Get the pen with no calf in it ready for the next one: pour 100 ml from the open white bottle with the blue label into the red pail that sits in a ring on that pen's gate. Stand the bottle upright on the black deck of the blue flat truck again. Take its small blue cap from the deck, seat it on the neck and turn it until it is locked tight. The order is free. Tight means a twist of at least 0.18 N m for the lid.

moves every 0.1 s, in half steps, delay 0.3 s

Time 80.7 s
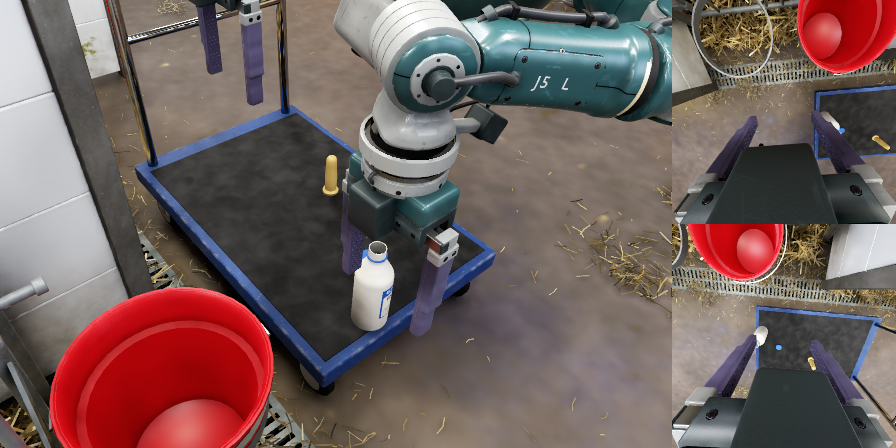C544 R473587399500600500437500577080e460545450 L515601329500600500436500577080e568548345

hold
E506490
E520464
E538431
E553404
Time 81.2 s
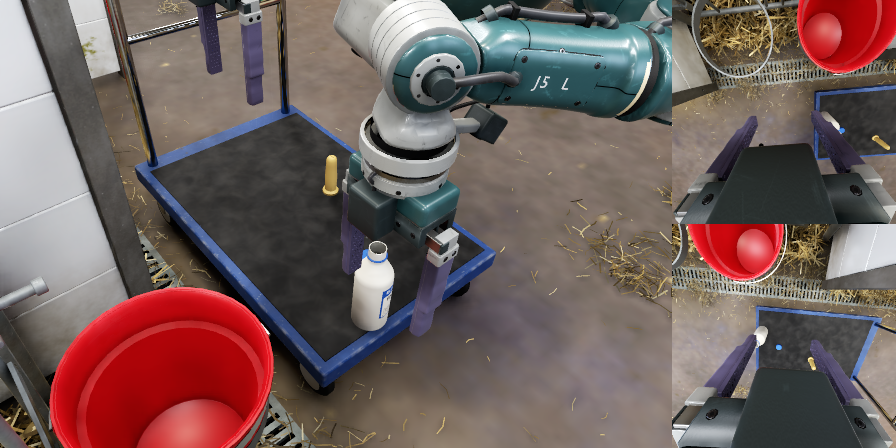C544 R473587399500600500437500577080e460545450 L515601329500600500436500577080e568548345

E559394
E553405
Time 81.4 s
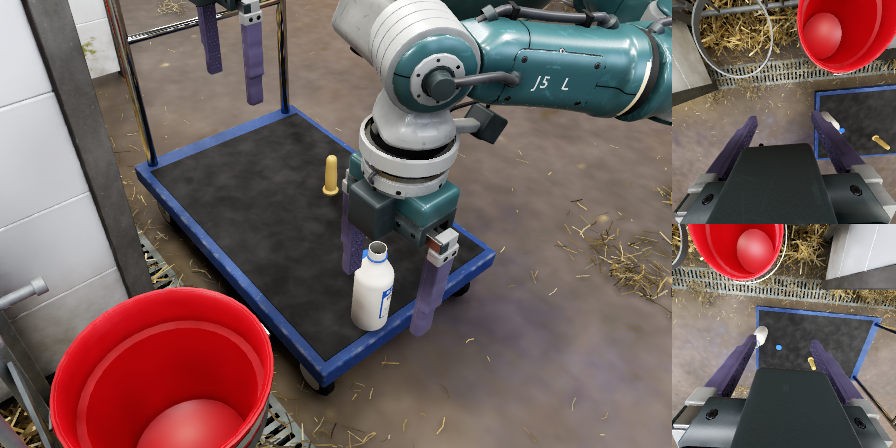C544 R473587399500600500437500577080e460545450 L515601329500600500436500577080e568548345

E536435
hold
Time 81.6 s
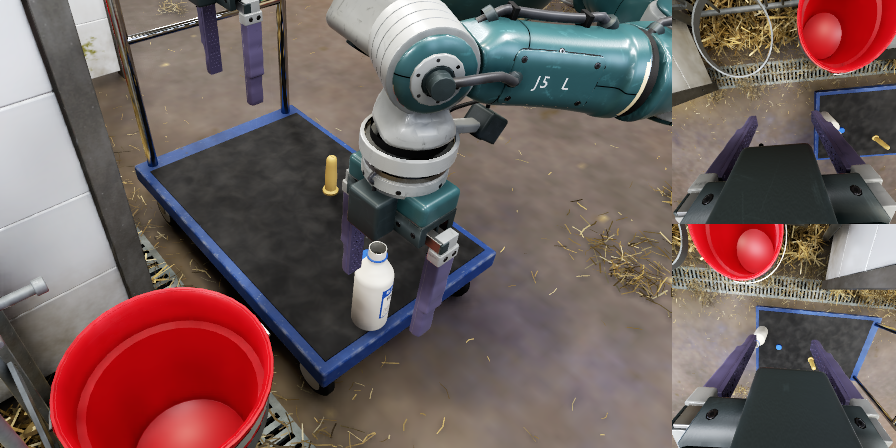C544 R473587398500600500437500577080e460545450 L515601329500600500436500577080e568548345

hold
hold
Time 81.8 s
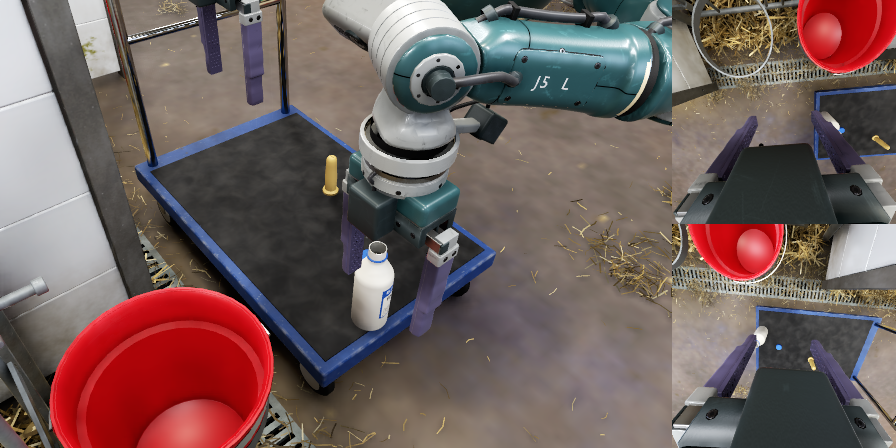C544 R473587398500600500437500577080e460545450 L515601329500600500436500577080e568548345

hold
hold
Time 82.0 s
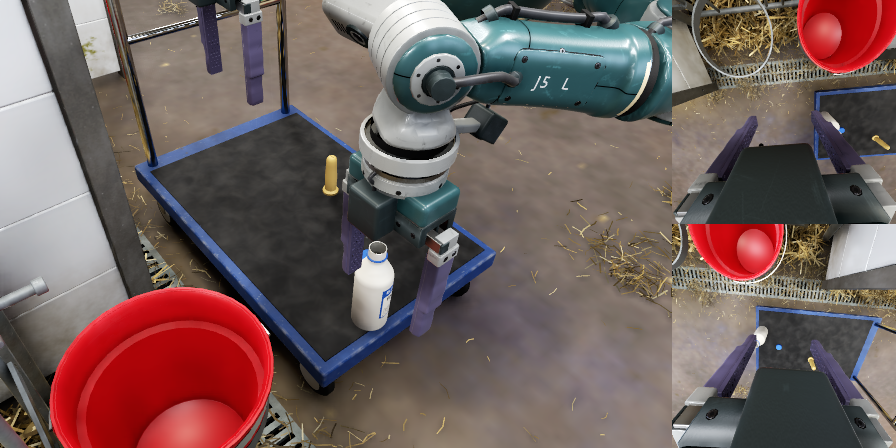C544 R473587399500600500437500577080e460545450 L515601329500600500436500577080e568548345

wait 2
R500506500e500506500 L500506500e500506500
R500520500e500520500 L500520500e500520500
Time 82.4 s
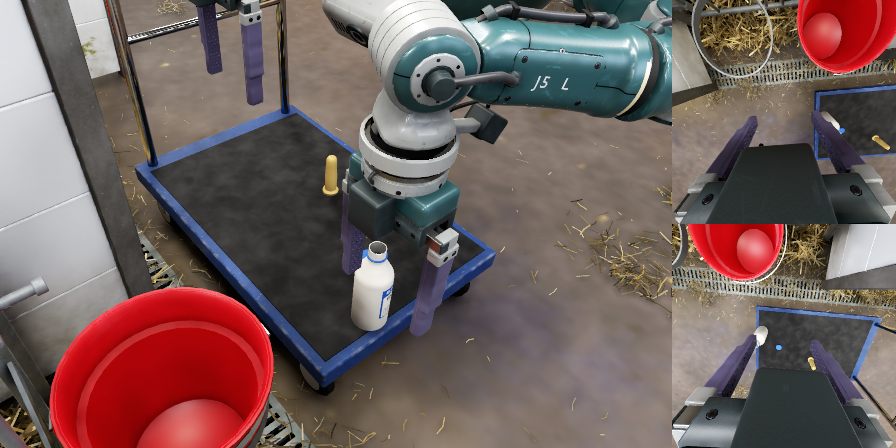C544 R473587399500600500437500577080e460545450 L515601329500600500436500577080e568548345

R500538500e500536500 L500538500e500536500
R500550500e499548501 L500550500e501548499
R500550500e499546501 L500550500e500546500
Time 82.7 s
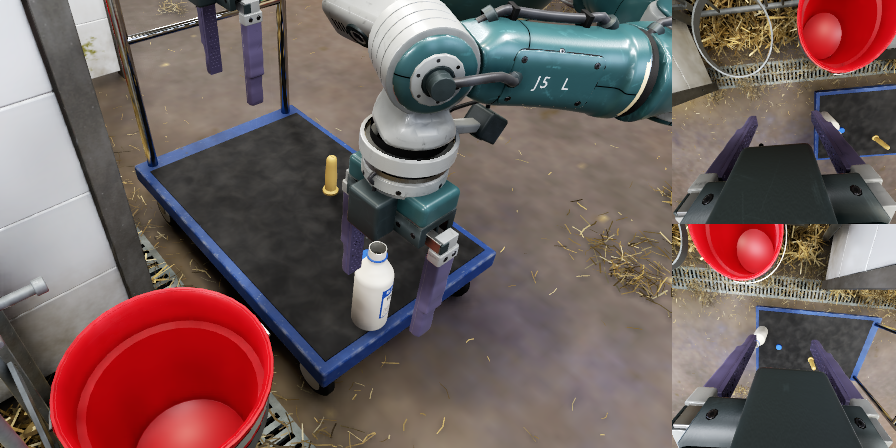C544 R473588398500600500437500577080e460546450 L515602329500600500436500577080e568550345

R500540500e499538501 L500540500e501538499
R500536500e500536500 L500536500e500534500
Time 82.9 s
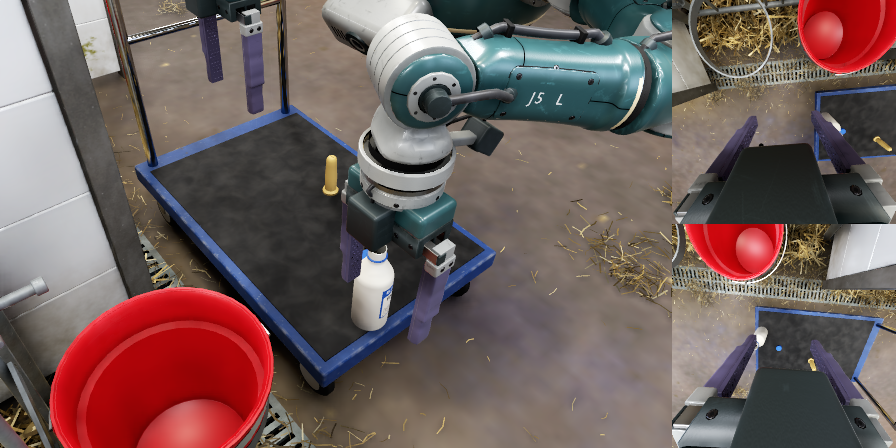C544 R473591398500600500437500577080e460549450 L515605329500600500436500577080e568552345

R500534500e500536500 L500534500e501536499
R500538500e500538500 L500538500e500536500
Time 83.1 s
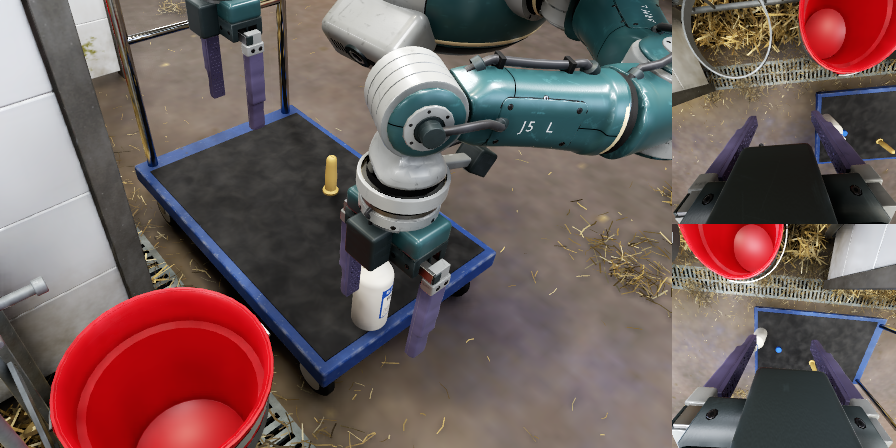C544 R473597398500600500437500577080e459554450 L515610329500600500436500577080e568557345

R500536500e500536500 L500536500e500536500
R500530500e500532500 L500530500e499532499
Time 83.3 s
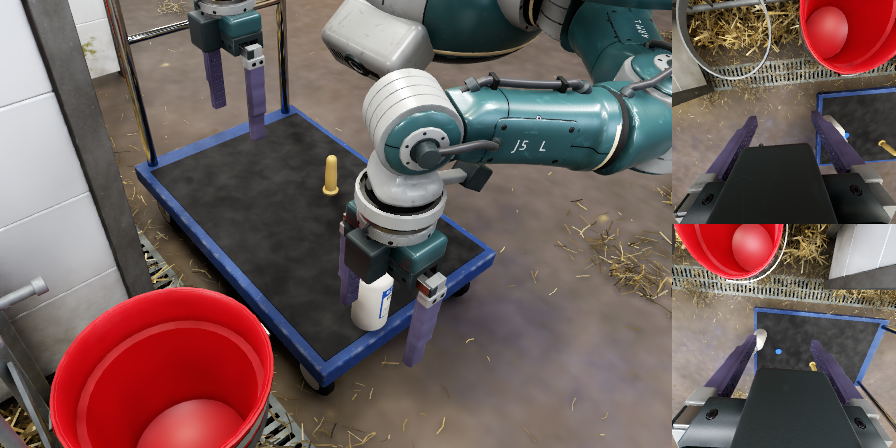C544 R473601398500600500437500577080e459559450 L515615329500600500436500577080e568562345

R500518500e501524499 L500520500e500528500
Re501514499 Le500516500
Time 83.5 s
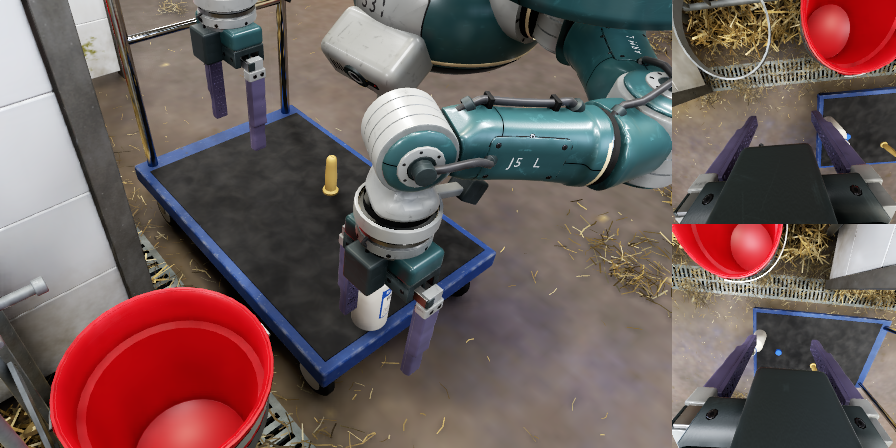C544 R473605398500600500437500577080e459563450 L515619329500600500436500577080e568566345

R500500500
hold
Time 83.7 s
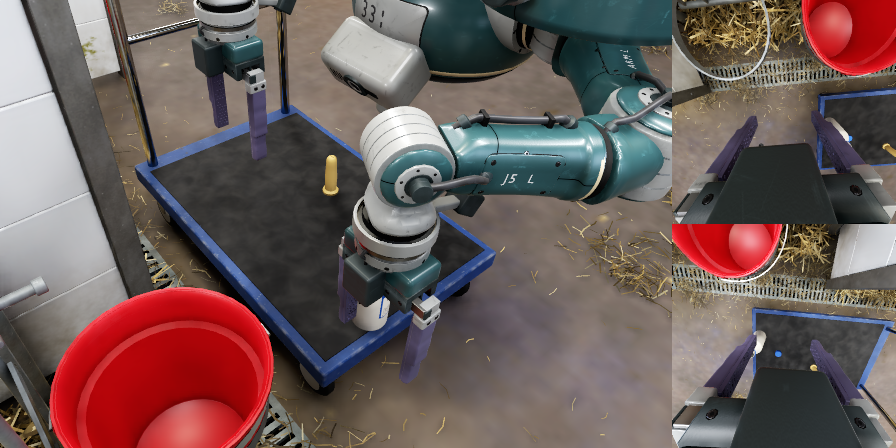C544 R473608398500600500437500577080e459566450 L515622329500600500436500577080e568569345

hold
hold
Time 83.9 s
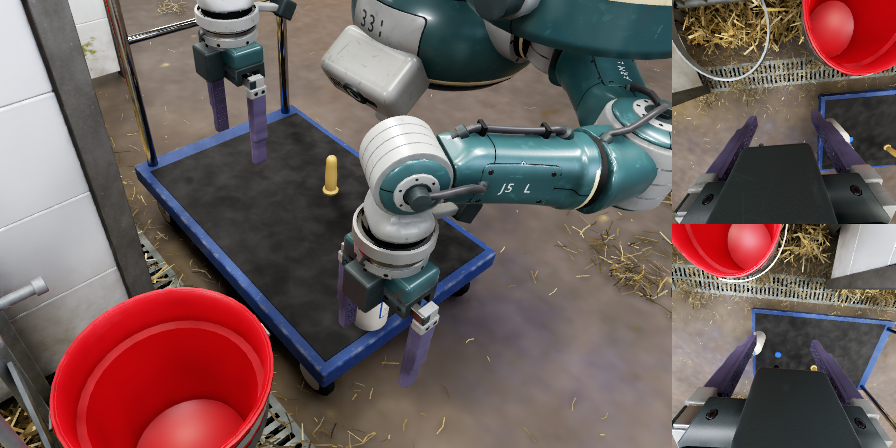C544 R473609399500600500437500577080e460566449 L515622329500600500436500577080e568570345

R496524504500498500476e493504510 L510520507499502504500
R493548510e488508519 L522542515498504509500
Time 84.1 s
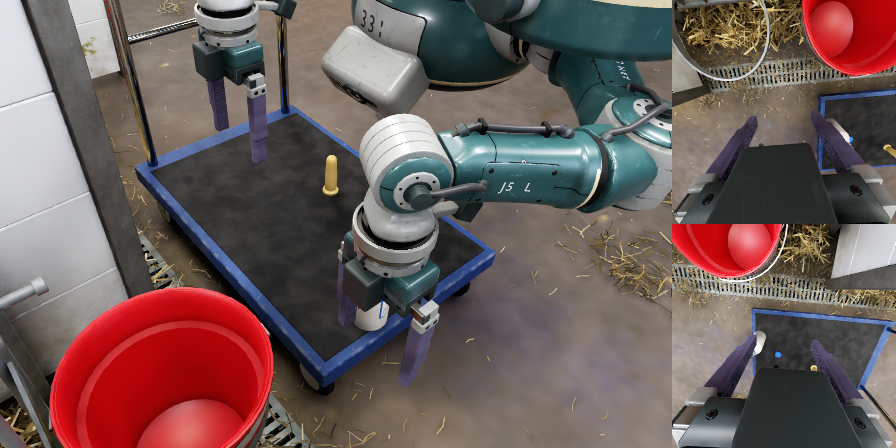C544 R473608398500600500437500577080e460566449 L515622329500600500436500577080e568570345

R491574519500496500500e482516532 L534566528495508514500
R491592524500492500500e480528533 L540578542494512519500
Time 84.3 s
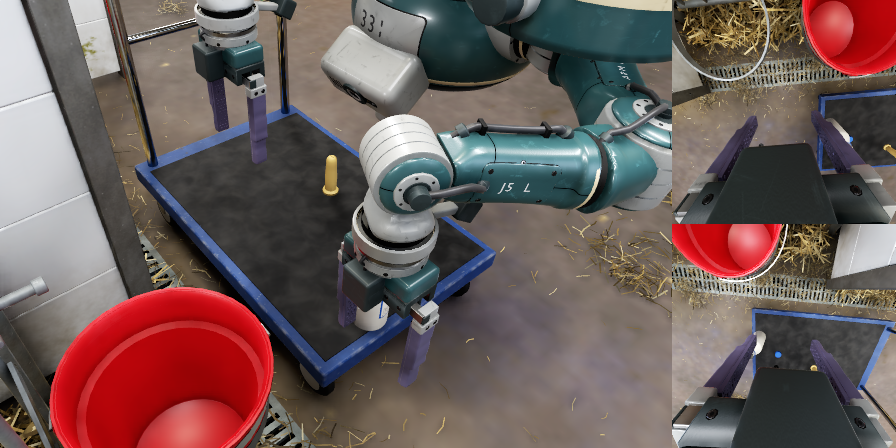C544 R473609398500600500436500577080e460566449 L515623329500600500437500577080e568570345

R493600529500490500500 L542580552493514526500
R497600533500490500500 L541578556493516529500
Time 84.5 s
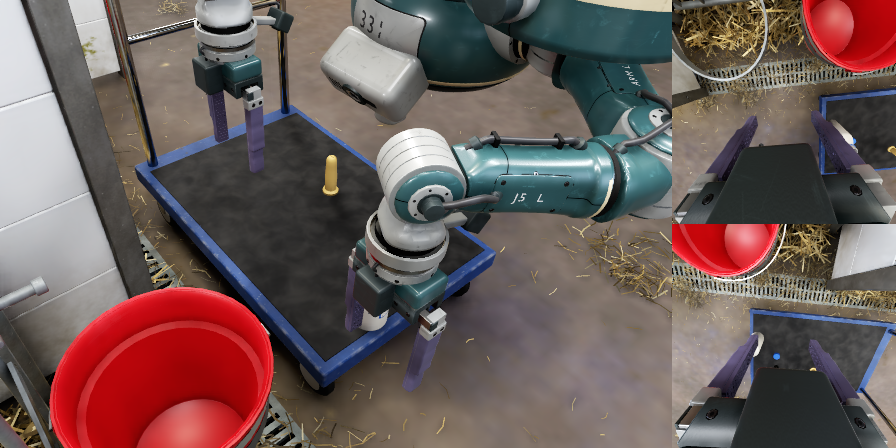C544 R472615400500600500436500577071e458567451 L518628330496600499438499578080e572572344

R502598534500488500500 L538572562491518530500
R505598537500488500500 L534566566491520530500
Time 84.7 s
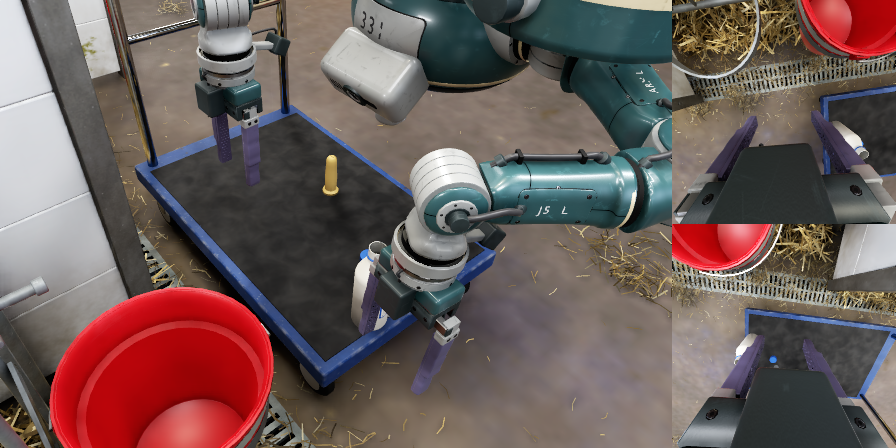C544 R471625402500600500433500574056e456570455 L522637335488599496442496581080e581575345

R510598539500486500500 L532558569492520533500
R518592543500484500500 L527552568492518533500
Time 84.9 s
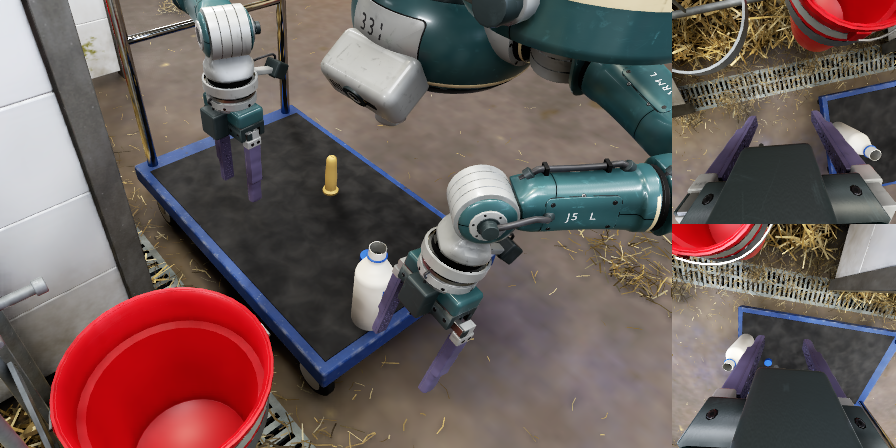C544 R471635406500600500431500572056e455575458 L526644341478597494447493585080e592577348

R523582540500482500500 L523542561493516529500
R524570536500484500500 L517534553493516526500
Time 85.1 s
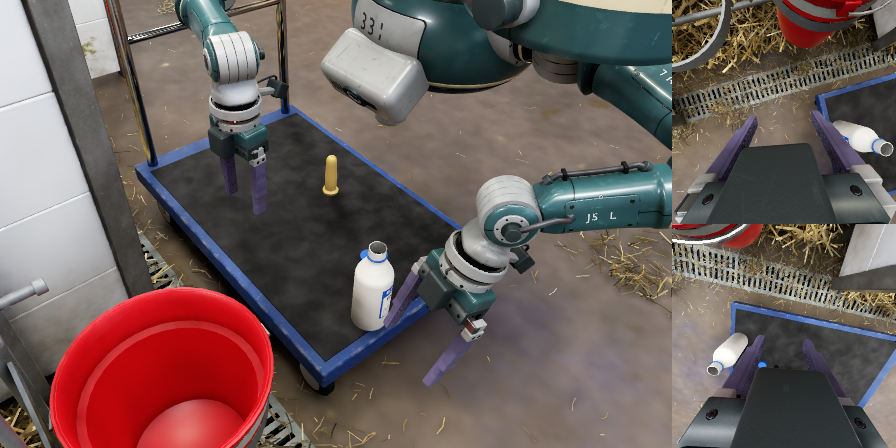C544 R471648411500600500426500568056e454582463 L530653349464593492456490589080e604576353

R524562533500484500500 L515530546493514523500
R526554531500486500500 L513526545494514522500
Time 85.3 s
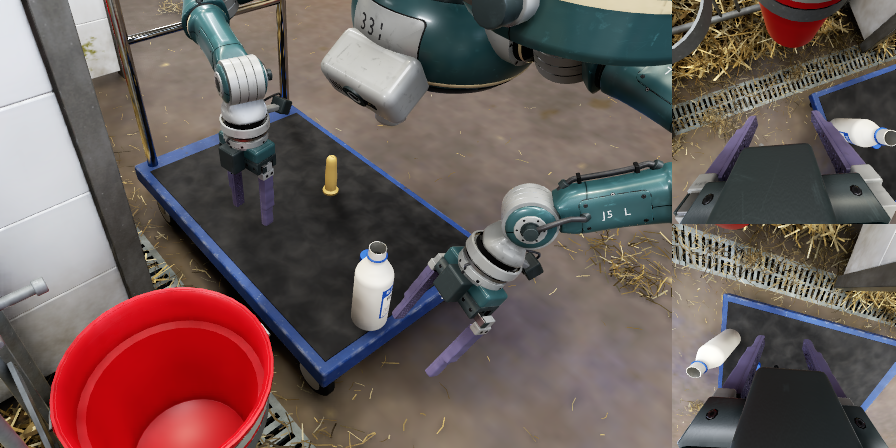C544 R473655414500600500423500564056e454585465 L533656355456589492461489591080e606575354

R531550531500486500500 L512524543494512522500
R533546530500486500500 L513522542492512520500
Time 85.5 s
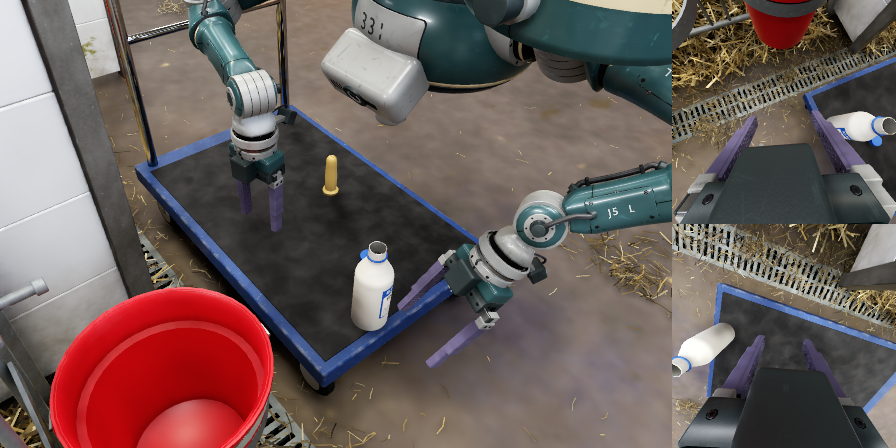C544 R476663418500600500419500558056e455590468 L535660361446584492468488594080e609575356

R537546531500484500500 L512522543492512520500
R541544532500482500500 L511522545494512522500
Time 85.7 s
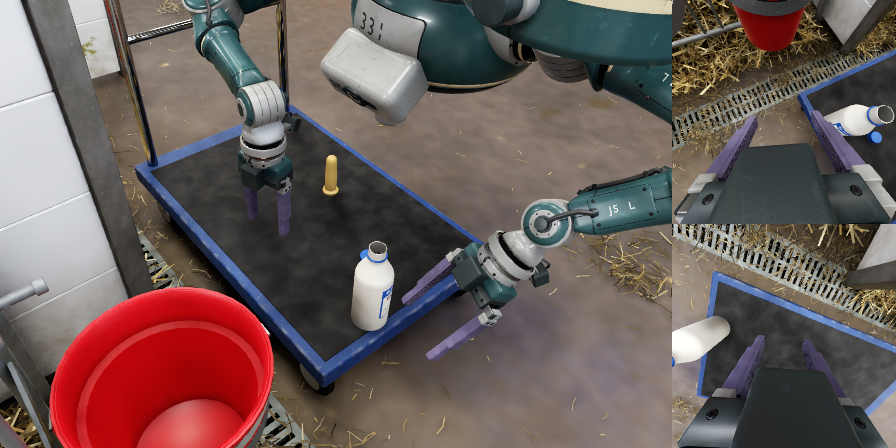C544 R479667421500600500417500555056e455591469 L536662365442581493472487595080e609575357

R548544533499480499500 L511522548493514523500
R561548537500476500500 L511524556491516527500
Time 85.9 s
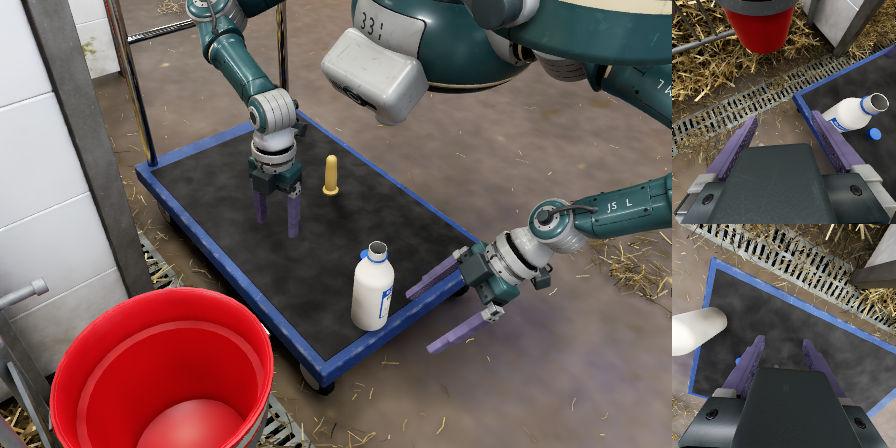C544 R483674425500600500413500549056e457595470 L538665370434575494477488597080e609578357

R576548542500474500500 L511524565491518530500e473562503
R587546541500472500500 L512524570492518533500
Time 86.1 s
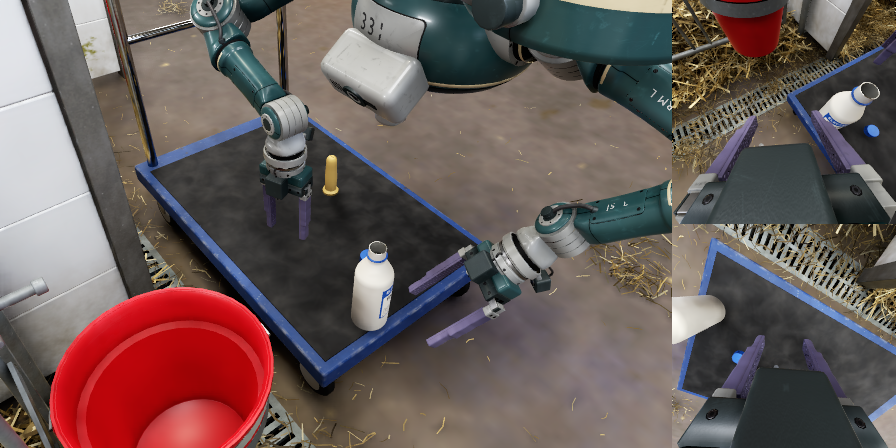C544 R488678428500600500410500543056e458598471 L539668375429570495483489598080e608582356

R591540537500472500500 L510522569490518532500
R595534530500472500500 L508524572490520532500
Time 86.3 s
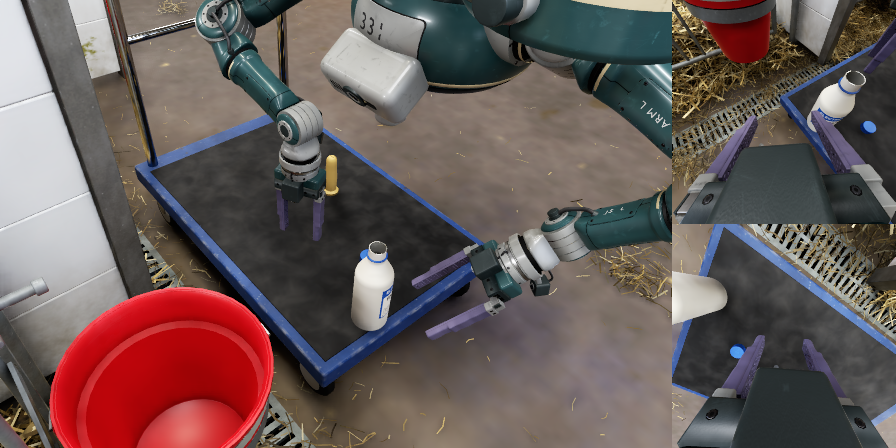C544 R495683433500600500406500534056e461602470 L541671382421562498490491599080e605588357

R592528524500476500500 L504522566491518530500
R580524516501482499500 L498520555493516526500
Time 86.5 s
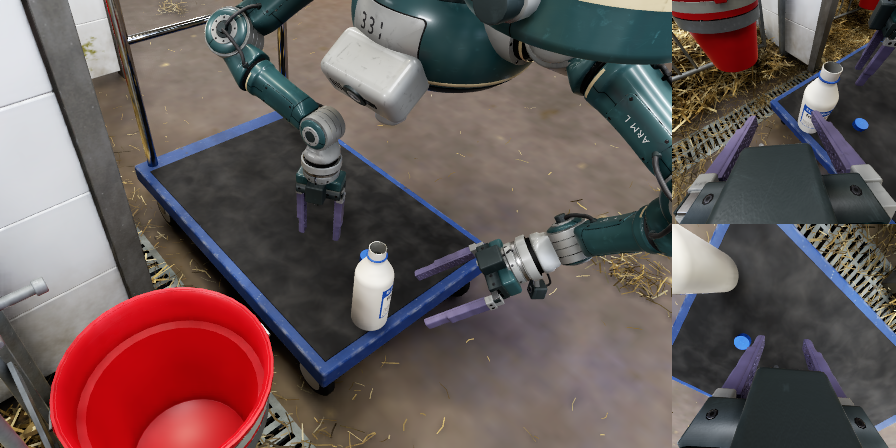C544 R505688436500600500403500524056e465607469 L542673389415552501497493600080e602596358

R564518510501488499500 L493516543494510519500
R544514502500494500500 L487514529496506510500
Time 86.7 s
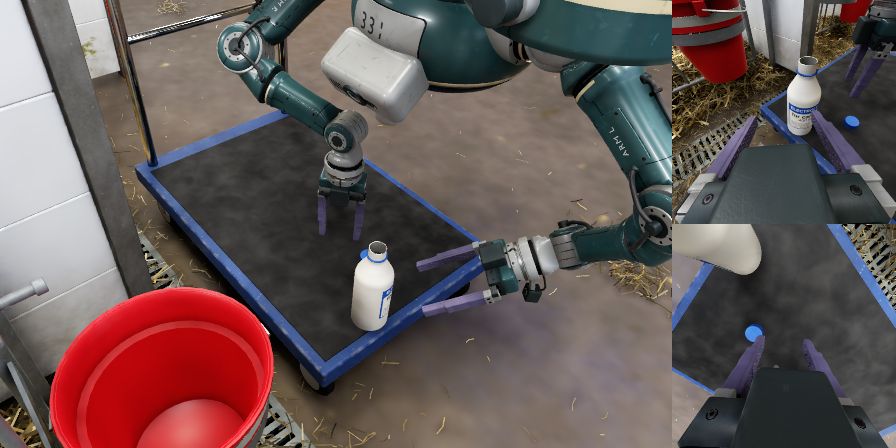C544 R515691439499600500401499516056e470612466 L542675396409542506505496600080e600604362

R527510500 L485512516
R513506501 L489508506
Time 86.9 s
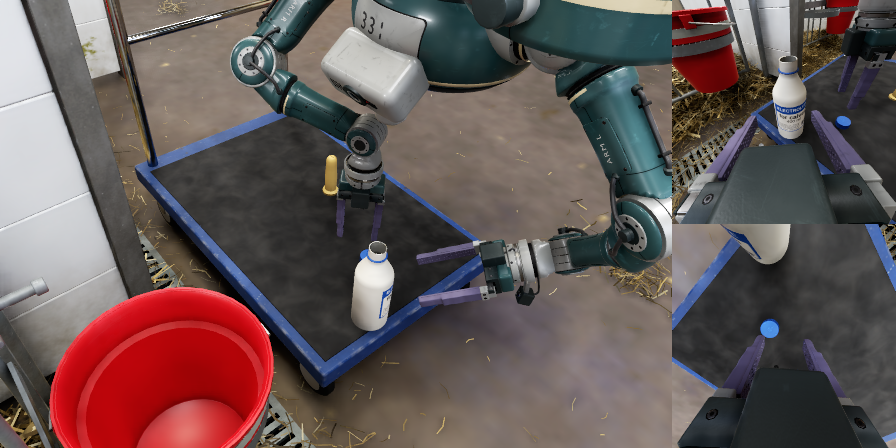C544 R522693440500600500401500511056e475615463 L542677401407535509509499600080e598609365

hold
L500500500
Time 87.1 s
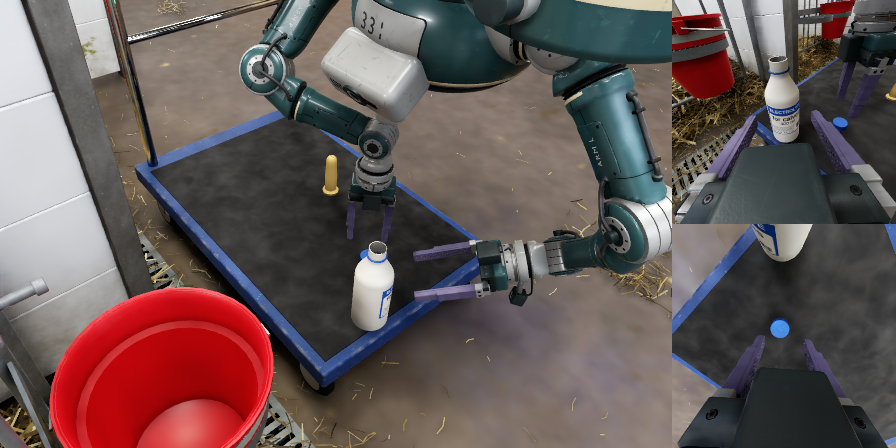C544 R525694440499600500400499510056e477617462 L540678403406534510510500599080e596611367

hold
hold
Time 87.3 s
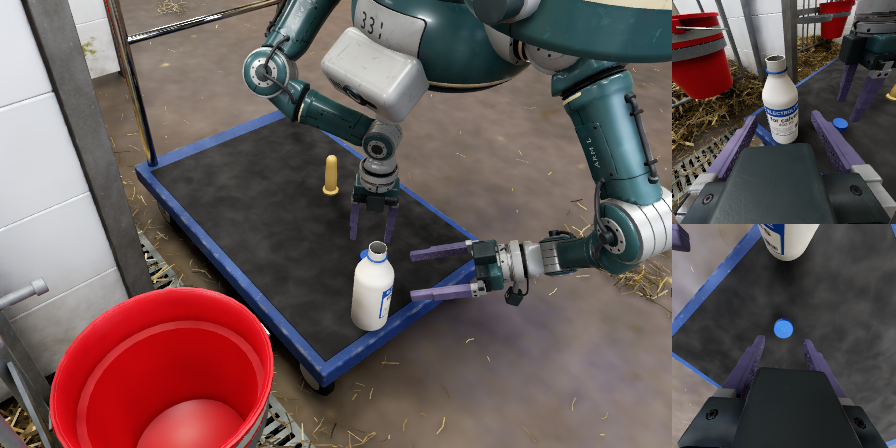C544 R525694440499600500400499510056e478617462 L540679403406534510510500599080e596612367

hold
hold
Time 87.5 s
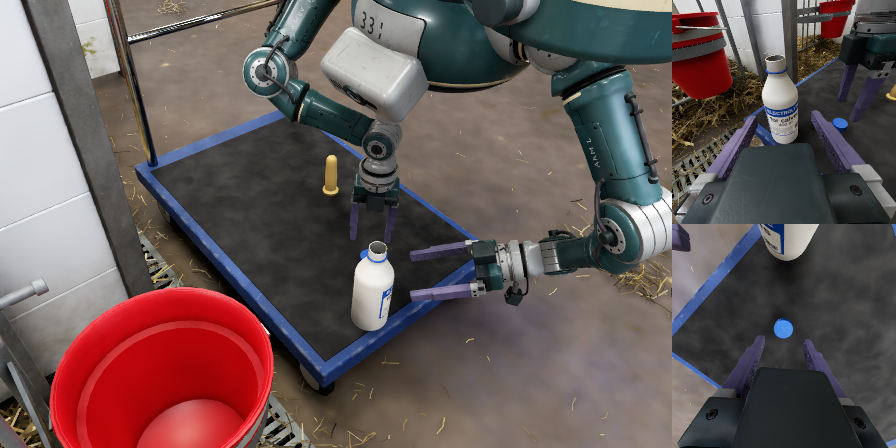C544 R525694440500600500401500510056e478617462 L540679403407534509510500599080e596612367

R500514497 L477518498
R500528494 L452534499
R500546494 L425542502
R498556496 L415542504
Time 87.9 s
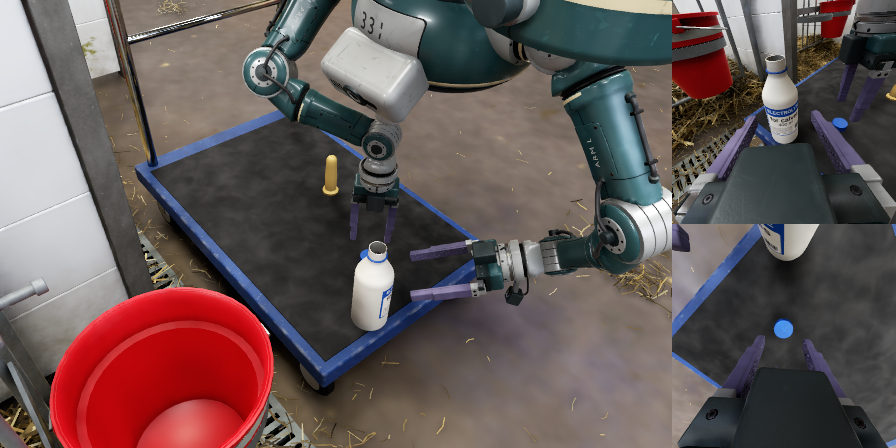C544 R525694440500600500401500510056e478617462 L540679403407534510510500599080e595612368

R499550499 L425534505
R501534499 L445524504
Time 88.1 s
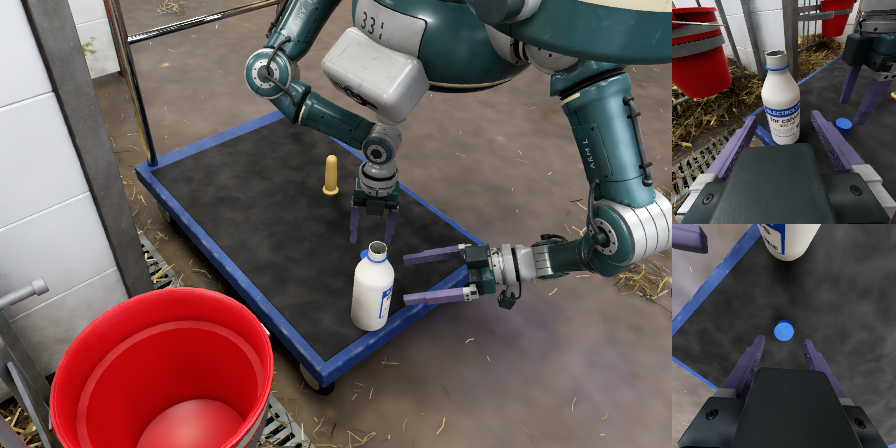C544 R526698440500600500401500510056e480618462 L534683403406534510510500599080e591616370

R503520500 L465516503
R503512500 L477510501
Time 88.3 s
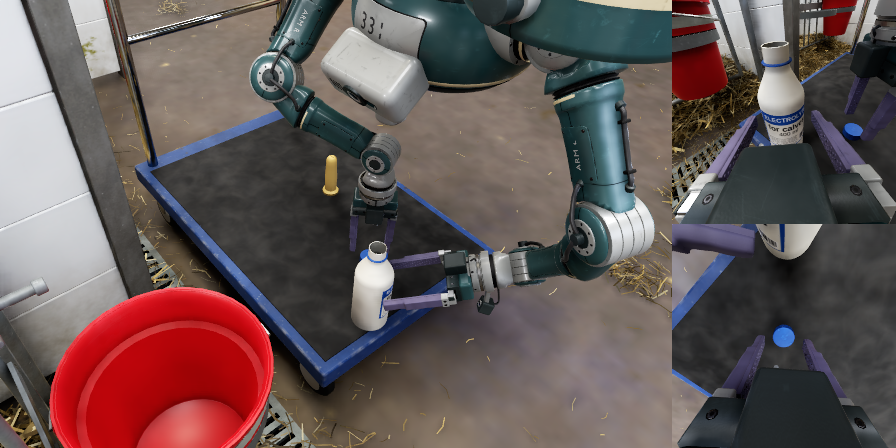C544 R525704439499600500401499510056e482620462 L525687404406534510510500599080e586619372

L489504501
R500502500
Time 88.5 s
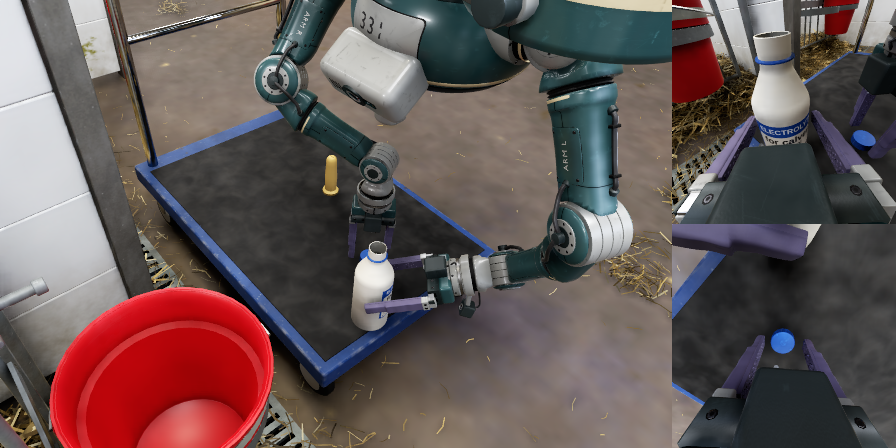C544 R525707439500600500401499510056e483620462 L520689404406534510510500599080e585620373

L500500500
R500500500499500499460 L500500500500500500460
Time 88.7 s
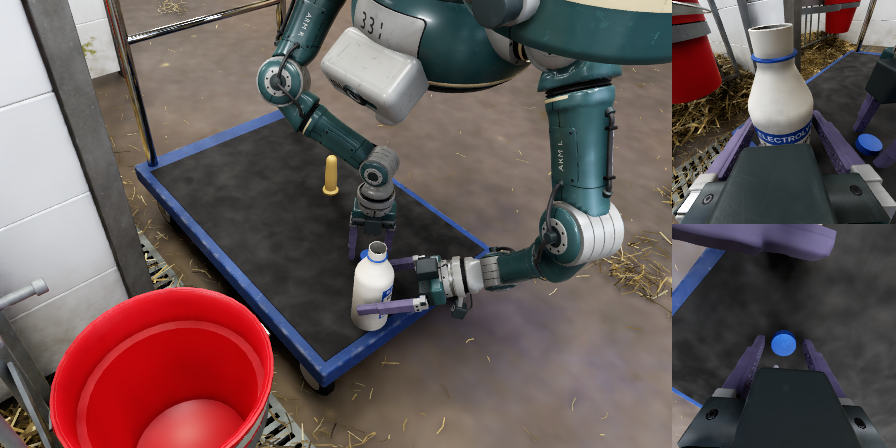C544 R526708439500600500401500510056e484621462 L517690404406534510510500599080e583621374

R500500500499500499460 L500500500500500500460
R500500500500500500460 L500500500500500500460
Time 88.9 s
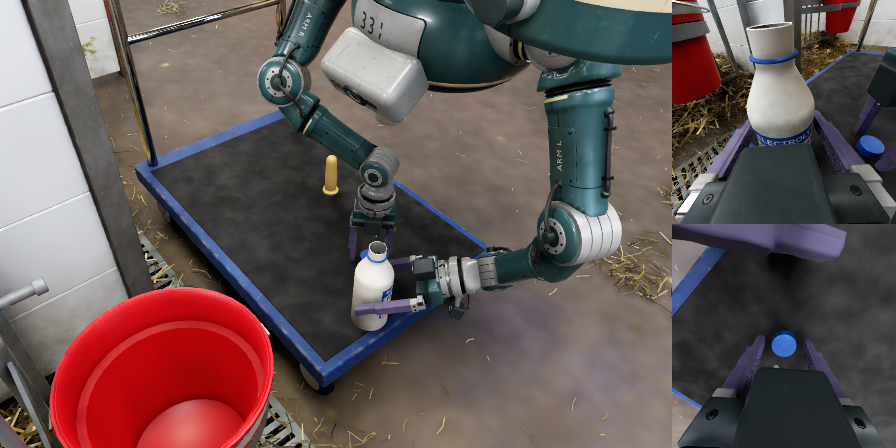C544 R526708439500600500401500510056e484621462 L517690404407534510510500599080e583621373

hold
R500500500500500500460 L501500499500500500460
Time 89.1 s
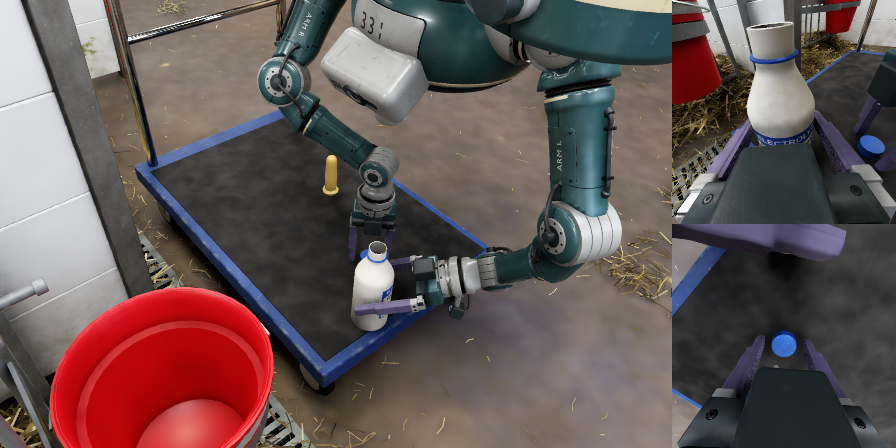C544 R526708439500600500401500510056e483621462 L517690404407534509510500599080e583621373

R500500500500500500460 L500500500500500500460
R500500500500500500465 L501500501500500500490
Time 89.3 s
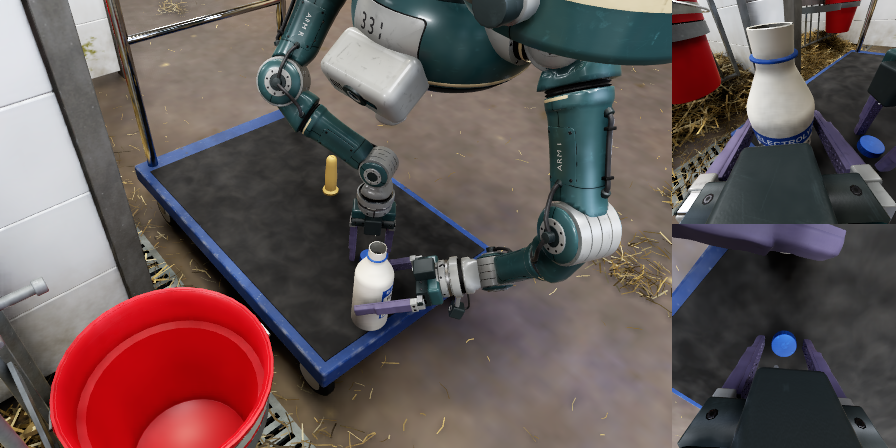C544 R526708439500600500401500510048e483621462 L517690404407534510510500599071e583621373

L501500501500500500490
L501500501500500500490
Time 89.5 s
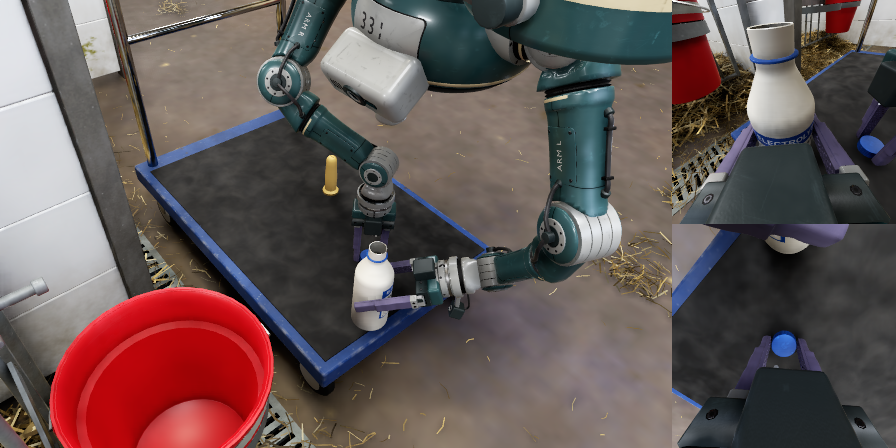C544 R526708439500600500401500510035e483620463 L517690404406534510510500599066e583621373

R500500500
hold
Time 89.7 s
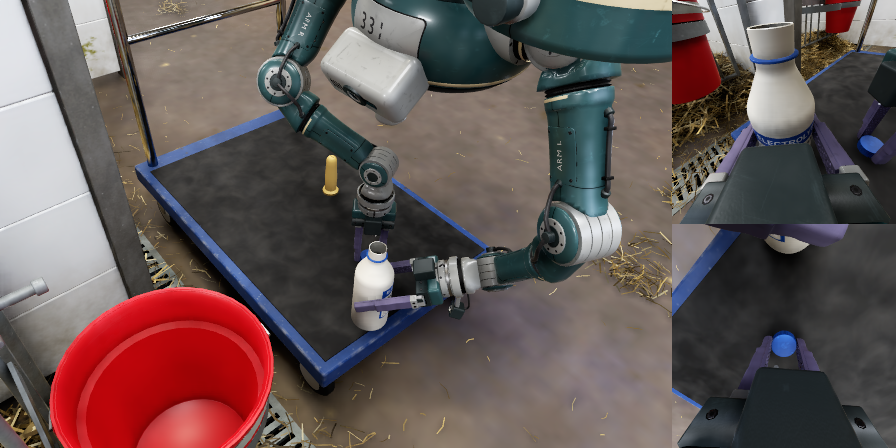C544 R526708439500600500401500510035e483620463 L517690404406534509510500600066e583621374

hold
hold
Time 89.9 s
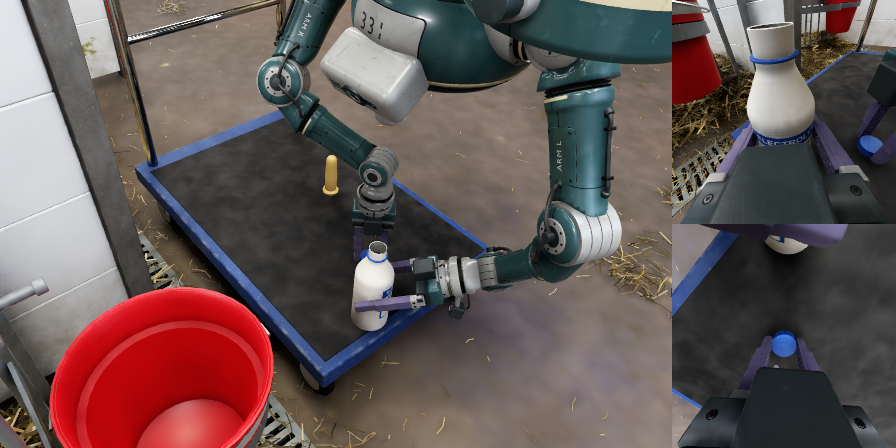C544 R526708439500600500401500510035e483620463 L517690404406534509510500600066e583621374

hold
hold
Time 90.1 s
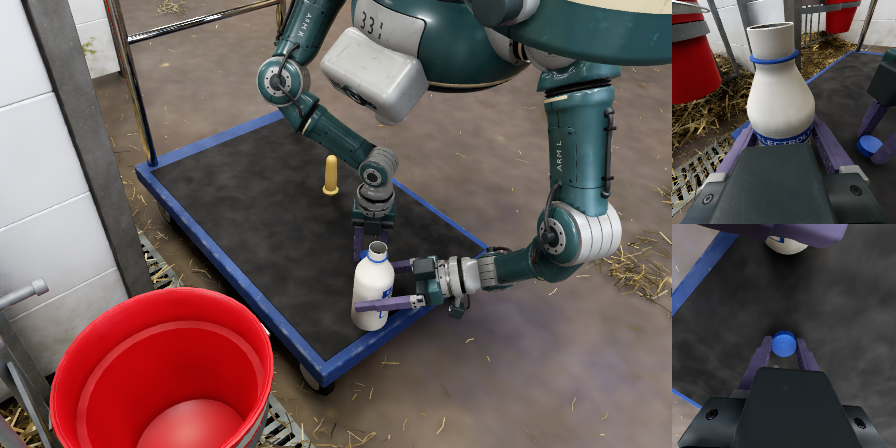C544 R525708439500600500401500510035e483620463 L517690404406534509510500600066e583621374

hold
hold
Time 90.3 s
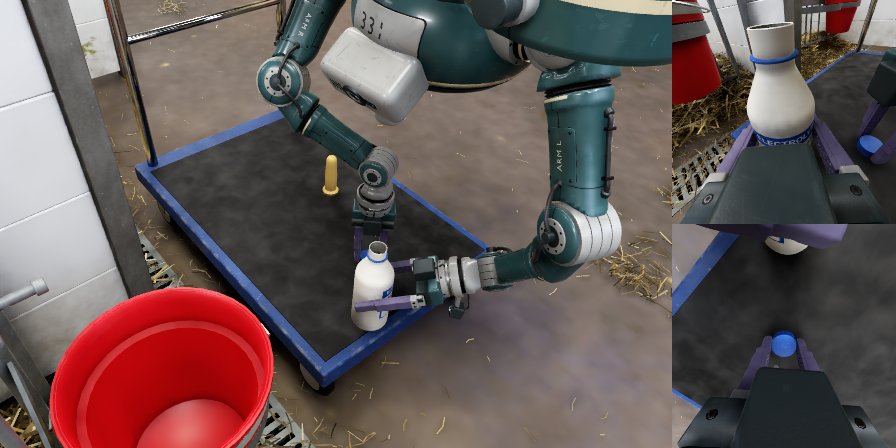C544 R525708439500600500401500510035e483620463 L517690404406534509510500600066e583621374

L501500501
hold
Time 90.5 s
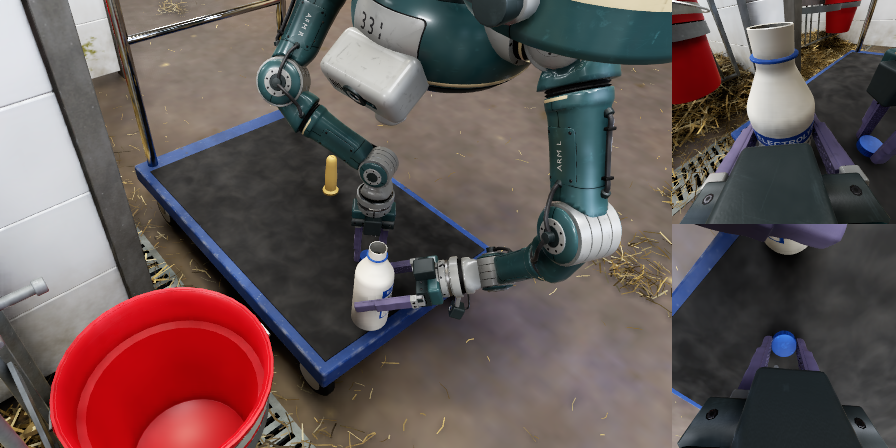C544 R525708439500600500401500510035e483620463 L517690404406534509510500599066e583621374

hold
R496486502 L500482500500498500500
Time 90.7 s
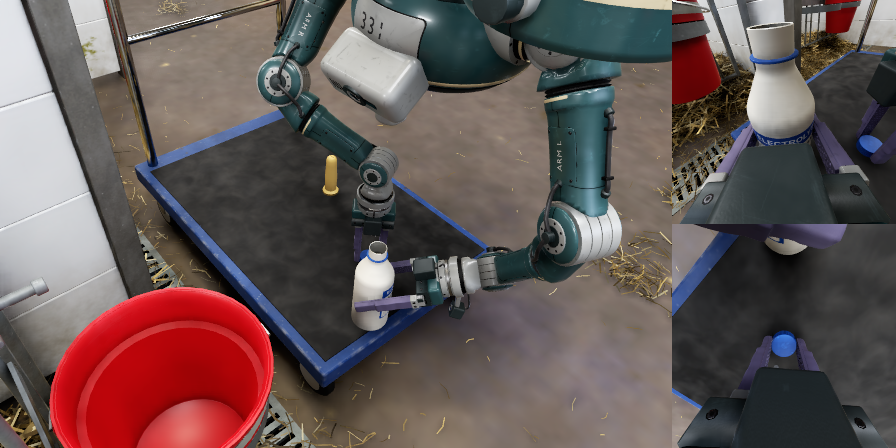C544 R525708439500600500401500510035e483620463 L517690404406534509510500599066e583621374

R487472502 L497462500500496500500
R470460503 L485440492500490500500e517476469
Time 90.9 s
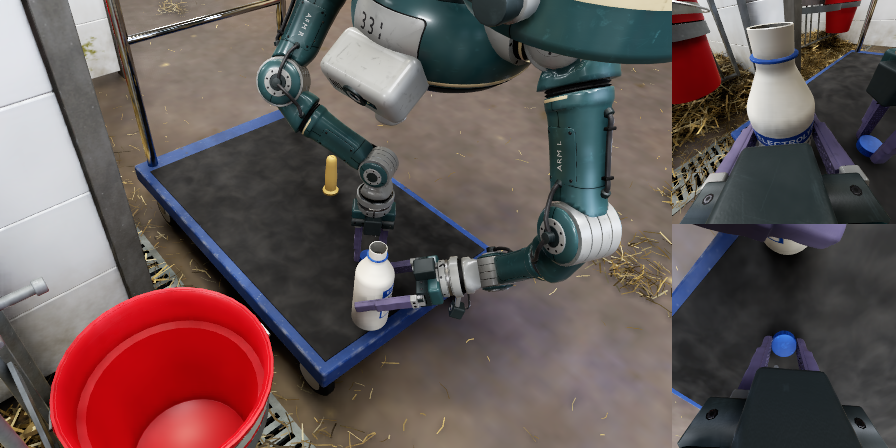C544 R525708439500600500401500510035e483620463 L517690404406534509510500600066e583621374

R451458504 L472424486500482500500e516474471
R431458505e442464525 L454412479501478501500
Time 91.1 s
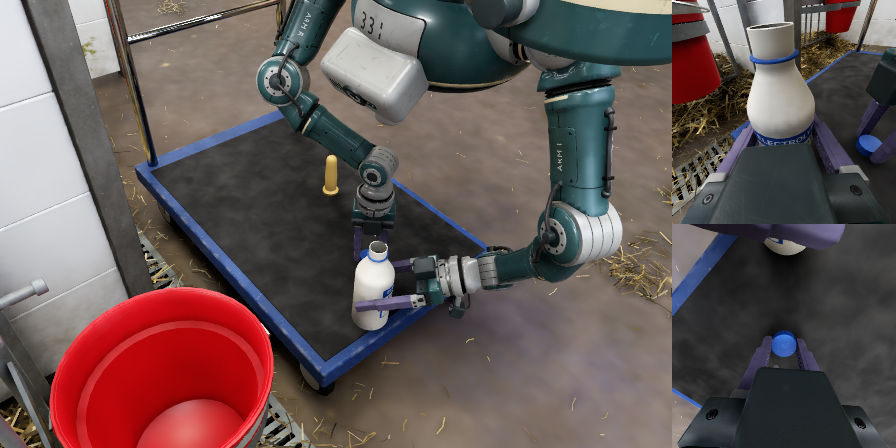C544 R525706439500600500400500510035e481619463 L517688404407535509509500600066e585619372

R420460505e439458531 L441410476507476504500
R413460507 L432412473517478505500
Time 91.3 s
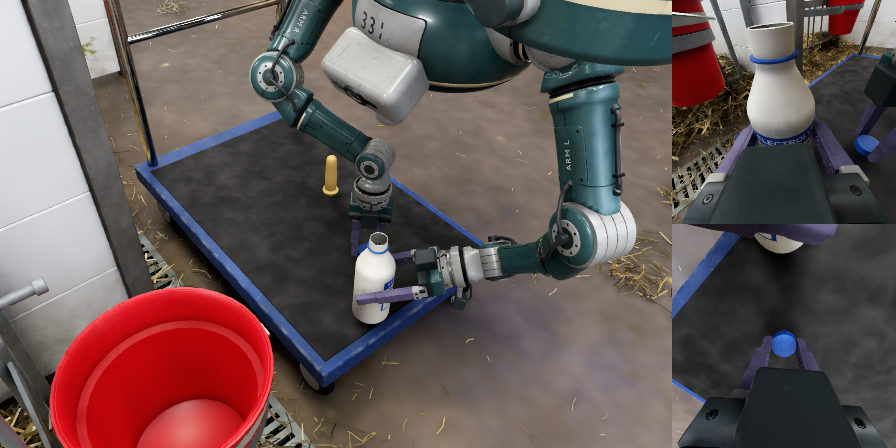C544 R522702440500600500400500510035e476616464 L516682403407535505505500600066e586617368

R414460505 L431418472526480504500
R415458504 L426420468530482506500
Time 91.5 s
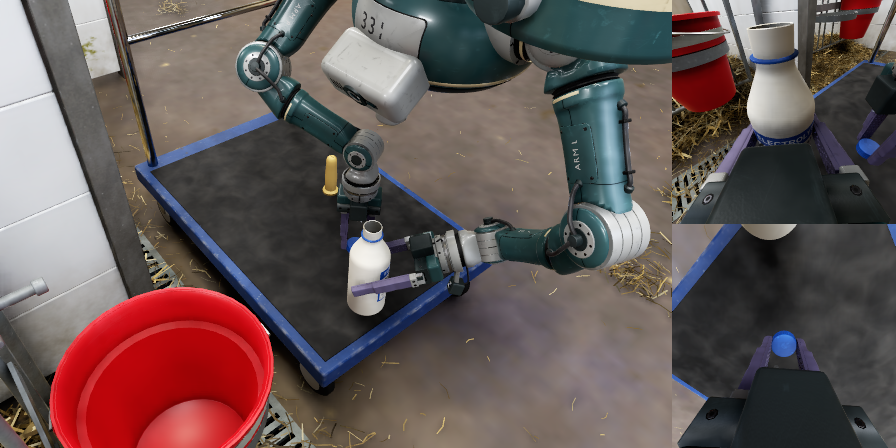C544 R514698440500600500401500510035e469612467 L511673401407535497496499600066e587614366

R419456502 L425424467533482508500
R422452502 L423428465533484508500e464486480
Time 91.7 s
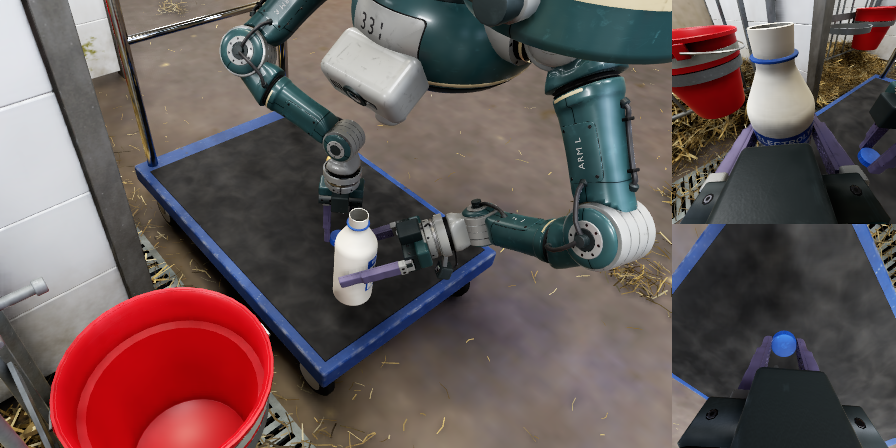C544 R505694441500600500401500510035e463606471 L504664398407535492488492599066e586613364

R424446504 L422430467534484510500e458488481
R429442503 L421434465534484510500e457488485
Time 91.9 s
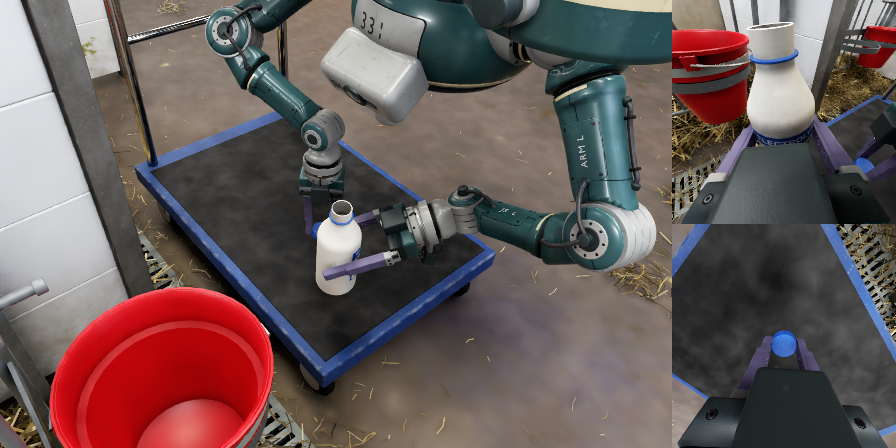C544 R499690441500600499401500510035e461603473 L499658396407534490484484597066e585612363

R435436503 L419436461534484510500e454490488
R442430501 L417440460533486511500e453488489
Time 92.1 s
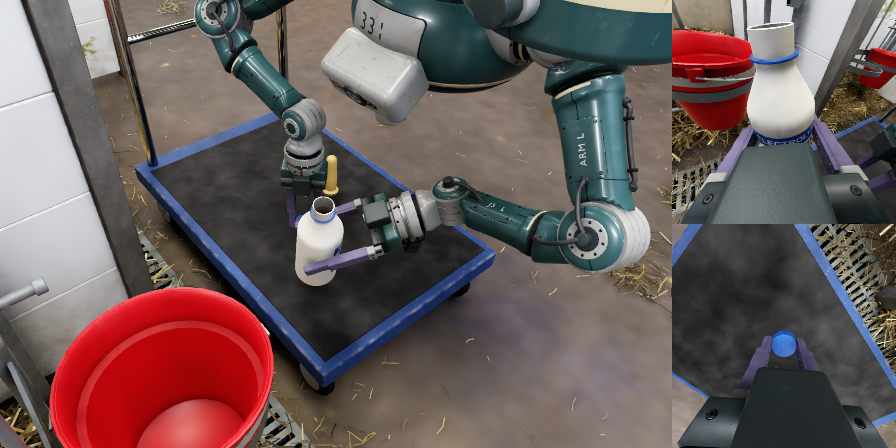C544 R491685442500600499401500510035e457597476 L491651392406533488478472593066e582611361

R449424502 L416442459532486513500e450488492
R460418502 L416444459532488513500e449488497
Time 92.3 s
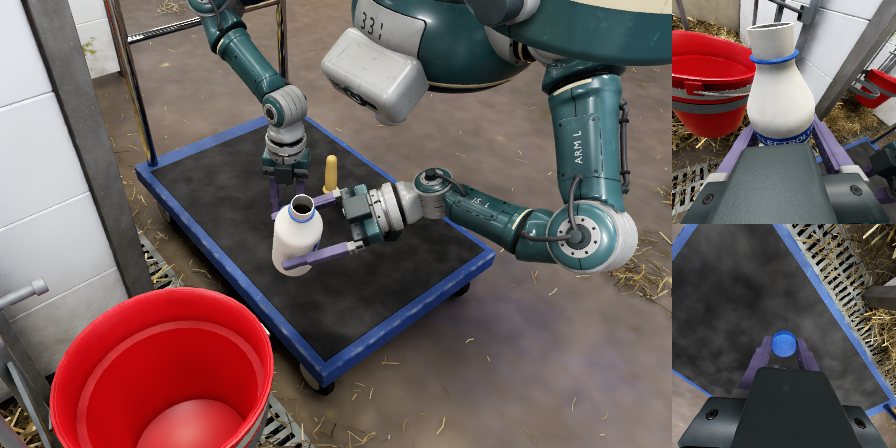C544 R482678442500600499401500510035e453588482 L480642388406531487474457586066e575609359

R470418500 L413448456533488514500e448490501
R482430499 L410454453533488514500e446492505
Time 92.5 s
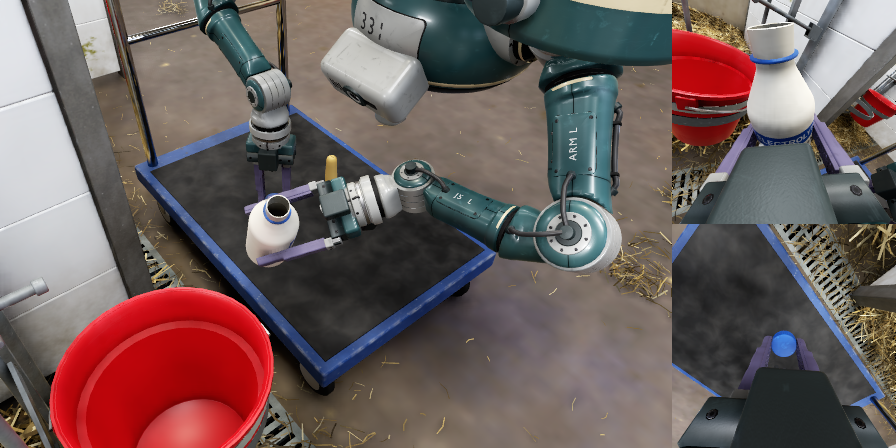C544 R476670442500600499401500510035e452582486 L472637384405529486471446579066e569608358

R492446500 L408460449535488515500e443496513
R497472500 L408474446533490517500e443500521
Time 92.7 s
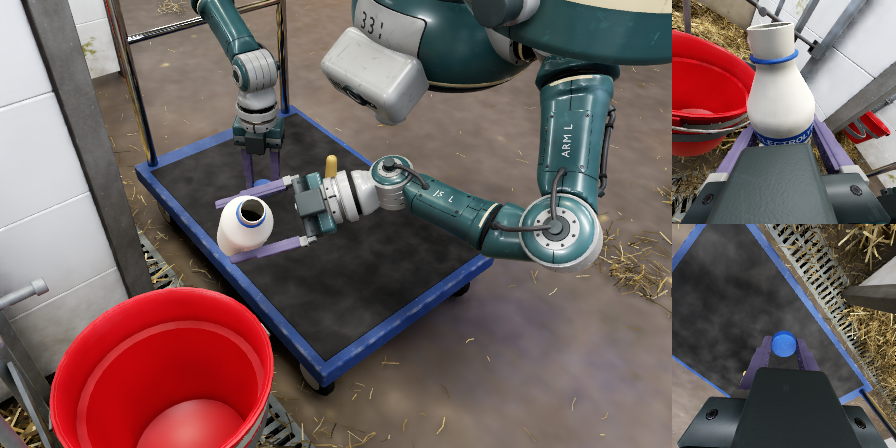C544 R472661442500600499400500510035e451577489 L463631380405526485471436571066e564607358

L411488446532492516500e443504530
L428504454523496513500e453510533
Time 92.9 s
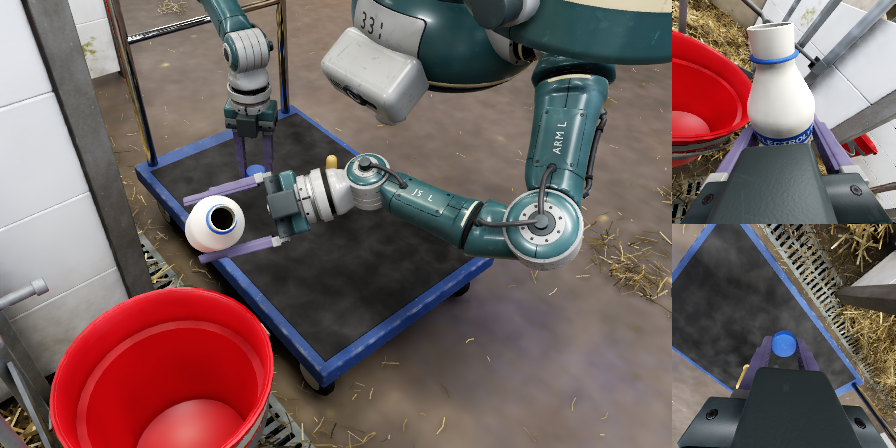C544 R470654442500600499401500510035e451573491 L453626375404523484472426561066e558606359

L452518467516498509500e467514530
L478520483e482510519
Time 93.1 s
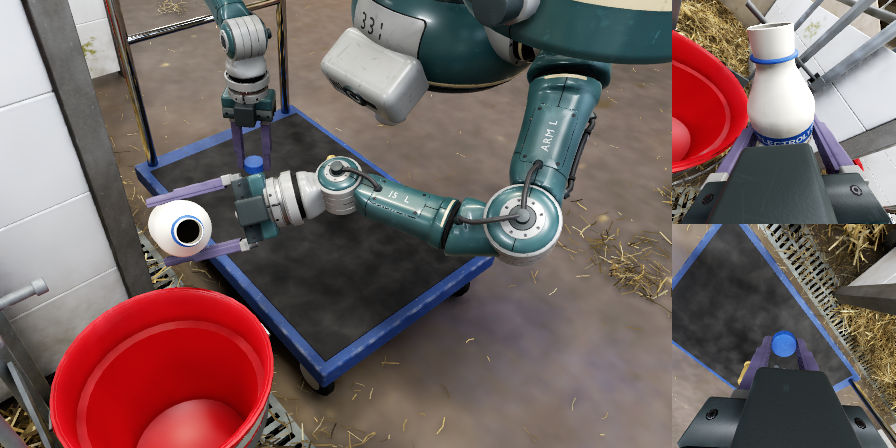C544 R470652442500600500400500510035e451573491 L446624371404520483474420553066e555606360

L495510493503500500500e495504506
L501504499
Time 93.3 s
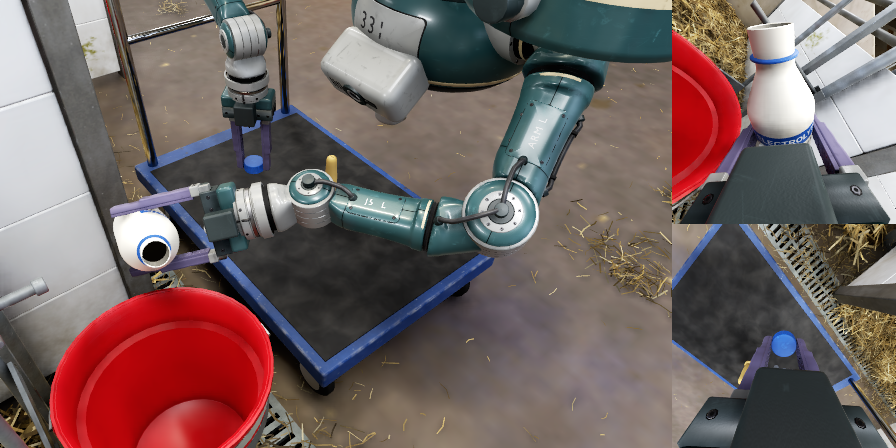C544 R470652442500600500401500510035e451573491 L436624365403516483478413544066e548608365

hold
R499498499
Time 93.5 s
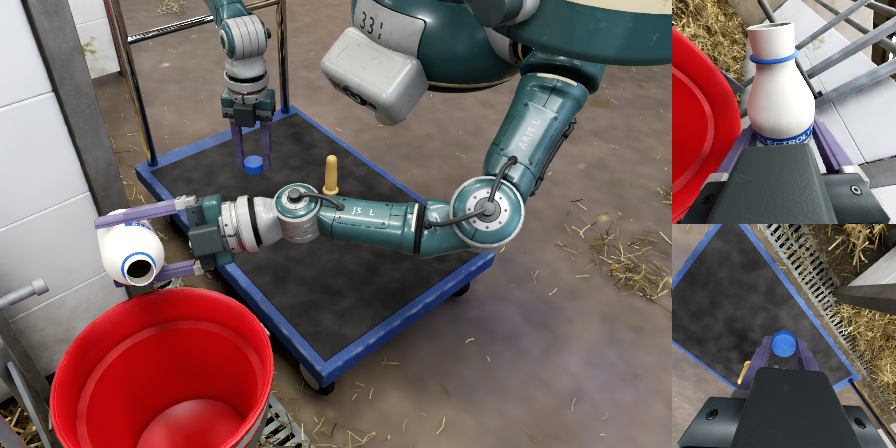C544 R470652442500600500401500510035e451573491 L435626363403516484479412542066e547608366

hold
hold
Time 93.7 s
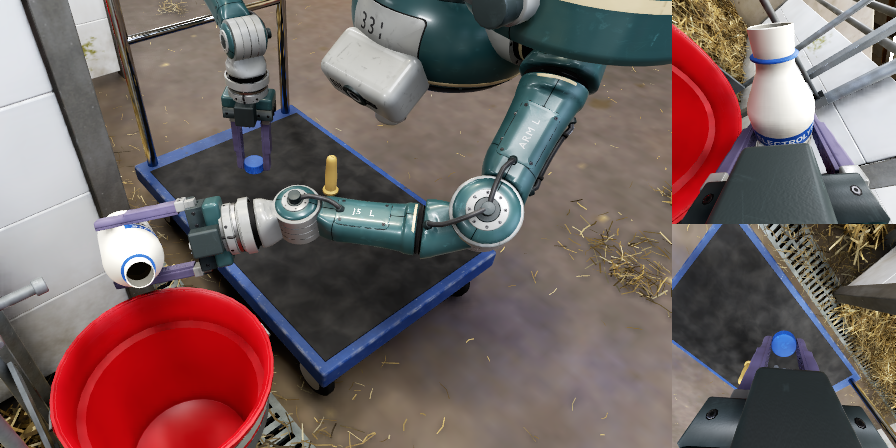C544 R470652442500600500401500510035e451573491 L435626363403516484479412542066e548608366

hold
hold
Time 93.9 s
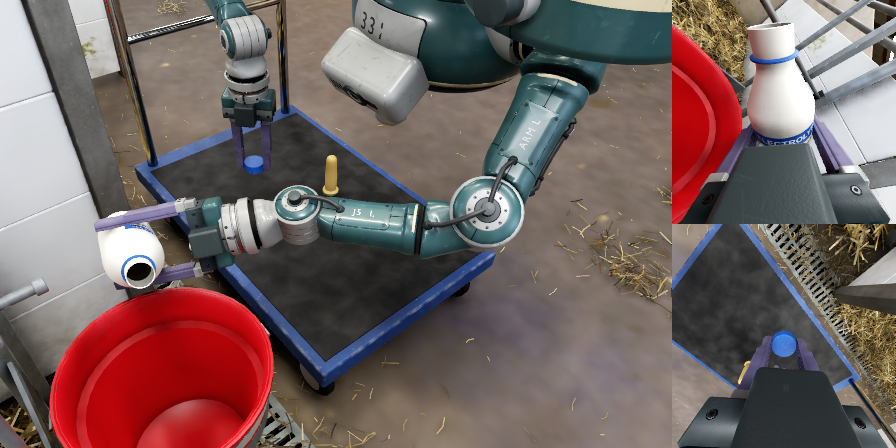C544 R470652442500600500401500510035e451573491 L435626363403516484479412542066e548608366

hold
L499498499
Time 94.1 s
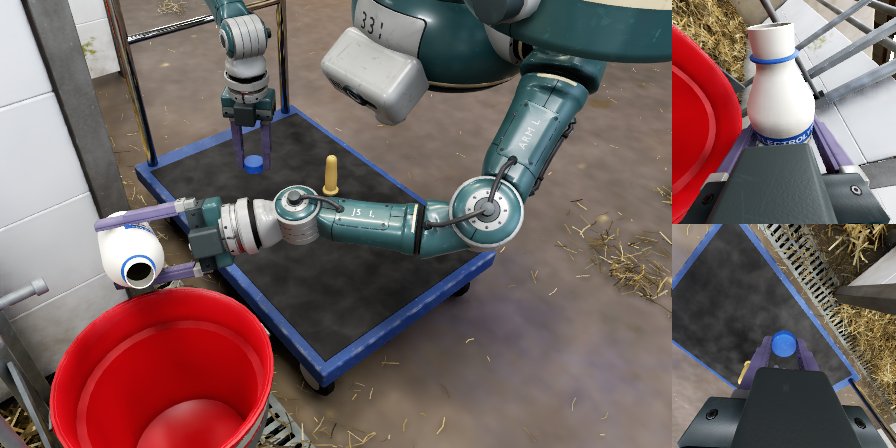C544 R470652442500600500401500510035e451573491 L435626363403516484478412542066e548608366

hold
L499498499
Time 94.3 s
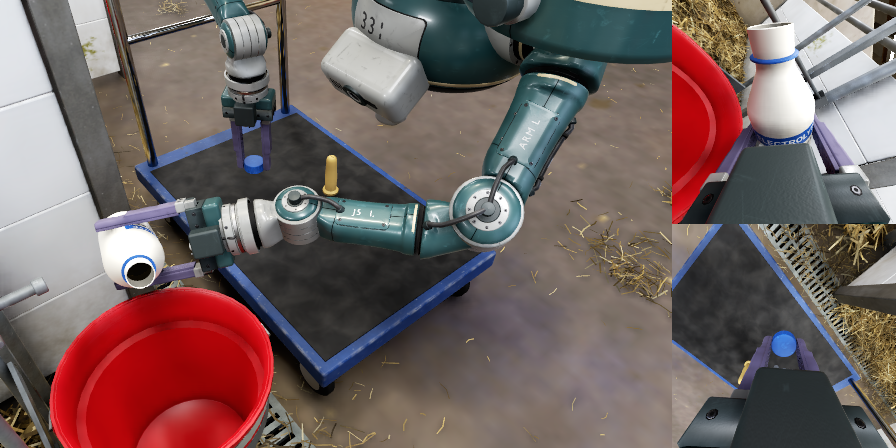C544 R470652442500600500401500510035e451573491 L435626363403516484478412542066e548608366

hold
hold
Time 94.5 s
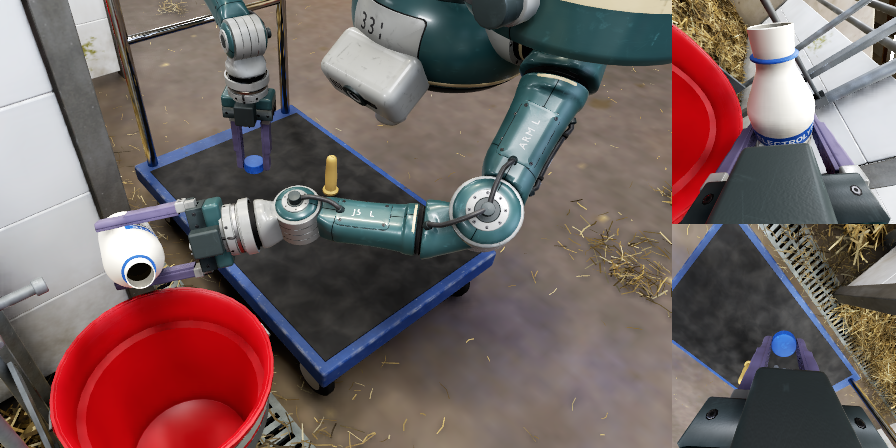C544 R470652442500600500401500510035e451573491 L435626363403516484478412542066e548608366

L497498500513500506500
L497496500525500512500
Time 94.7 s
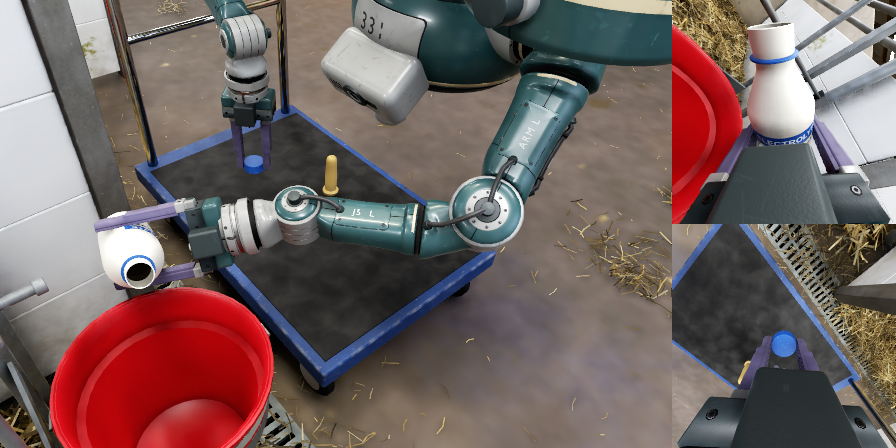C544 R470652442500600500401500510035e451573491 L435626363403516484478412542066e548608366

L499496501529500516500
L499494501529500516500
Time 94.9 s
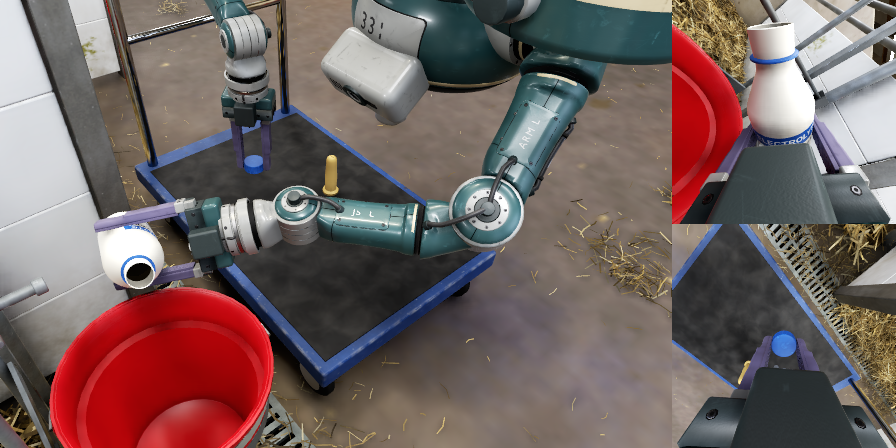C544 R470652442500600500401500510035e451573491 L435626363403516484479412541066e548609366

L500496500529500516500
L500496500528500514500
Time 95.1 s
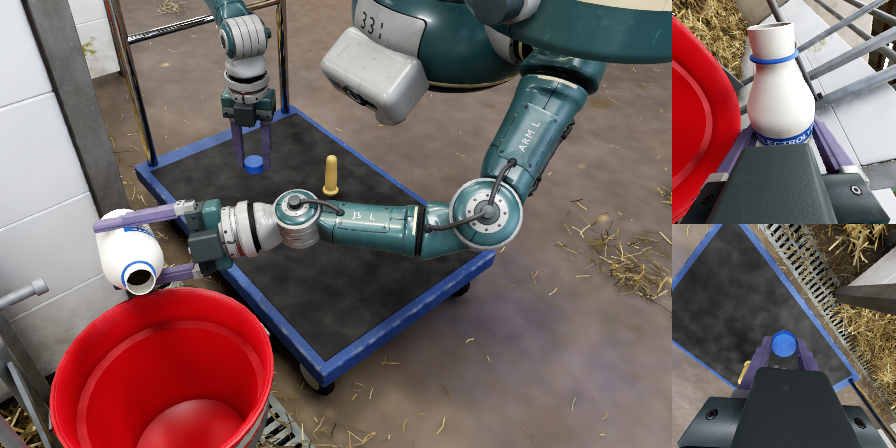C544 R470652442500600500401500510035e451573491 L434626363402513485483407532066e548612369

L500498500519498509500
hold
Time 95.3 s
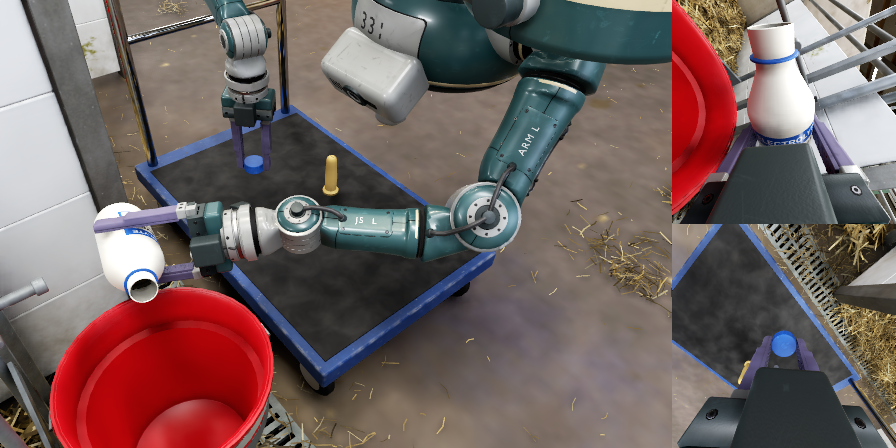C544 R470652442500600500401500510035e451573491 L434626363401510486487404525066e549613371

L499498499
hold
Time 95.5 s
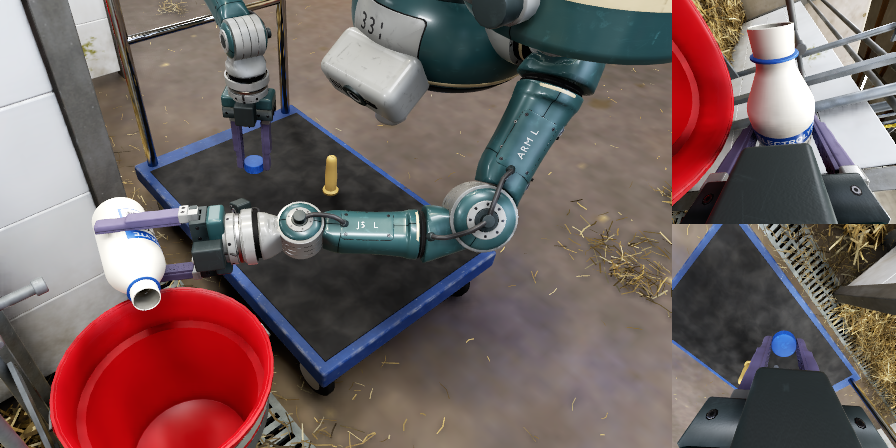C544 R470652442500600500401500510035e451573491 L435626364401505487493401513066e549617375

hold
hold
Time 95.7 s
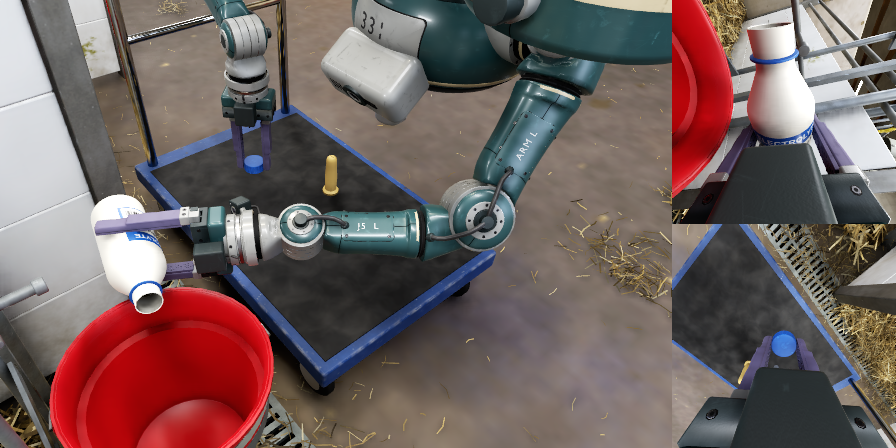C544 R470652442500600500401500510035e451573491 L435625364401505486494401511066e549617376

hold
hold
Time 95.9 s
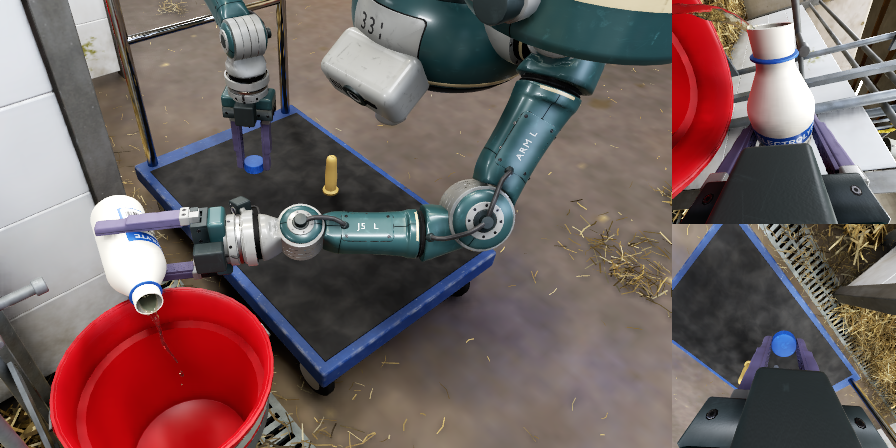C544 R470652442500600500401500510035e451573491 L434625363401505486494401511066e549617376

hold
hold
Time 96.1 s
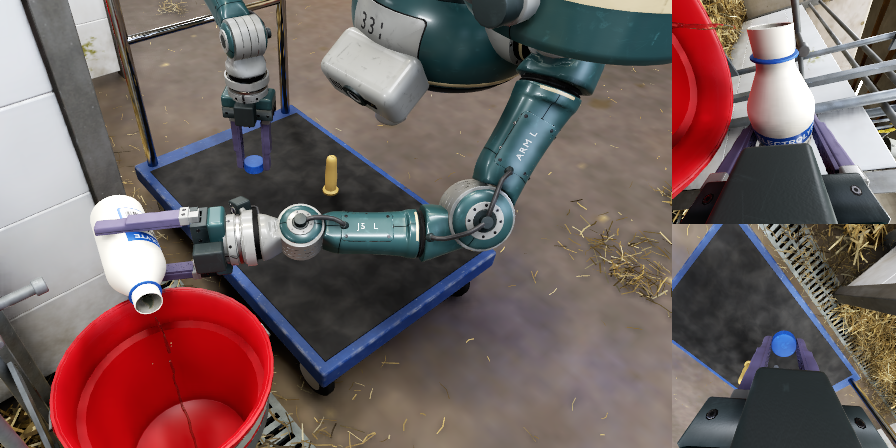C544 R470652442500600500401500510035e451573491 L434625363401505487494401512066e549617376

hold
hold
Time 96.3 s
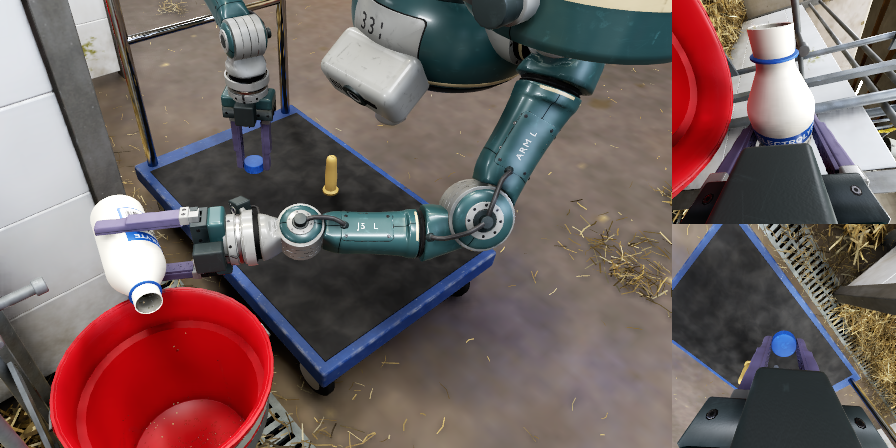C544 R470652442500600500401500510035e451573491 L434625363401505487494401512066e549617376

hold
hold
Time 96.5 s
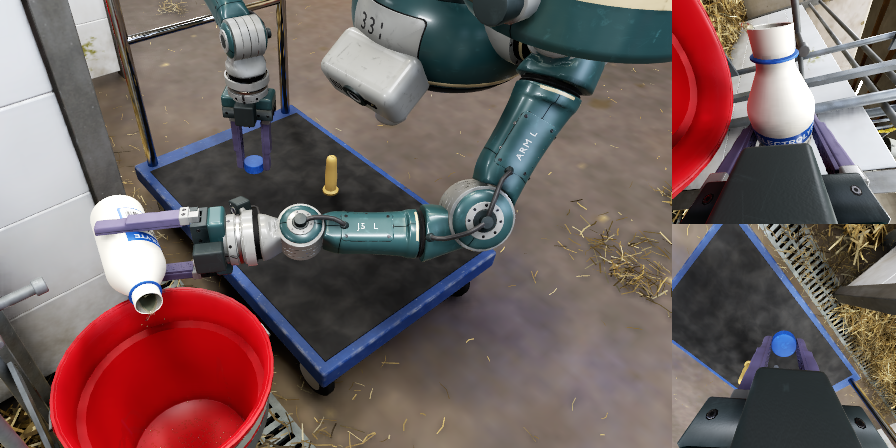C544 R470652442500600500401500510035e451573491 L434625363401505487494401512066e549617376

hold
hold
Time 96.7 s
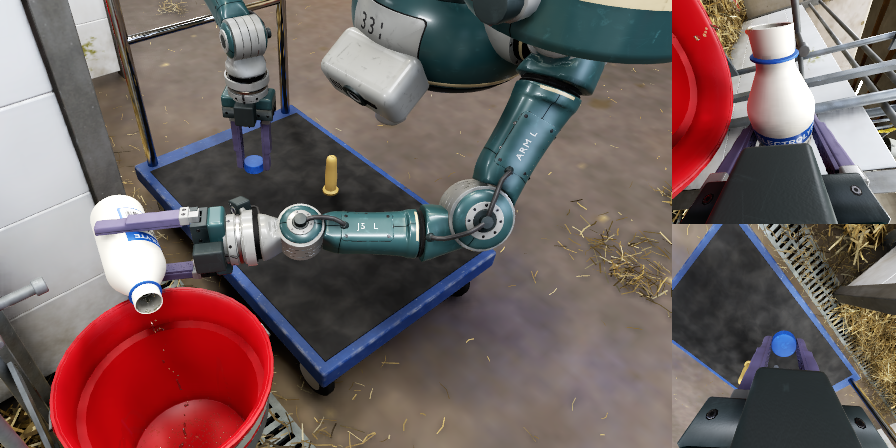C544 R470652442500600500401500510035e451573491 L434625363401505487494401512066e549617376

hold
hold
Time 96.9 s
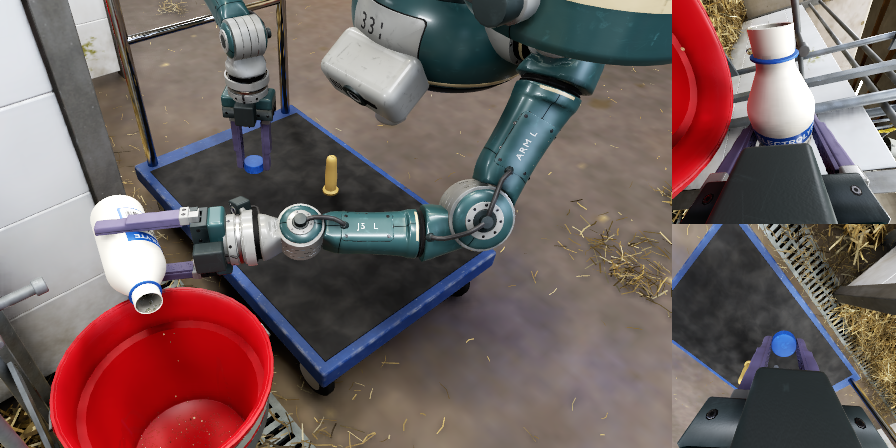C544 R470652442500600500401500510035e451573491 L434625363401505487494401512066e549617376

hold
hold
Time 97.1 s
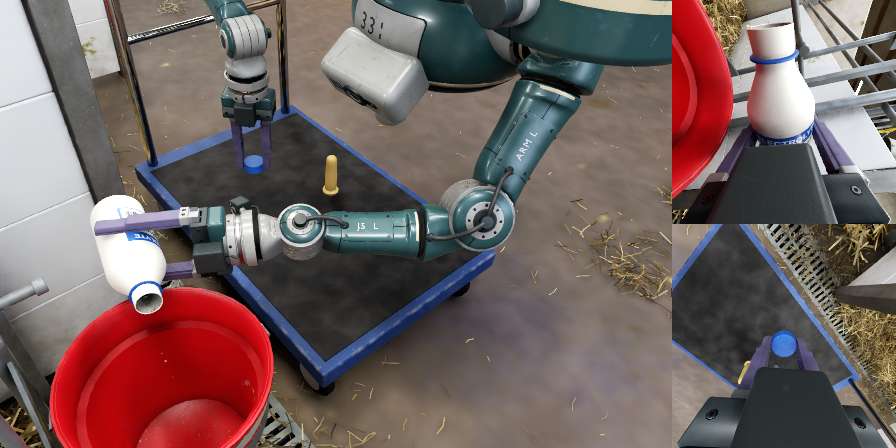C544 R470652442500600500401500510035e451573491 L434625363401505487494401512066e549617376

hold
hold
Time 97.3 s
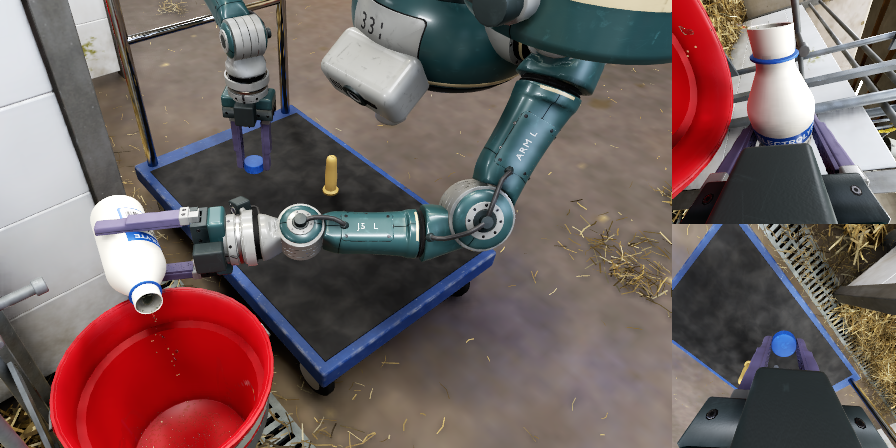C544 R470652442500600500401500510035e451573491 L434625363401505487494401512066e549617376

hold
hold
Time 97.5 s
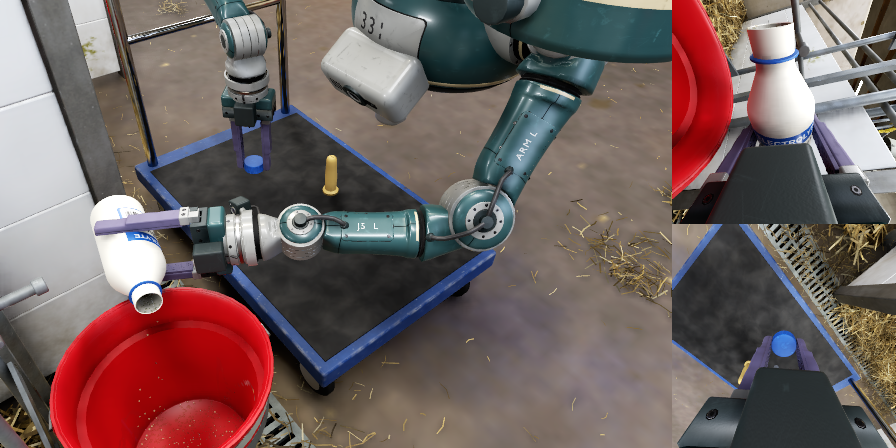C544 R470652442500600500401500510035e451573491 L434625363401505487494401512066e549617376

hold
hold
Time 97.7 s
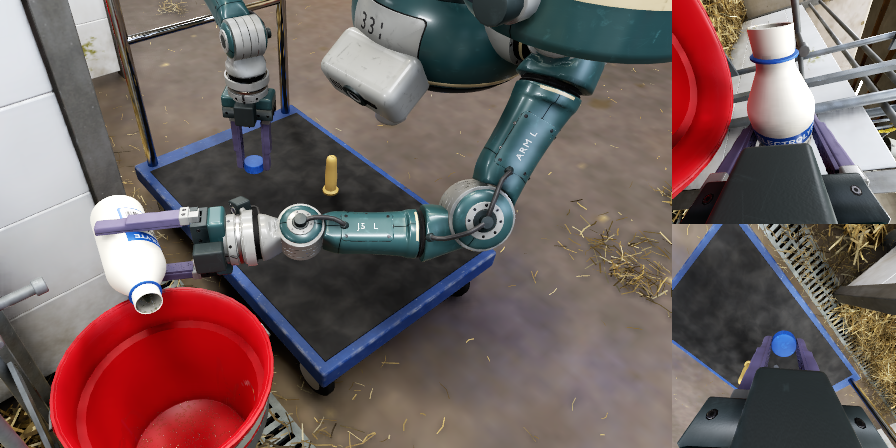C544 R470652442500600500401500510035e451573491 L434625363401505487494401512066e549617376

hold
hold
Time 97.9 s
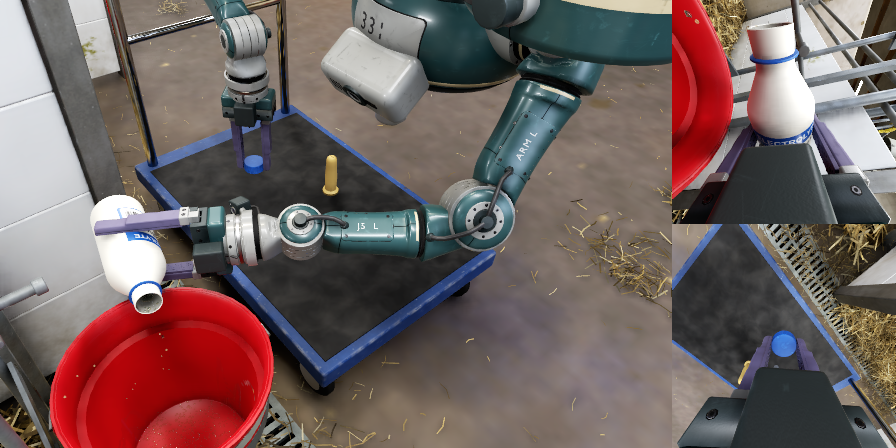C544 R470652442500600500401500510035e451573491 L434625363401505487494401512066e549617376

hold
hold
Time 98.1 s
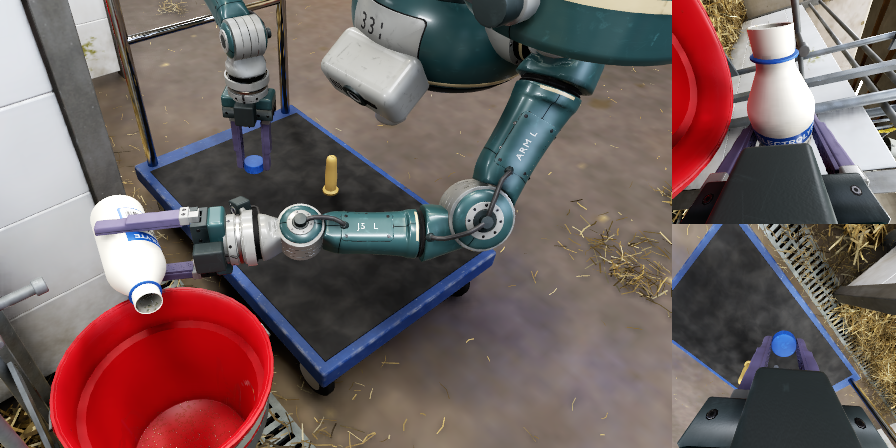C544 R470652442500600500401500510035e451573491 L434625363401505487494401512066e549617376

L500498500507500504500
L500498500513502509500
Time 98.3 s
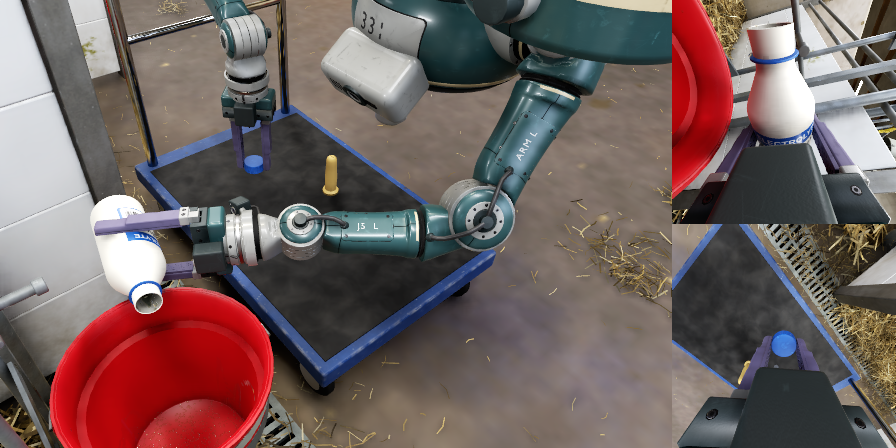C544 R470652442500600500401500510035e451573491 L434625363401505487494401512066e549617376

L500498500
L500498500504500501500
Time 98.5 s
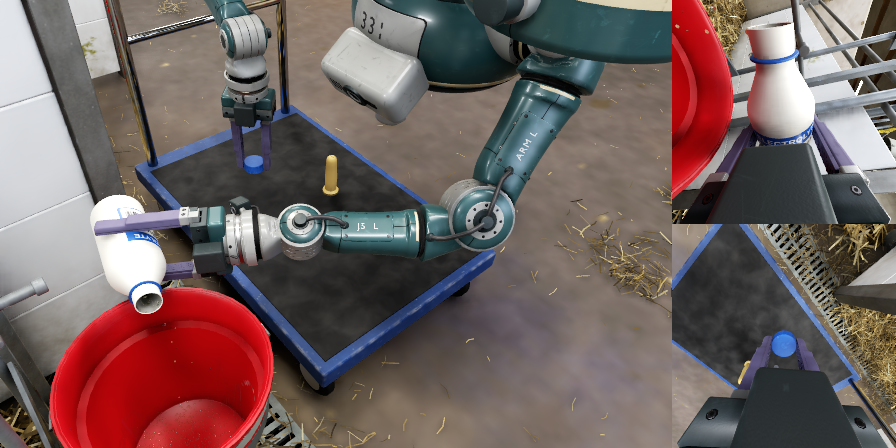C544 R470652442500600500401500510035e451573491 L434625363401505487494401511066e549617376

hold
hold
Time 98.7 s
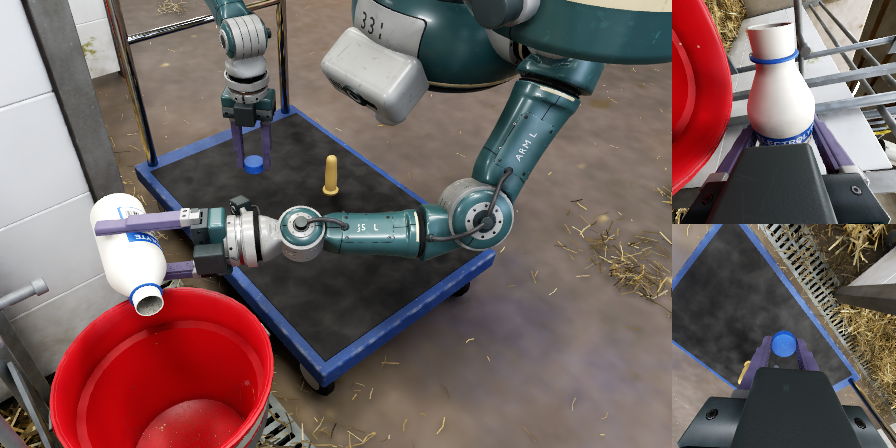C544 R470652442500600500401500510035e451573491 L435625363401502488497400506066e549618378

hold
hold
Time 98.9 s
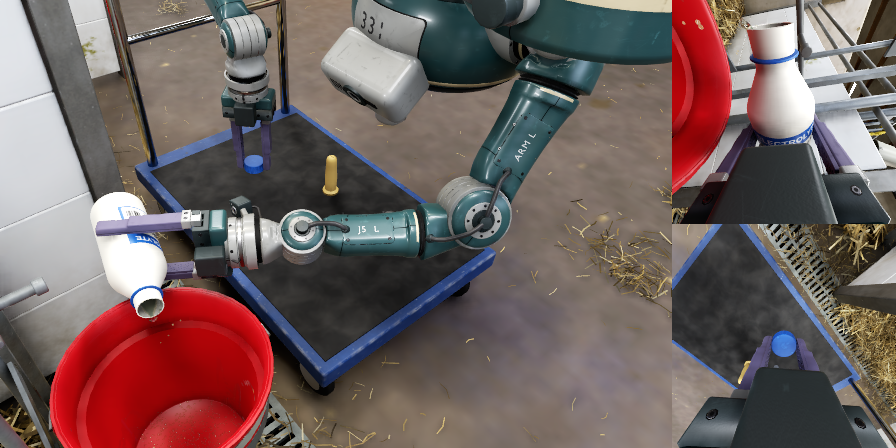C544 R470652443500600500401500510035e451573491 L435625364401502487497400505066e549618378

hold
hold
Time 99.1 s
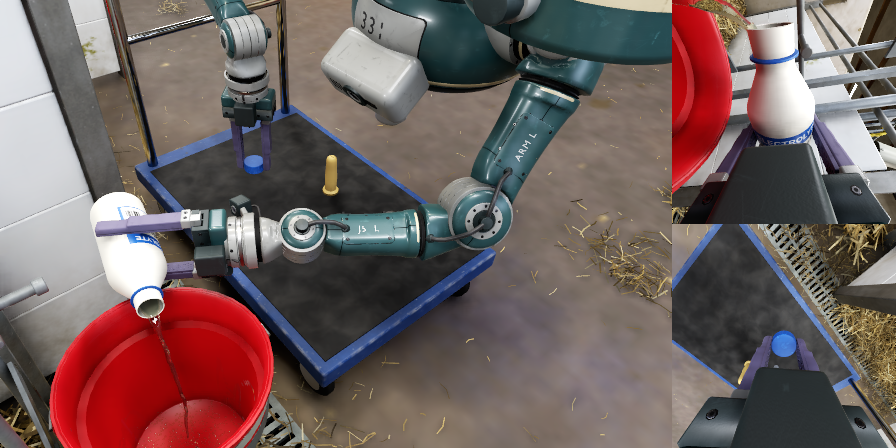C544 R470652442500600500401500510035e451573491 L435625363401502487497400505066e549618378

hold
hold
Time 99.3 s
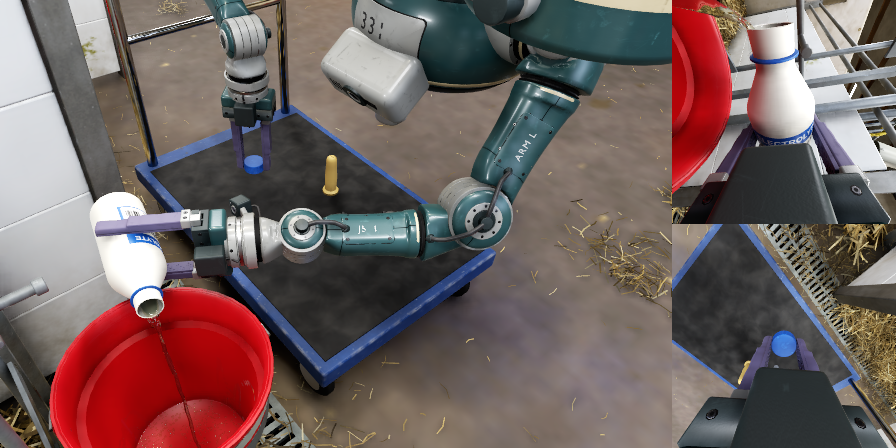C544 R470652442500600500401500510035e451573491 L435625364401502487497400505066e549618378

hold
hold
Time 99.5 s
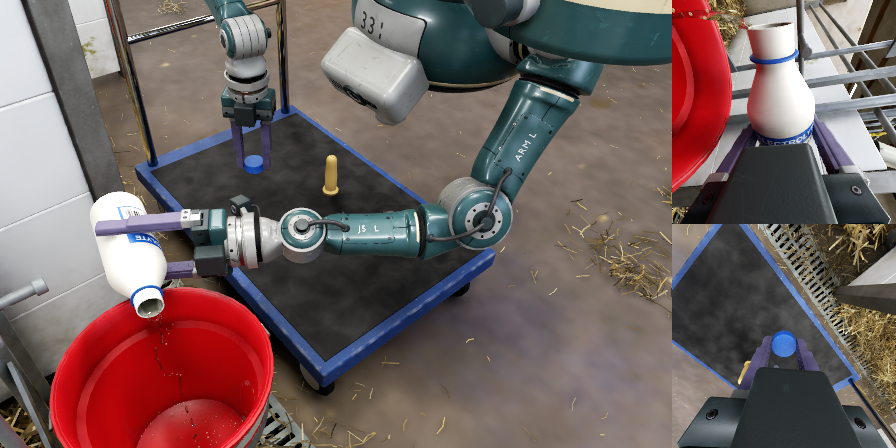C544 R470652442500600500401500510035e451573491 L435625364401502487497400505066e549618378

hold
hold
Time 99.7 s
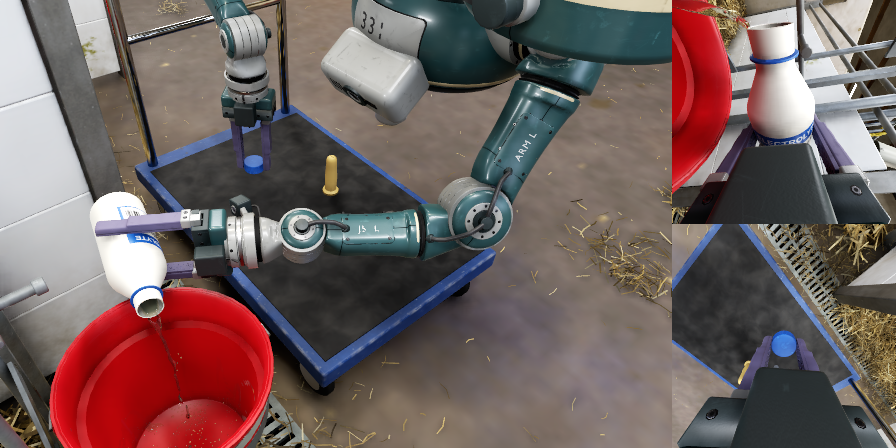C544 R470652442500600500401500510035e451573491 L435625363401502487497400505066e549618378

hold
hold
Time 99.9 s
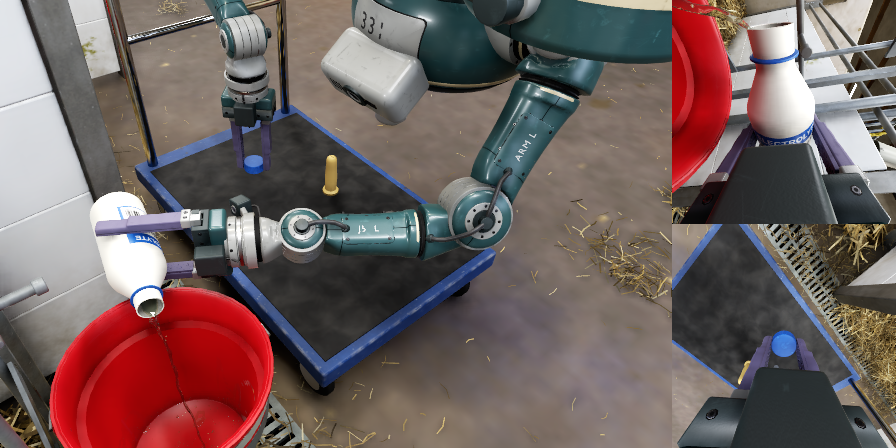C544 R470652442500600500401500510035e451573491 L435625364401502487497400505066e549618378

hold
hold
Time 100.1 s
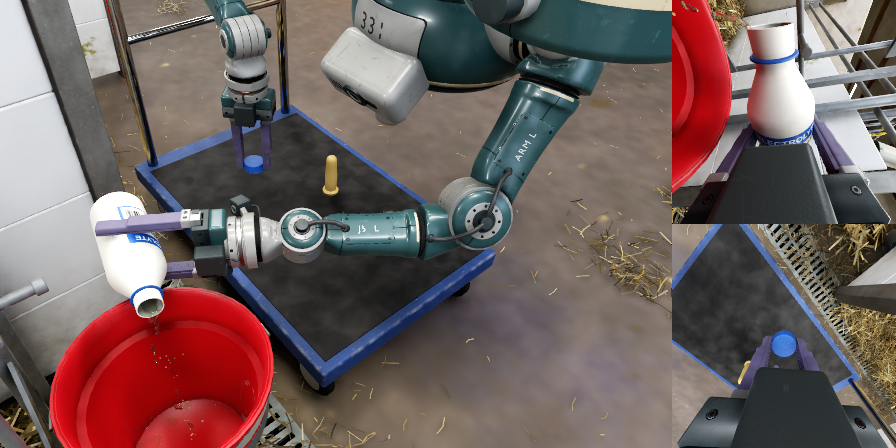C544 R470652442500600500401500510035e451573491 L435625364401502487497400505066e549618378

hold
hold
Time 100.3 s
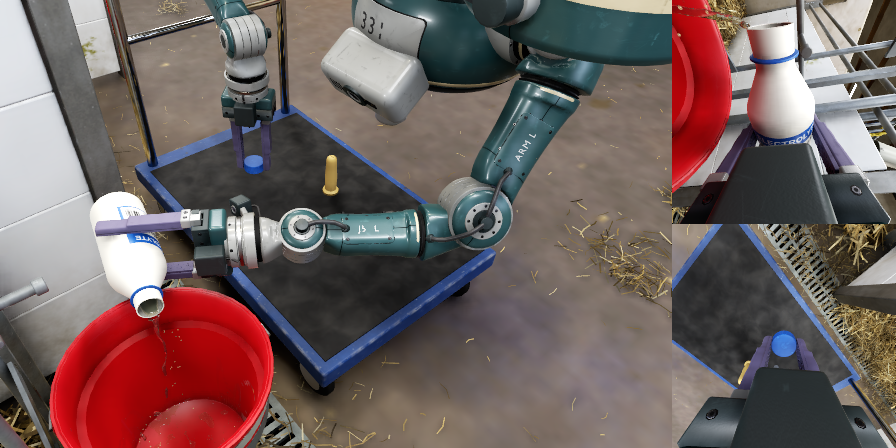C544 R470652442500600500401500510035e451573491 L435625364401502487497400505066e549618378

hold
hold
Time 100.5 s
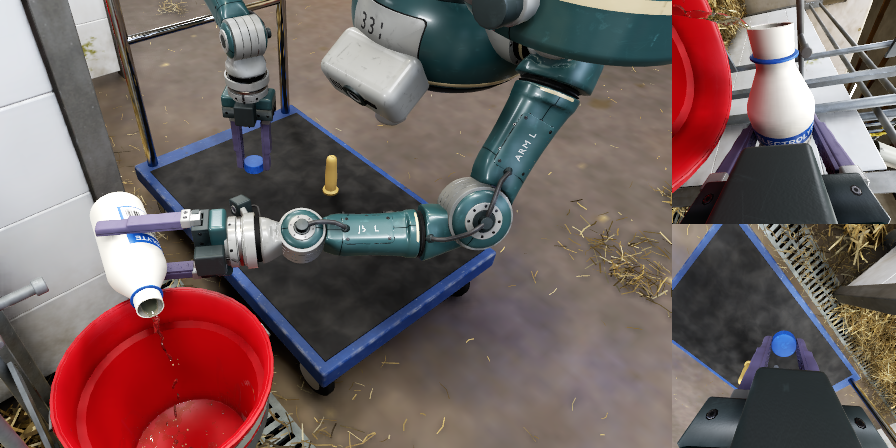C544 R470652442500600500401500510035e451573491 L435625364401502487497400505066e549618378

hold
hold
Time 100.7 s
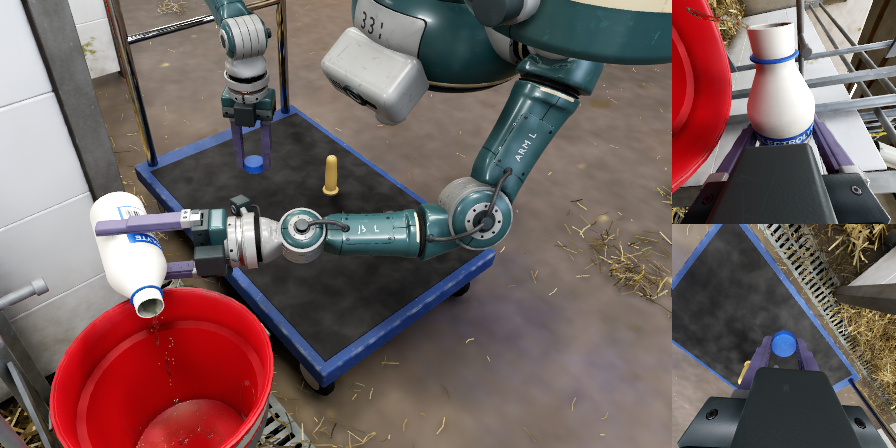C544 R470652442500600500401500510035e451573491 L435625364401502487497400505066e549618378

hold
L497498500510500507500
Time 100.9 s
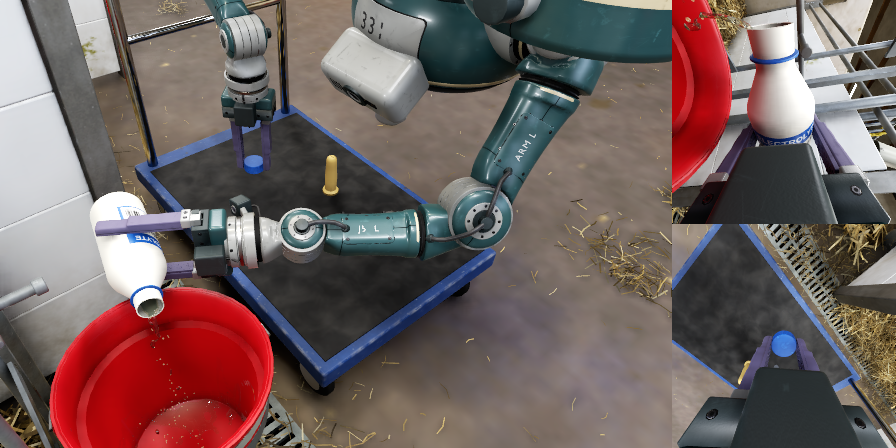C544 R470652442500600500401500510035e451573491 L435625364401502487497400505066e549618378

L497496500519500512500
hold
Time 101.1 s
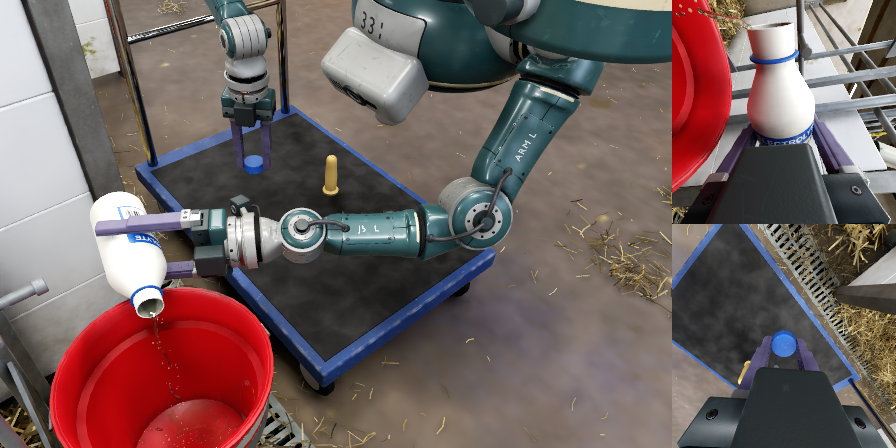C544 R470652442500600500401500510035e451573491 L435625364401502487497400505066e549618378

L500498500506500503500
hold
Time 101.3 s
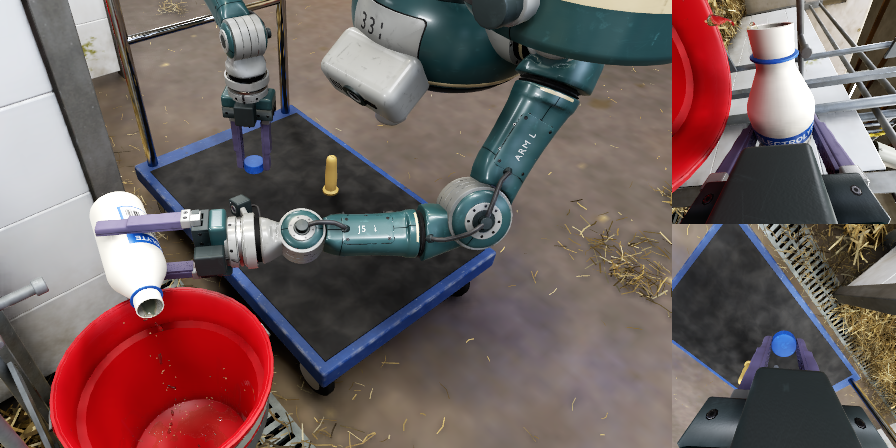C544 R470652442500600500401500510035e451573491 L434625364401500488500400501066e548619381

hold
hold
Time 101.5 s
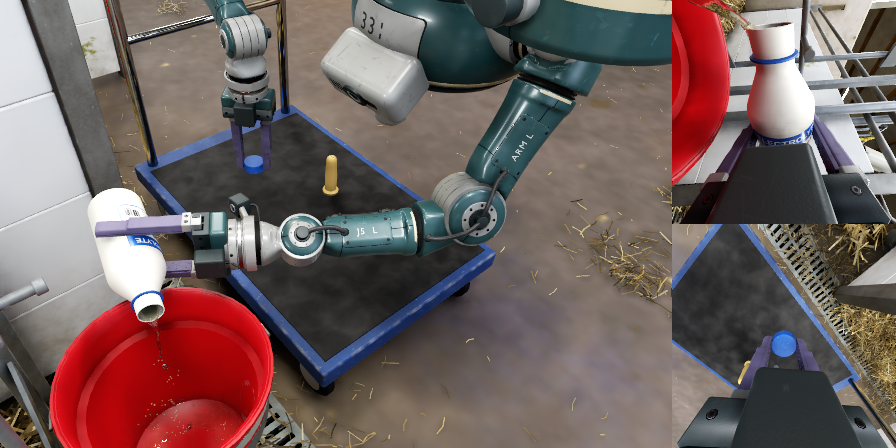C544 R470652443500600500401500510035e451573491 L434625364401498487502400497066e548620382

hold
hold
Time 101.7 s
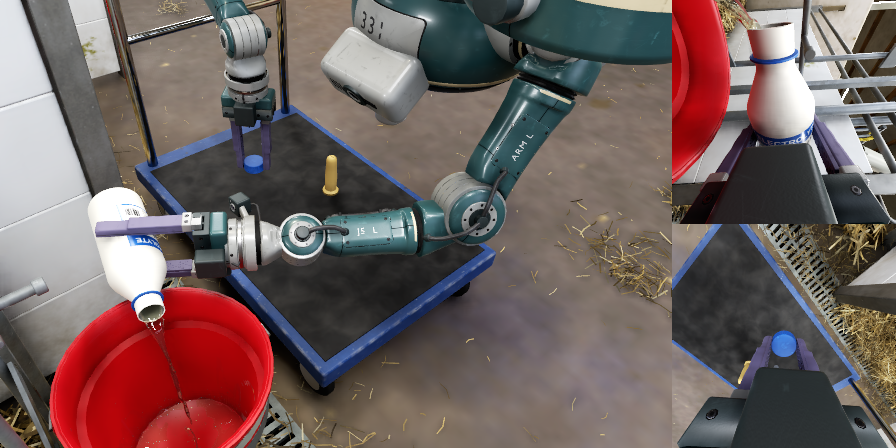C544 R470652442500600500401500510035e451573491 L434625364401498488502400496066e548620381

hold
hold
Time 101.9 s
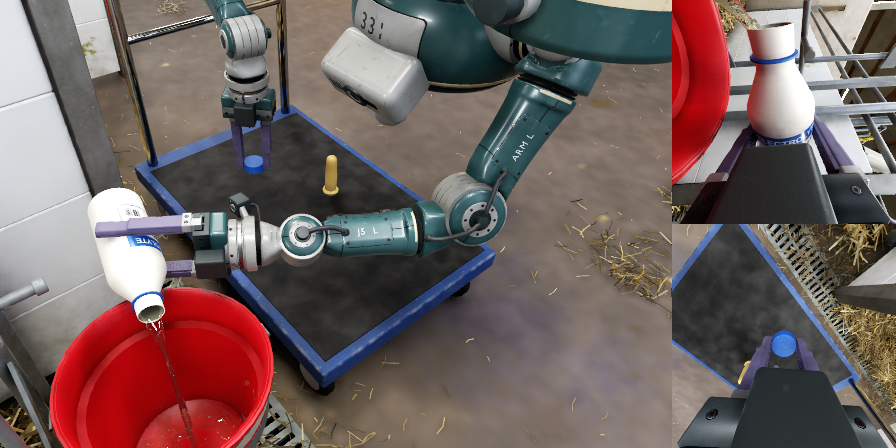C544 R470652442500600500401500510035e451573491 L434625364401498488502400496066e548620381

hold
hold
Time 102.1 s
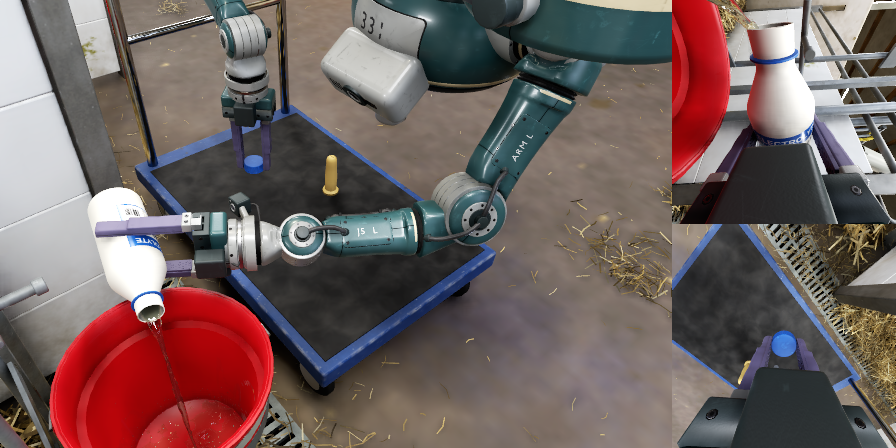C544 R470652442500600500401500510035e451573491 L434625364401498488502400496066e548620381

hold
hold
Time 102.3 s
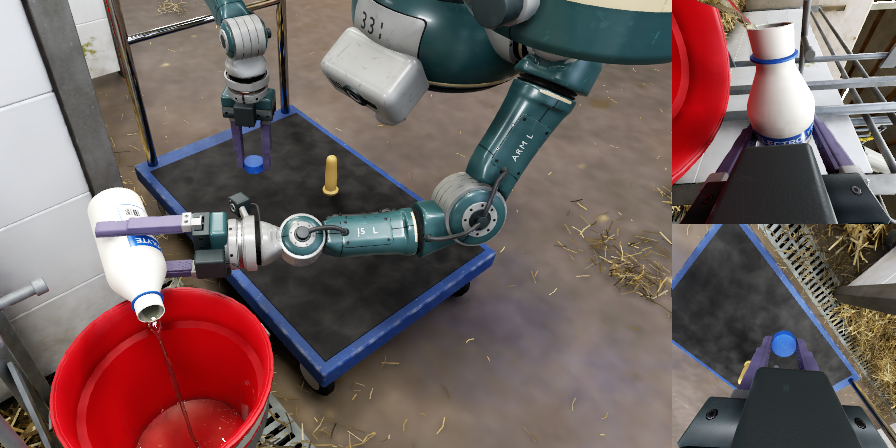C544 R470652442500600500401500510035e451573491 L434625364401498488502400496066e548620381

L499500499
L500500497500498500500
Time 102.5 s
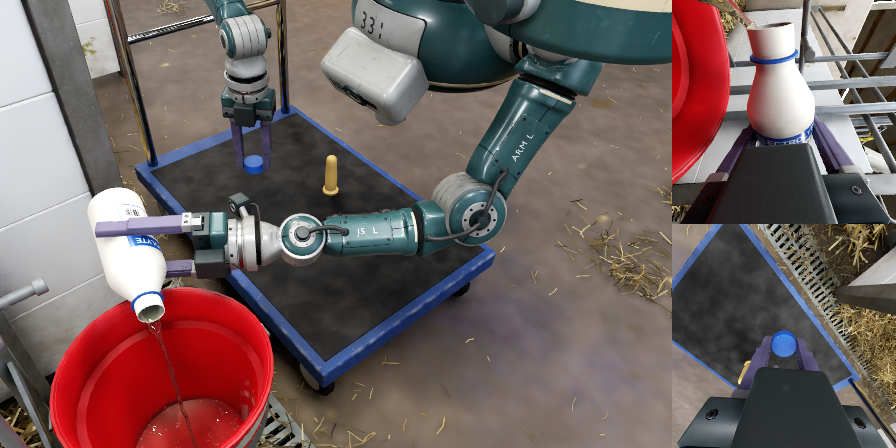C544 R470652442500600500401500510035e451573491 L434625364401498488502400496066e548620381

hold
L500500500499500499500
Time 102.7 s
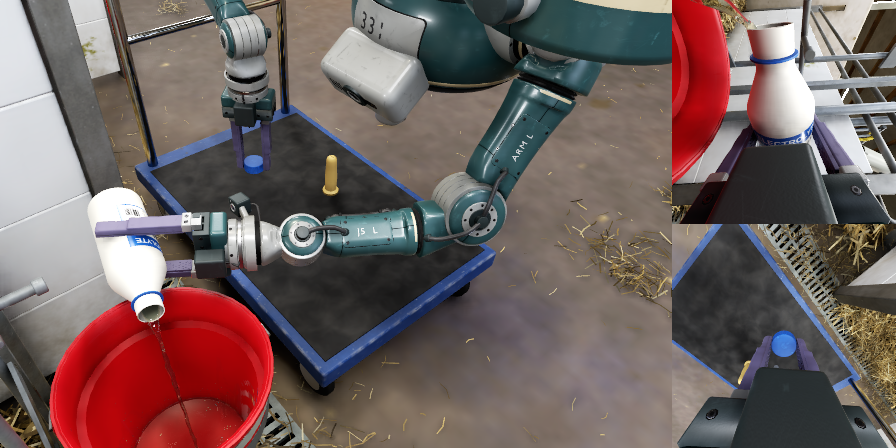C544 R470652442500600500401500510035e451573491 L434625364401498488502400496065e548620381

L500502500487500494500
L500502500474500487500
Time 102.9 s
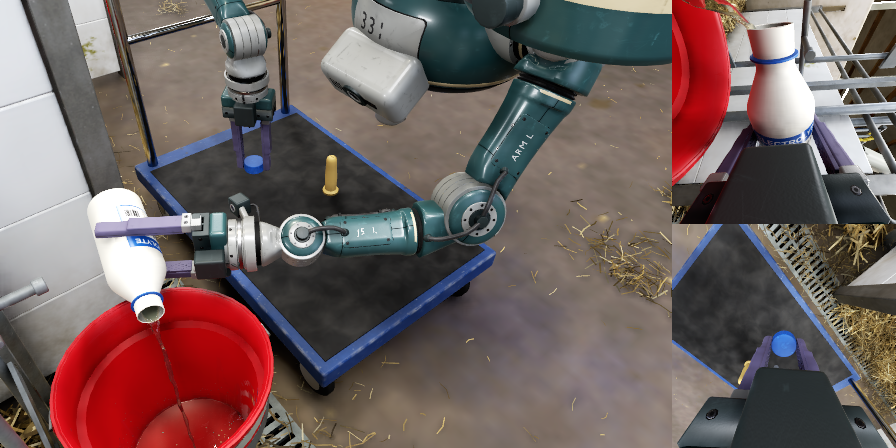C544 R470652442500600500401500510035e451573491 L434625363401498487502400496065e548620382

L499500499467500483500
L499502499465500482500
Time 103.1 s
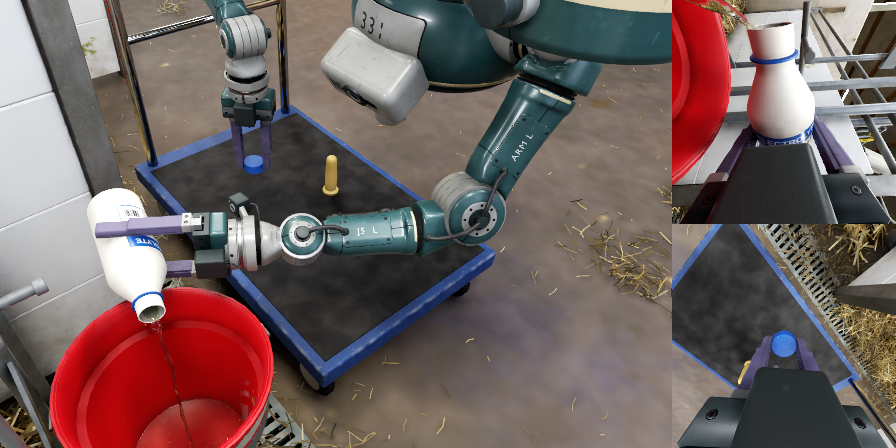C544 R470652442500600500401500510035e451573491 L434625363401499487501400498065e548619381

L499502499465500482500e500474462
L501502501465500482500
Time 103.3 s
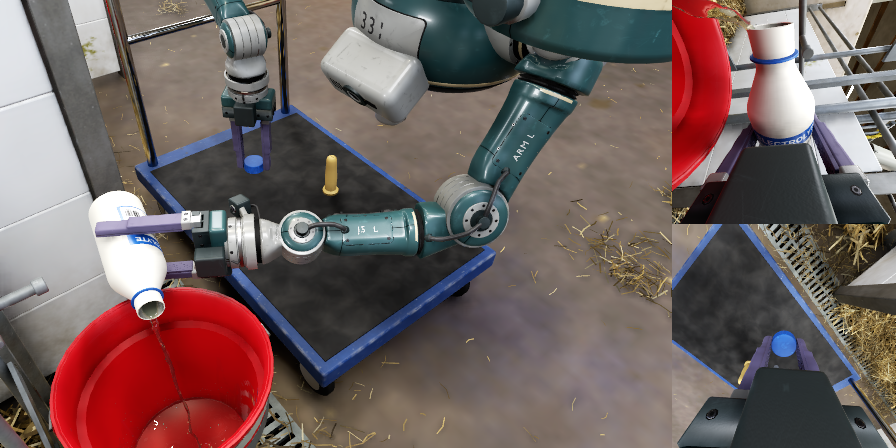C544 R470652442500600500401500510035e451573491 L434625364401502487498400505065e549619379

L506500508465500482500
L511496521467500483500
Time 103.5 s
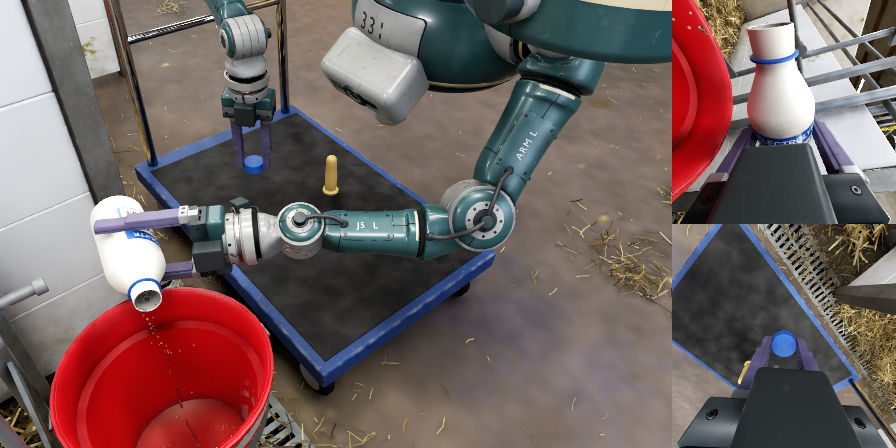C544 R470652442500600500401500510035e451573491 L434625363401508486489403521065e549615372

L528502547467504483500
L543512572467506483500e518494484
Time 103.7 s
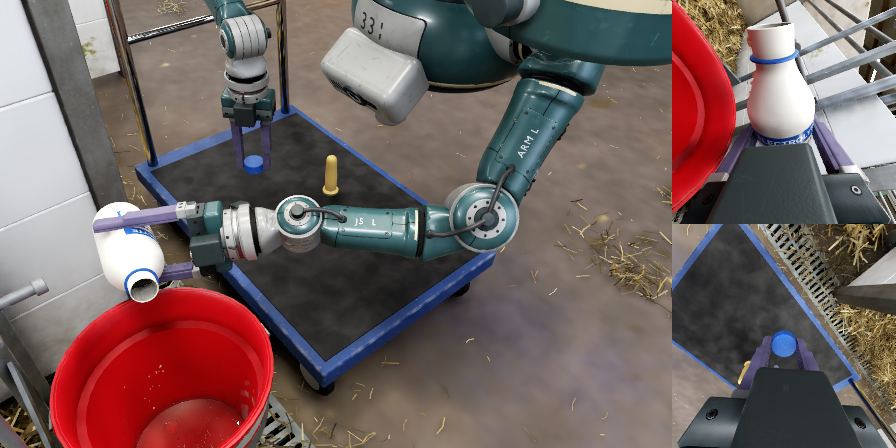C544 R470652442500600500401500510035e451573491 L434626363402511485485406530065e549613371

L552526583467510483500
L552536580468512484500
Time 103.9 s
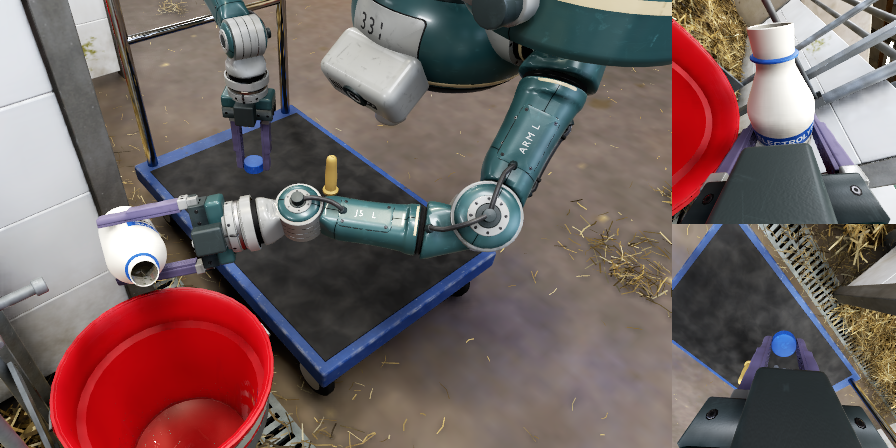C544 R470652442500600500401500510035e451573491 L436625366403516483477413544065e549610366

L550546573467514486500
L548550569467514486500e516516509
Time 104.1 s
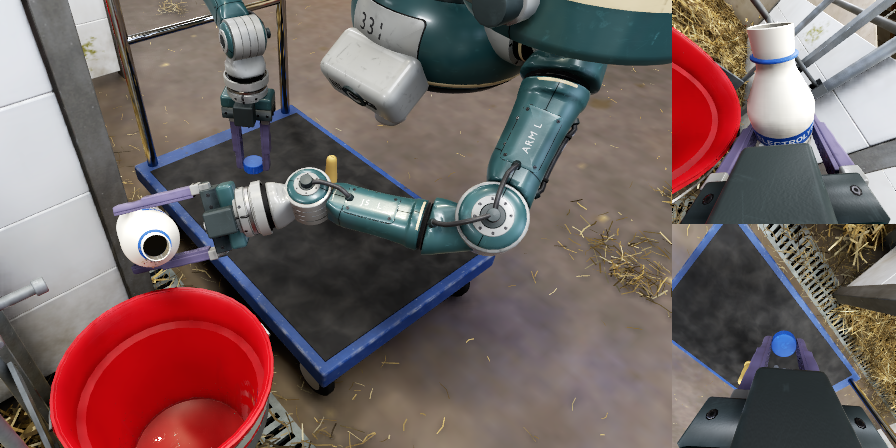C544 R470652442500600500401500510035e451573491 L441627374404521483473421555065e552610365

L548552563467514489500e513514509
L548554560467516489500
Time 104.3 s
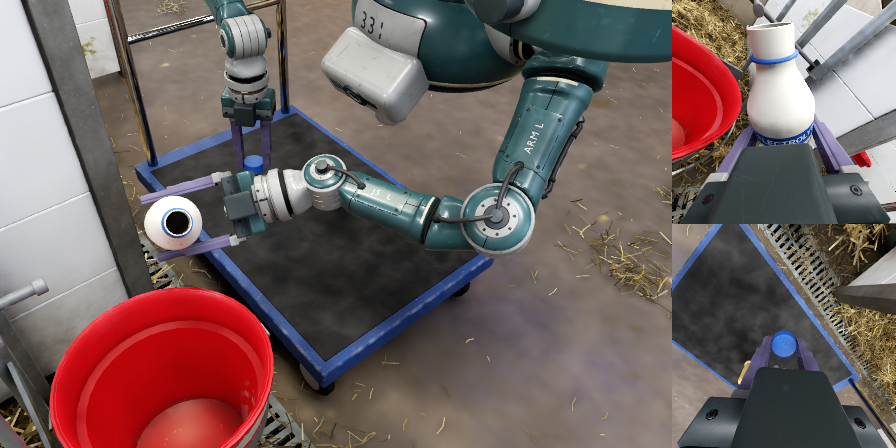C544 R470652442500600500401500510035e451573491 L447632382404524485472430565065e554612366

L547556559467516489500
L545558557466516490500
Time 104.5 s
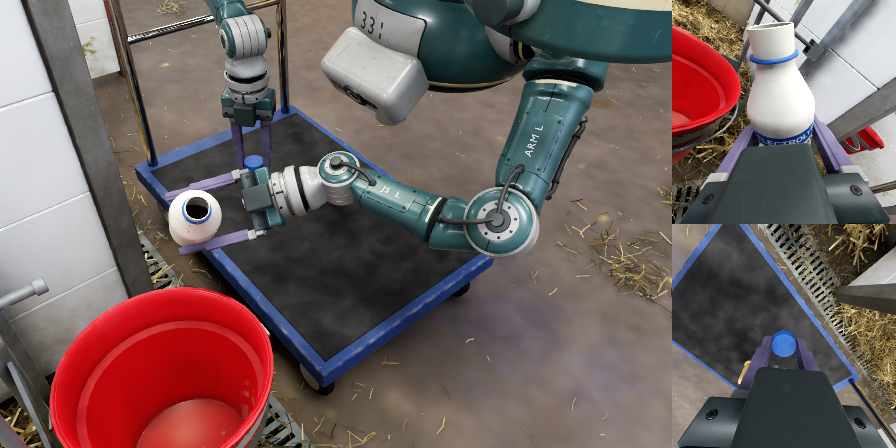C544 R470652442500600500401500510035e451573491 L452637389405527486472440575065e555614367

L544558553467516492500
L545560552467518492500
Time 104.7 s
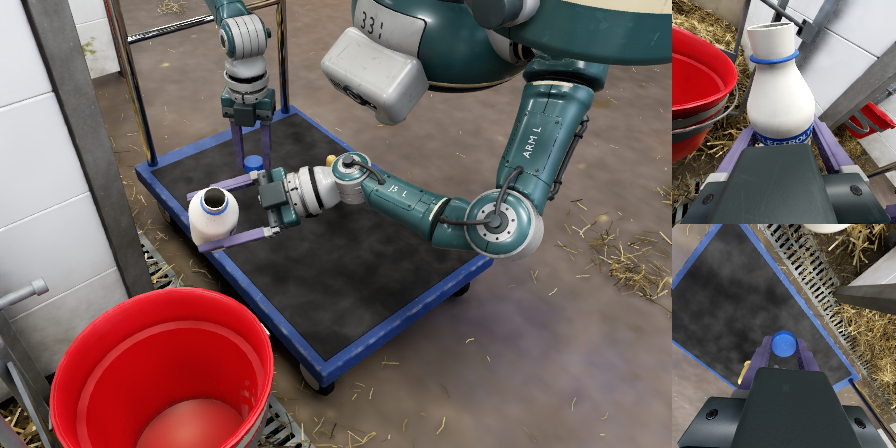C544 R470652442500600500401500510035e451573491 L457643395405529488474450583065e557616369

L543562550466520493500e507514520
L540562548467520494500e504514520
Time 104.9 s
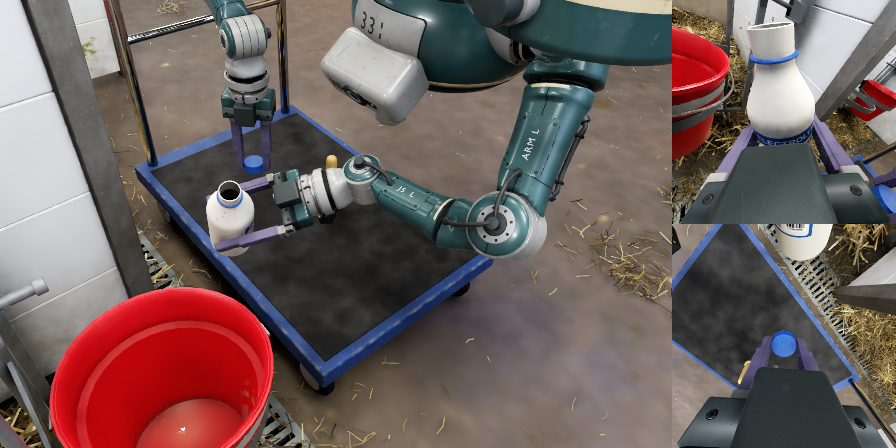C544 R470652442500600500401500510035e451573491 L462649401405531489477462590065e558618371

L540564548467522494500e504514522
R503500497 L540568545470522497500e507516522
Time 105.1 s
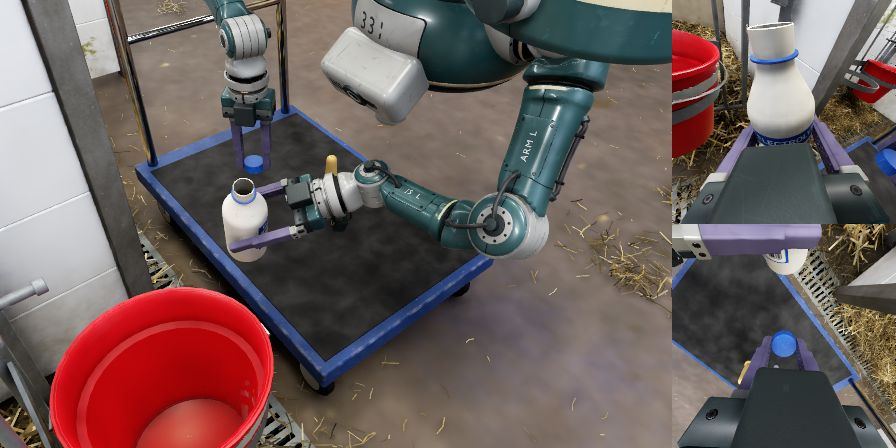C544 R470652442500600500401500510035e451573491 L466655406406532492483473595065e560620373

R509500484 L542578546477528498500e505514524
R521502468 L539584544487530499500e504512522
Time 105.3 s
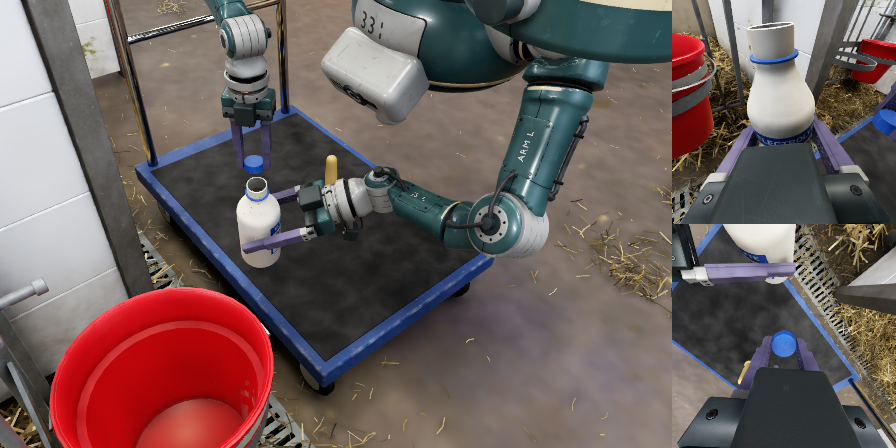C544 R470652442500600500401500510035e451573491 L470661411406533495489485598065e560621375

R534502445 L531580534494530497500
R546504428 L521572519497524497500
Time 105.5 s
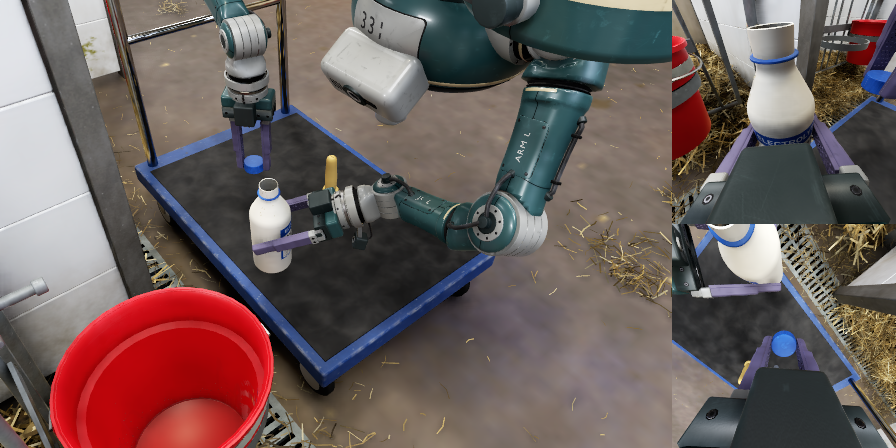C544 R471652442500600500401500510035e451573489 L475669416406533499497496600065e561623378

R552504420 L510554507499516499500
R552504423 L503540503
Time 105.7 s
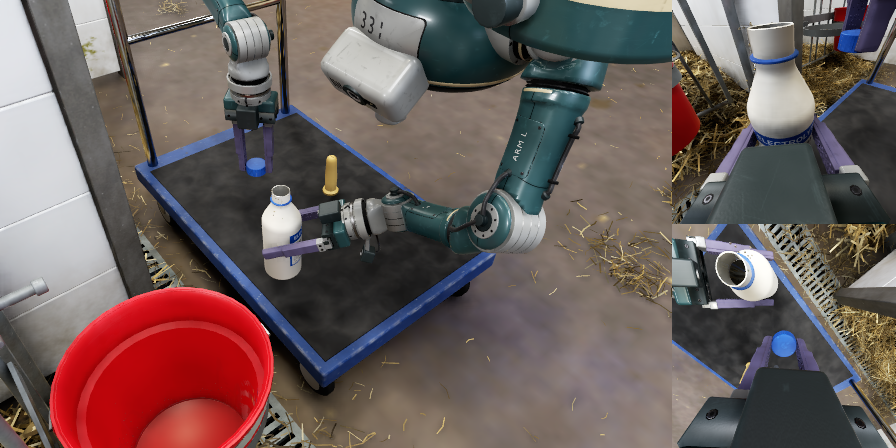C544 R472652439500600500401500510035e451573487 L478675420406533506506499600065e561623379

R542502439 L501524501
R532502456 L500514503
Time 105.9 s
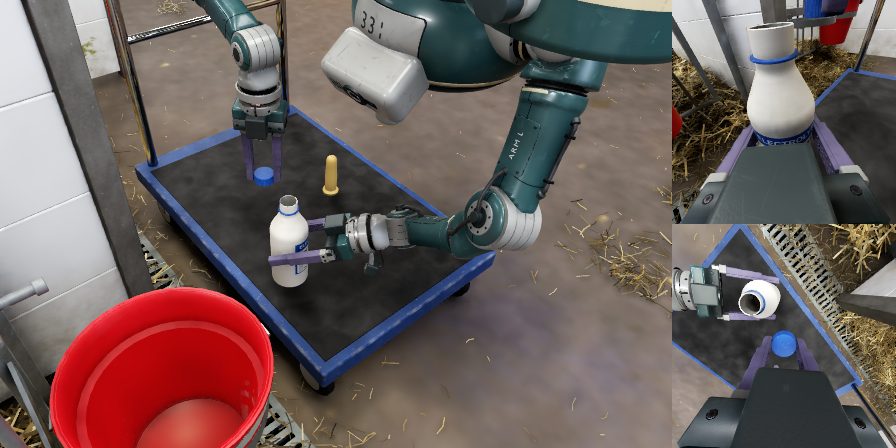C544 R478653430500600500401500510035e451575472 L480684422407534515516500599065e560625383

R520500469 L499508501
R513500480 L499506501
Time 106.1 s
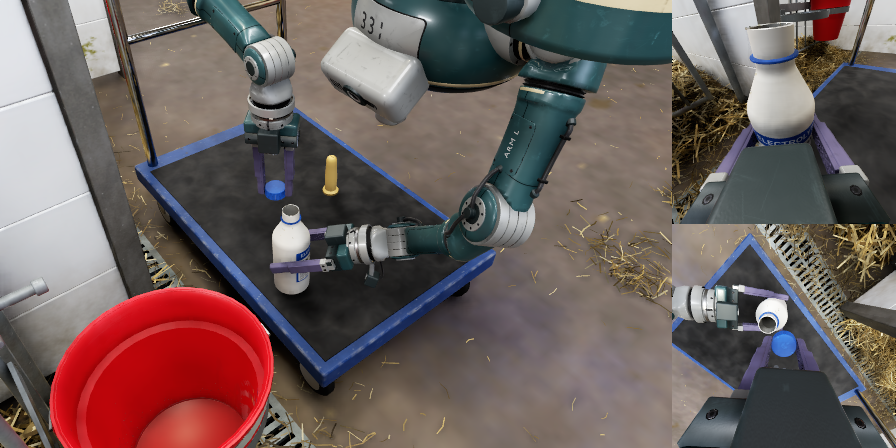C544 R483653423500600500401500510035e453576464 L480688422407534517518500598065e559625385

L499506499
R500500497 L500504500
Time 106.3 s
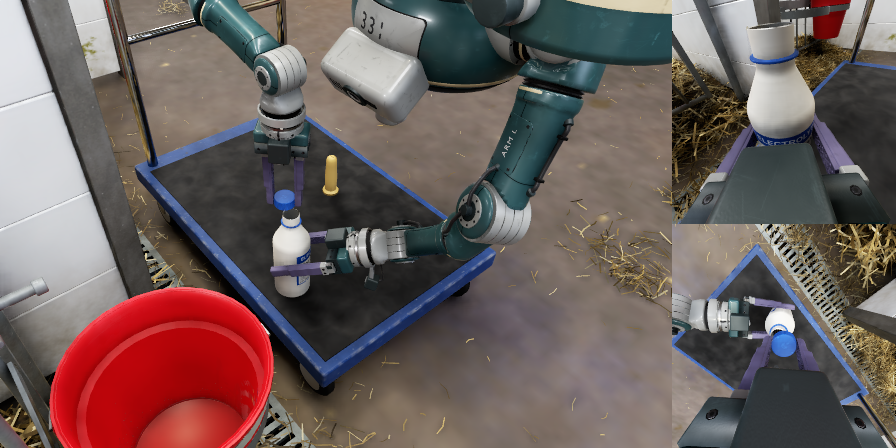C544 R486653419500600500401500510035e454577460 L481689422407534517518500598065e558625386

L500502500
R500500500
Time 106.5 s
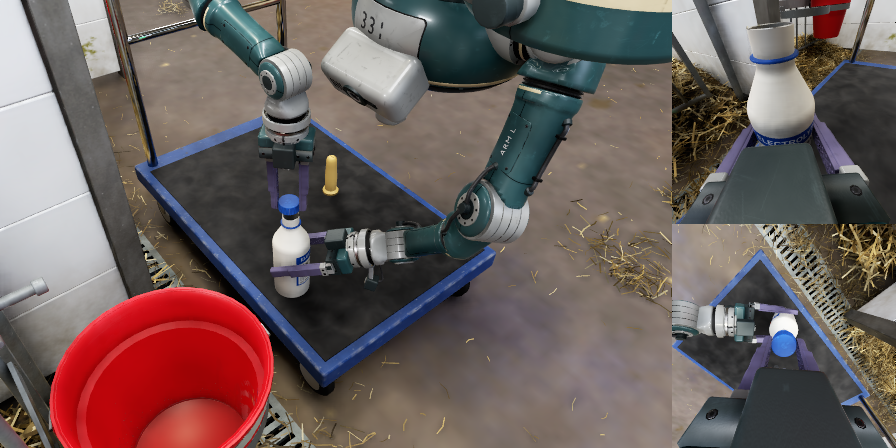C544 R488653417500600500401500510035e455577459 L480690423407534517518500598065e558626387

hold
hold
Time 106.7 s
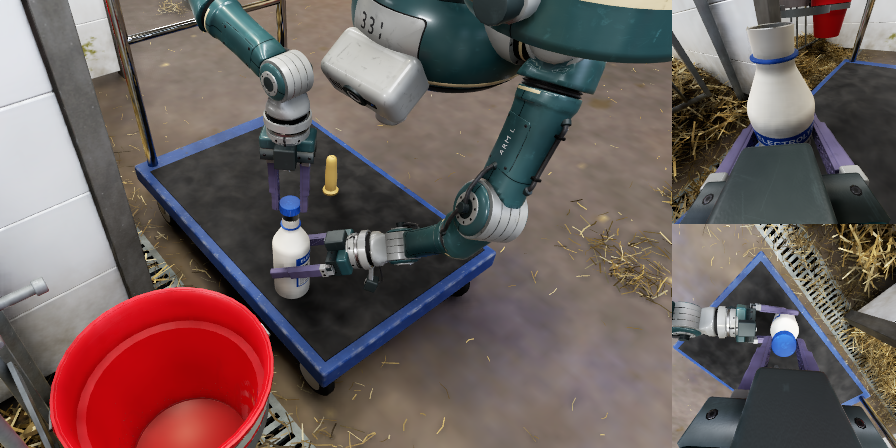C544 R488653417500600500401500510035e455577459 L480690422407534517518500598065e558626387

hold
R499520516
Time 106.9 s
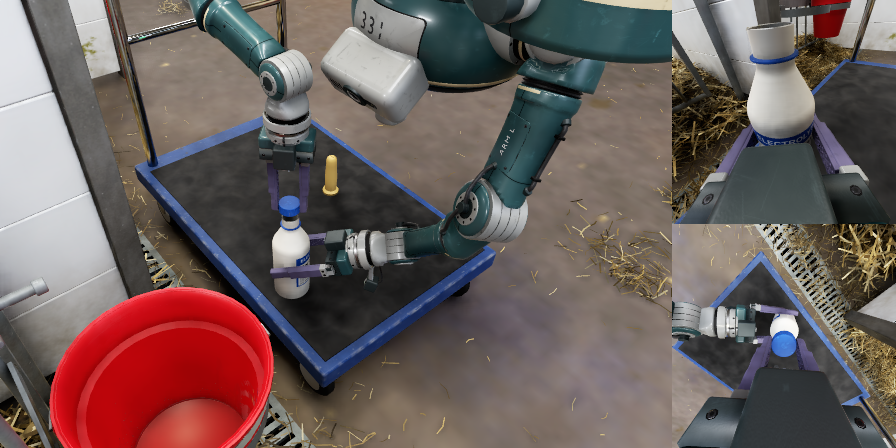C544 R487653417500600500401500510035e455577459 L480690422408534517518500598065e558626387

R500538530
R500538527
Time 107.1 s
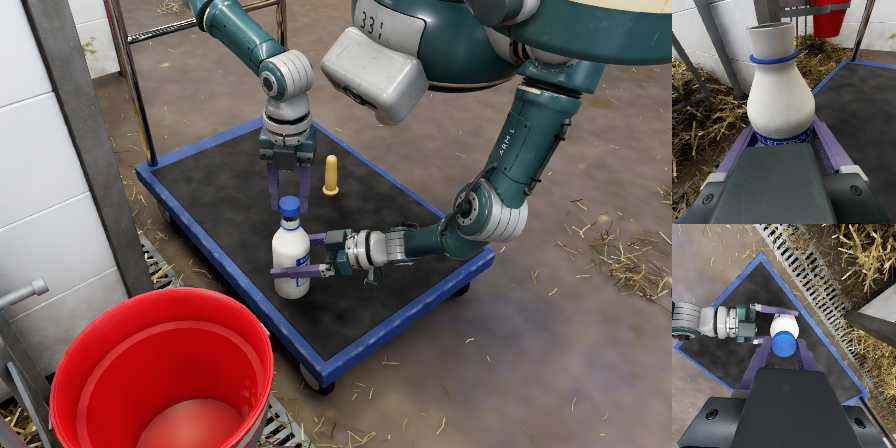C544 R487653417500600500401500510035e455577459 L480690422408534517518500598065e558626387

R501524514
hold
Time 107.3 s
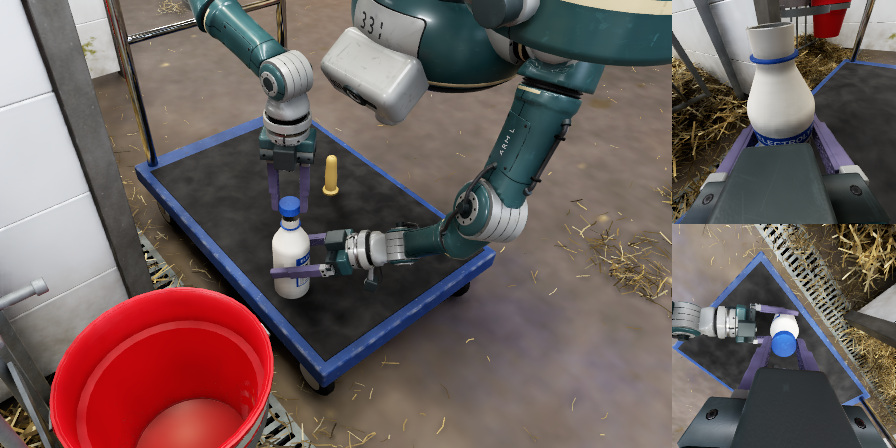C544 R487656418500600500401500510035e455579461 L480690422408534517518500598065e558626387

hold
R499500501
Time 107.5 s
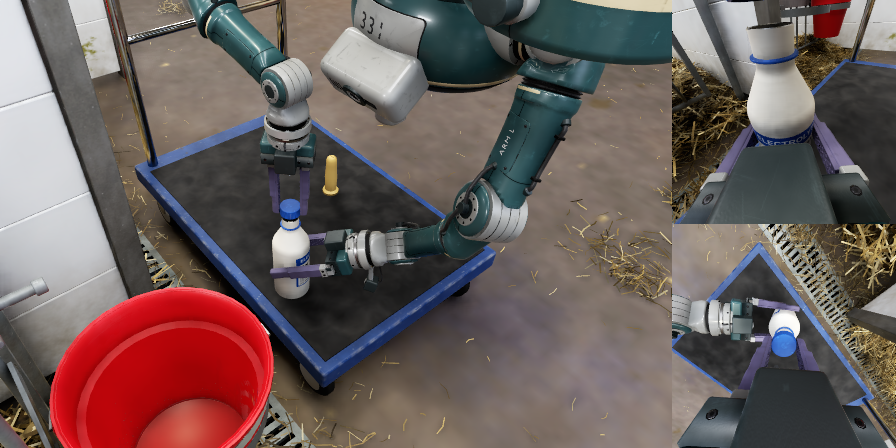C544 R487659421500600500401500510035e455581462 L480690422407534517518500598065e558626387

hold
hold
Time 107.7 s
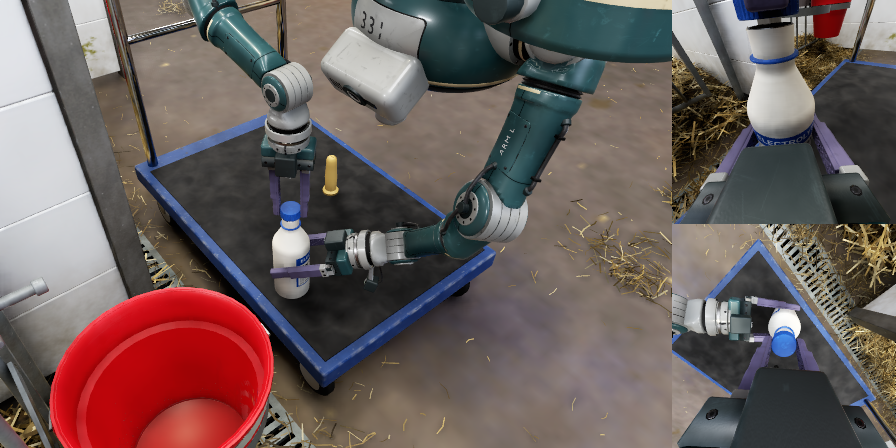C544 R487660421500600500401500510035e455581462 L480690422408534517518500598065e558626387

R501502501
R503508500
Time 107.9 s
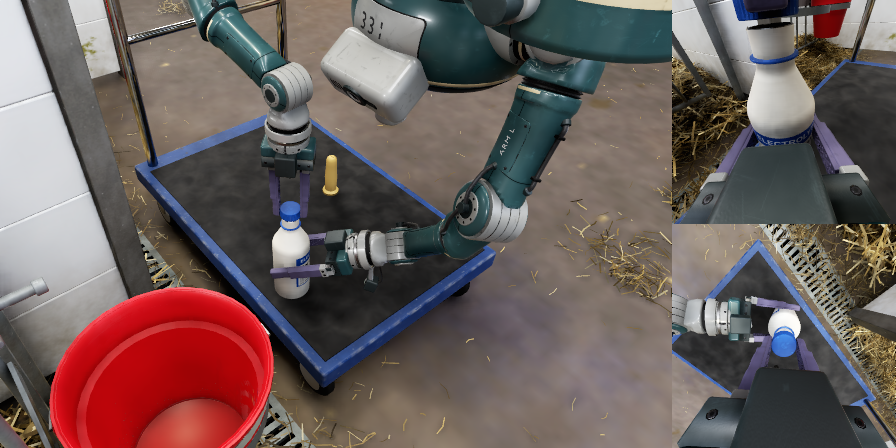C544 R487660421500600500401500510035e454581462 L480690422408534517518500598065e558626387

R501512499
R500512500
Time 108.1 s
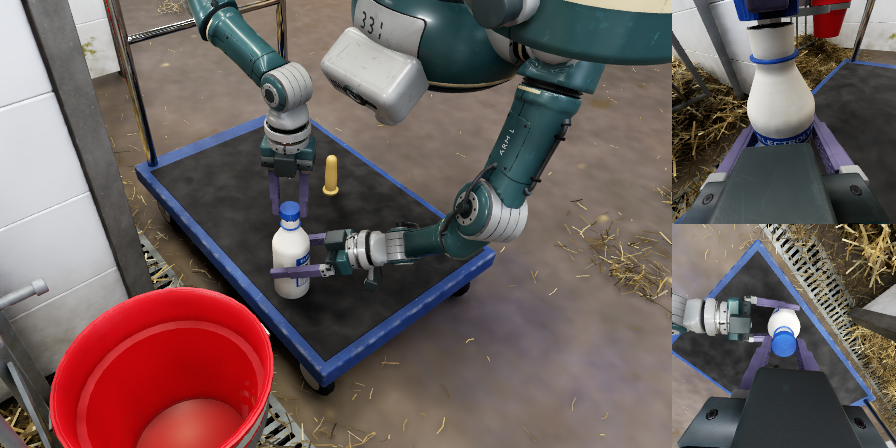C544 R487660421500600500401500510035e455581462 L480690422408534517518500598065e558626387

R500510500
R501510501
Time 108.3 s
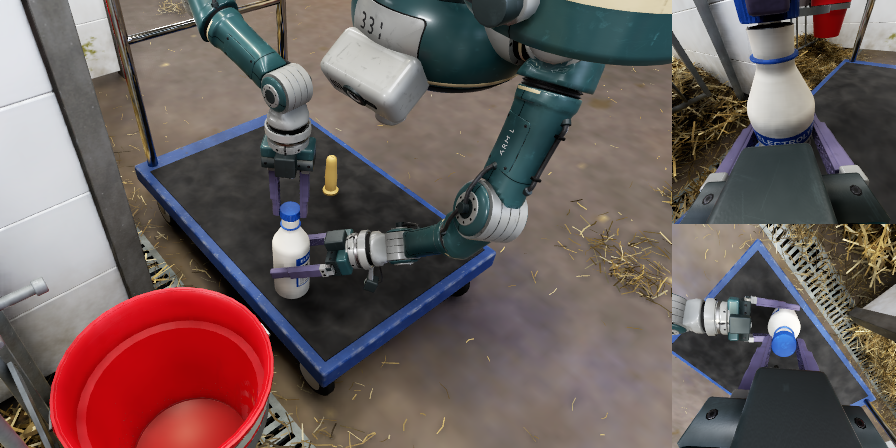C544 R487661421500600500401500510035e455582462 L480690422408534517518500598065e558626387

R501512501
R500512500
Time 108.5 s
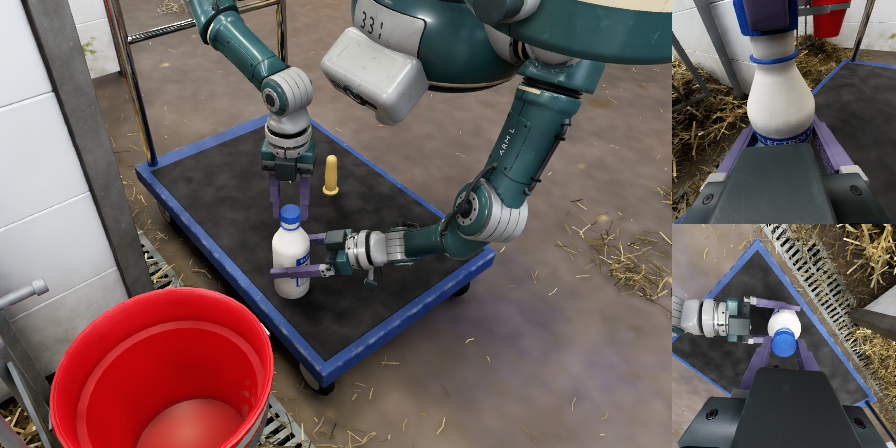C544 R487662421500600500401500510035e455582462 L480690422408534517518500598065e558626387

R501500501 L501498501
L501498501500500500500
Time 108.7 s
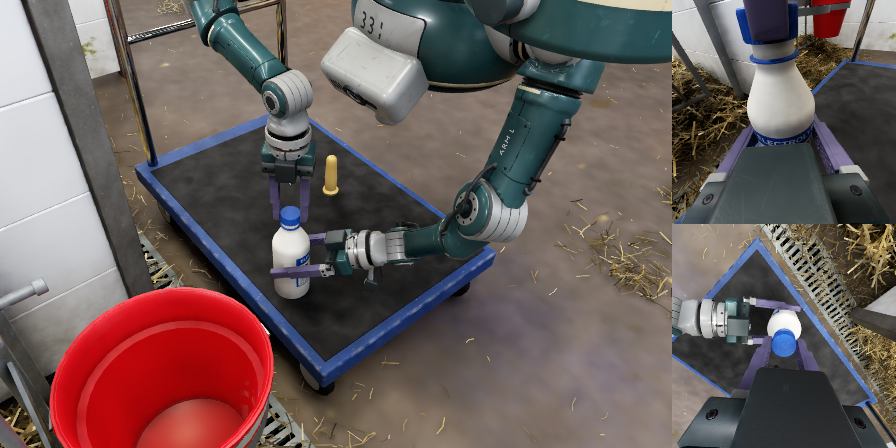C544 R487663421500600500401500510035e455583462 L480690422408534517518500598066e558626387

hold
hold
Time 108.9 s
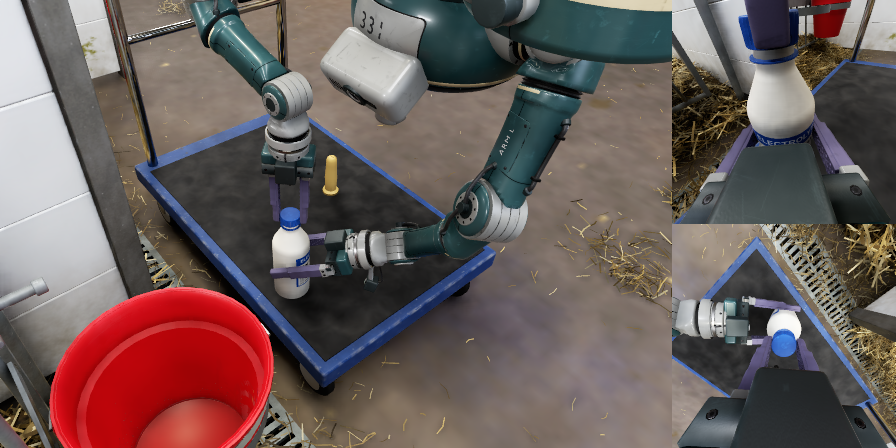C544 R487664421500600500401500510035e455583462 L480690422408534517518500598066e558625387

R499500499
hold
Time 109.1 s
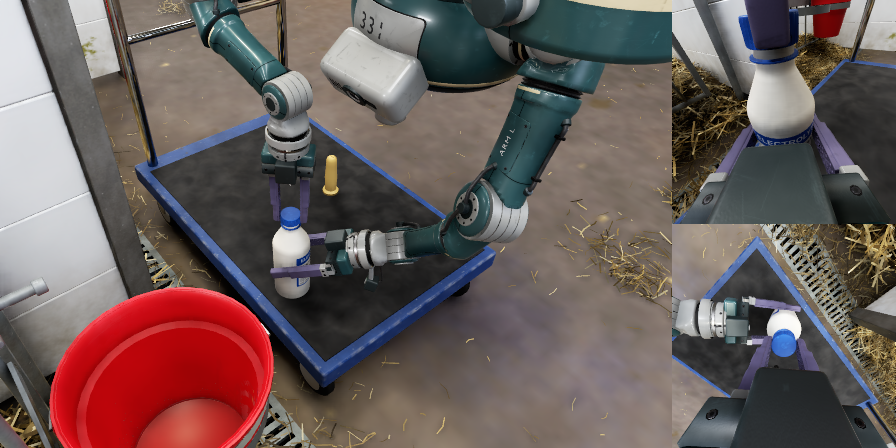C544 R488664421500600500401500510035e455583462 L481690423408534517518500598065e558626387

hold
R500502500500516500500
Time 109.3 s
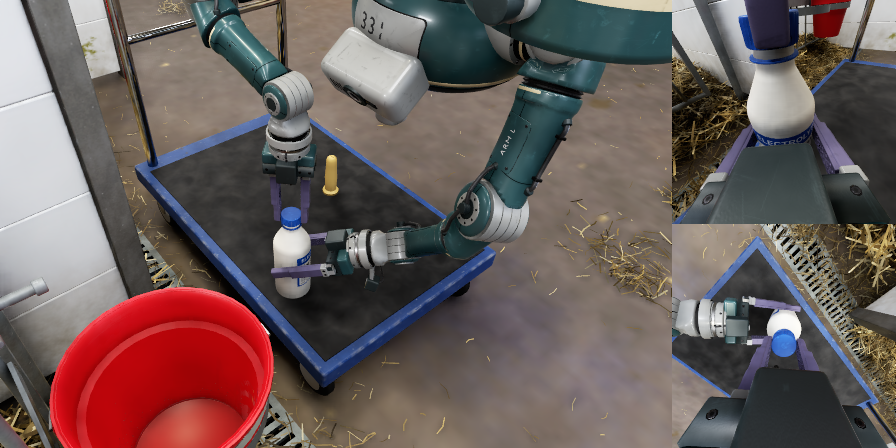C544 R488664421500600500401500510035e455583462 L481690423408534517518500598065e558626387

R500502500500538500500
R500504500500562500500
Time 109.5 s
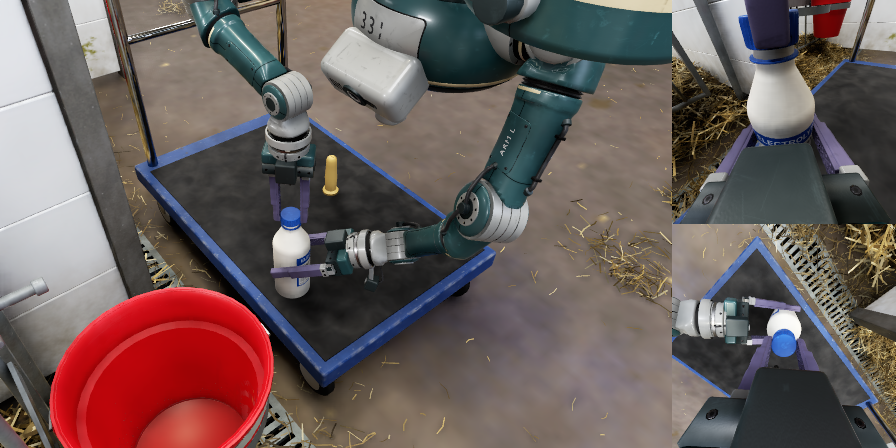C544 R487663421500600500401500510035e455583462 L481690423408534517518500598065e558626387

R500504500500580500500
R500502500500594500500
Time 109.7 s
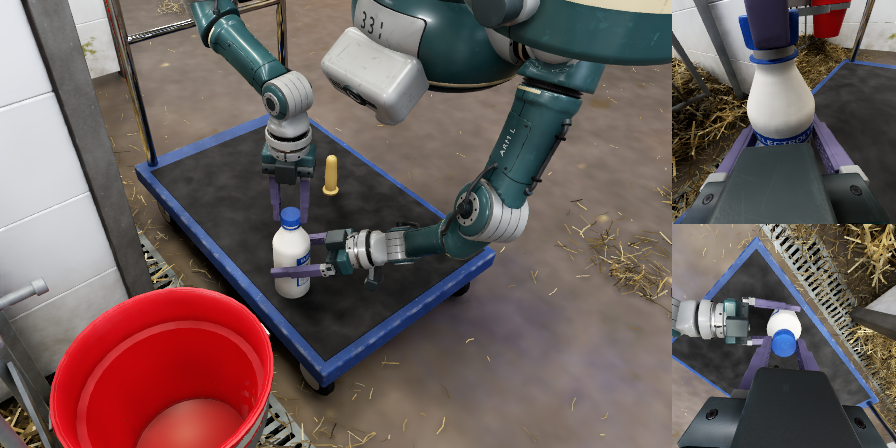C544 R487664421500600500401500517035e455584462 L481690422408534517518500598065e558626387

R499502499500602500500
R499504499500604500500
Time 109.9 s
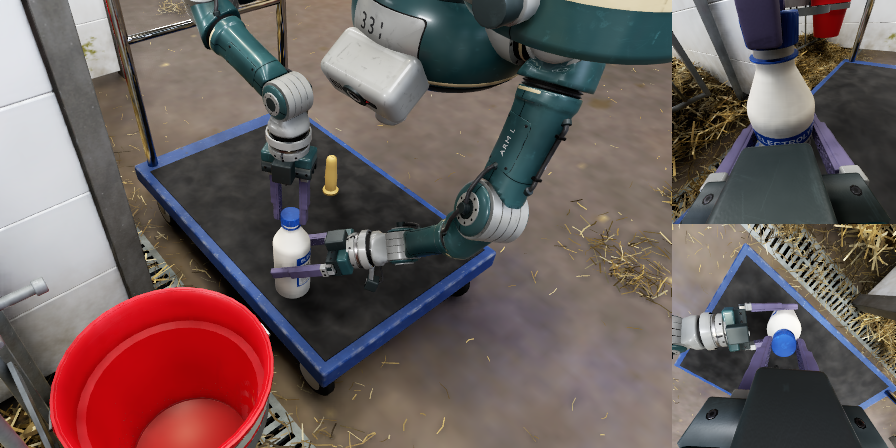C544 R487664421500600500406500533035e455584462 L481690422408534517518500598065e558626387

R499504499500606500500
R499504499500606500500
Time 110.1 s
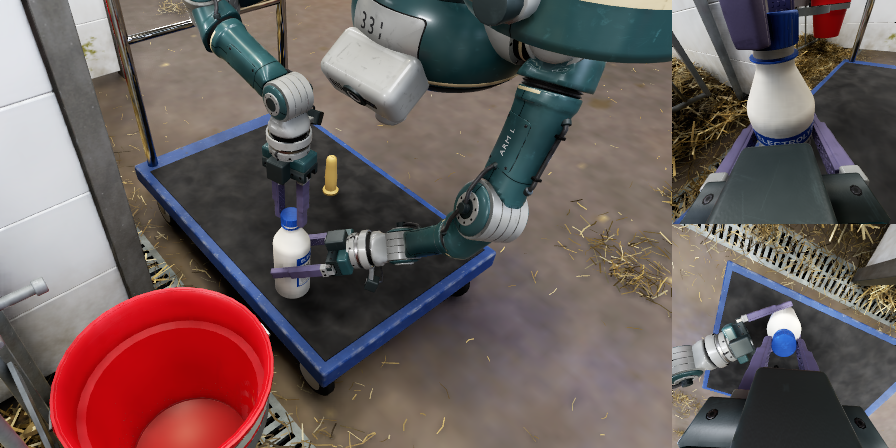C544 R487664421500600500426500568035e456587463 L481690423408534517518500598065e558626387

R499504501500604500500
R499502501500604500500
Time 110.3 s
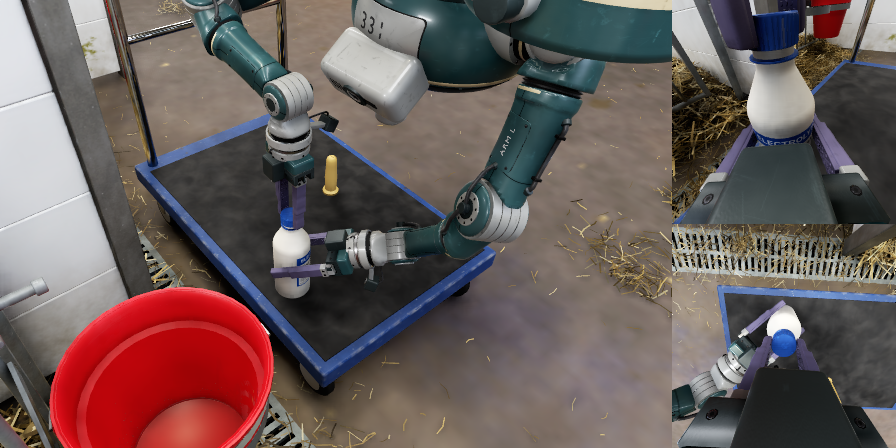C544 R487664421500600500456500590035e456589464 L481690422408534517518499598065e558626387

R497502500500602500500
R499504499500604500500
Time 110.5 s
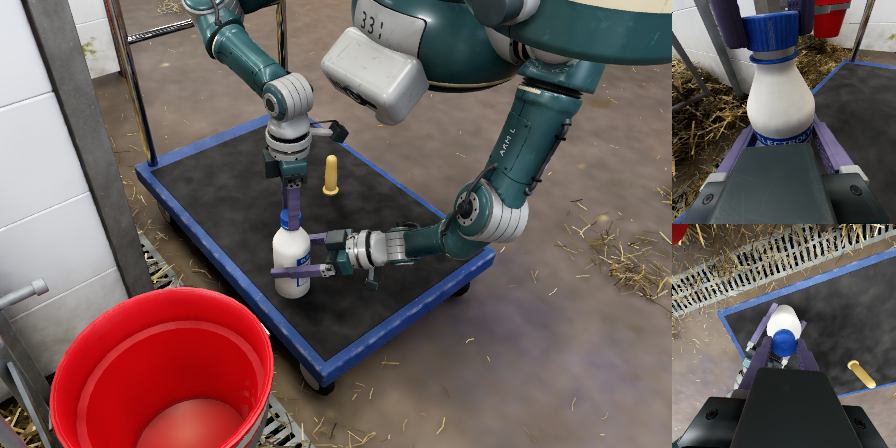C544 R487664421500600500482499598035e456590465 L481690422408534517518499598065e558625387

R499504499500606500500
R500502500500606500500
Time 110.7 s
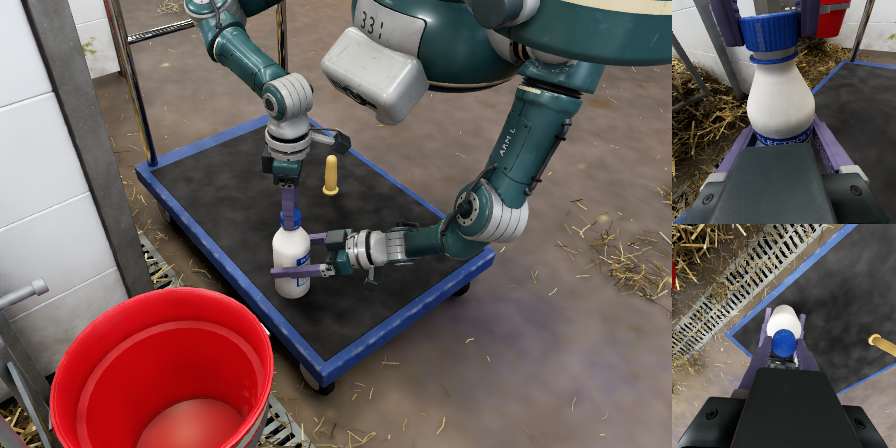C544 R487664421500600501526500596035e457593466 L480690423408534517518499598065e558625387

R499502501500606500500
R499502501500604500500
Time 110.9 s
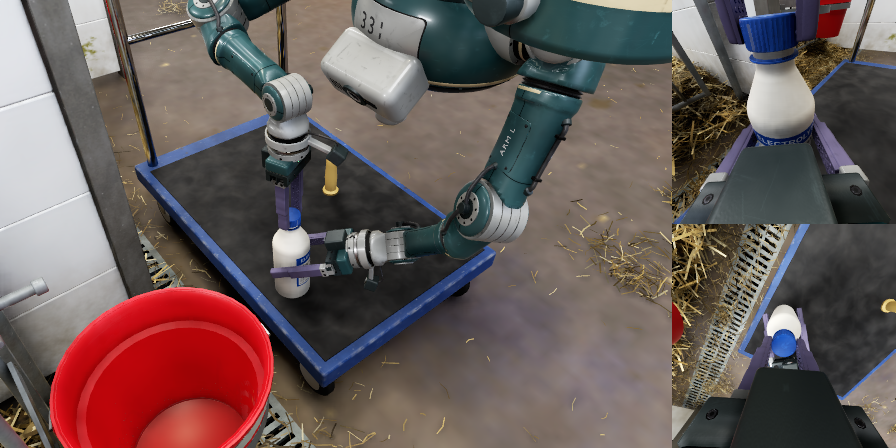C544 R487664421500600501559499581035e458596467 L480690422408534517518499598065e558625386

R497504500500606500500
R499504499500604500500
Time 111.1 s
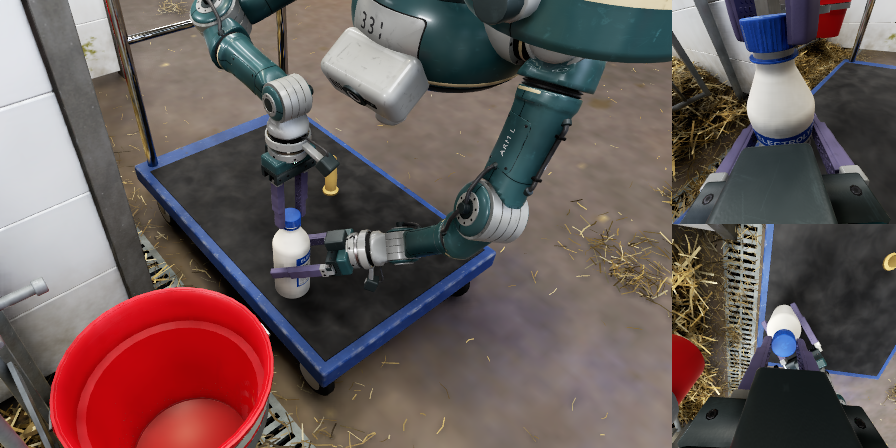C544 R487664421500600501584500554035e459598468 L481690422408534517518499598065e558625386

R500502500500604500500
R500502500501604501500
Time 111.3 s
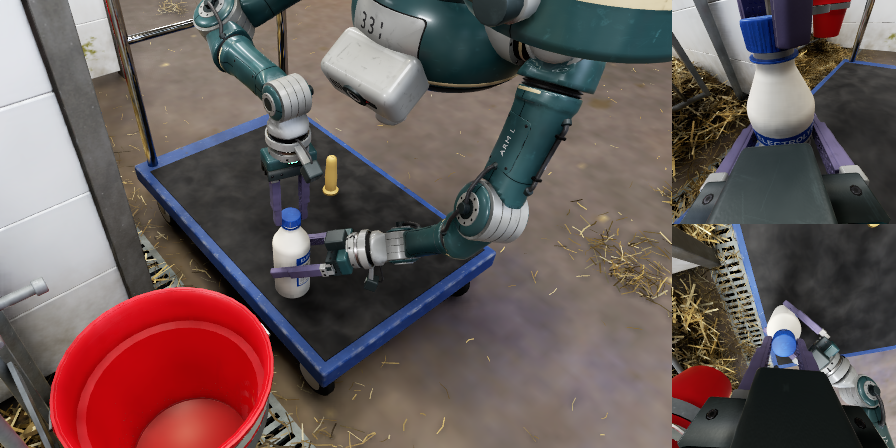C544 R487664421500600501598500520035e460600469 L480690423408535517518500598065e558625386

R500502500501604501500
R499502501500604500500e510516507
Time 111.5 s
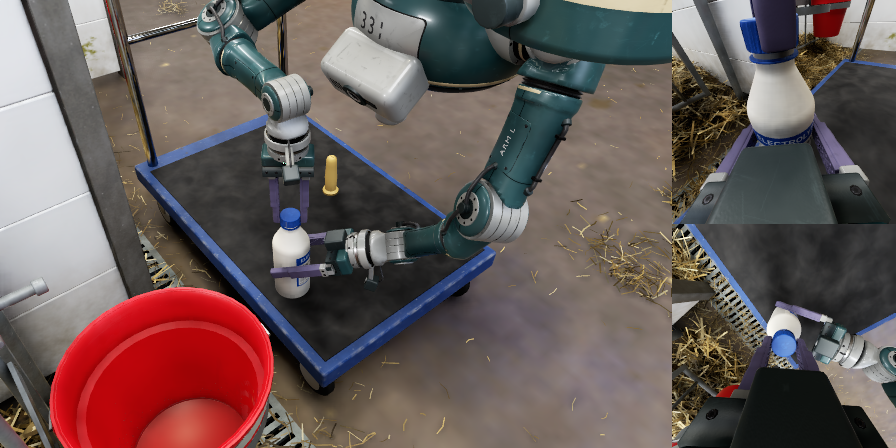C544 R487664421501600501599500484035e461602470 L480690422408535517518500598065e558625386

R499504501499602501500
R497502500500596500500
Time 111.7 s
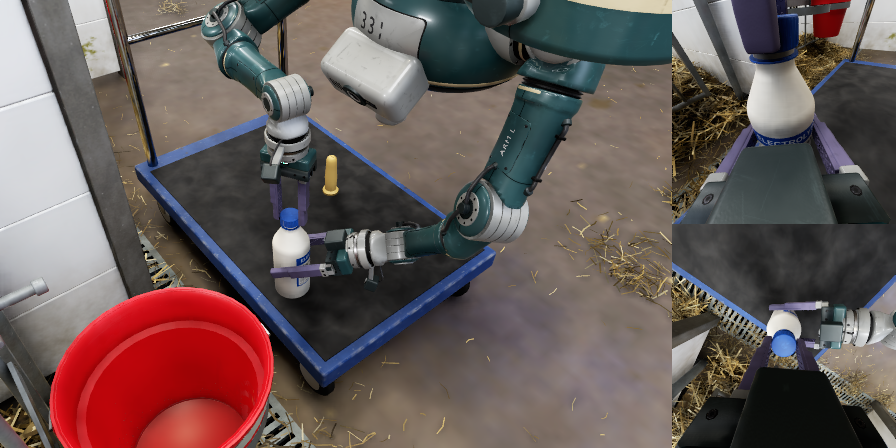C544 R487664421500600501586500450035e462605470 L480690423408534517518499598065e558625387

R500502500500586500500
R500502500501570501500
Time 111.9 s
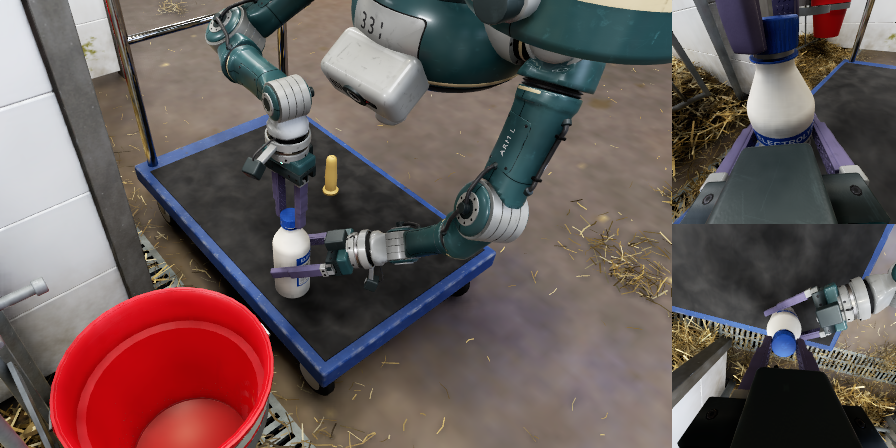C544 R487664421501600500563500422035e463606471 L481690423408535517518500598065e558625387

R500502500501556501500
R499502499500544500500
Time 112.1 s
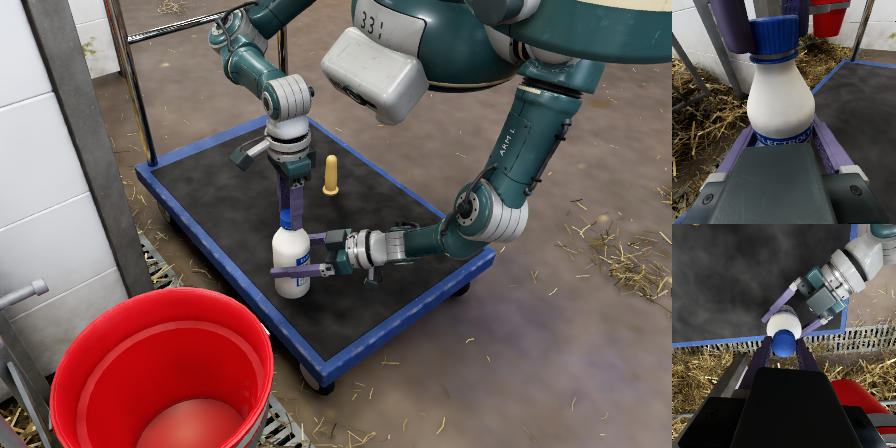C544 R487664421501600500542500409035e464607472 L480690423408534517518500598065e558626387

R497502500500534500500
R499502501500520500500
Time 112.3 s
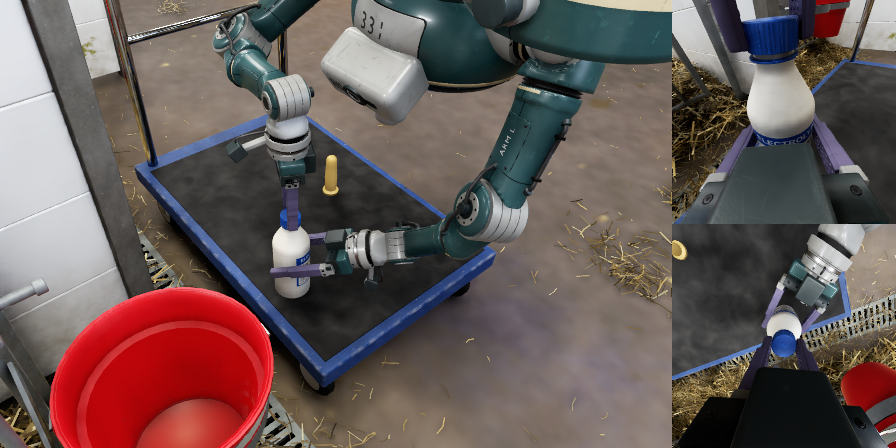C544 R487664421500600501513501401035e466610472 L481690423408534517518500598065e558625386

hold
L500500497499496501500
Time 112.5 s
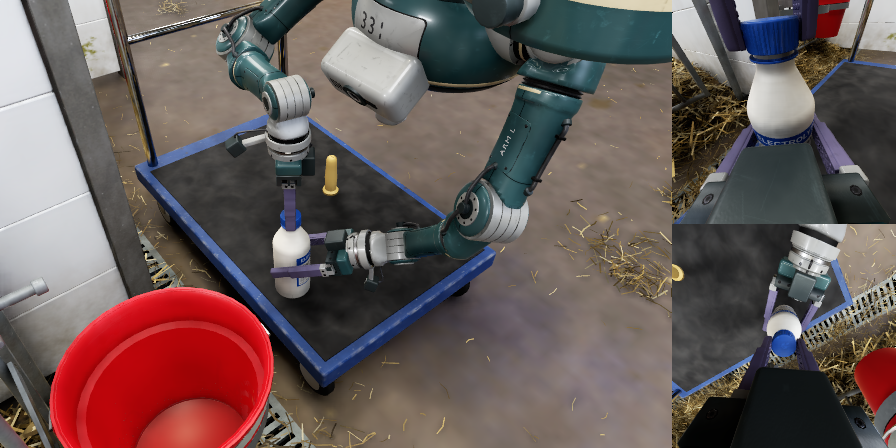C544 R487664421501600500498500400035e467610472 L481690423408534518519500598065e558625386

hold
hold
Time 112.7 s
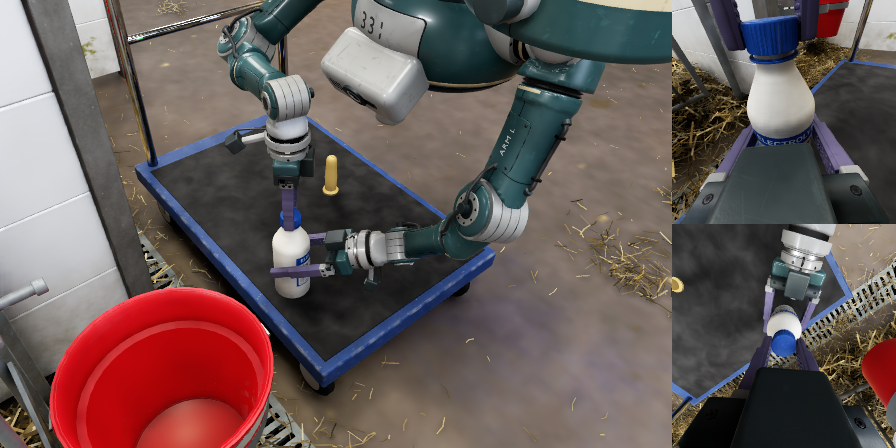C544 R487664421501600500493500400035e467611473 L481690423408534518519500598065e558625386

R499502501500502500520 L500500500500498500514
hold
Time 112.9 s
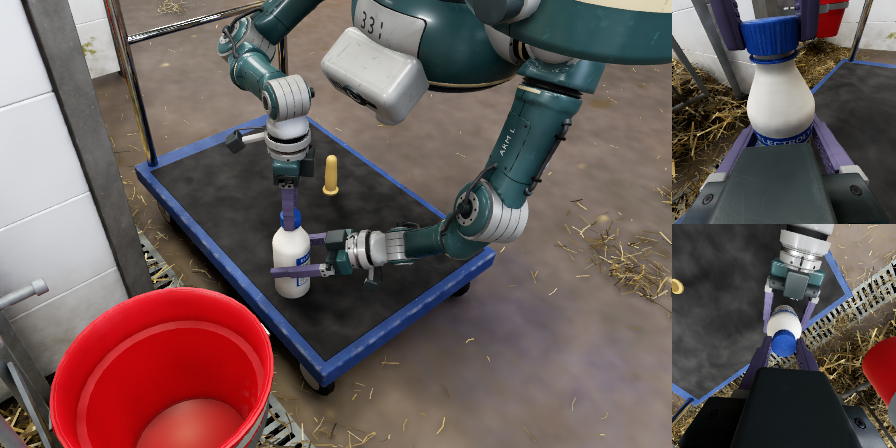C544 R487664421501600500493500400035e467611473 L481690423408534517518500598065e558625387

hold
R500502500
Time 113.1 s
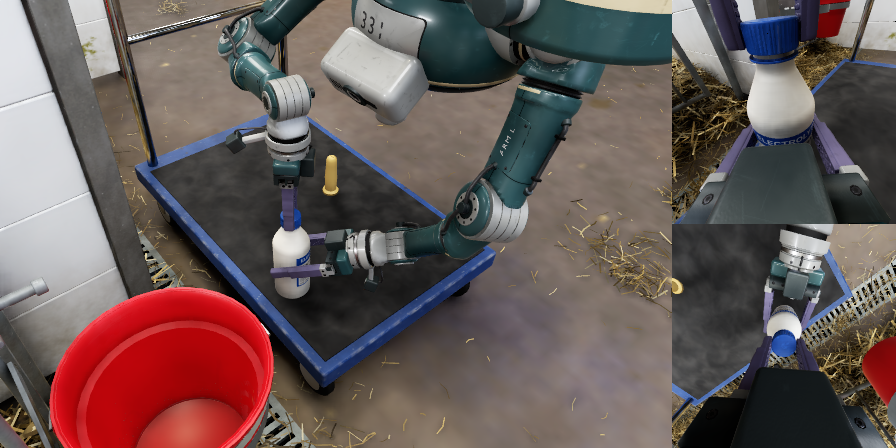C544 R487664421501600500493500400035e467611473 L480690423408534517518500598065e558625387

hold
hold
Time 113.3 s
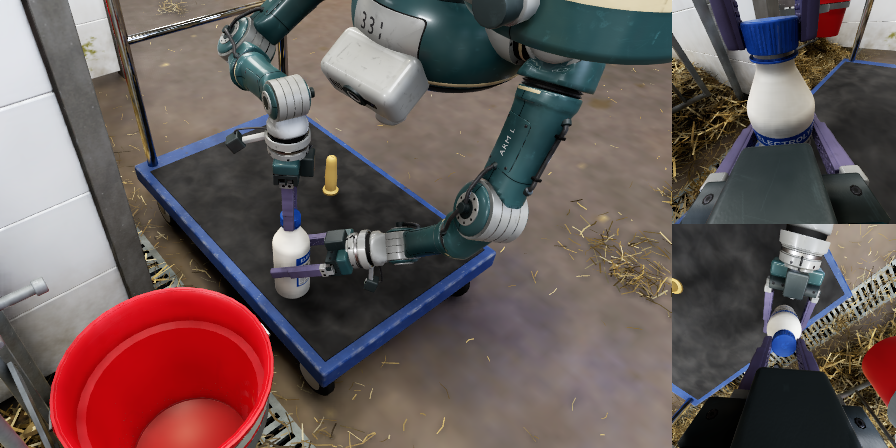C544 R487664421501600500493500400035e467611473 L480690423408534517518500598065e558625387

hold
hold
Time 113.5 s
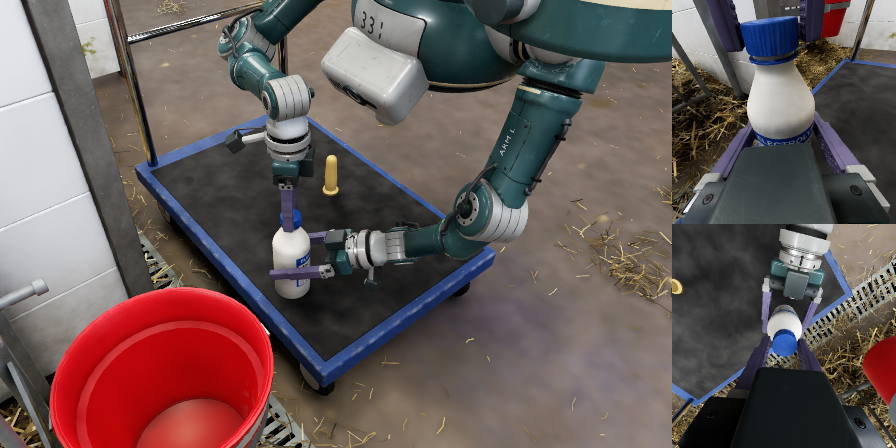C544 R487665421501600500492500400049e467611473 L480690422408534517518500598079e558626387

R499494499 L504498498
R500480500e488484492 L517494496
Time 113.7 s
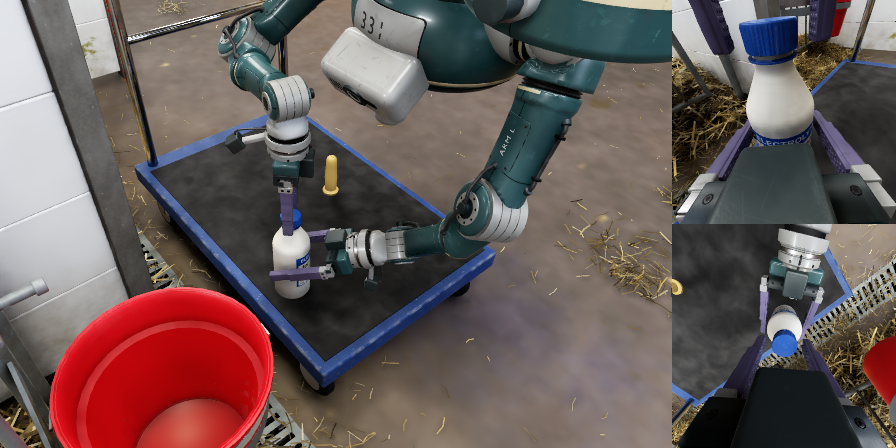C544 R487665421501600500492500400055e467611473 L481690423408534516518500598079e558626387

R500460500e477470487 L535488491
R500438500e468454482 L556480489
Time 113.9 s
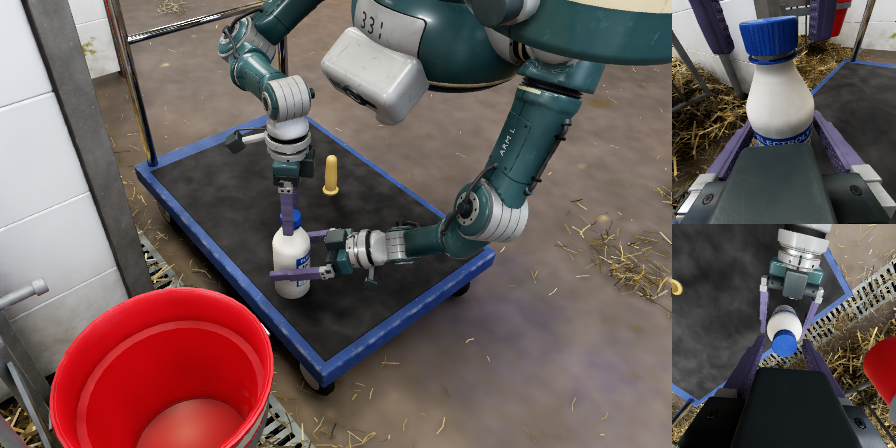C544 R487665421501600500492500400055e467611473 L481690422407534516518500598079e558626387

R501426499e466446477 L569474487
R501434499e472448480 L576472485
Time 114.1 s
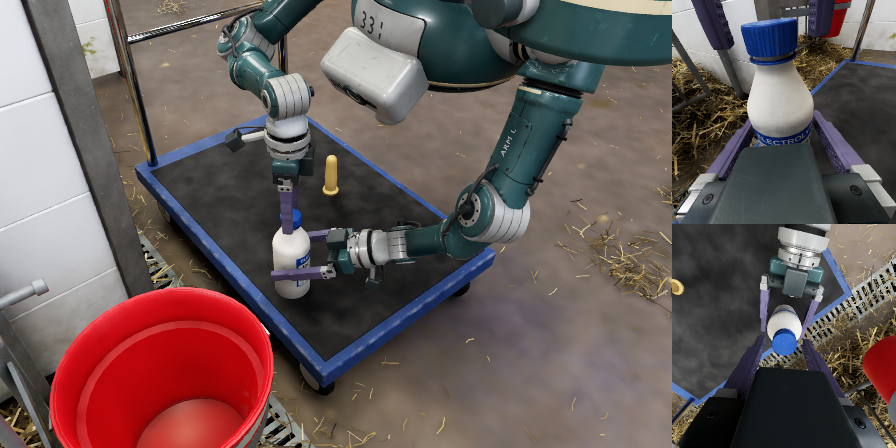C544 R487662421500600500492500400055e464608472 L483689422407534516517500598079e561625384

R500456500e481460485 L572474487
R499478501e491478492 L558478490
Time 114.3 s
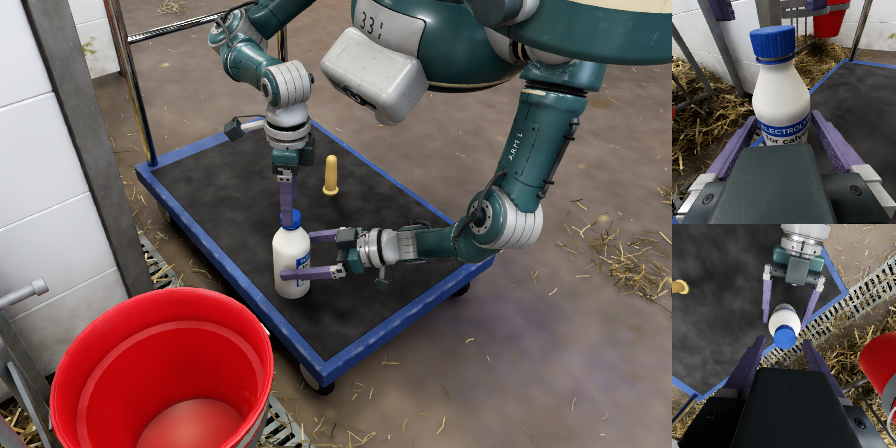C544 R487657421500600500492500400055e463605471 L487688421408534516517500598079e563625382

Re497492497 L538486497
L517492499
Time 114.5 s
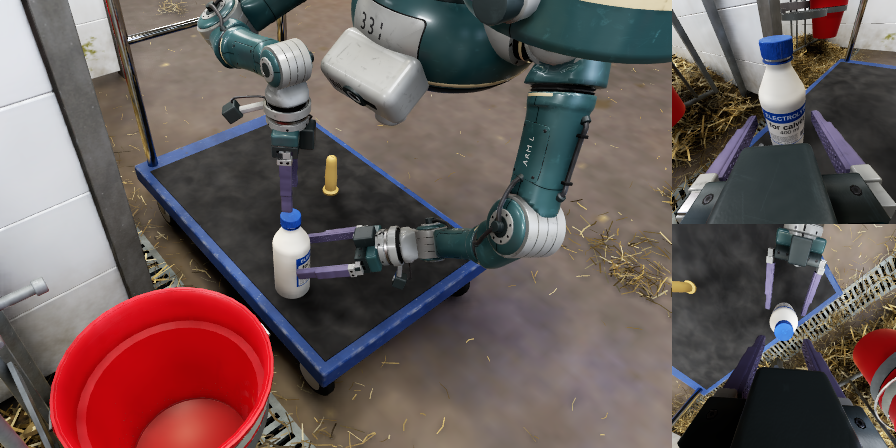C544 R487649421500600500492500400055e459598468 L497684419408535516517500598079e572623375

L506498500
hold
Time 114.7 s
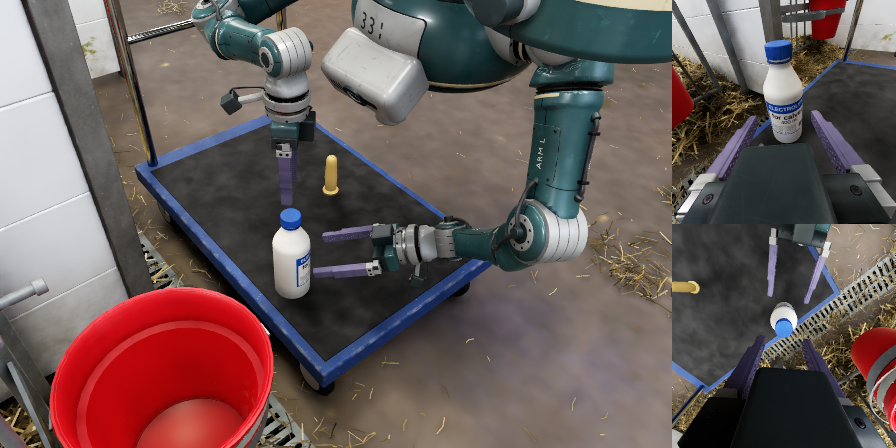C544 R487647421500600500492500400055e458597468 L502682418408535516517500598079e575622373

hold
hold
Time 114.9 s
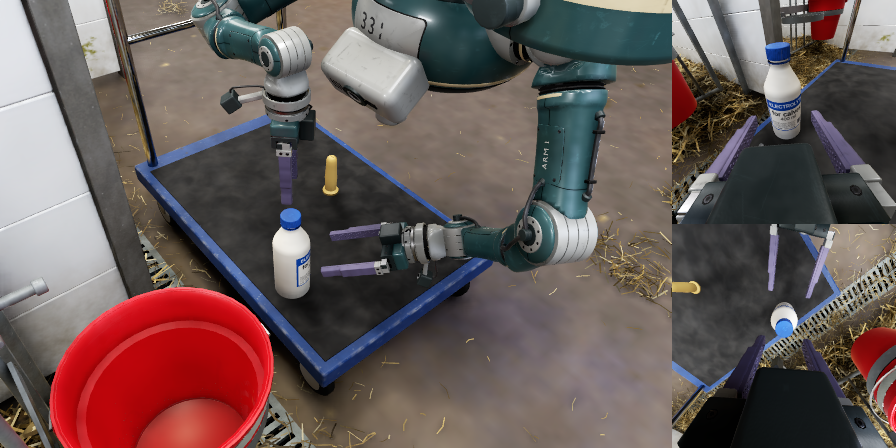C544 R487647421501600500492500400055e458597468 L504682418408535516517500598079e575621373

hold
hold
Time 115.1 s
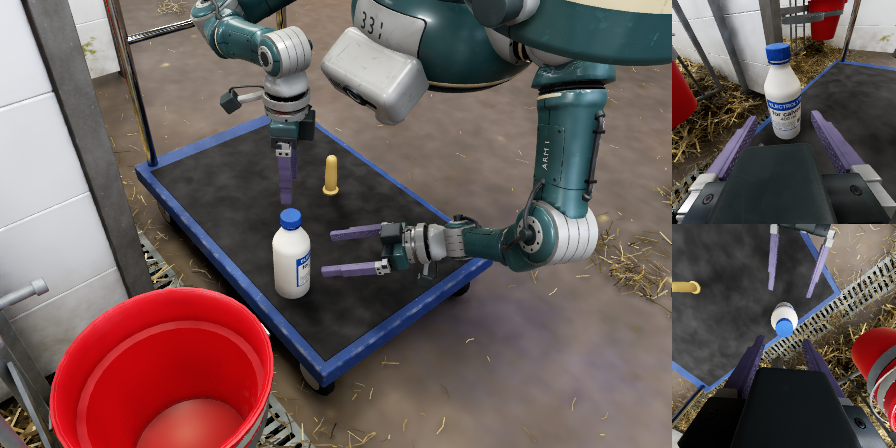C544 R487647421501600500492500400055e458597468 L504682418408534516517500598079e575621373

hold
hold
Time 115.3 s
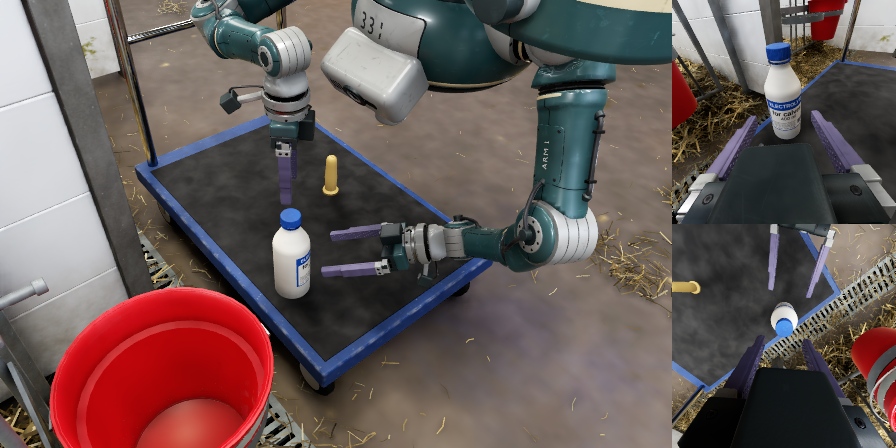C544 R487647421501600500492500400055e458597468 L504682418408534516517500598079e575621373

hold
hold
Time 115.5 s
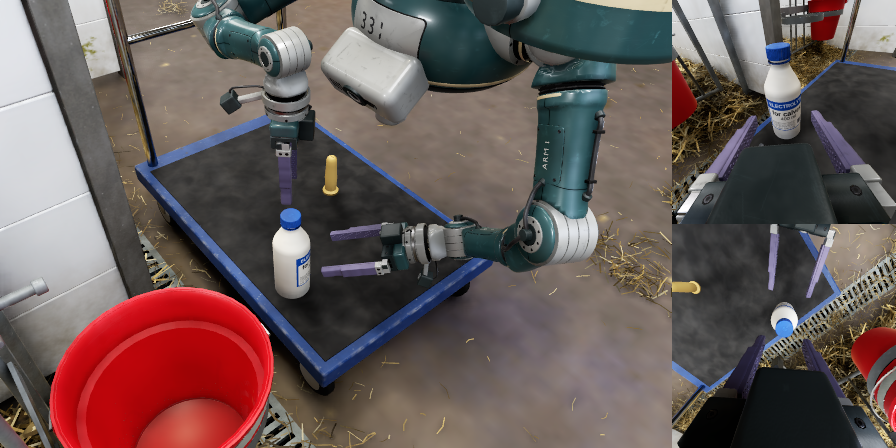C544 R487647421501600500492500400055e458597468 L504682418408534516517500598079e575621373

hold
hold
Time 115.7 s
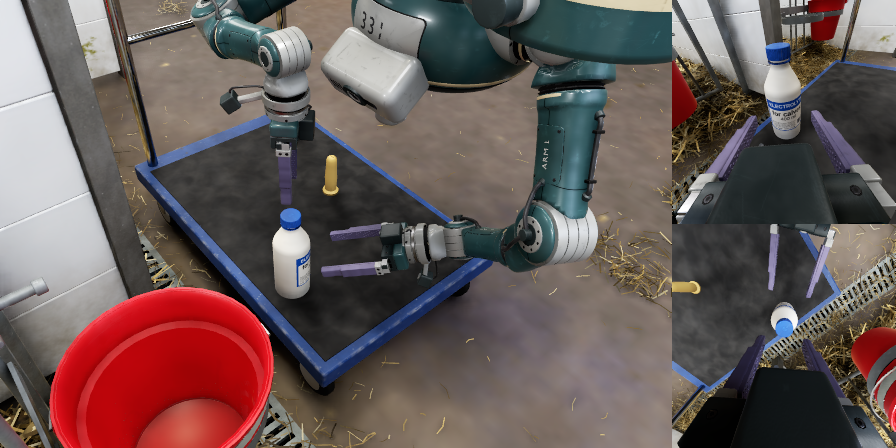C544 R487647421501600500492500400055e458597468 L504682418408534516517500598079e575621373

hold
hold
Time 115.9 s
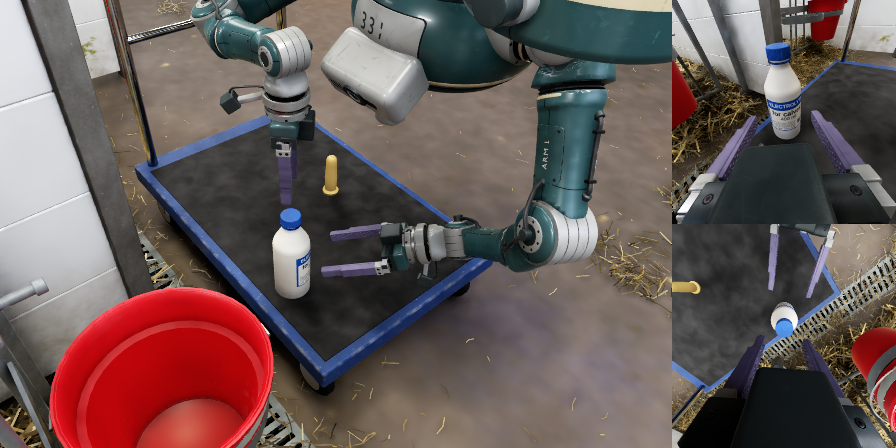C544 R487647421501600500492500400055e458597468 L504682418408534516517500598079e575621373

hold
hold
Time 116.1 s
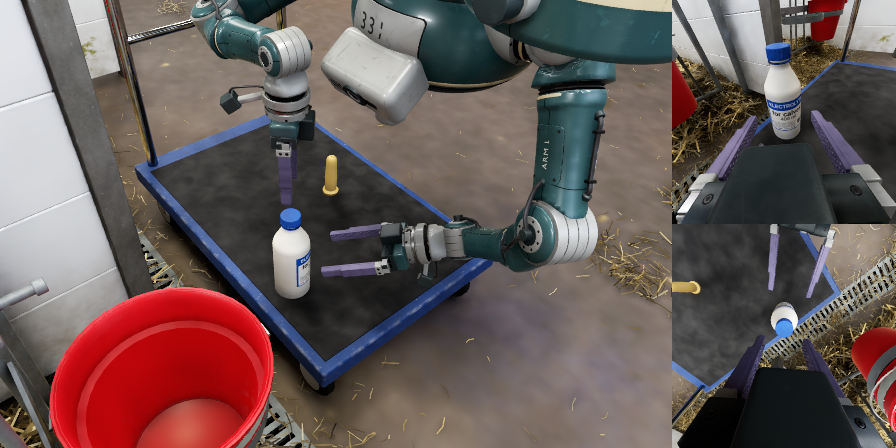C544 R487647421501600500492500400055e458597468 L504682418407534516518500598079e575621373

hold
hold
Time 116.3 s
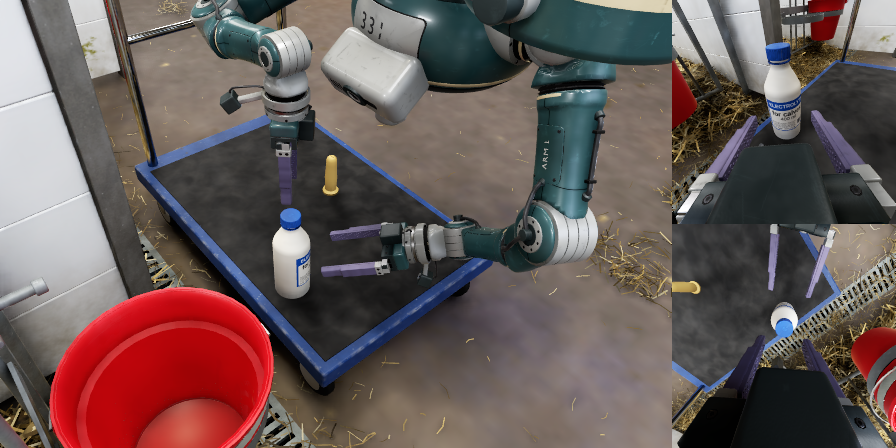C544 R487647421501600500492500400055e458597468 L504682418407534516518500598079e575621373

done
